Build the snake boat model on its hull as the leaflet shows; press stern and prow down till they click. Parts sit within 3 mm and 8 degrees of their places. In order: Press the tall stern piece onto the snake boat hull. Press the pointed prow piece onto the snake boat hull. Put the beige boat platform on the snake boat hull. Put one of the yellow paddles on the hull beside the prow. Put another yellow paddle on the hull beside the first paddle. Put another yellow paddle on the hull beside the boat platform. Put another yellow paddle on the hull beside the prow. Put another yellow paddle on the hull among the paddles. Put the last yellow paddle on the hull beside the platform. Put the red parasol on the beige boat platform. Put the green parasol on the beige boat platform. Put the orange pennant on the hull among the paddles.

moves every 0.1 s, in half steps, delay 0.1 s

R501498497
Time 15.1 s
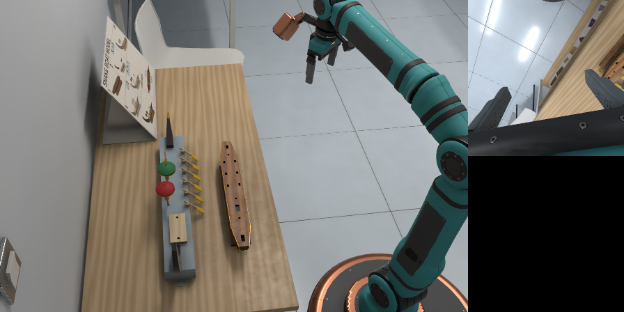C546 R567724553500600500436500423110

R490502480
R472510454501498502500
R449518423505494504500
R433524400506488508500
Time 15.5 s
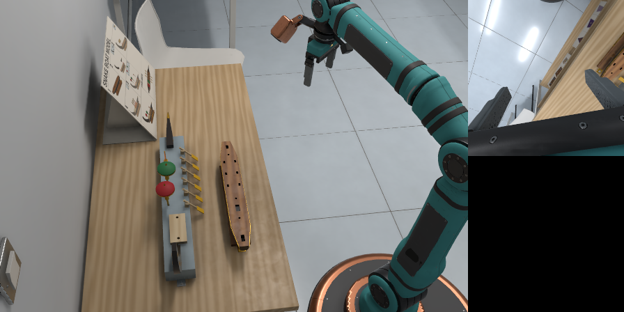C546 R563726548499600501437500423110

R424528386509482513500
R419530382510480515500
R418530380510478520500
R416528381510476520500
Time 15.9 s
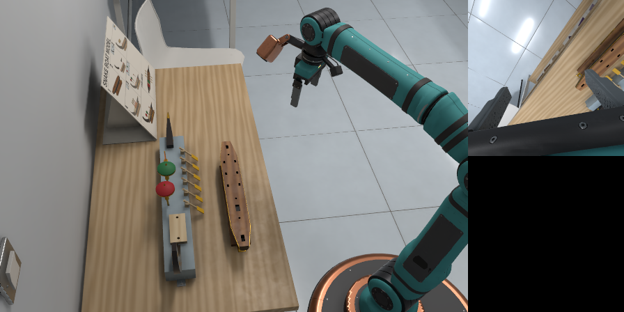C546 R550731529492600506445501416110

R416530381508476520500
R416530381508476520492
R415530379508476520500
R415530379507476521491
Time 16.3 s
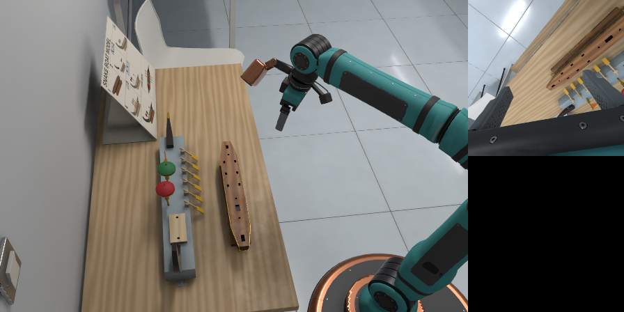C546 R537736510481598509457500410102

R415530379507476521500
R416530381505476522493
R416530381505476522500
R415530379503476523493
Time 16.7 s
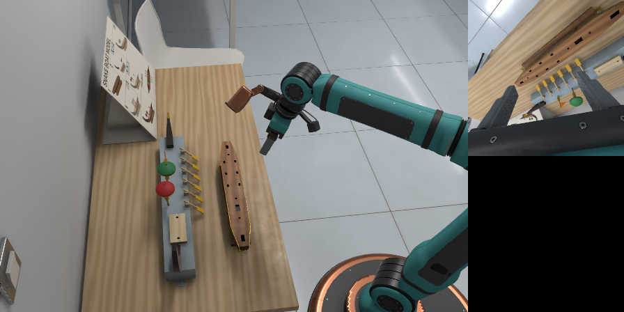C546 R523742490469594510470500405088

R415532379502478521500
R414532378502478521493
R414532378502476521500
R414532378500476522493
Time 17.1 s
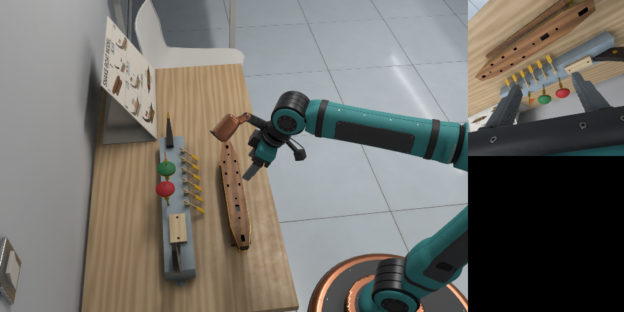C546 R509747470457590507482499402074

R415532379500476522500
R414534380500476522493
R414532380498476523500
R414534380498476521500
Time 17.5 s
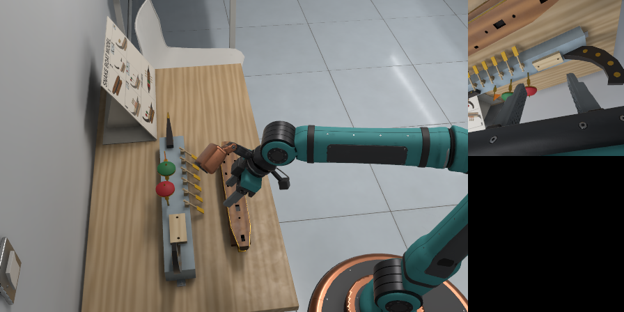C546 R495753451446584501496499400060

R414536380498478521500
R412536381498478521500
R413538383497480520500
R413542387497482515500
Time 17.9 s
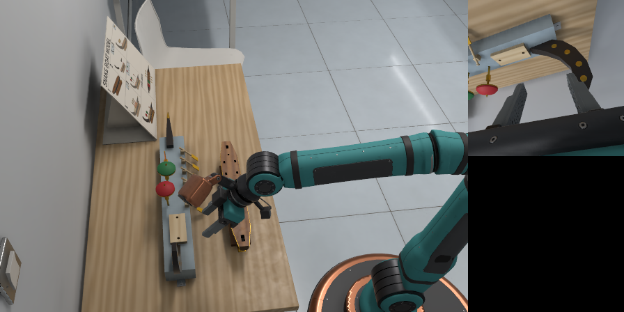C546 R480759431437578493508498400060

R419546404497488511500
R429546428
R444542457
R457538477
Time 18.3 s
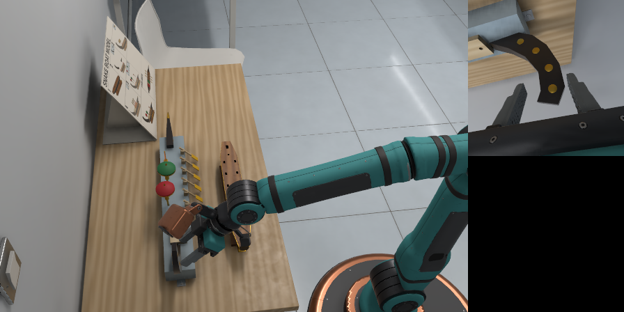C546 R468767418434575489513498401060

R472526490
R487514496
hold
hold
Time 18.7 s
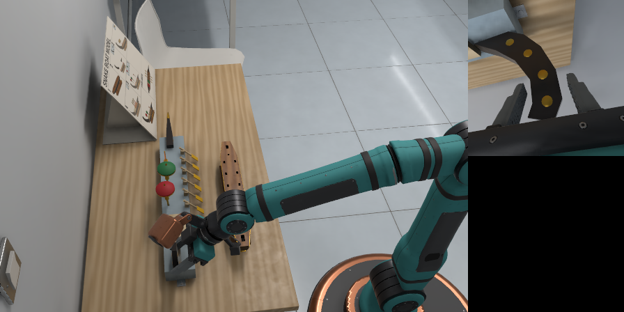C546 R464771416434574489514497401060

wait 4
R504494500
hold
hold
hold
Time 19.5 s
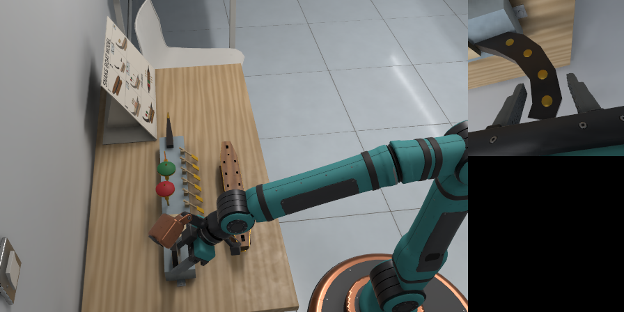C546 R464771416434574489514497401060

R502498499500500500486
R500498500
R500498500500500500460
R501498502500500500460
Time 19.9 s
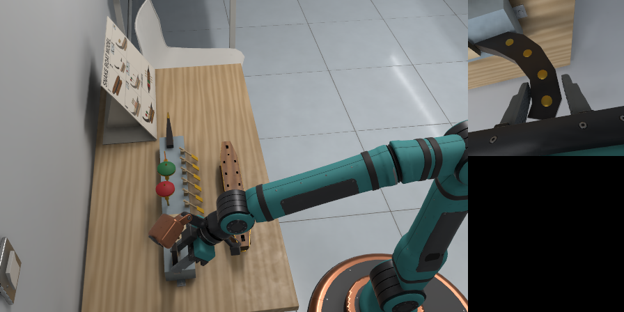C546 R464771416434575489514497401039

R501498502501500502490
R501498502503498501490
R501496502503498501490
R503480501
R508460503
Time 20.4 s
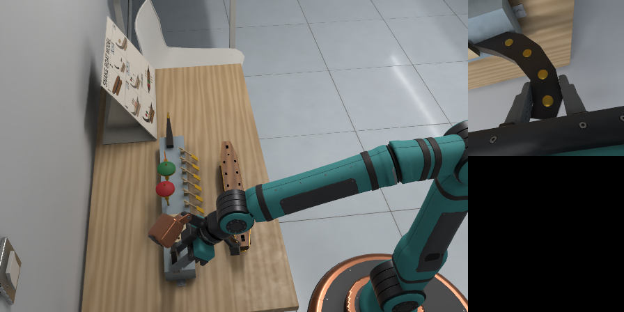C546 R464771416434575488514496401038

R532442510501500502500
R565436521500500500500
R598444533496500500500
R619452540493500499500
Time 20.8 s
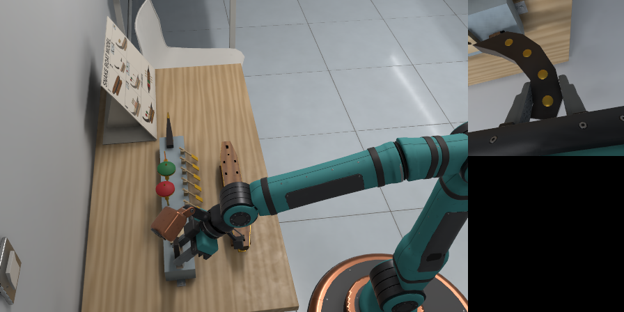C546 R470763418434574488514496401038

R633462544493500499500
R637470544493502499500
R640478545495502498500
R636488542494500496500
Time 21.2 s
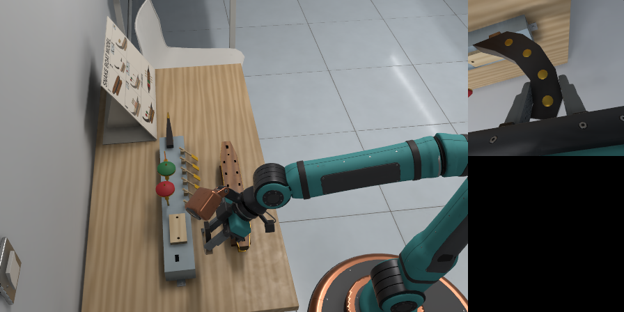C546 R491757426434574485514492401038

R613504536
R583518525496500497500
R546520515
hold
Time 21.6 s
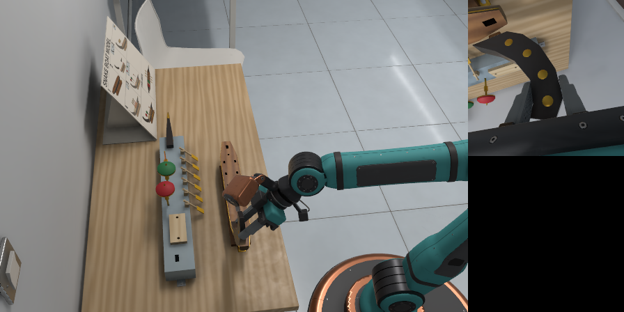C546 R509758432435574483514489402038

hold
R502500499
hold
hold
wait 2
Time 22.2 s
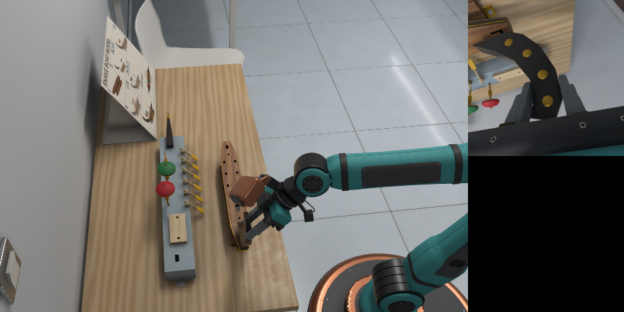C546 R510759432435574483513489402038

hold
R501498497
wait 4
R501500497
R500504496
R500508496
R501510497
R503510501497504504500
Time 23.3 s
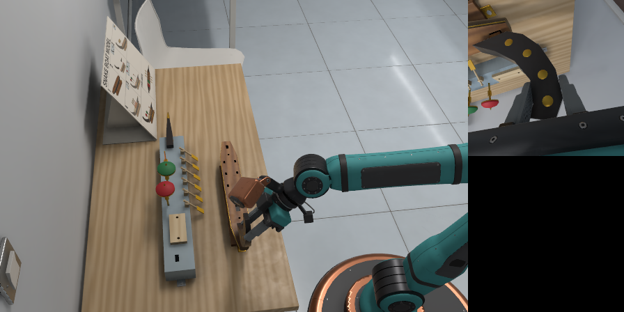C546 R510760431435574483513489402038

R505510504496506506500
R505510504496506506500
R504510503
R502512499
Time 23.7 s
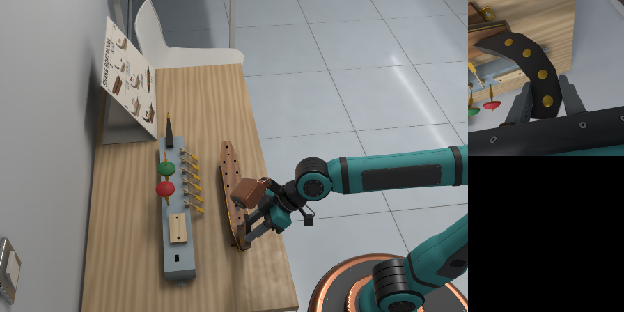C546 R510762432433572483511487401038

R502512499
R502512499
R502512499
R500516500
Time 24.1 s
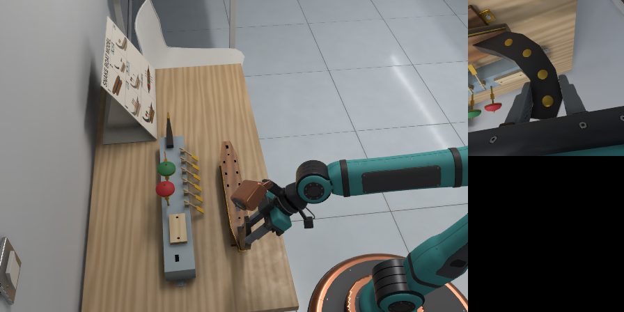C546 R510763432432572483511487401038

R500518500
R500520500
hold
R500514500
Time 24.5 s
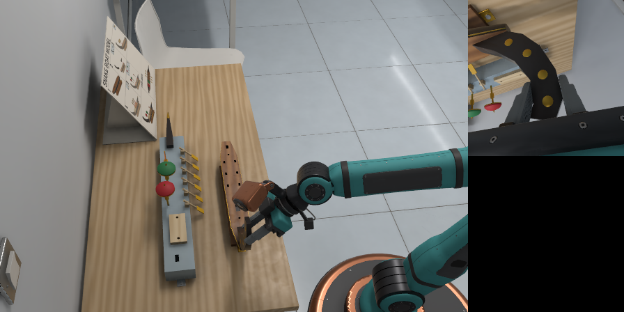C546 R510764432432571484511488401038

R500510500
R500506500
R500500500
R500496500
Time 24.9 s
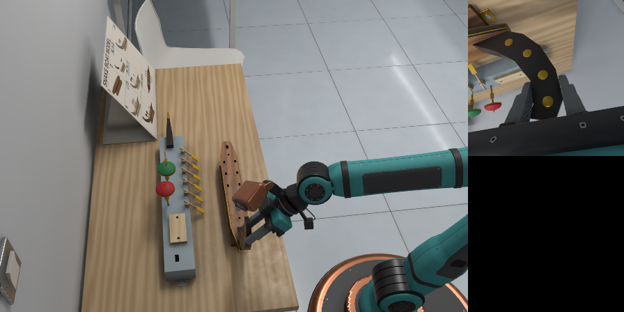C546 R510764432432571483511488401038

R500492500
hold
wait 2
R502494499500500500522
R502498499
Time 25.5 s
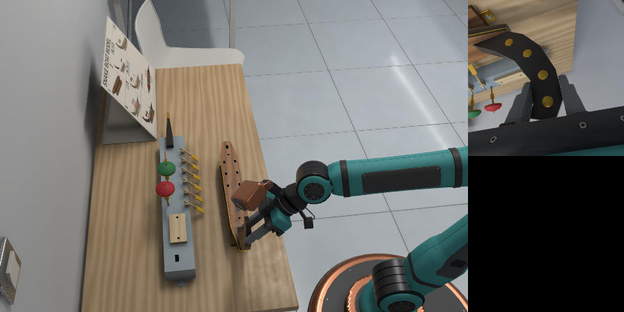C546 R510764432432572483511487401038

hold
hold
hold
hold
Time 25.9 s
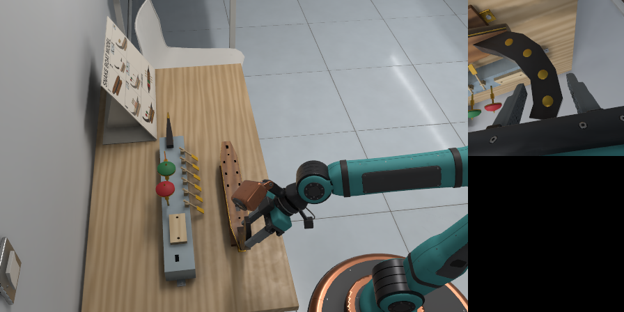C546 R510764432432572483511487401060

R513486503
R526470507
R542452521500502500500
R548442541499508498500
R533448577500518496500
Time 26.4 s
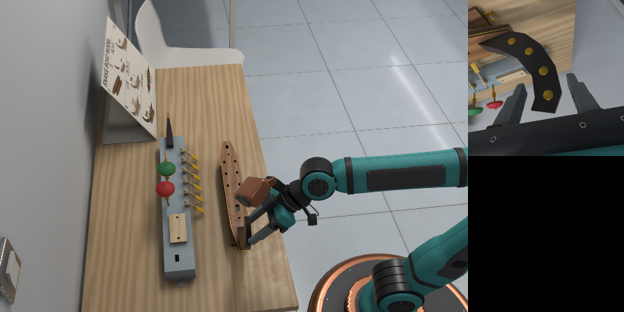C546 R514759434432572484511487401060

R511460609504528494500
R485482633504538491500
R466498644505546488500
R452510644504550487500
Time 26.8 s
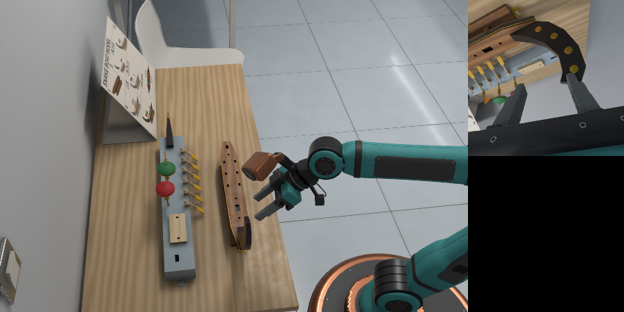C546 R516753452433574494495488401060

R443518639504550487500
R437524636503550487500
R434526633503550487497
R431530628501550488500
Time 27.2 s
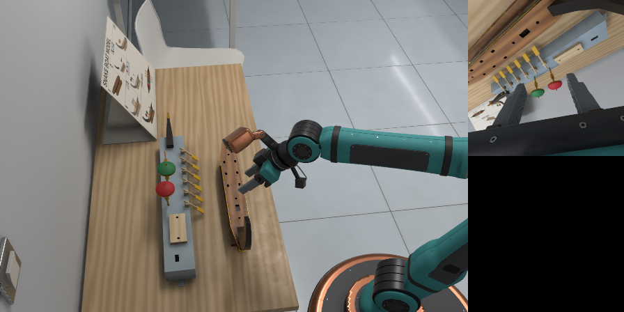C546 R507756474440579513467490406060

R427532625501550488500
R425534622501550488500
R424536618501550488495
R422538615499550489500
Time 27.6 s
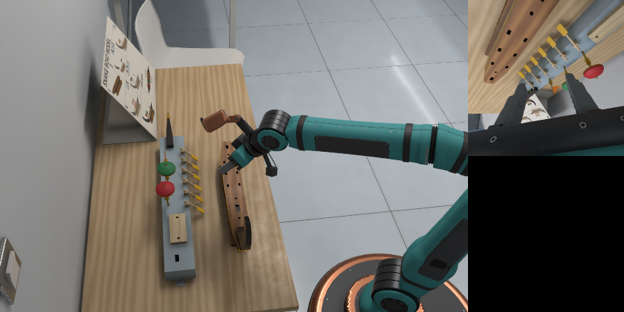C546 R495761495452583527441493419052

R419540614499550489500
R417542610497550490500
R415544607497548490492
R414546603495548491500
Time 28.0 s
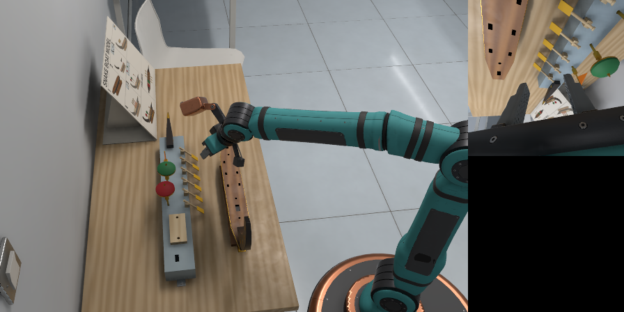C546 R481768513467587537421496439044

R413548601495548489500
R412550599493550490500
R412552595494548492500
R412554590493544495500
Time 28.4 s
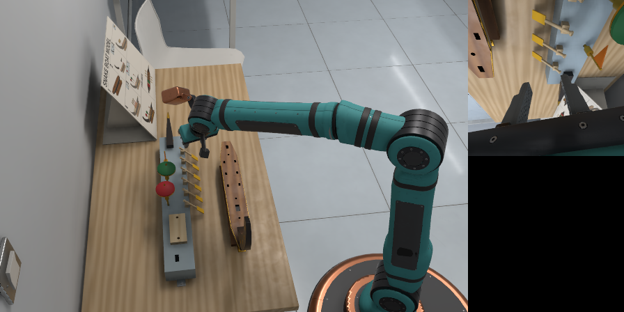C546 R466776530483590541407499464044

R413556585495538496500
R422560576495528496500
R435564562498518496500
R459560543
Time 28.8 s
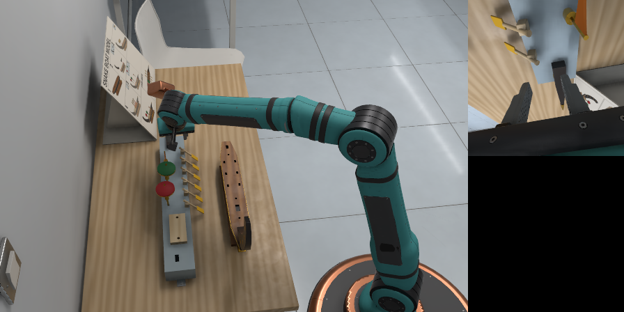C546 R452786544494592540401501484044

R481550523
R496530509501500502500
hold
hold
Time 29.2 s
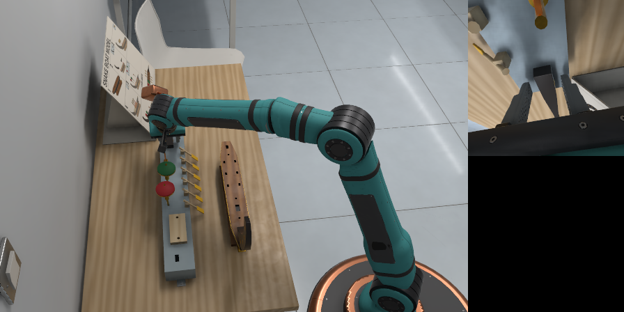C546 R448794548496592540401501486044

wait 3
R503496501
hold
hold
R503498501500500500486
R501498502500500500460
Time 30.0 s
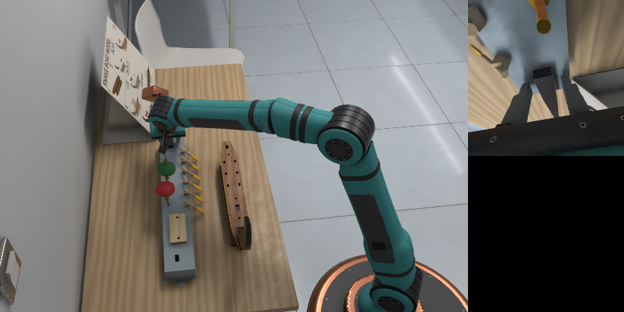C546 R448795548495592540401501486038

R501498502500500500462
hold
R503498501
R503494501
R503482501
R505464502
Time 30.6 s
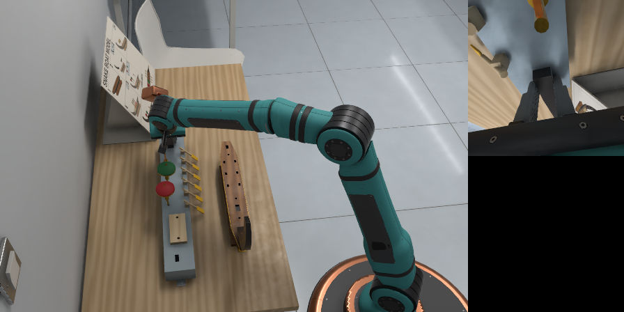C546 R448795548495592540401501486022

R521450498
R544446493
R578452485503500501500
R602458479
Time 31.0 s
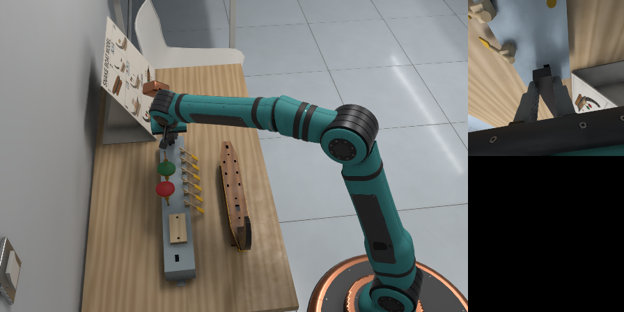C546 R451788548495592540401501486022

R619464477504500500500
R625468476
R625476476504500500500
R627482475
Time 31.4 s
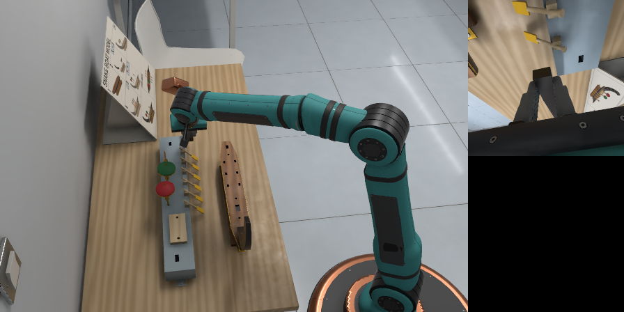C546 R470782544494591542401500486022

R627488475
R620496476503502501500
R598508481
R569520485
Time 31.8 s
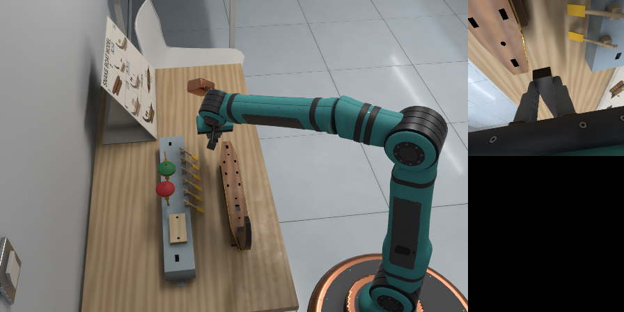C546 R490781540494590543401500486022

R537518492
R516512496
R506502499
hold
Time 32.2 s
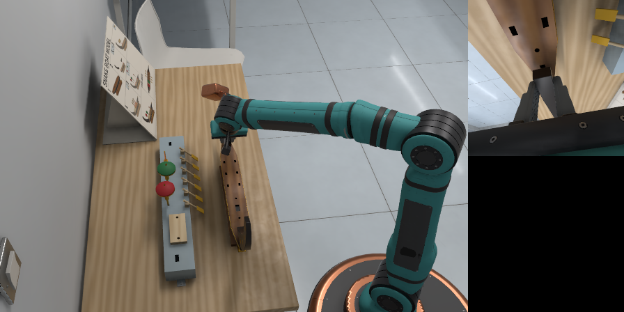C546 R497784539494590544401500487022

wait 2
R502500499
R502502499
R501506497
R502510499
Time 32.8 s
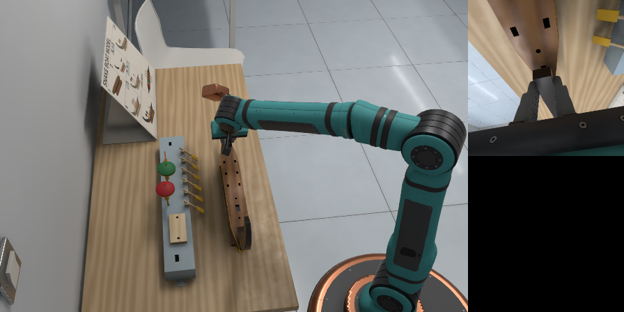C546 R497784539494590544401500487022

R502512499
R502512499499500498500
R502512499
R502512499
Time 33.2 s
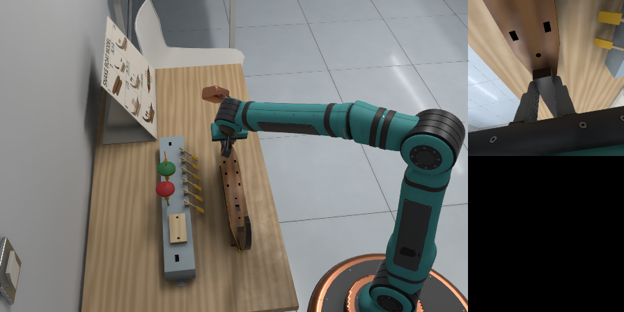C546 R497786539495590544401500487022

R502512499
R502512499
R502512499
R502514499
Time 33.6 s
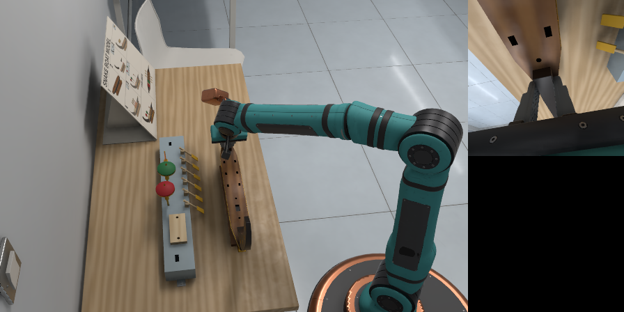C546 R497788539495590543401501487022

R502518499
R502522499
hold
hold
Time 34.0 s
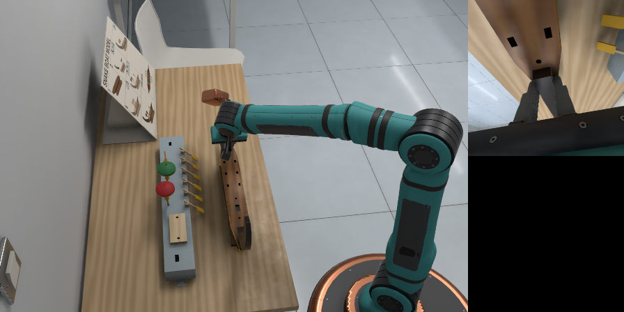C546 R497789539494590544401500487022

R502516499
R502510499
R502506499
R502500499
R502496499
R502492499
R502490499
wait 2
R502492499499500498522
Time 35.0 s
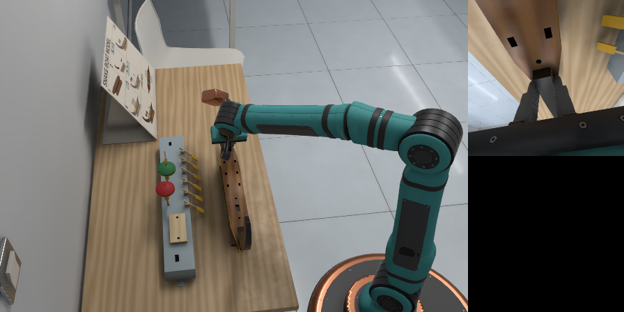C546 R497789539495590544401501487022

R502496499
hold
hold
hold
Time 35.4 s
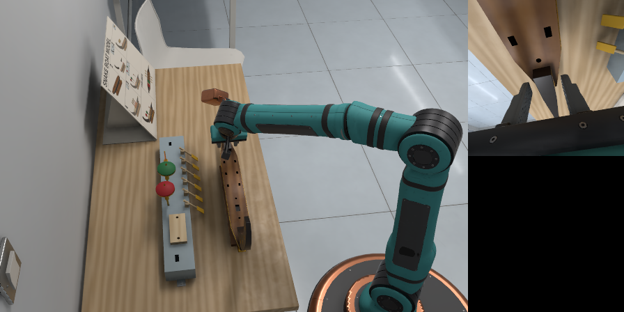C546 R497788539495590543401501486044

hold
R503480496
R498464487501498502500
R485452458503484501500
R471454425505468502500
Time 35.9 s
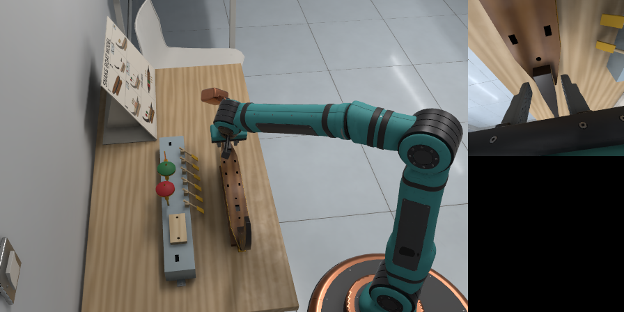C546 R497785538495590543401501486044

R457462394508448503500
R449470380509432504500
R445478371510422506500
R443484367508418507512
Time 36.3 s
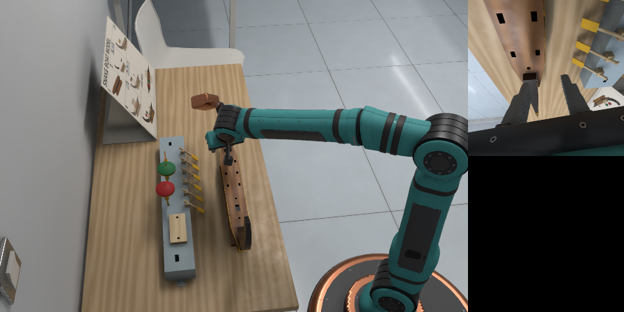C546 R490779522481588544409502458044

R443488363507418510500
R442492361505418511524
R441498359505418511500
R441502359504418512516
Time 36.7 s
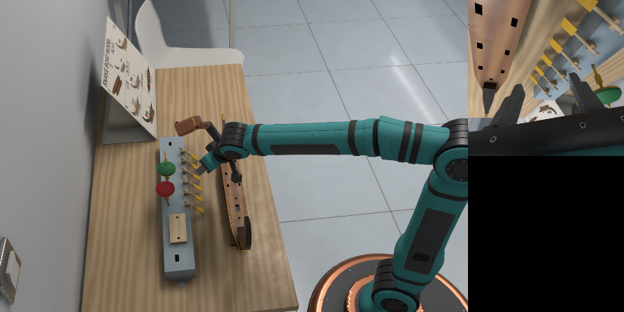C546 R480778499459585534438502422074

R441508359502420513500
R442514361500420513520
R441526364500420513500
R443540372497424513500
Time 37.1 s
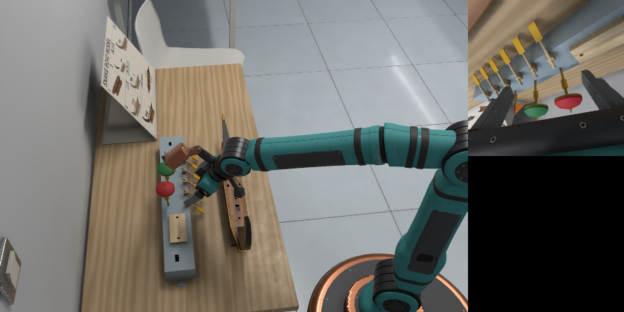C546 R470780476443581513479501402110

R450556395498440510500
R460566426496460506500
R474562457
R483554480
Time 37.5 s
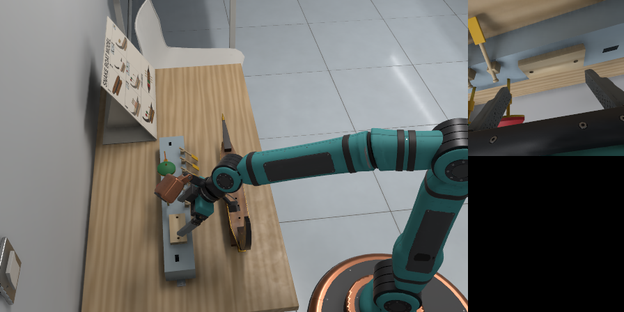C546 R462789460438578494511501401110

R494532492
hold
hold
R503498501
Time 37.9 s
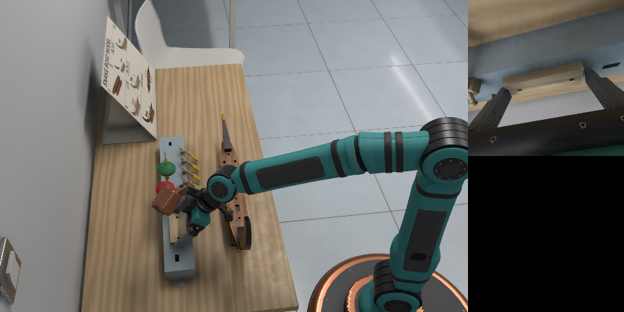C546 R461795458438578492513500401110

hold
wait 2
R502496499501498502460
R502496499501498502460
R503496501500500500460
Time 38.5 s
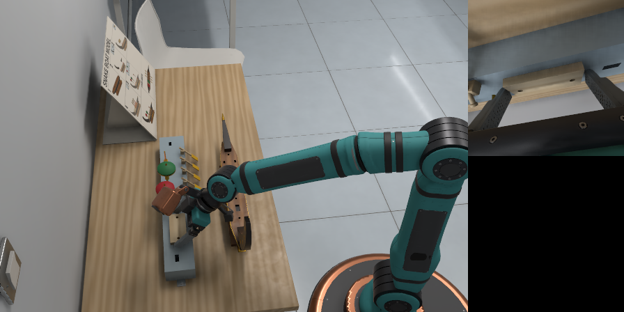C546 R461795458438578492514500401099

R503498501500500500490
R503494501500500500490
R505480502500500500490
R516462505
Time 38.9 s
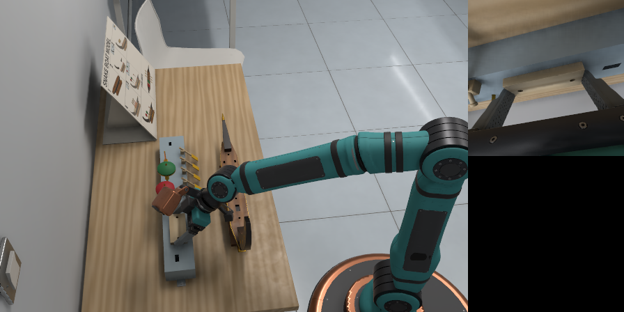C546 R461795458438578492514500401099

R544450516
R576448526
R603452535
R618462541
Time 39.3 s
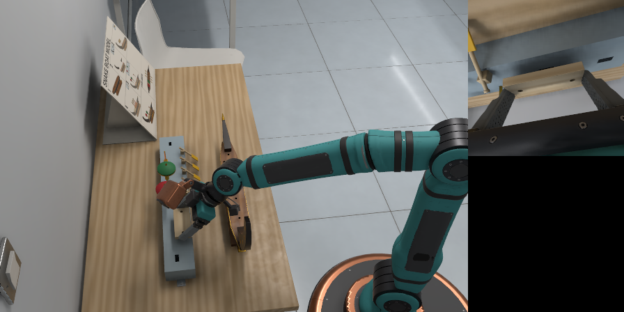C546 R468787461438578492514500401099

R624470544
R627478545
R624484544
R620494542
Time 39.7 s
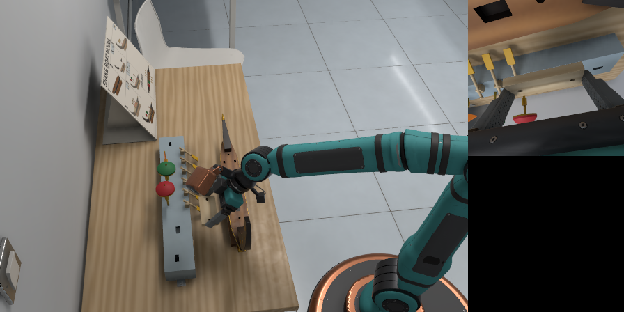C546 R488783468437578491514500401099

R598508533500502500500
R571520524
R539522514
hold
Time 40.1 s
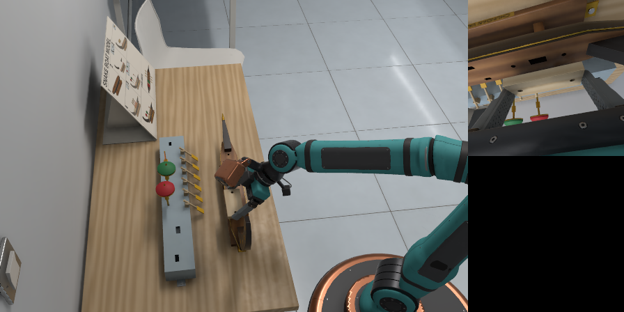C546 R503784474437577492513500401099

hold
hold
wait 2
R502500499
R502504499
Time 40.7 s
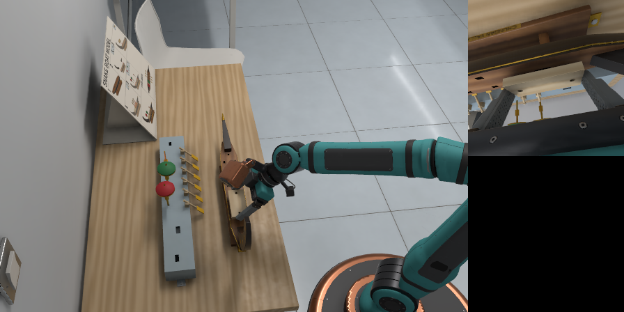C546 R504785474437578492513500401099

R502508499
R502510499
R502512499
R502512499501498497500
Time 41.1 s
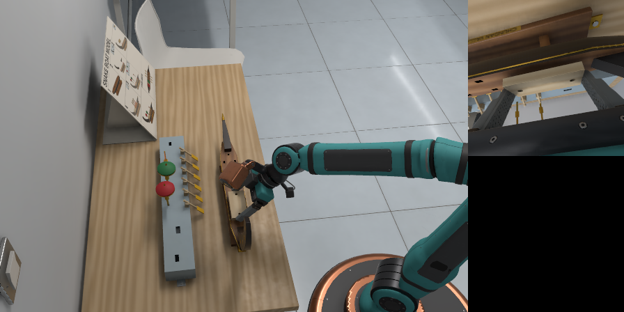C546 R504787474437578492513500401099

hold
R502504499499500498511
R502500499500500500500
hold
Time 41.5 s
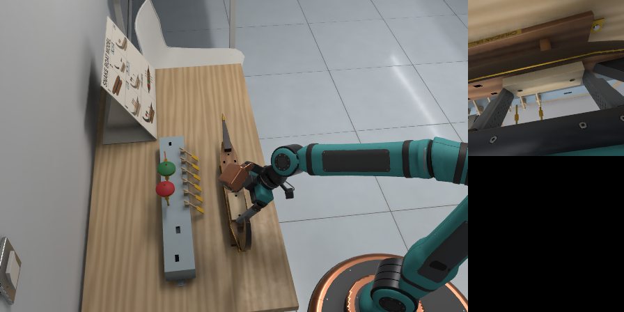C546 R504789474438578492513500401110

hold
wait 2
R500480500
R496464505
R474458524
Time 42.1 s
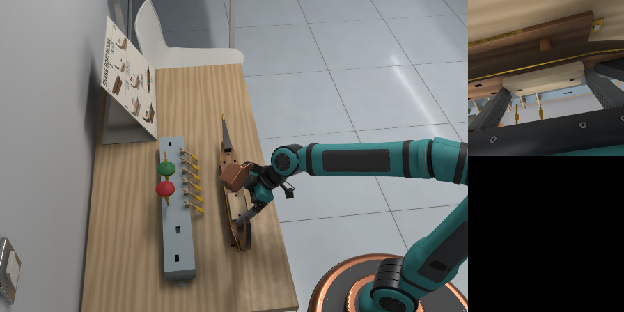C546 R504787474438578492514500401110

R450466548499500503500
R427480572500500504500
R413492585498500505500
R409498590500500504500
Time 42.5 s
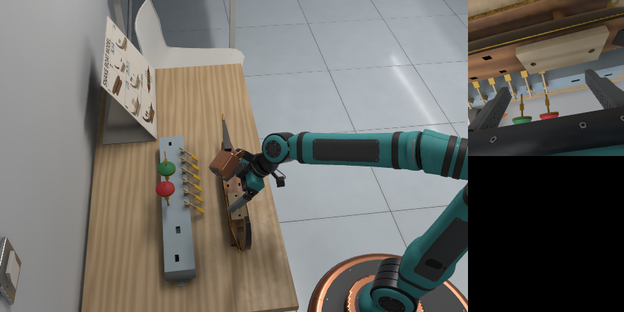C546 R494782484437577491514500401110

R407504591500500504470
R407510591501500506500
R407514591501500506460
R406518589499500507465
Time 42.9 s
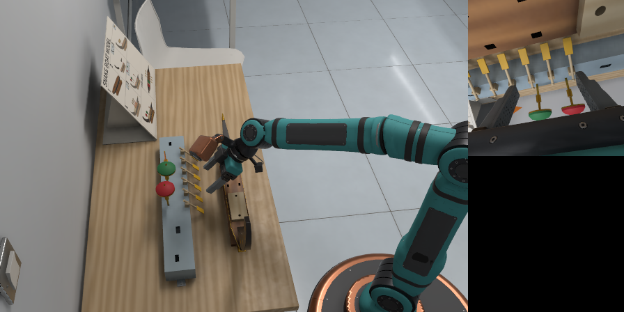C546 R478784499435576491514500401066

R409522585499500507462
R420528572
R436534555
R458538533
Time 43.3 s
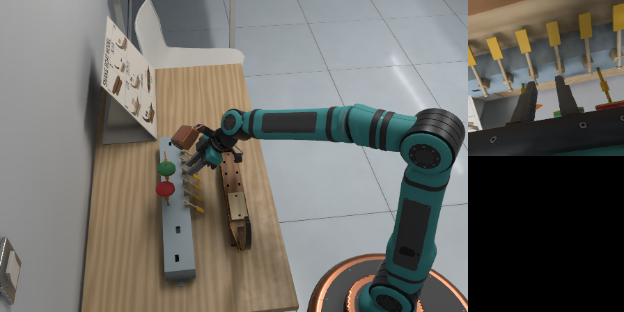C546 R464789512433574490514500401028

R478536514
R491524505
hold
R500502500
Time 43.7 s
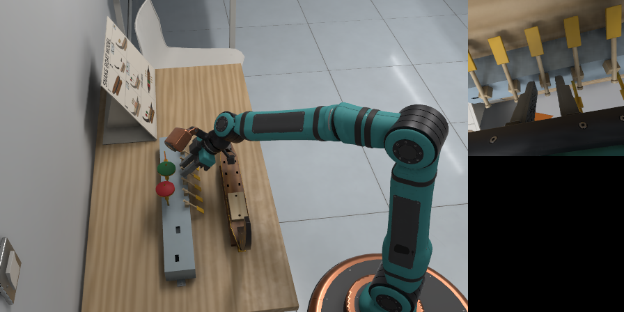C546 R461794514433574490514500401028

R502500499
hold
hold
hold
R502496499500502500472
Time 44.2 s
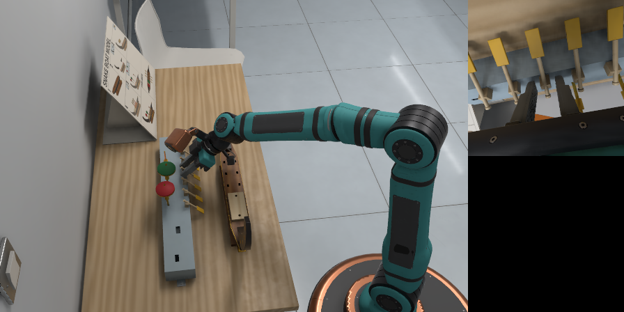C546 R461794514433574491514500401028

hold
hold
hold
R502494499
R503478501
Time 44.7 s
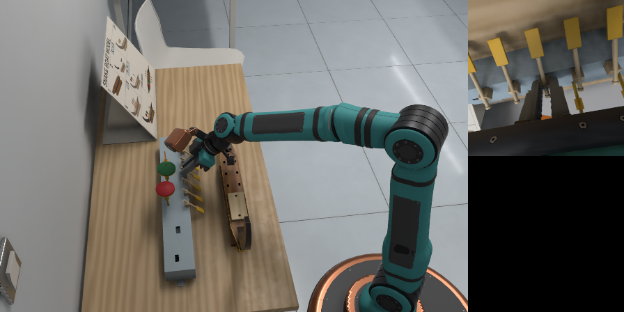C546 R461794514433574491513500401013

R507456501
R530428505501498497500
R555412510
R587410516502500495500
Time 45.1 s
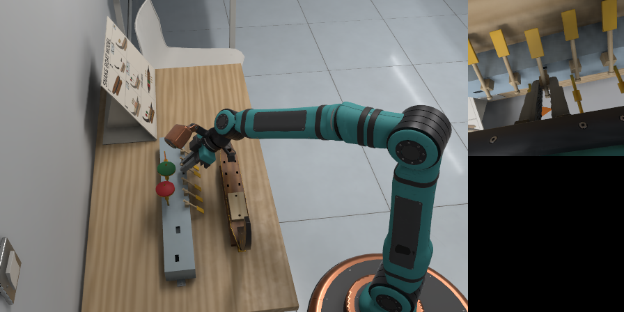C546 R463787514433574491514500401013

R609422520503500492500
R626444523502500490500
R636468524502500490500
R636502524502500490500
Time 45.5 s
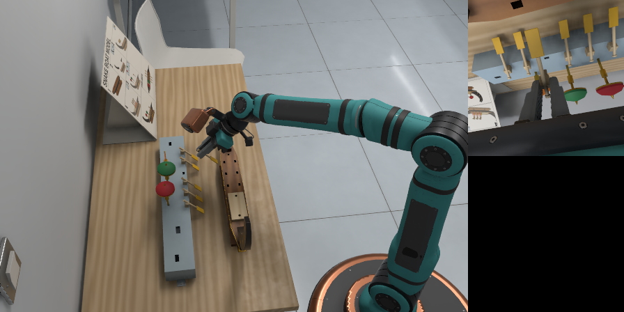C546 R480775518436577492514501401013

R628530522502500490500
R599554517
R564562510
R530548505500500496500
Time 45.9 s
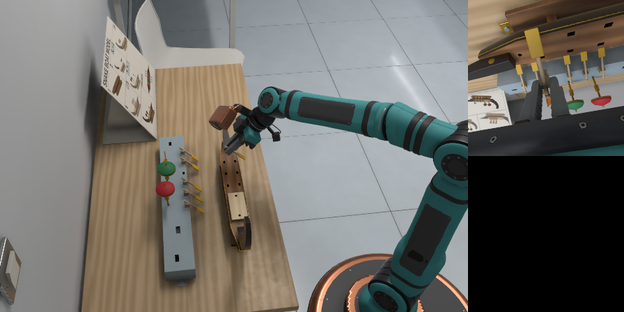C546 R500779521439579492514501401013

R512526501
hold
hold
hold
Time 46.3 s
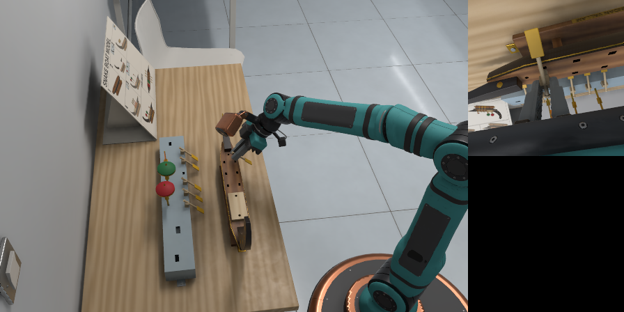C546 R502784522441580492514500401013

hold
hold
hold
R499500498
hold
hold
R502498499
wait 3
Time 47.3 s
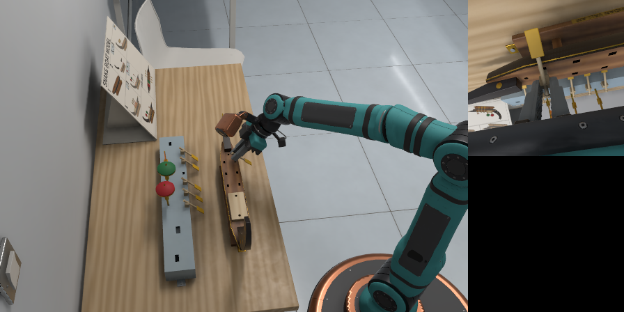C546 R502785522441580492514500401013

R500500500
R500504500
R500508500
R502510499501500502500
R502510499500500504500
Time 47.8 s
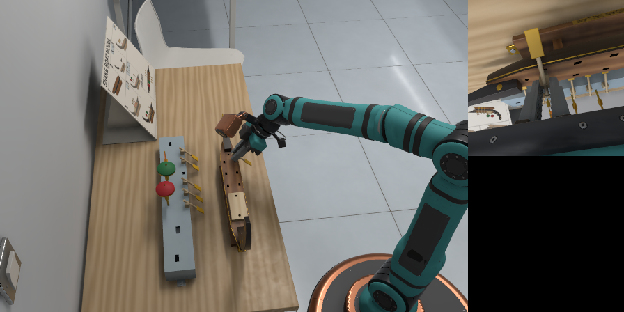C546 R502786522441580492514500401013

R502510499
R502510499
R501508497501500502500
hold
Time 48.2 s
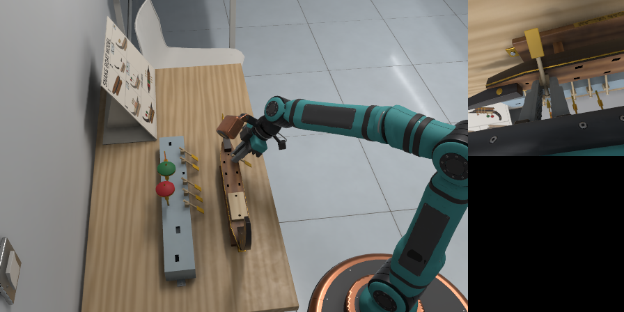C546 R502788522439579492514501401013

R501502497501500502515
hold
R500498500
hold
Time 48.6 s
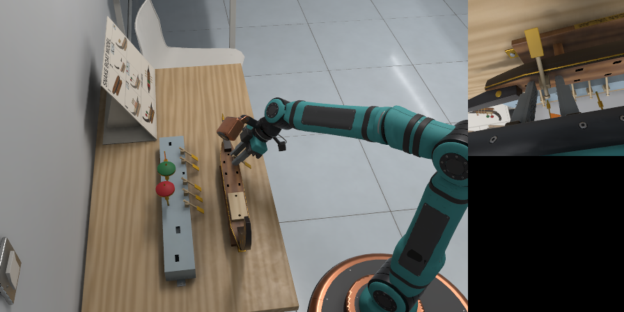C546 R502788522439579492514501401028

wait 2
R502480499
R498462496
R477448485
R450448472499500503500
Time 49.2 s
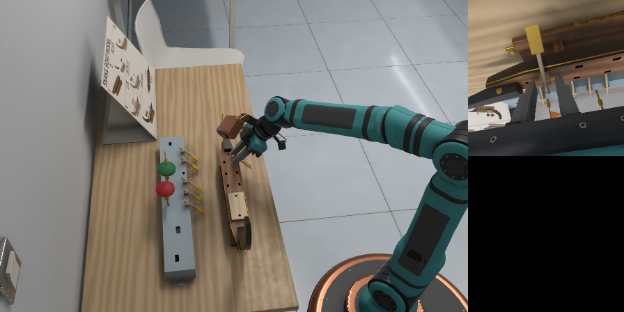C546 R502785522439579492514501401028

R418464459498500505500
R400486450
R390506444499500507500
R387520441499500507500
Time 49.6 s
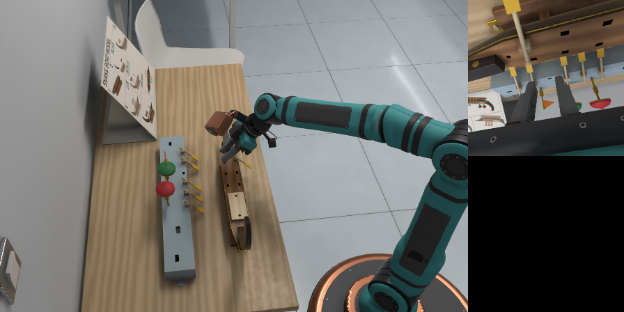C546 R489780515437577492514501401028

R388530443498500510500
R392538448497500508500
R410544456497500508500
R431548466
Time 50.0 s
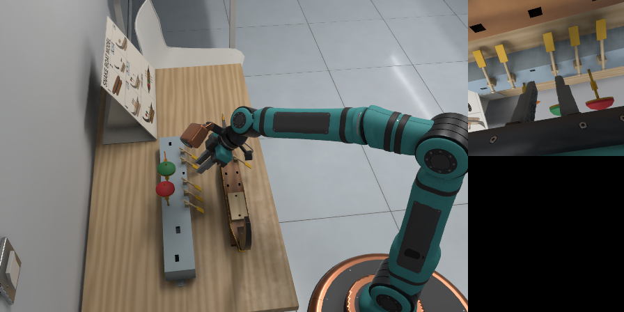C546 R470785506434575491514500401028

R455546478
R477540490
R489528497
hold
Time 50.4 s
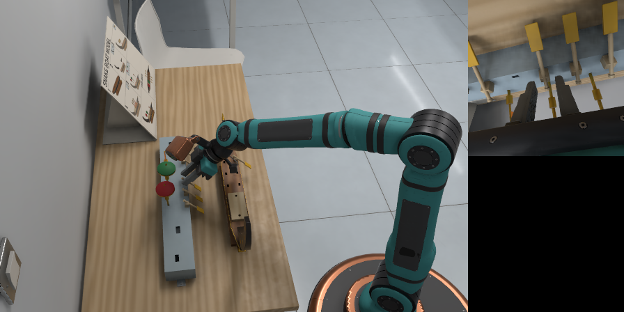C546 R462793502433574491514500401028

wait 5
R503496501
hold
hold
R502496499500500500472
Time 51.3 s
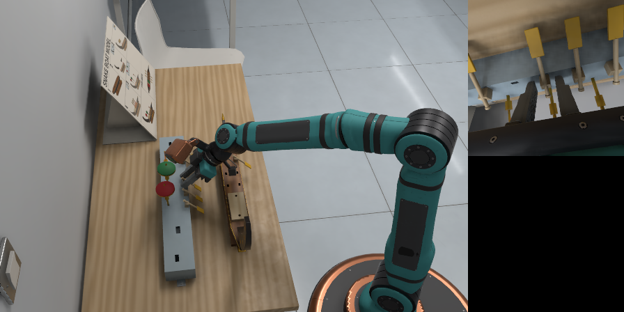C546 R462794503433574491514500401028

R502498499
hold
hold
R503486501
R504468500
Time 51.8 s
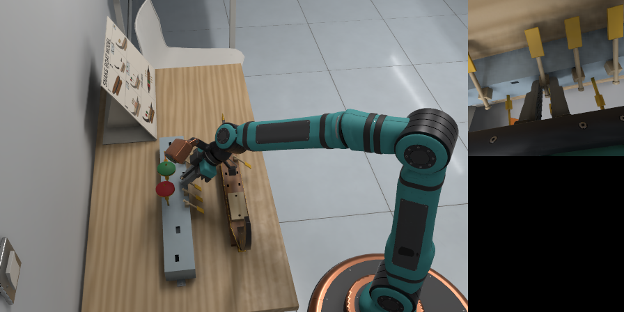C546 R462794503433574491514500401013

R519440502502500499500
R541418506501500497500
R573410510502500495500
R598414515500500491500
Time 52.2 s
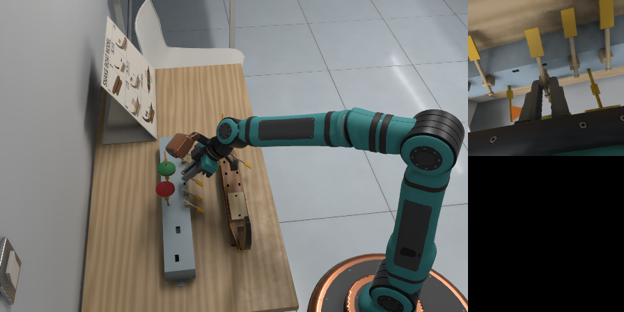C546 R466785503434574491514500401013

R619432517502500490500
R633456522502500490500
R639486521503502489500
R636518520501502488500
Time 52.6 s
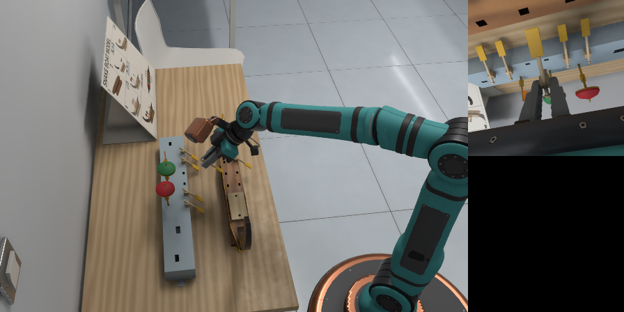C546 R485774506437577492514500401013

R615544517502502490500
R581562512501500493500
R546558506
hold
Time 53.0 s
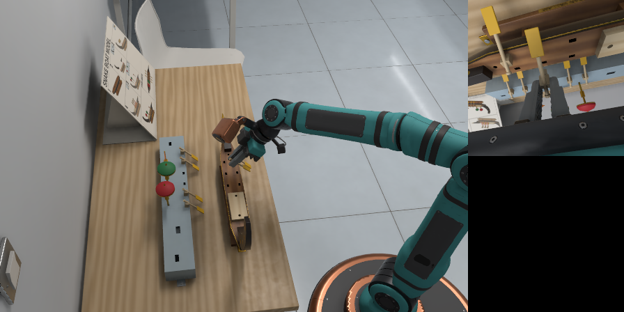C546 R502781509441580493513501401013

R507514501
hold
R502500499
hold
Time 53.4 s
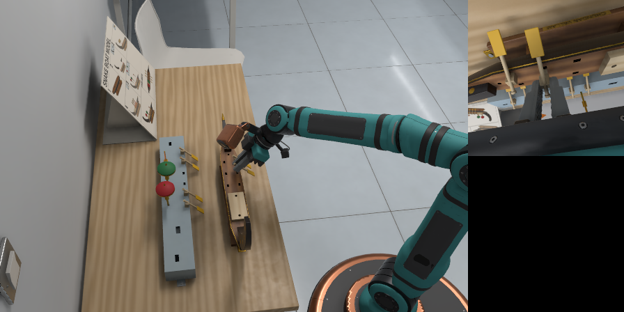C546 R504785510441581493513501401013

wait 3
R501498497
hold
hold
R500500500
R500502500
R499506498
R499508498
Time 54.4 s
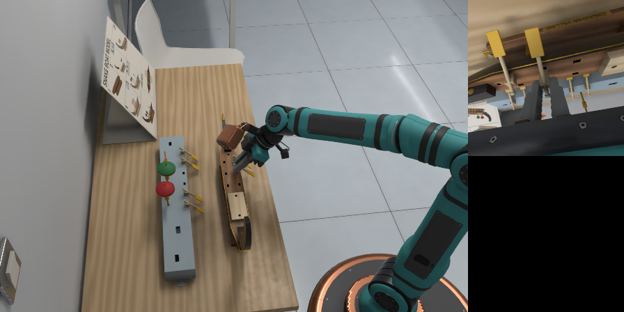C546 R503785510441581493513501401013

R501508497501500502500
R502510499503498505500
R502512499502498508500
R500510500
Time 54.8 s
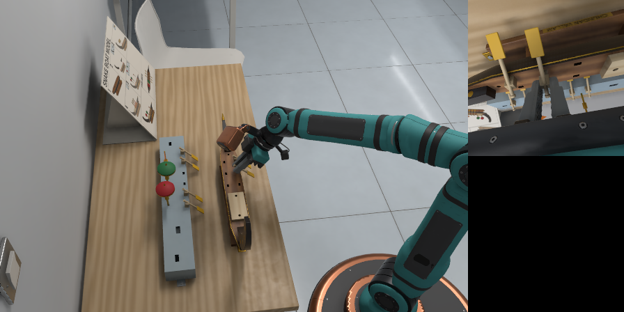C546 R504787509440580493514502401013

R499508498
hold
R499502498500500500515
hold
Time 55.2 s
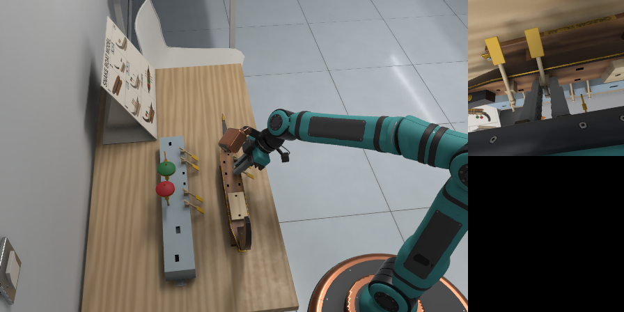C546 R504788509439579493514502401013

hold
hold
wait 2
R502480499
R498464496
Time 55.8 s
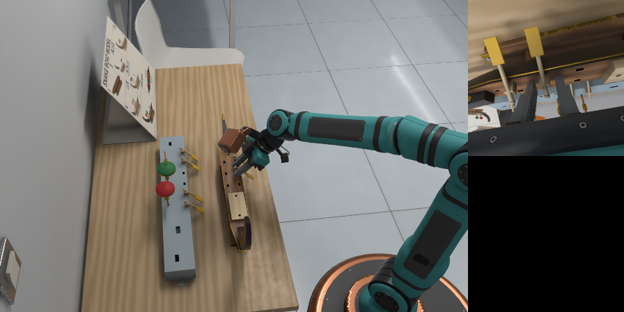C546 R503788509439579493514502401028

R477448487501500502500
R450448474499500503500
R420462462498500505500
R399484453498500505500
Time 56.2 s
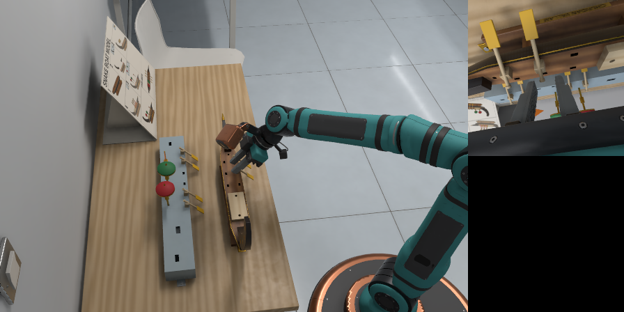C546 R499781507438578493514502401028

R388506449497500508500
R387520446
R387530446497500508500
R393538449496500506500
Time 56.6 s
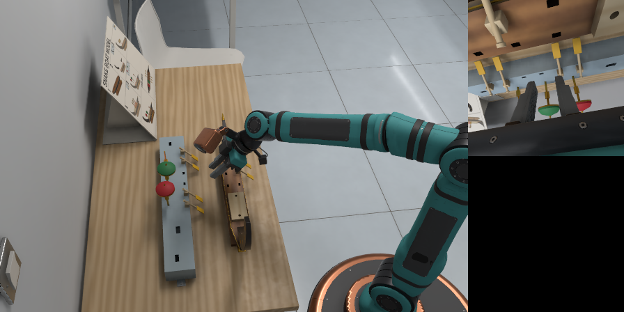C546 R481782499436576492514501401028

R408546457496500506500
R430548469
R457546482
R477540490
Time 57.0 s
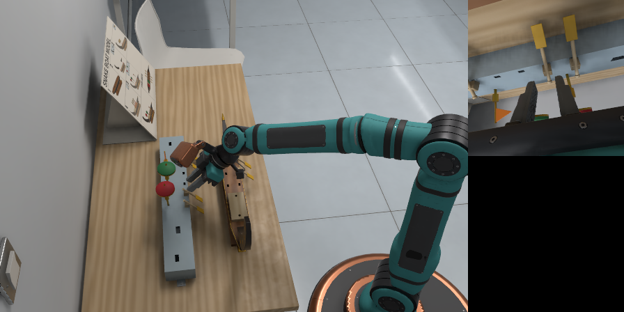C546 R466790492434575491513500401028

R492526497
hold
hold
hold
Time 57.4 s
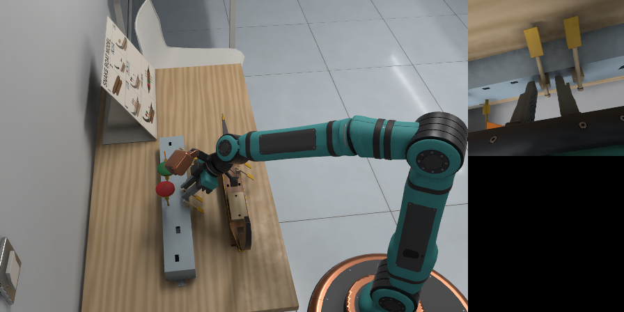C546 R463794491434574491514500401028

hold
R502498499
R502498499500500500472
hold
hold
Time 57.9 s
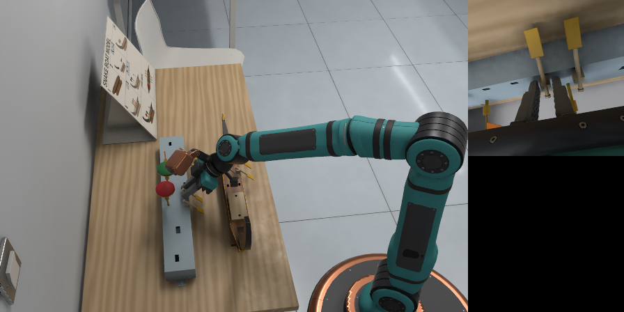C546 R464794491434574491514500401013

hold
R502486499
R504466500
R519440502
R541418506501500497500
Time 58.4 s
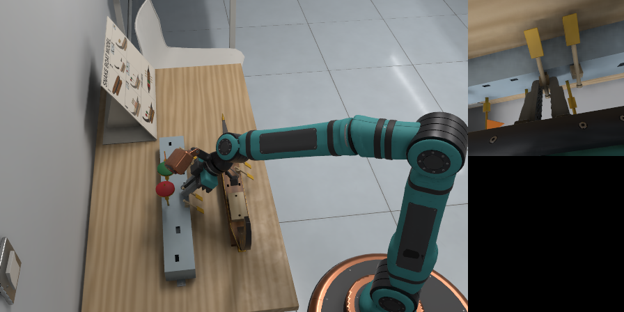C546 R464790491434574491514500401013

R572410508502500495500
R599414512503500492500
R620434515502500490500
R634456516502502490500
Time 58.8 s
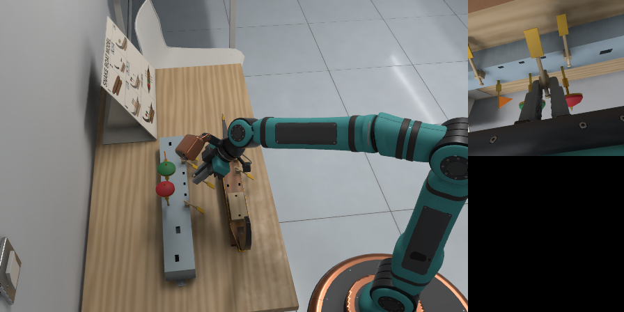C546 R478777493436577491514500401013

R639488516501502488500
R637518517503502487500
R616544515
R580560511501500493500
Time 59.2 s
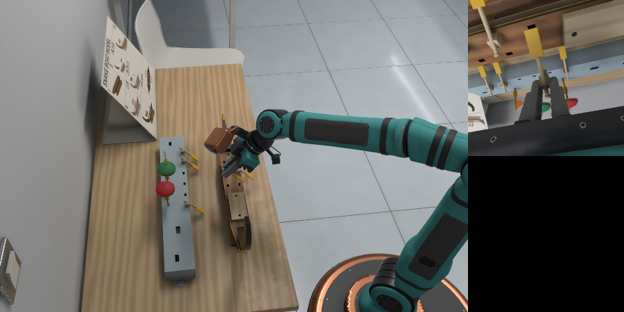C546 R500777496440580493513500401013

R546556506
R519538502501500497500
hold
hold
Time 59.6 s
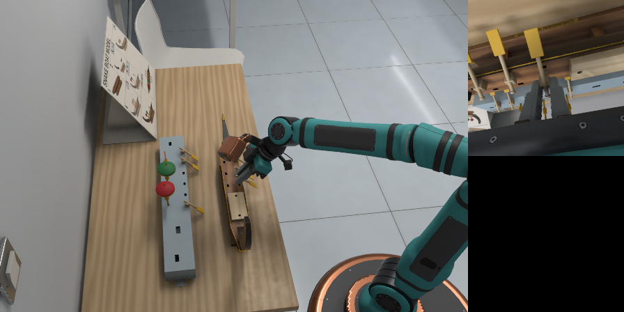C546 R505785497442581493513500401013

hold
R502498499
hold
R500500500
R500504500
R500508500
R502510499
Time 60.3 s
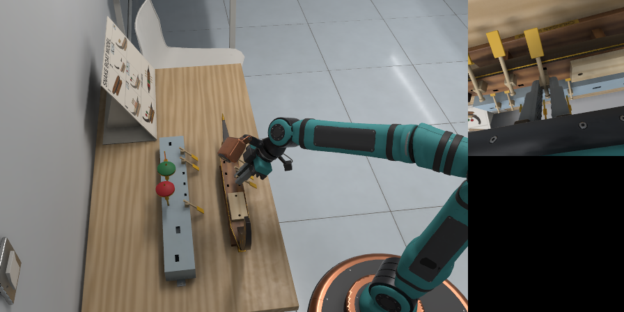C546 R505785497442581493513501401013

R502510499499498503500
R502510499498498505500
R500510500
R500510500
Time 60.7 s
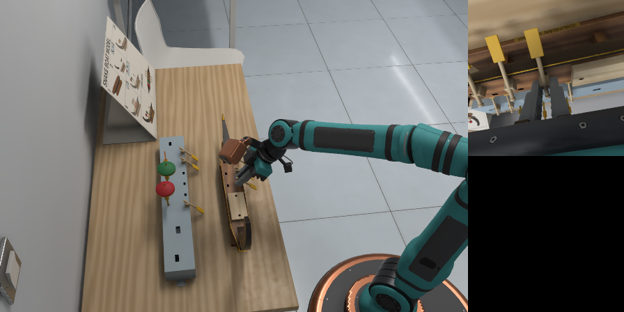C546 R505787497441580492514500401013

hold
R500504500500500500515
hold
hold
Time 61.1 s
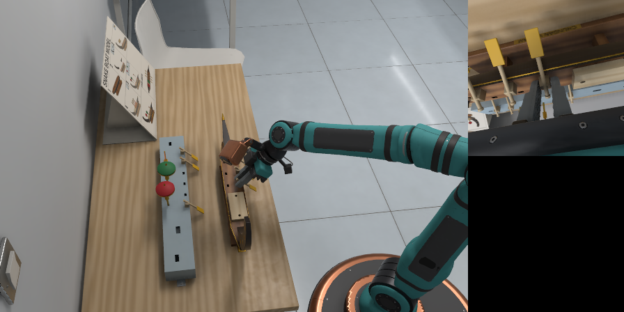C546 R505789497441580492514500401028

hold
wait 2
R499478498
R493462499
R466450504502500495500
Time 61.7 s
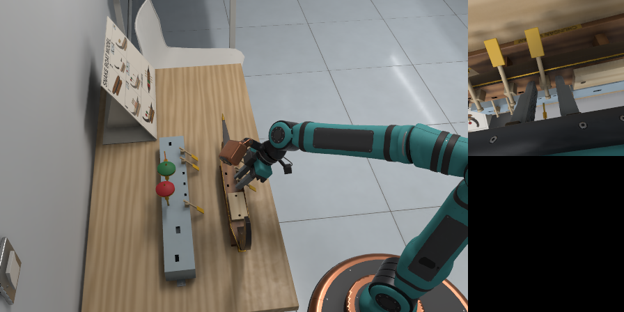C546 R505787497441580492514500401028

R434452512502500486500
R405462524502500479500
R389470537503500471500
R386480550505500470500
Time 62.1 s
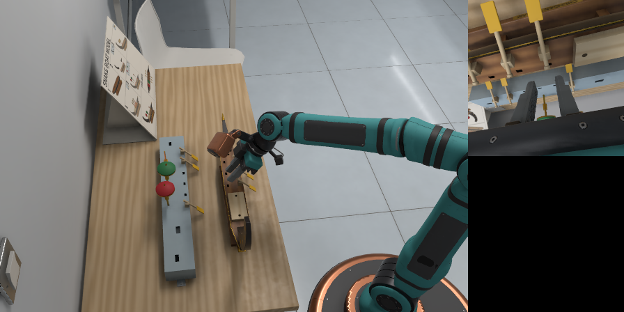C546 R494780500447585493514500401028

R387488560504500469500
R393498571504500469500
R399508579504500469500
R411526584504500469500
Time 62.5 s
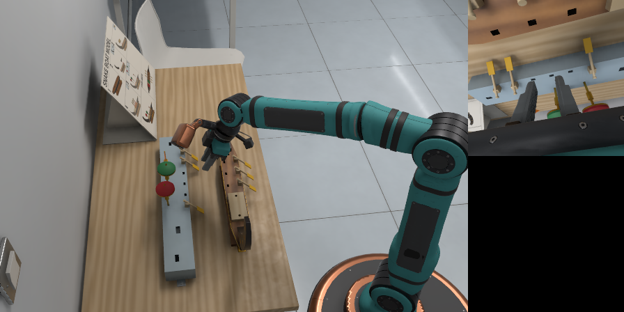C546 R475779510464593495514500401028

R422544585505500470500
R442562570504500478500
R463572551503500485500
R482566525
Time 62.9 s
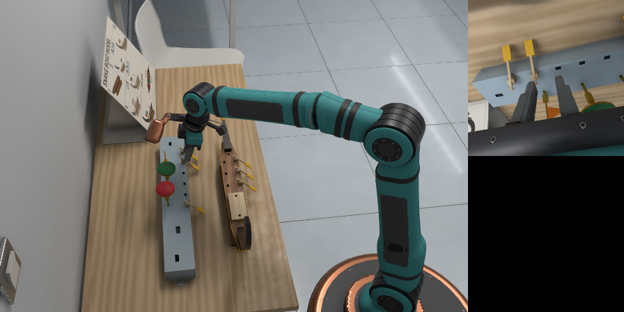C546 R462787523479598497514500401028

R494554510
R497532504
hold
hold
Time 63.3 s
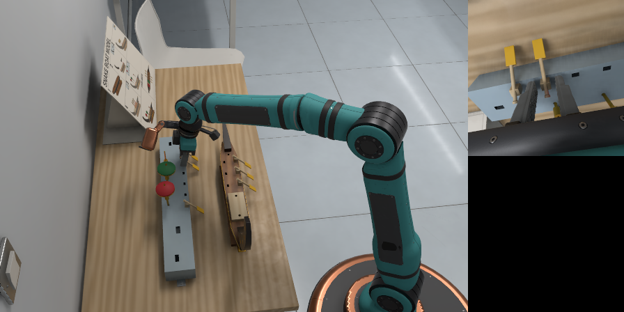C546 R460795525482598498514500401028

R502498499
hold
hold
R502496499500500500472
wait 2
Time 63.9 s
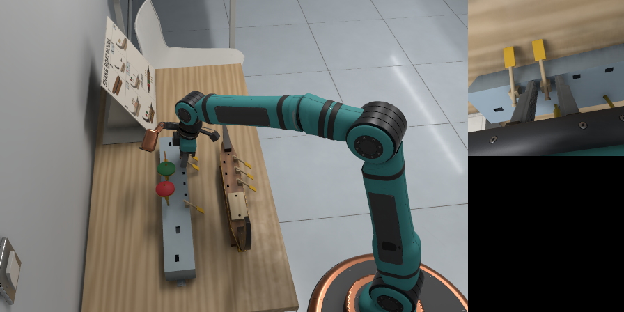C546 R460796525481598498514500401013

hold
R504488500500504500500
R506470499500508500500
R512458501500524500500
R521458501501548497500
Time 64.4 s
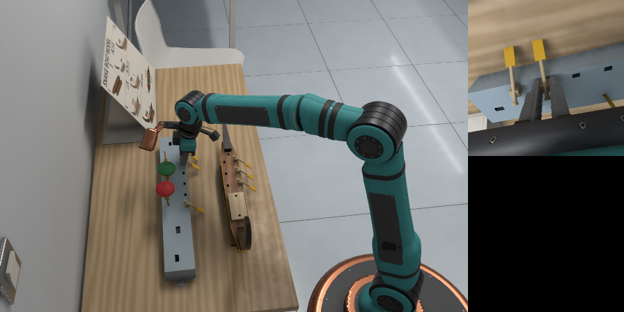C546 R461793525482598498511500401013

R527468500501568497500
R529478499501580497500
R531482500501584497500
R531482500499586498500
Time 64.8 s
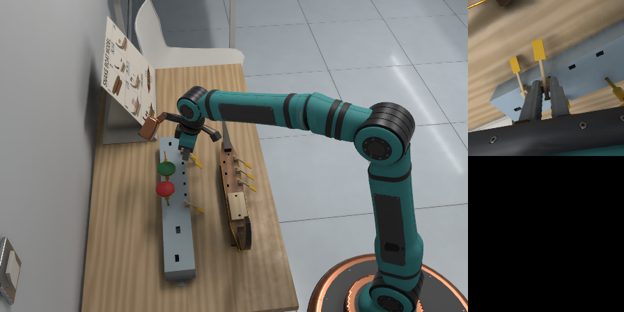C546 R464789525484599505474500404013

R533484499499586498500
R532486497499586498500
R532488497498586496500
R534488496498586496500
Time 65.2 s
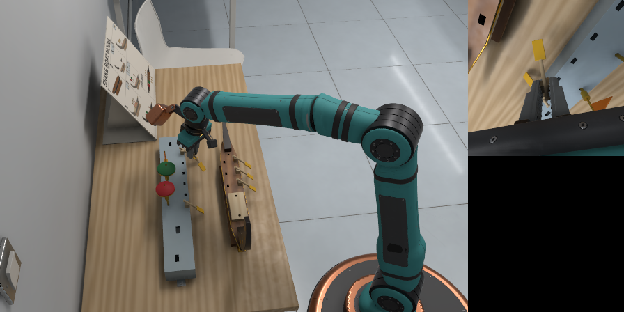C546 R470786525488599511431500428013

R534488496498584496500
R536488495499584498500
R534488496497584499500
R534490496497586499500
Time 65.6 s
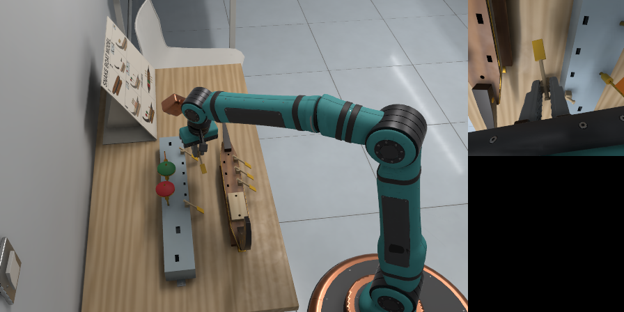C546 R475785524496599513405500469013

R534490496497586499500
R535492493497586499500
R535492493497586499500
R535492493497586499500
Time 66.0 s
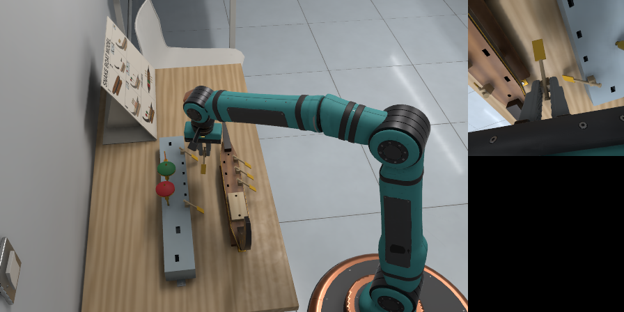C546 R480784524502599512402500519013

R533492494497586499500
R535492493496584502500
R535494493496584502500
R535496493496584502500
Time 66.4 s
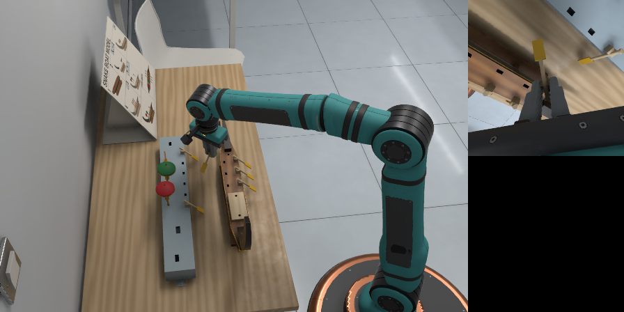C546 R486783523506599508422500563013

R533498494498586501500
R532500492498586501500
R534506492499578503500
R534516492499564503500
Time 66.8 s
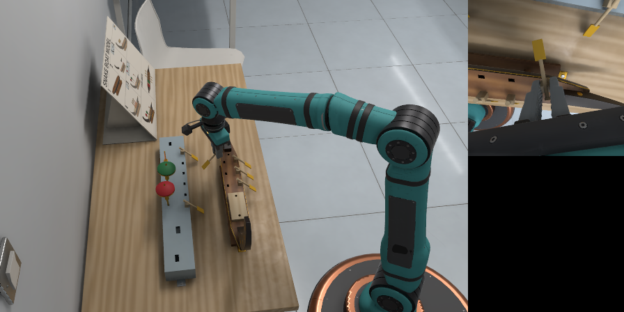C546 R491783522508600503462500592013

R529520494498544501500
R519514497498524501500
R507506501500510500500
hold
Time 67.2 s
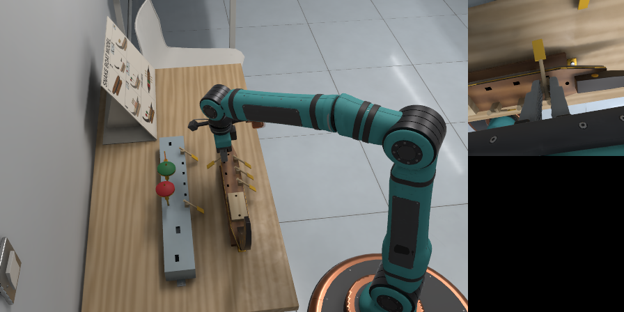C546 R495786521508600500486501599013

hold
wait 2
R502500499
R502504499
R502506499
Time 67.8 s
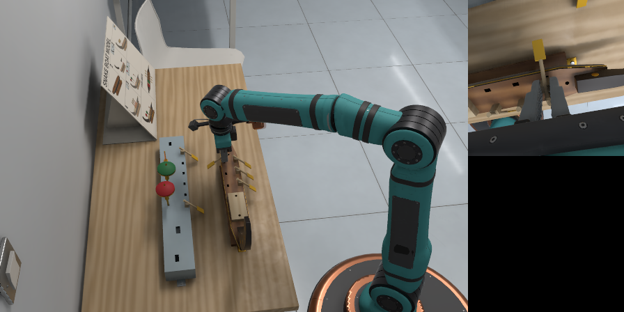C546 R495786521508600501487500599013

R503508501
R503508501500498500500
R502510499502496499500
R502510499
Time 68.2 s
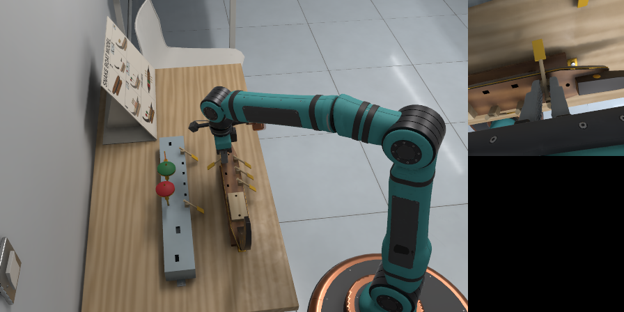C546 R495788521508600501486500599013

R502510499
hold
R502500499501500502515
hold
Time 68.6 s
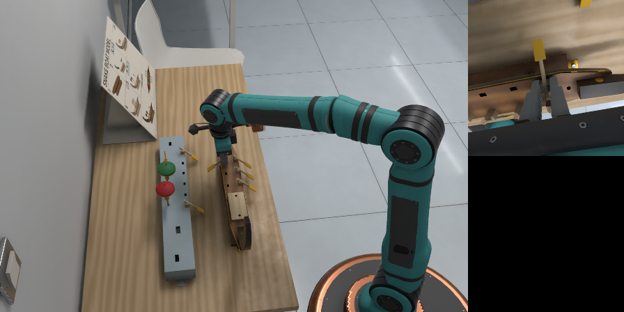C546 R495790521508600502485499599015

hold
R502498499500500500500
hold
hold
R502480499
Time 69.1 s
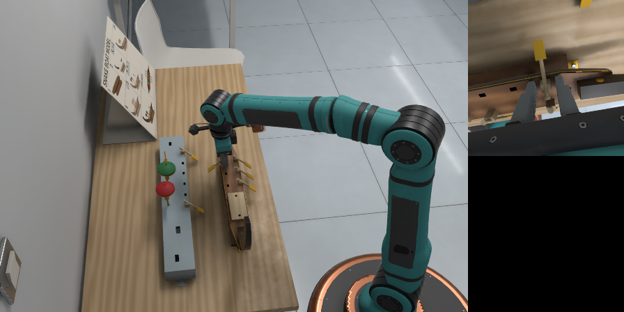C546 R495790521508600502485499599028

R496462502
R480444510
R456442520
R427454533498502501500
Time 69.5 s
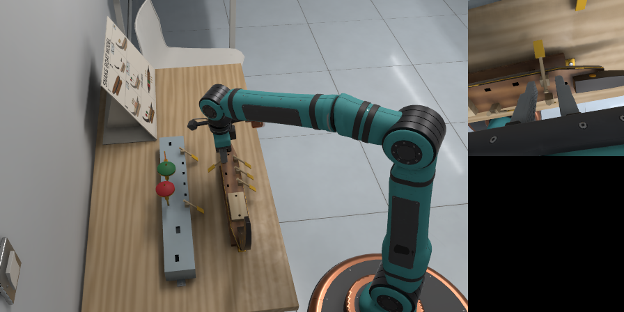C546 R492783522508600502485499599028

R405472542
R391494547499502503500
R388512549
R391530547
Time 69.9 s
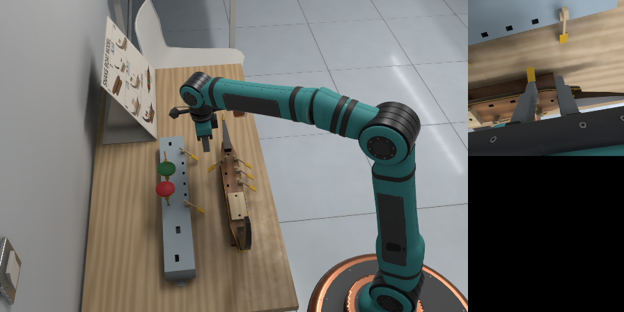C546 R475780529507600501486500599028

R399546545499502503500
R423558535
R449562524
R477556512
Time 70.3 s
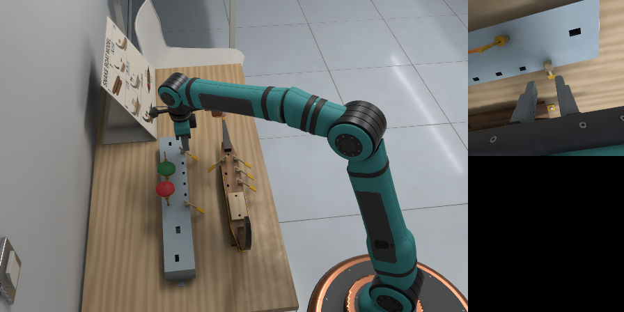C546 R461789536507600501487500599028

R493546504
R500530500
hold
hold
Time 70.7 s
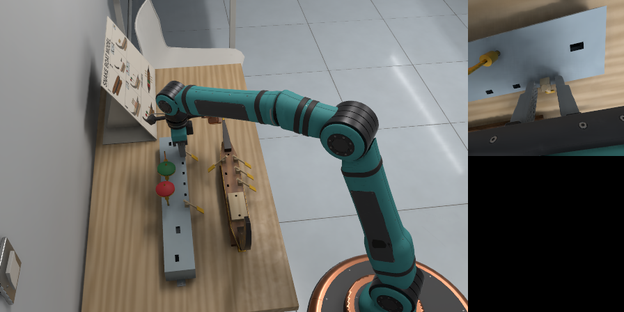C546 R460796536506600501487500599028

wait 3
R503496501
hold
hold
R503496501500500500472
hold
hold
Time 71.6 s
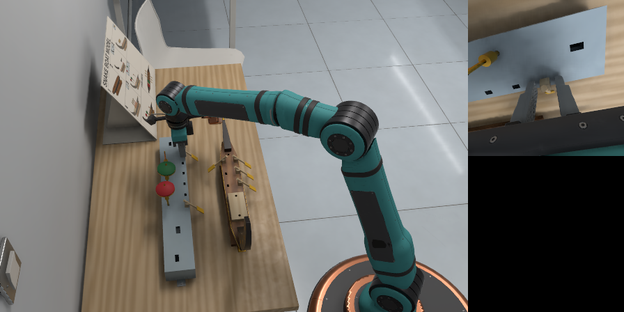C546 R460795536506600501487500599014

hold
R504488498500498500500
R507470496500496500500
R515458490500480500500
R528456484502454499500
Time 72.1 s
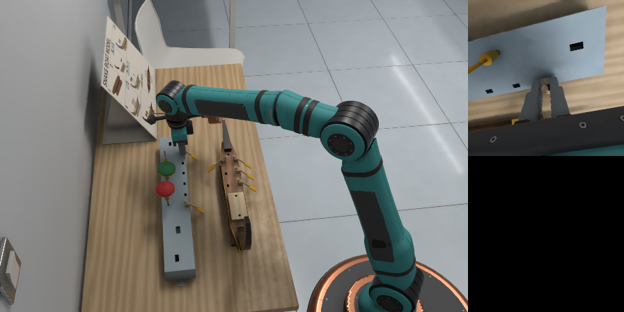C546 R460793536506600501485500599013

R534464478502430499500
R536474477503418496500
R534482478503414496500
R534486478503414496500
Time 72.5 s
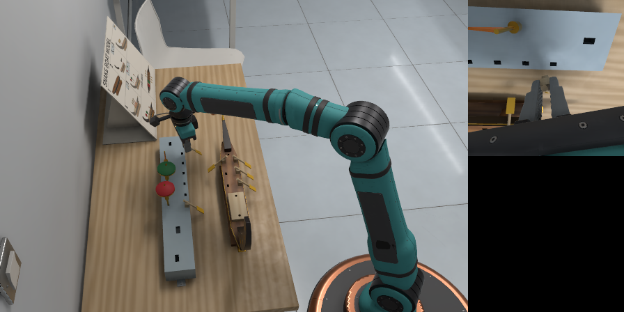C546 R465788533507600504449500586013

R534486478502414499500
R534486478502416499500
R533486476502416499500
R533488476504414498500
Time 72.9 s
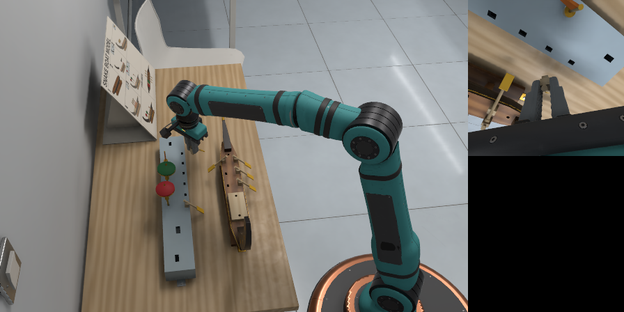C546 R470786529505600508414500552013

R535488475504414500500
R533488476504414500500
R535488475503414501500
R533490476503414501500
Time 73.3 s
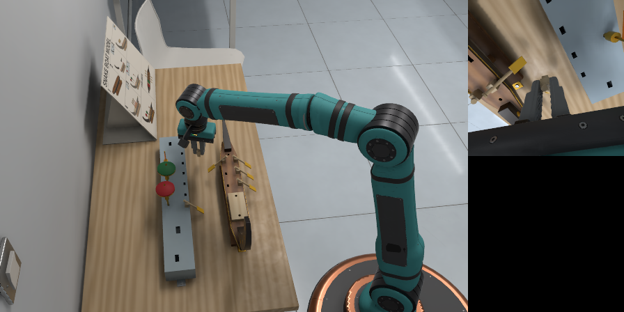C546 R475784525501599512400500504013

R532490475503414501500
R532492475504414503500
R534492474504412503500
R534492474504412503500
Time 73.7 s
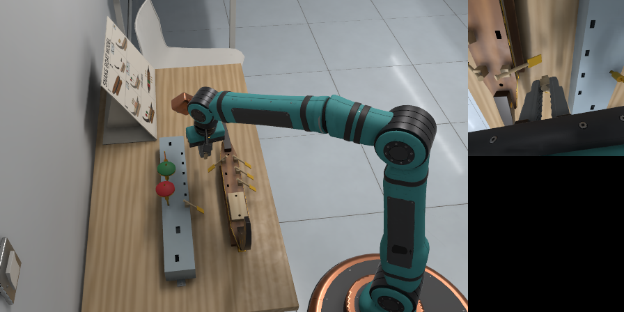C546 R481783521494599512410500456013

R534492474501414502500
R533494472501414502500
R533496472501414502500
R535496471502414504500
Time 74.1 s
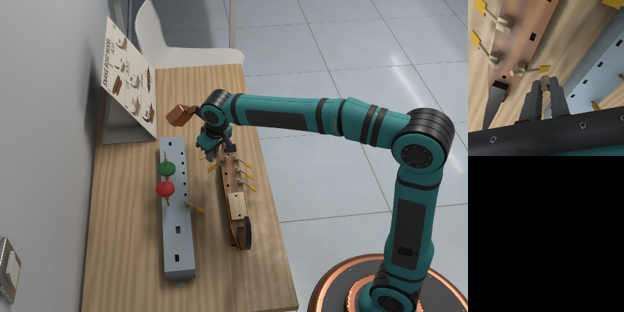C546 R486783517488599509443500418013

R536496470502414504500
R536498470500414504500
R536506470499422503500
R537516472498438501500
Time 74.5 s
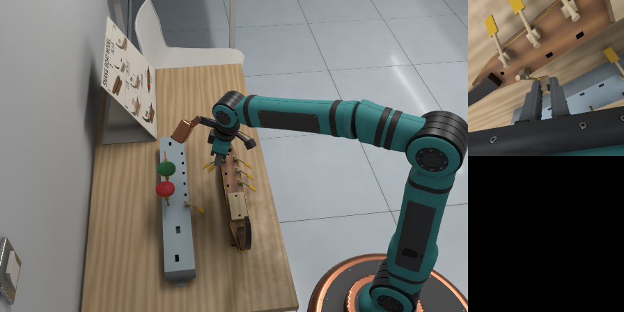C546 R491783512483598503489501401013

R530522475498460501500
R521514485498478501500
R510506493500492500500
hold
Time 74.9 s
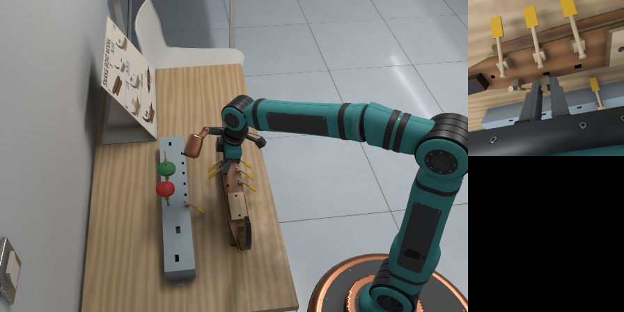C546 R496786509482598498513500401013

hold
R502498499500500500500
hold
R502500499
R500502500
R500506500
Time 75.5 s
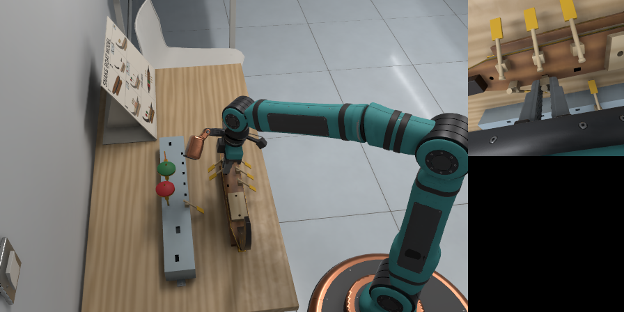C546 R496786508482598498513500401013

R500508500
R502508499500498500500
R502510499
R502510499
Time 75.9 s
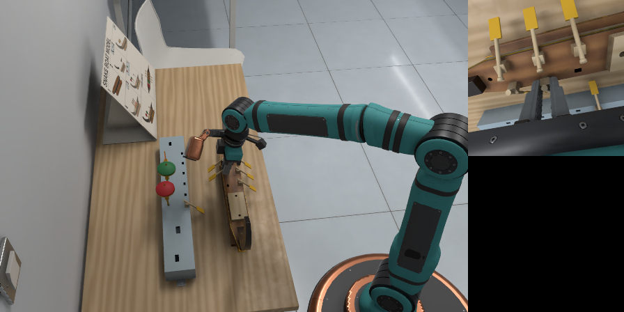C546 R496788508482598498514500401013

R502508499
R502506499
R502502499500498500515
hold
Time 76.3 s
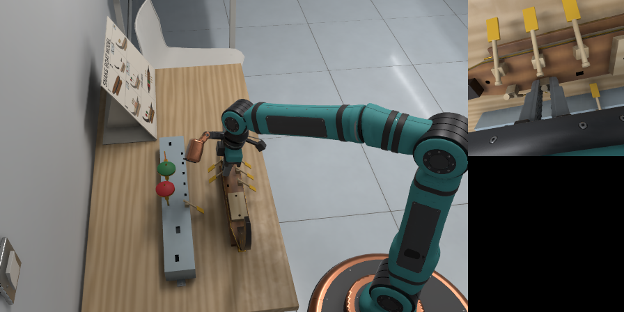C546 R496789508482598498514500401013

hold
hold
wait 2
R499478498
R494458492
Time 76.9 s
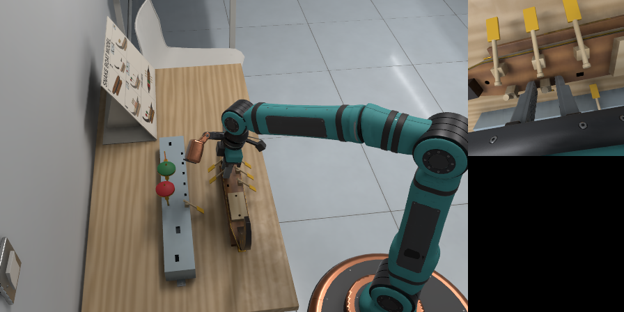C546 R496789508483598498515500401028

R471444470
R444446443
R418466419500502500500
R405488407
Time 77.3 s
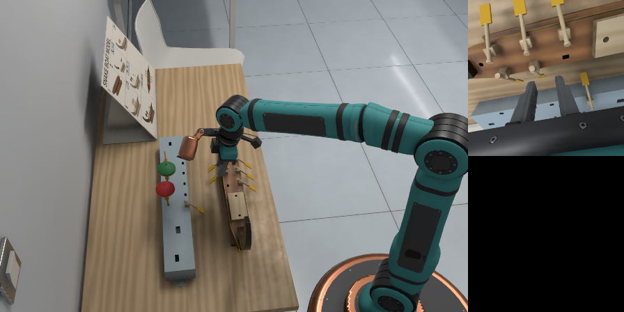C546 R488781501483598498515500401028

R400514403
R401536405499500503500
R415554418
R433564435
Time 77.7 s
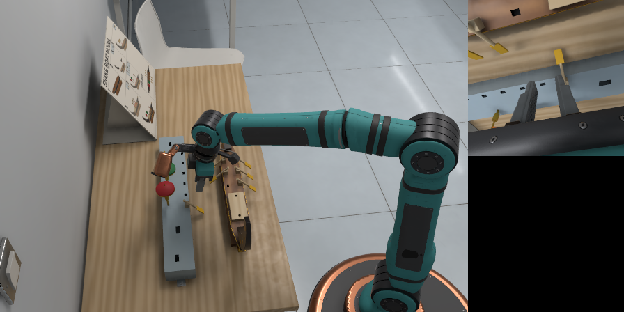C546 R472785486483598498514501401028

R459562460
R479554481
R495534494
hold
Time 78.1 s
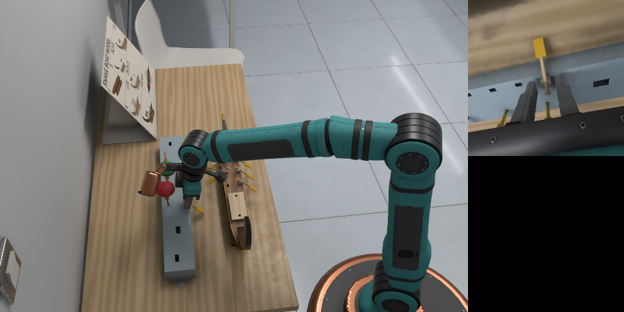C546 R466795480482598498514500401028

hold
hold
hold
R503498501500500500472
hold
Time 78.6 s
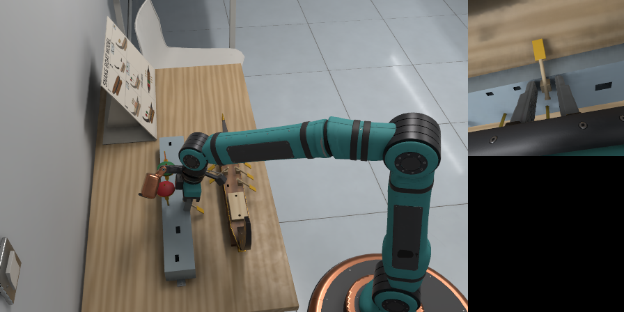C546 R467796480482598498514500401018

hold
hold
R503488501500504500500
R505470502500508500500
R512456505500524500500
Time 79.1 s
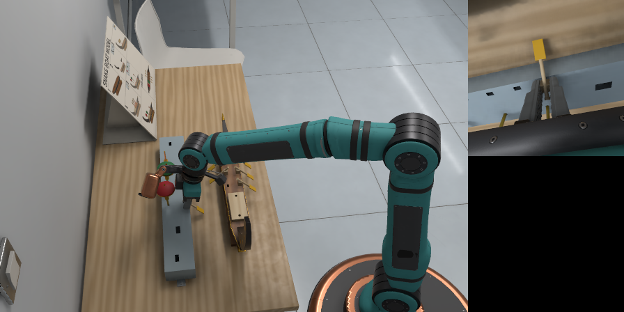C546 R467795480482598498512500401013

R522456511500548500500
R526466516501568497500
R529476517501580497500
R529482517501584497500
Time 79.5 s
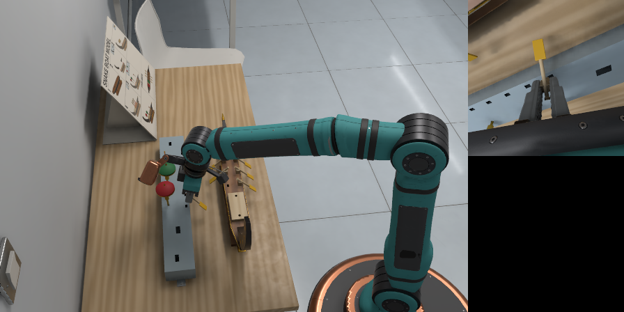C546 R470789483483599503480500402013

R531484516501586497500
R531486516499586498500
R531486516498586496500
R532486515498586496500
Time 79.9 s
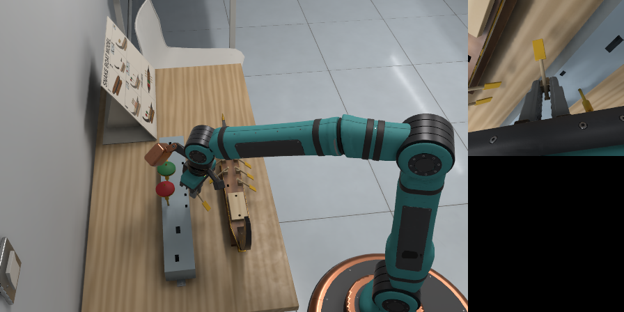C546 R475787485488599510436500424013

R532486515498586496500
R532488515499586498500
R532488515499586498500
R532490515497584499500
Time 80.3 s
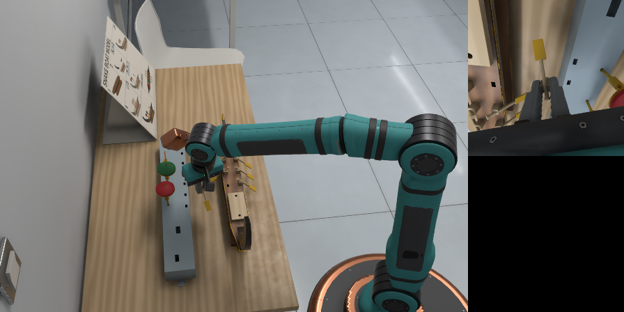C546 R479785488495599513407500464013

R531490513497584499500
R531490513497584499500
R533490512497586499500
R533492512497586499500
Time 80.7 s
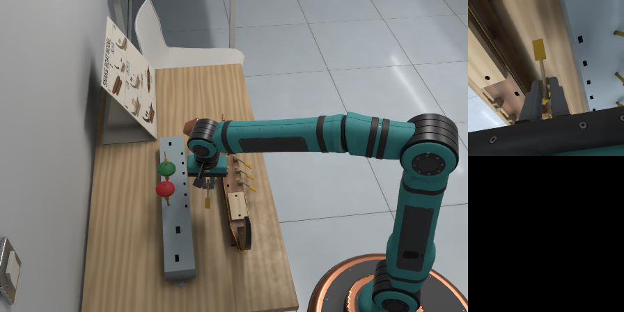C546 R484784490501599512401500512013

R533492512496586500500
R531494513496586500500
R531494513496586500500
R531494511498586501500
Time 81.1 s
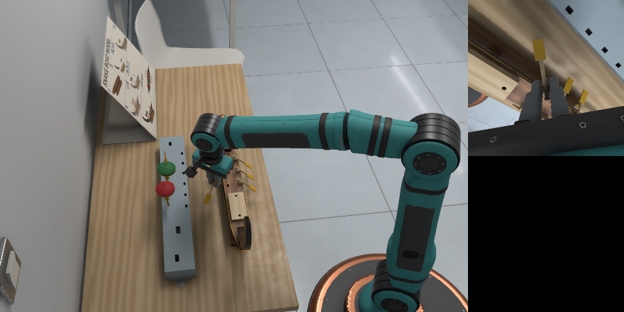C546 R489783492506600508419500558013

R531494511498584501500
R531496513498584501500
R531498513497584504500
R531506513499578503500
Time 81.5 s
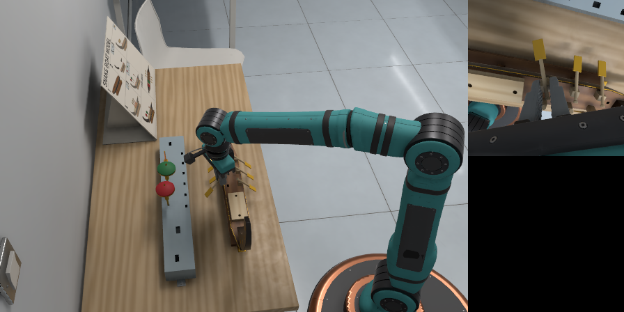C546 R494783494507600503456500590013

R533516512499566503500
R526520511500544500500
R517516507500524500500
hold
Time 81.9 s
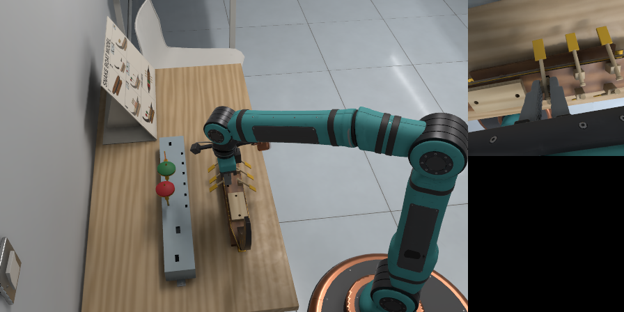C546 R498786496507600501486500599013

hold
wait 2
R502500499
R501504497
R501506497
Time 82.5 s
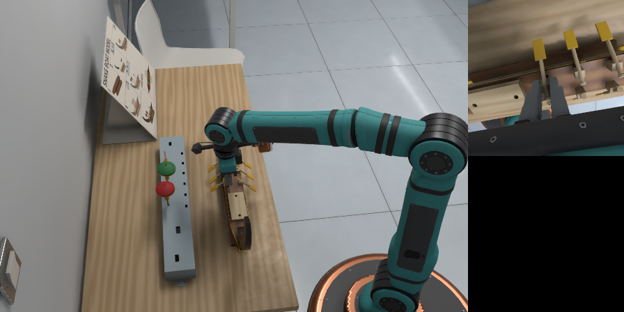C546 R499786496507600501487500599013

R502508499
R500508500498498501500
R501510502
R503510501
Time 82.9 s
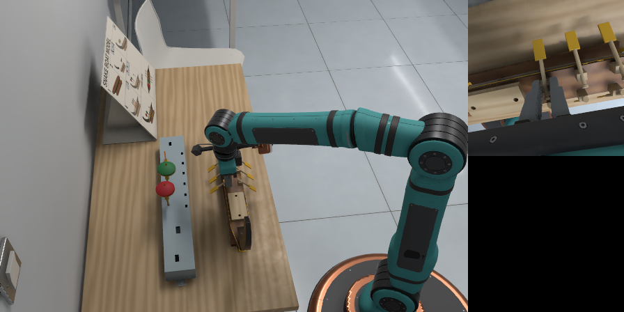C546 R498788496507600500486501599013

R502508499500498500500
R502506499
R502502499500498500515
R502500499500500500500
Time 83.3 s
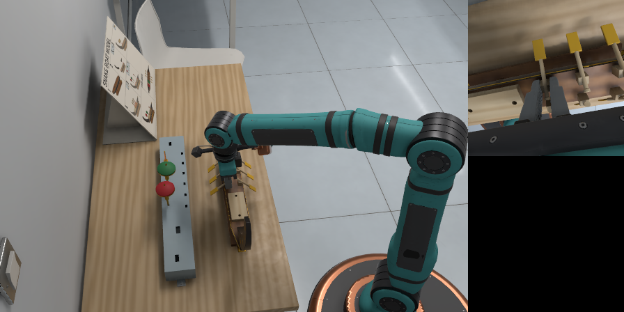C546 R498790496507600500485501599025

hold
hold
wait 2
R500478500500498500500
R497462499501490497500
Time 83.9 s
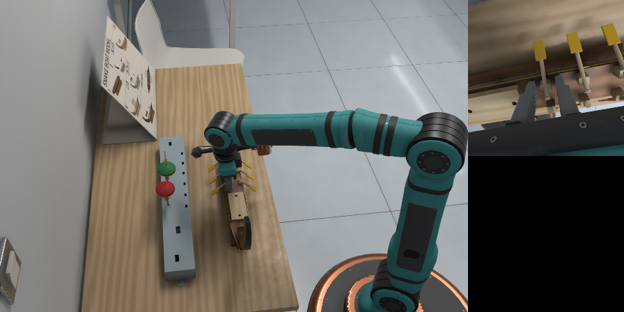C546 R498789496507600500485501599028

R488456495503468492500
R479466490504442487500
R473480491507424483500
R471486492509416482500
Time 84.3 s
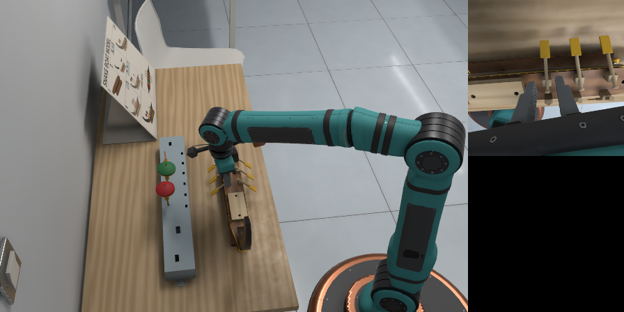C546 R495783495513599505460501592028

R474492493511416483500
R472492494514416484500
R472494494516416487500
R470494495517414489500
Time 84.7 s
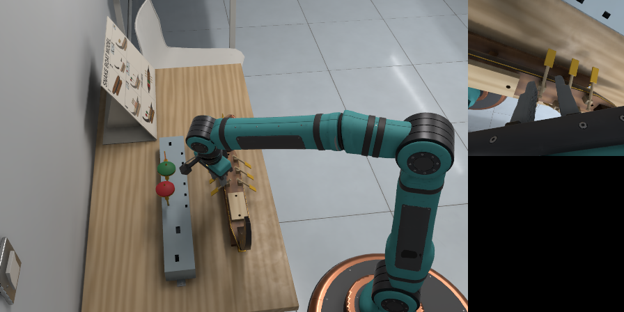C546 R490782494517597519422501562028

R468496494519414493500
R466496495521416493500
R465496493521416498500
R463496494522416500504
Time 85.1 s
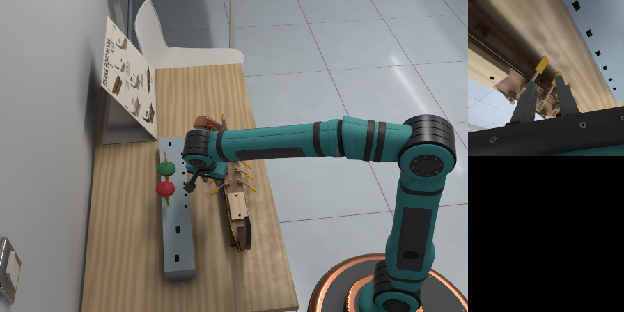C546 R485782493507593536402501517028

R462496492521414502500
R461498493521416505500
R459498490520416508500
R461498489519416511506
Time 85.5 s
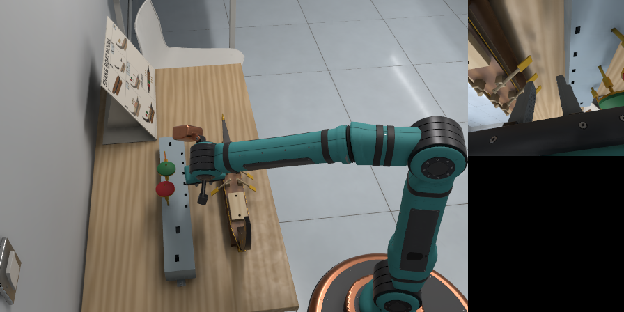C546 R478782492486588546405501469032

R460498487517414511500
R459498485516414514500
R460498484515416517500
R461500482512418519500
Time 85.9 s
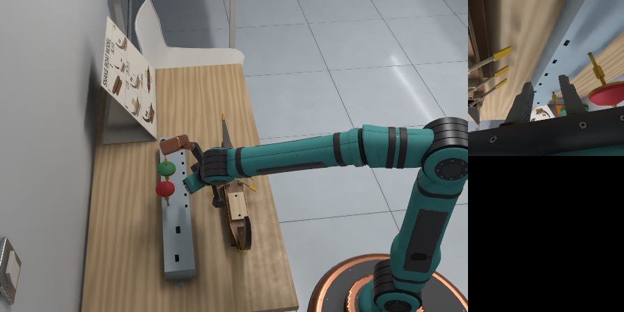C546 R471783489459582540431501428038

R467498483509428518500
R472498485506438515500
R476498488503446514500
R478500489503450514500
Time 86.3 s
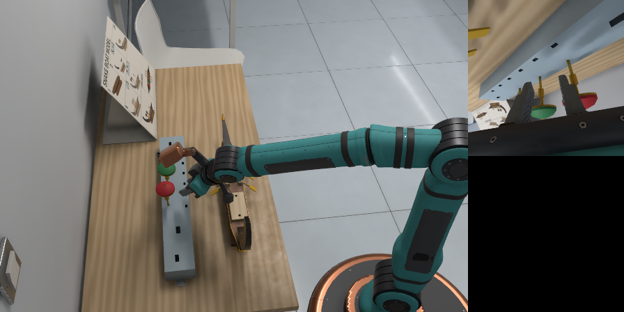C546 R465783486440576524464501407038

R480500488500454513500
R482498487500456513500
R482498487499456512500
R475504486502454513500
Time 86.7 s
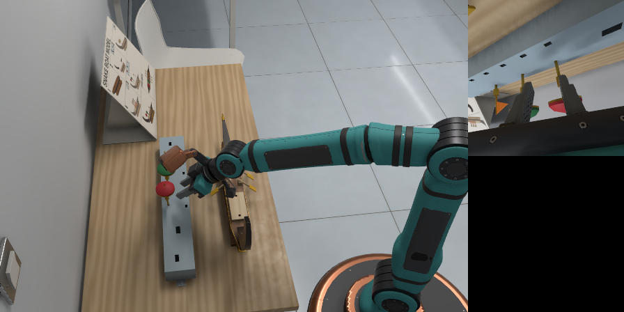C546 R462783484431572508489500401038

R464510483500452513500
R457518482499460512500
R457524486499474507500
R461528491
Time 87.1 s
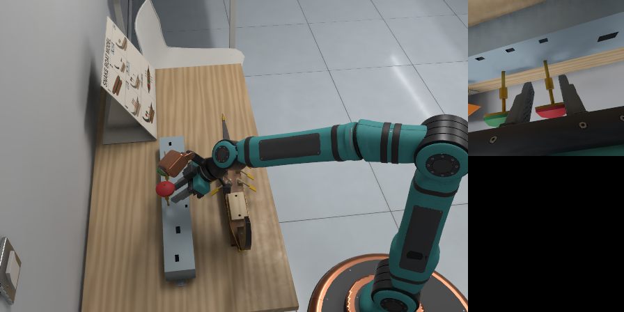C546 R455786482427567491512500401038

R465528493
R475522495
R486512498
hold
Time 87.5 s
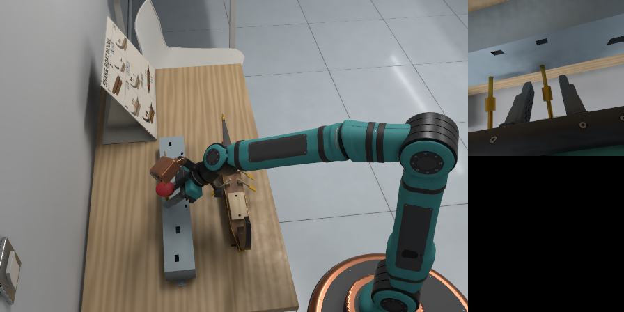C546 R450791481427567490514500401038

hold
R502496499500500500462
hold
hold
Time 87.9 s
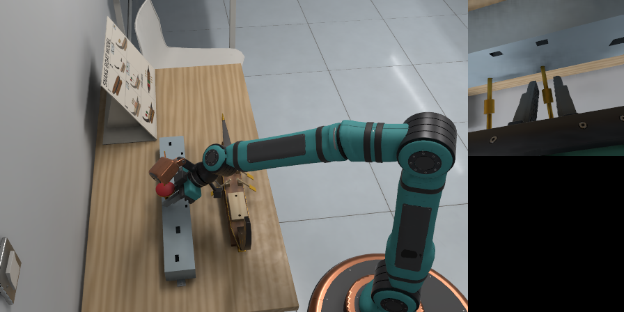C546 R450791481427567490513500401012

hold
hold
R503486501
R503468501
R516450496
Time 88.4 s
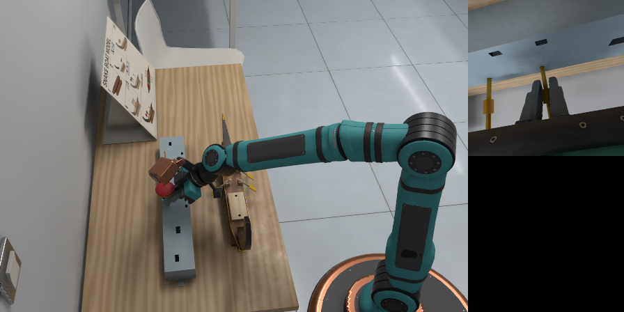C546 R450790481427567490514500401011

R539442489499500503500
R572442479
R602448470
R621454465501500502500
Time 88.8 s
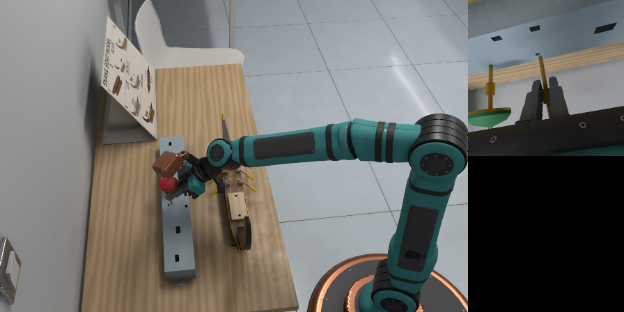C546 R457782479426566490514500401011

R631462462501500502500
R635468460
R636472459
R636480459498500501500
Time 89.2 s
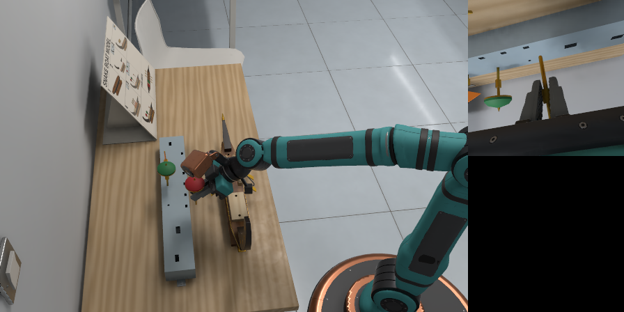C546 R478775473425565490513501401011

R636484459499500503500
R619498466
R594512472
R559520483
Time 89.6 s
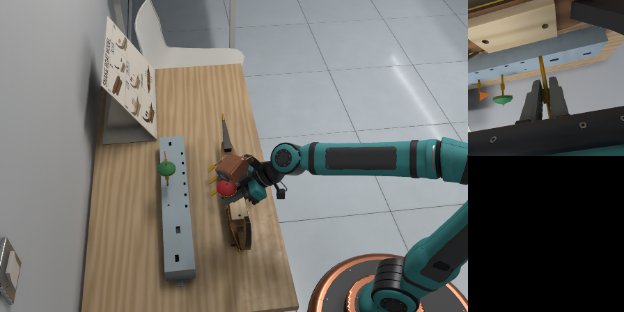C546 R499773466424564490513501401011

hold
R512506496
hold
hold
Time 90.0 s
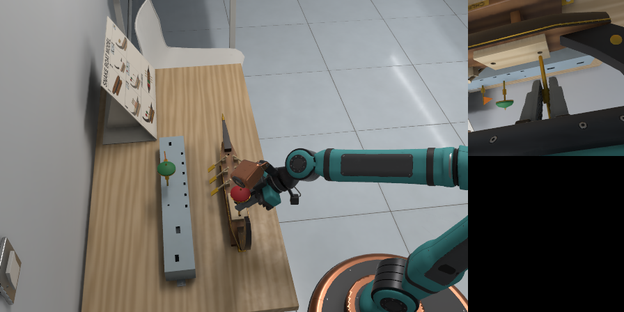C546 R505776465424564490513500401011

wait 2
R504498498
R505500497
R505504497
R504508498
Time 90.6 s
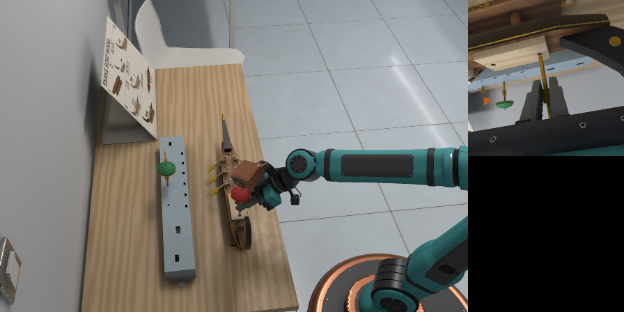C546 R505777465424564490513500401011

R502510499501500497500
R500512500500500496500
R500512500500500496500
R500512500
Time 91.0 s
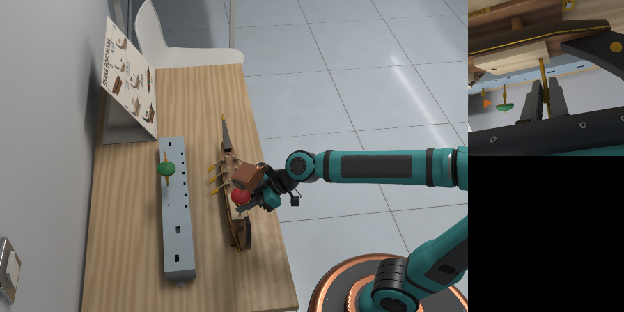C546 R505779465425566490513500401011

R502512499
R501510497
R501512497
R502512499
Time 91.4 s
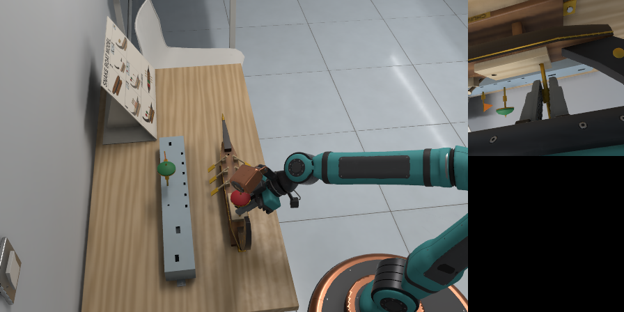C546 R505781465426566490513500401011

R502512499
R502510499
R502506499
R502504499500500500527
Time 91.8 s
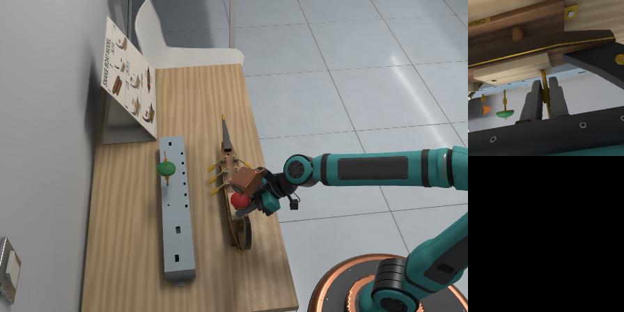C546 R505783465426566490513500401011

R502500499
hold
hold
hold
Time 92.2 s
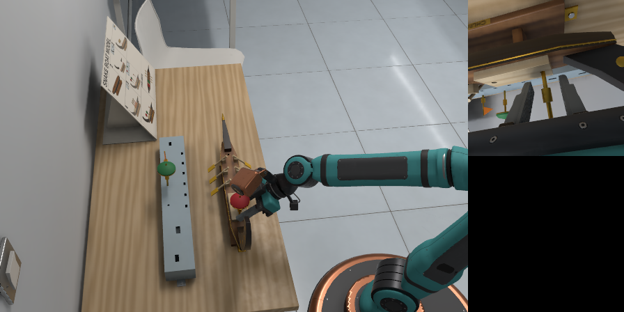C546 R505783465426566490513500401038

hold
R519494502
R536490504
R550484510
R549482522
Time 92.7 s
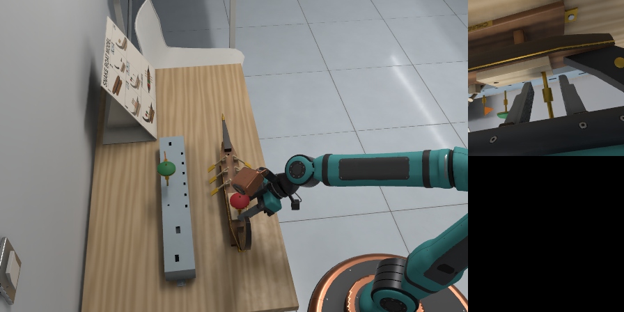C546 R508783465426566490513500401038

R525480552
R497478585
R461478608
R436482616
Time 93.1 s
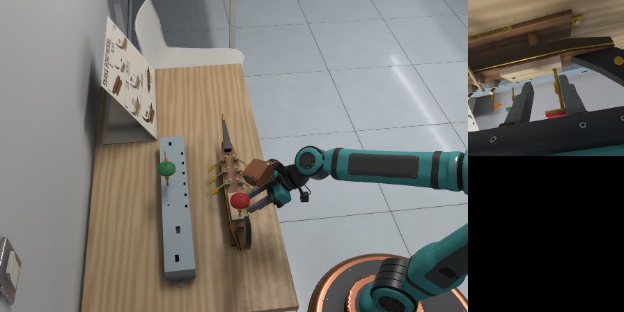C546 R511779475425566490513500401038

R415488609
R401492600
R388498584
R381502570
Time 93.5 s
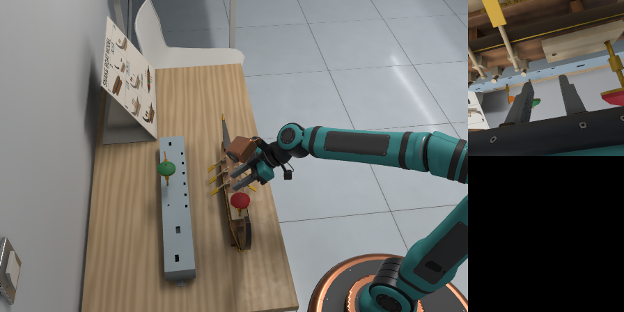C546 R497778492426566490514500401038

R373508554
R367514539
R364520525
R366524511
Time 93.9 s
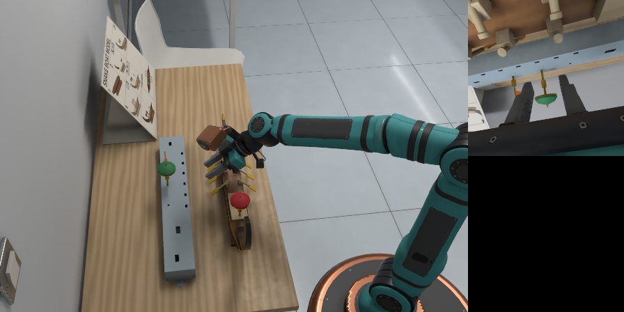C546 R476780501426567490514500401038

R381528500
R400530493
R427530490
R446530492
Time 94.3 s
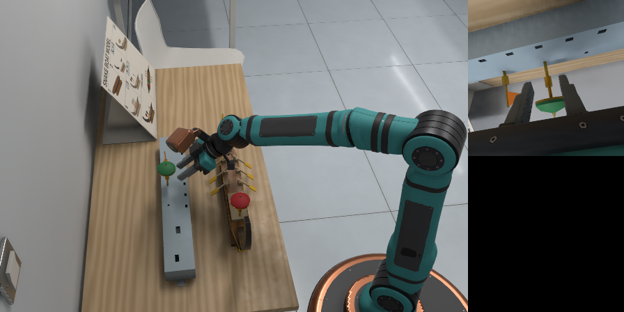C546 R456785502426567490513500401038

R462530492
R469528496
R480518497
hold
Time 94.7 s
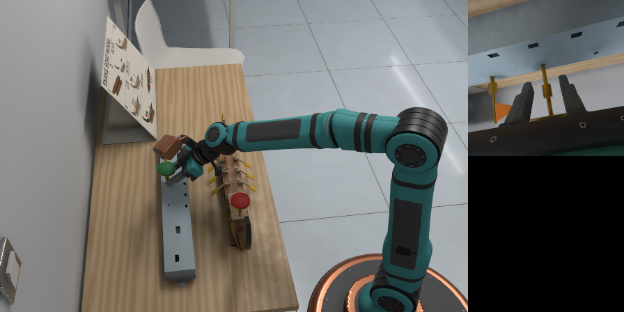C546 R449790501426566490513500401038

hold
hold
R502496499500500500462
hold
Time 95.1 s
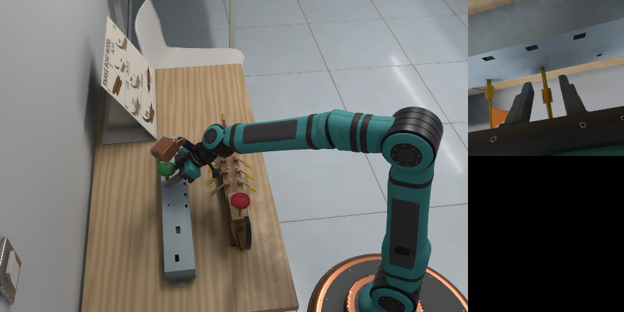C546 R448791501426566490513500401028

hold
hold
R501494502
R503478501
R506460499
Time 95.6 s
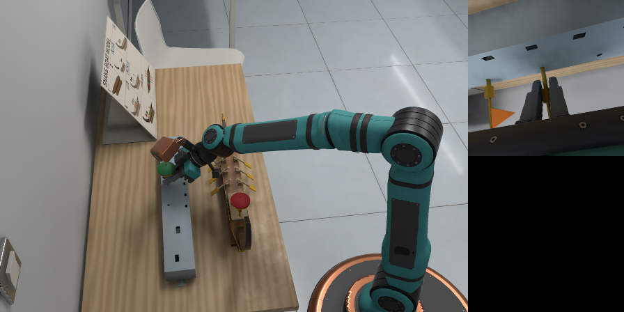C546 R448791501426566490513500401011

R525446492
R550442483
R583446473501500497500
R608450465
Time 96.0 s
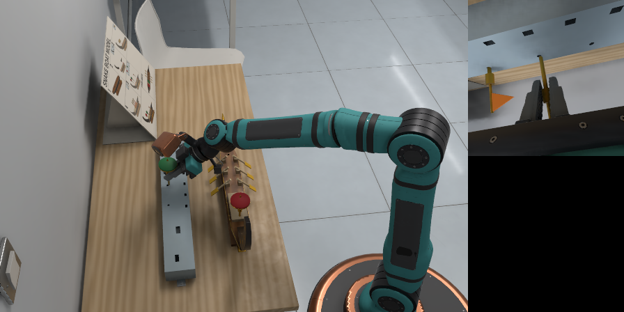C546 R453783499426566490513500401011

R626458460
R633464456501500497500
R635470455500500496500
R635474455
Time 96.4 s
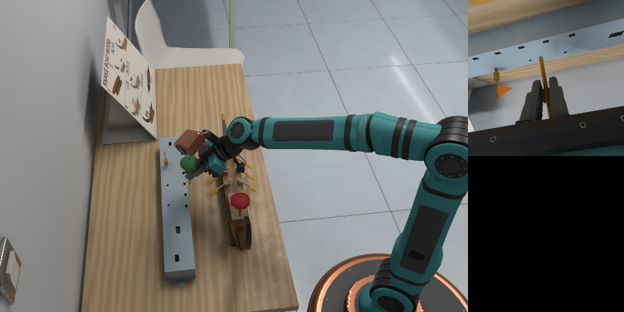C546 R473776493426567491513501401011

R636482455
R631490457500500496500
R610504464
R578516473
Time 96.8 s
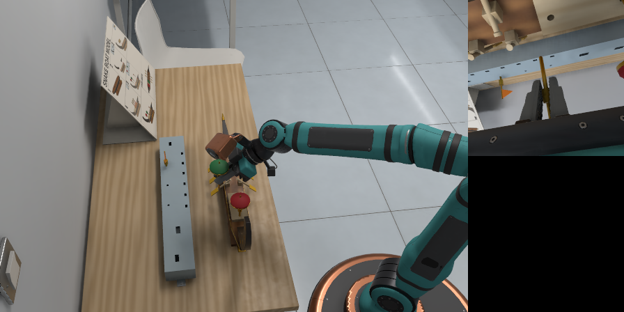C546 R495773486427568491513500401011

R546518485
hold
hold
hold
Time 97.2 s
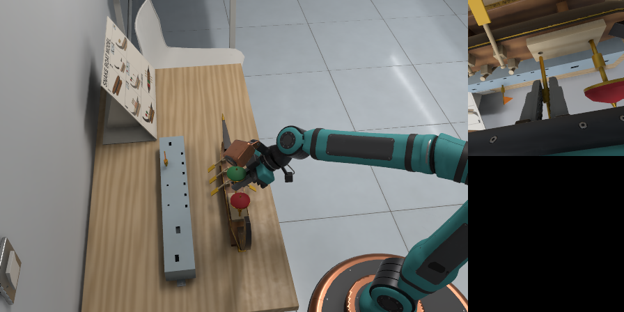C546 R502776483428569491513500401011

hold
R499500498
R499502498
R499506498
R502508499
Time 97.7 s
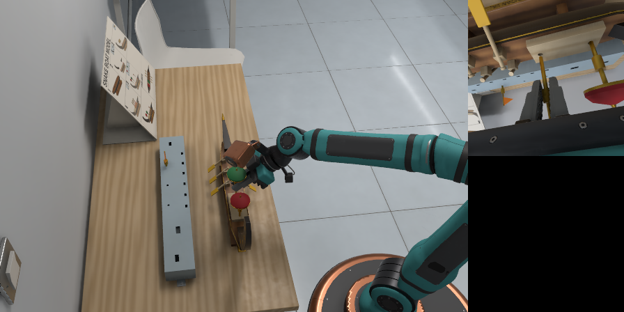C546 R502777483428569491513500401011

R502510499
R502512499
R502512499
R502512499
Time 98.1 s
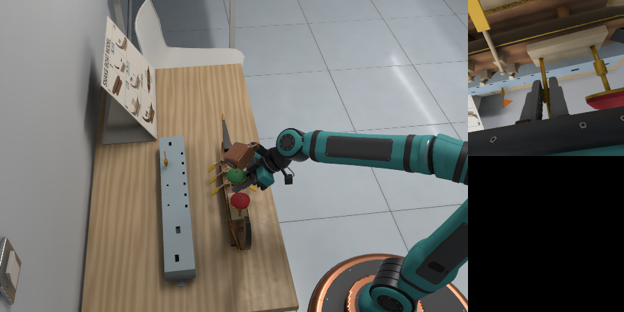C546 R502779483428569491513500401011

R502512499
R502512499
R502512499
R502512499
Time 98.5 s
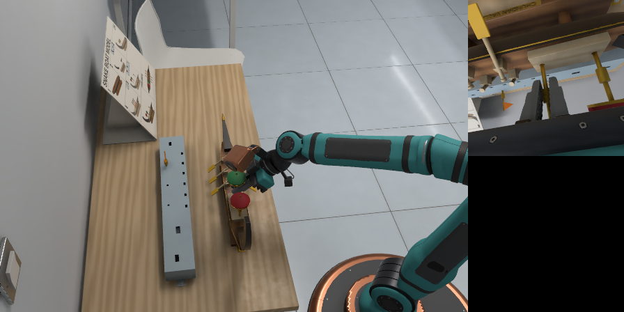C546 R502781483428569491513500401011

R502510499
R502510499
R502508499
R502506499
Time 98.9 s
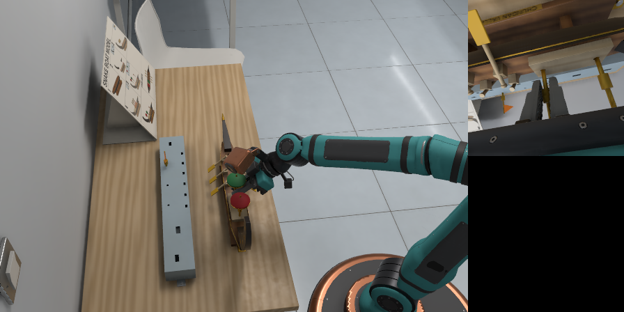C546 R502783483428569491513500401011

R502502499500500500527
hold
hold
hold
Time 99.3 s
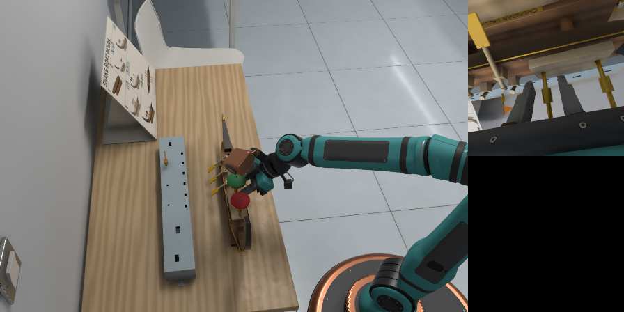C546 R502784483428569491513500401038

hold
hold
hold
R519494502
R536490504
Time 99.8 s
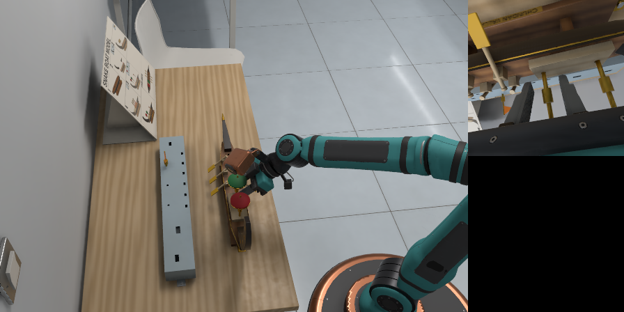C546 R502784483428569491513500401038

R551484507
R553482515
R537478546
R517476577501500502500
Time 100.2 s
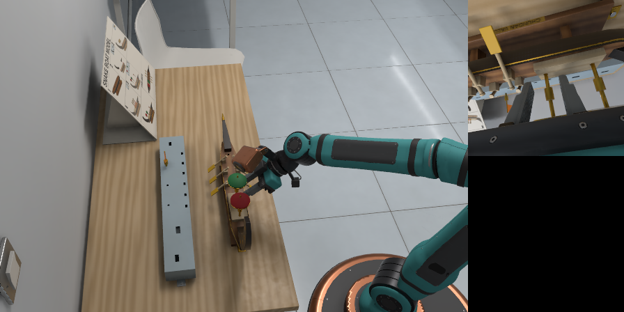C546 R510782485428569490513500401038

R483476603
R455482613
R426488610498500501500
R411494602
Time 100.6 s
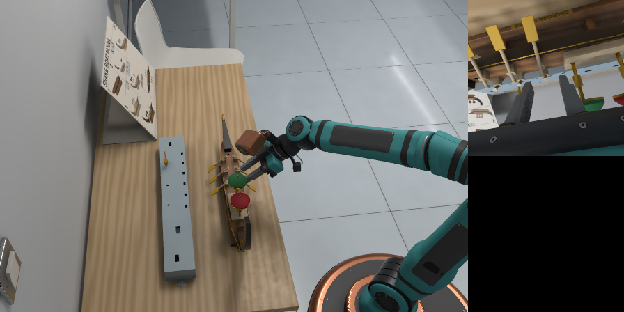C546 R507778501428568490513500401038

R397498589499500503500
R388502576502500504493
R379508562
R374512549502500504494
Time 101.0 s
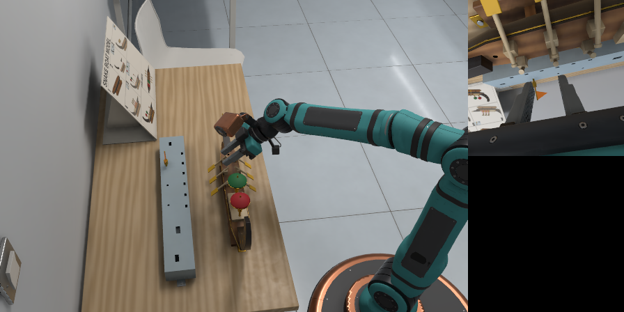C546 R489778516427568490514500401031

R370518536
R369522525
R368526514
R373528502499500503500
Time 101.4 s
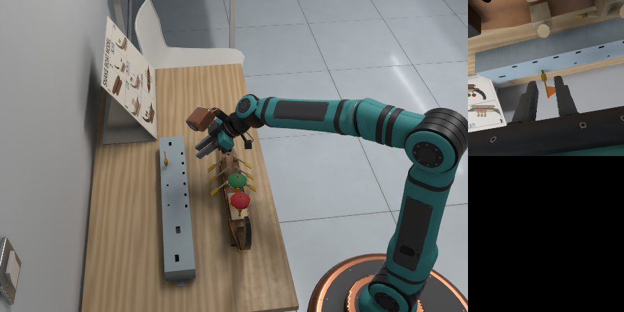C546 R468782522427567490514500401025

R393530494
R418530493
R442528492
R461526493
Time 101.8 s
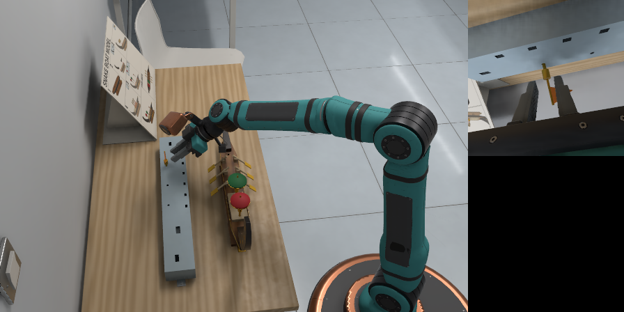C546 R450787522427567489514500401025

R477518494
R489508497
hold
hold
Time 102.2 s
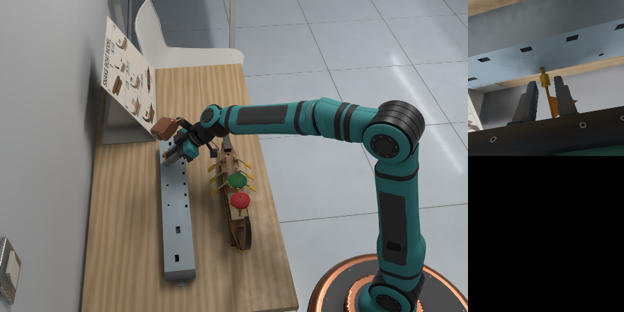C546 R446791521426567489514500401025

hold
R503496501500500500475
hold
hold
hold
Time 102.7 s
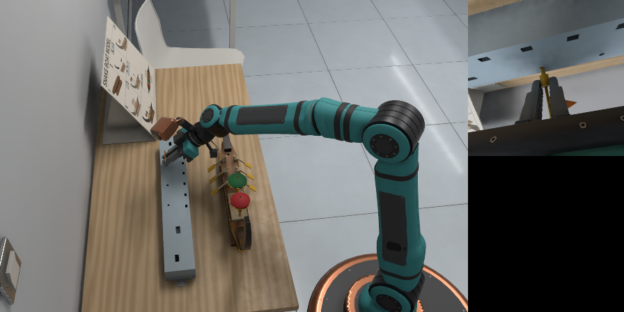C546 R446791521426567490514500401011

R502488499
R502472499
R513456500
R533448503
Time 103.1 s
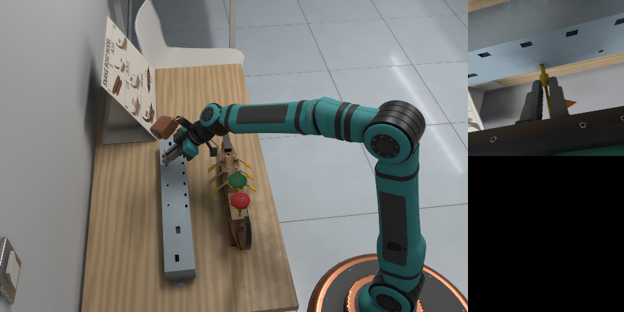C546 R446788521426567490514500401011

R563448508
R595452514498500501500
R615460517496500500500
R625466519
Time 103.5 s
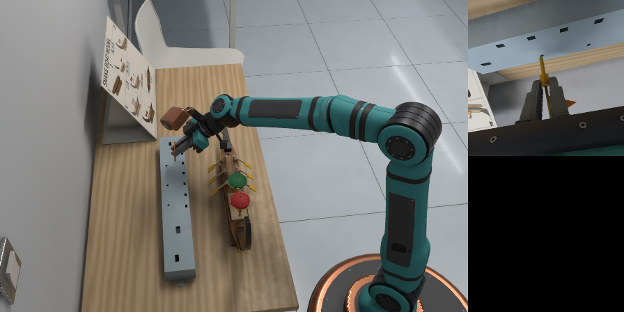C546 R459780524426566489514499401012

R629474519496500497500
R629478519496500497500
R629484519
R629492519497500499500
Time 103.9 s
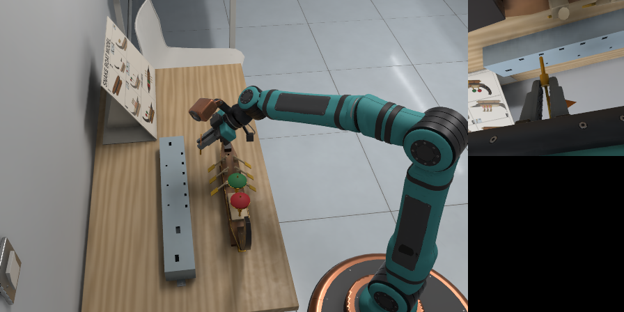C546 R480776527426566487514497401012

R614502516497500499500
R587516512
R554522508
R527516504
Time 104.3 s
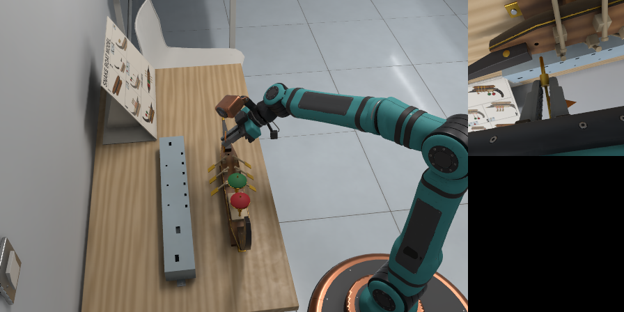C546 R495778530426566487514496401012

hold
R504500498
hold
hold
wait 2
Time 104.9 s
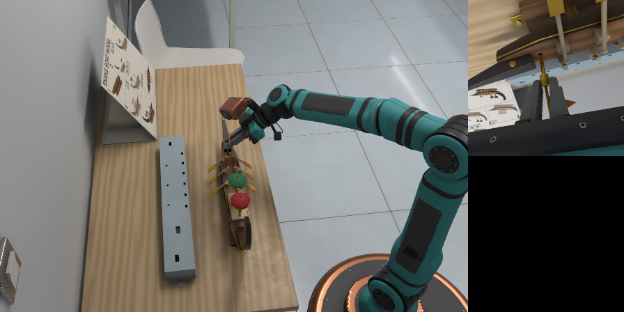C546 R497779530426566487514496401012

R502500499
R504504498
R504508500
R504510498
R501510497506490495500
R497512495511484490500
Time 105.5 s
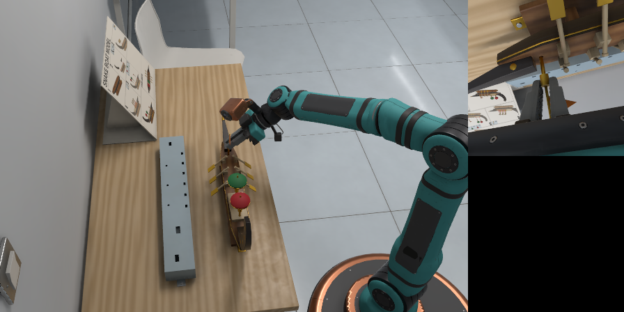C546 R497780530426566487514495401012

R497512495511484490500
R498510496506490495500
R501510497
R502510499
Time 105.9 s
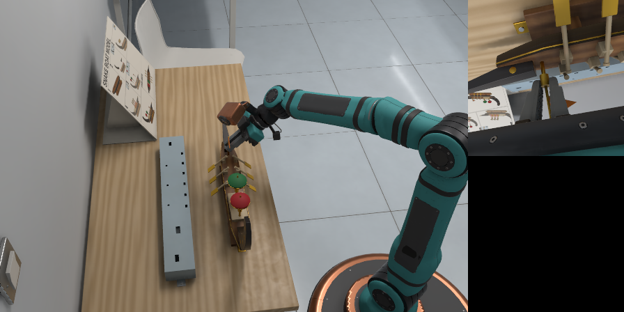C546 R497783529431570484522500402012

hold
R502502499500500500513
hold
hold
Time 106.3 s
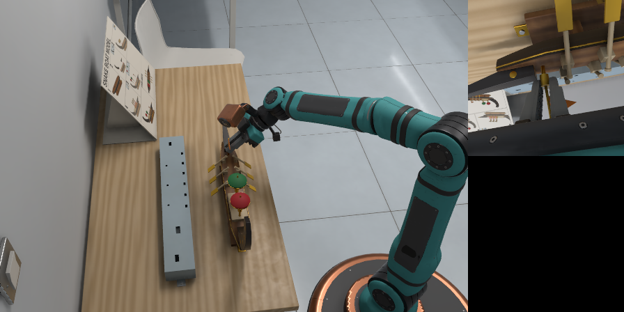C546 R497784529431570484522499402024

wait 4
R499498498
hold
hold
R501498497
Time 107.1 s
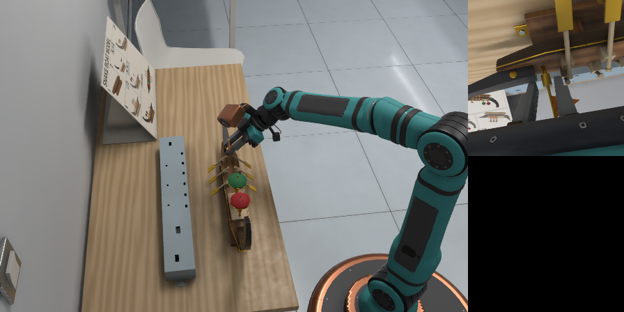C546 R496784529431570484522499402025

hold
hold
R516488501
R532474506
R548452509
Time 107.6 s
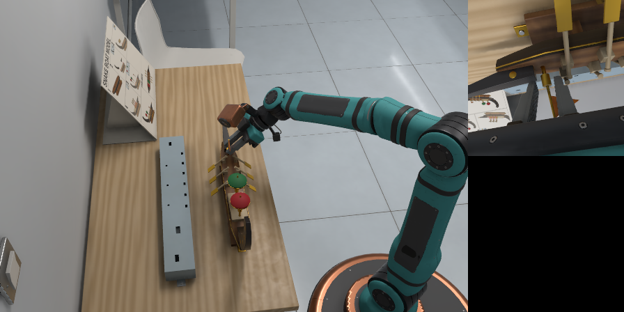C546 R498783529431570484522499402025

R555432510
R561408509
R565394509502500499540
R560396507502500499540
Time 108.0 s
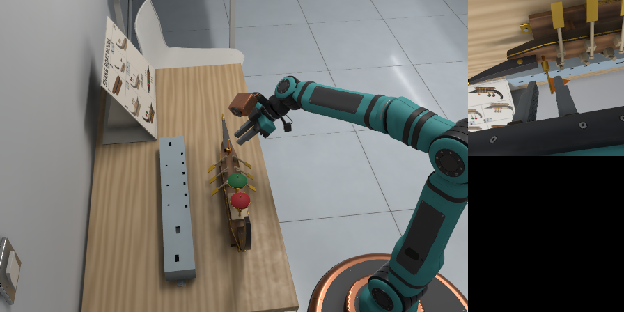C546 R508770531431570484522500402033

R546412506501500497537
R526444502499500498500
R512472501
hold
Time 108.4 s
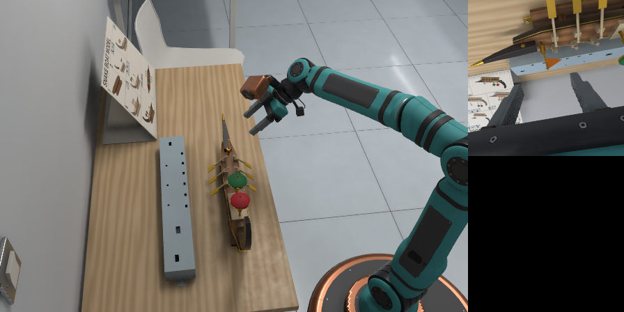C546 R514759532431571484522500402070

hold
hold
hold
hold
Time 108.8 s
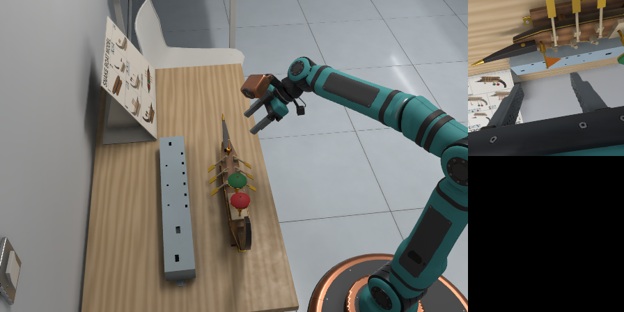C546 R514759532431571484522500402070

hold
hold
hold
hold
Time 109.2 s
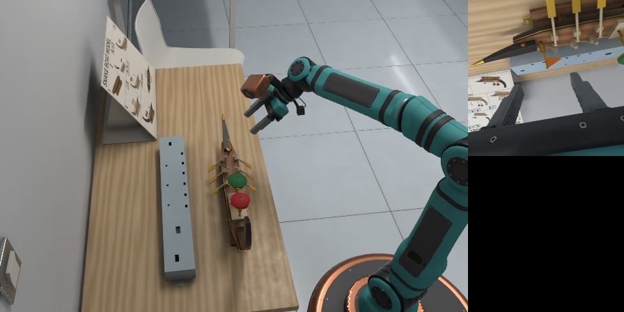C546 R514759532431571484522500402070

done
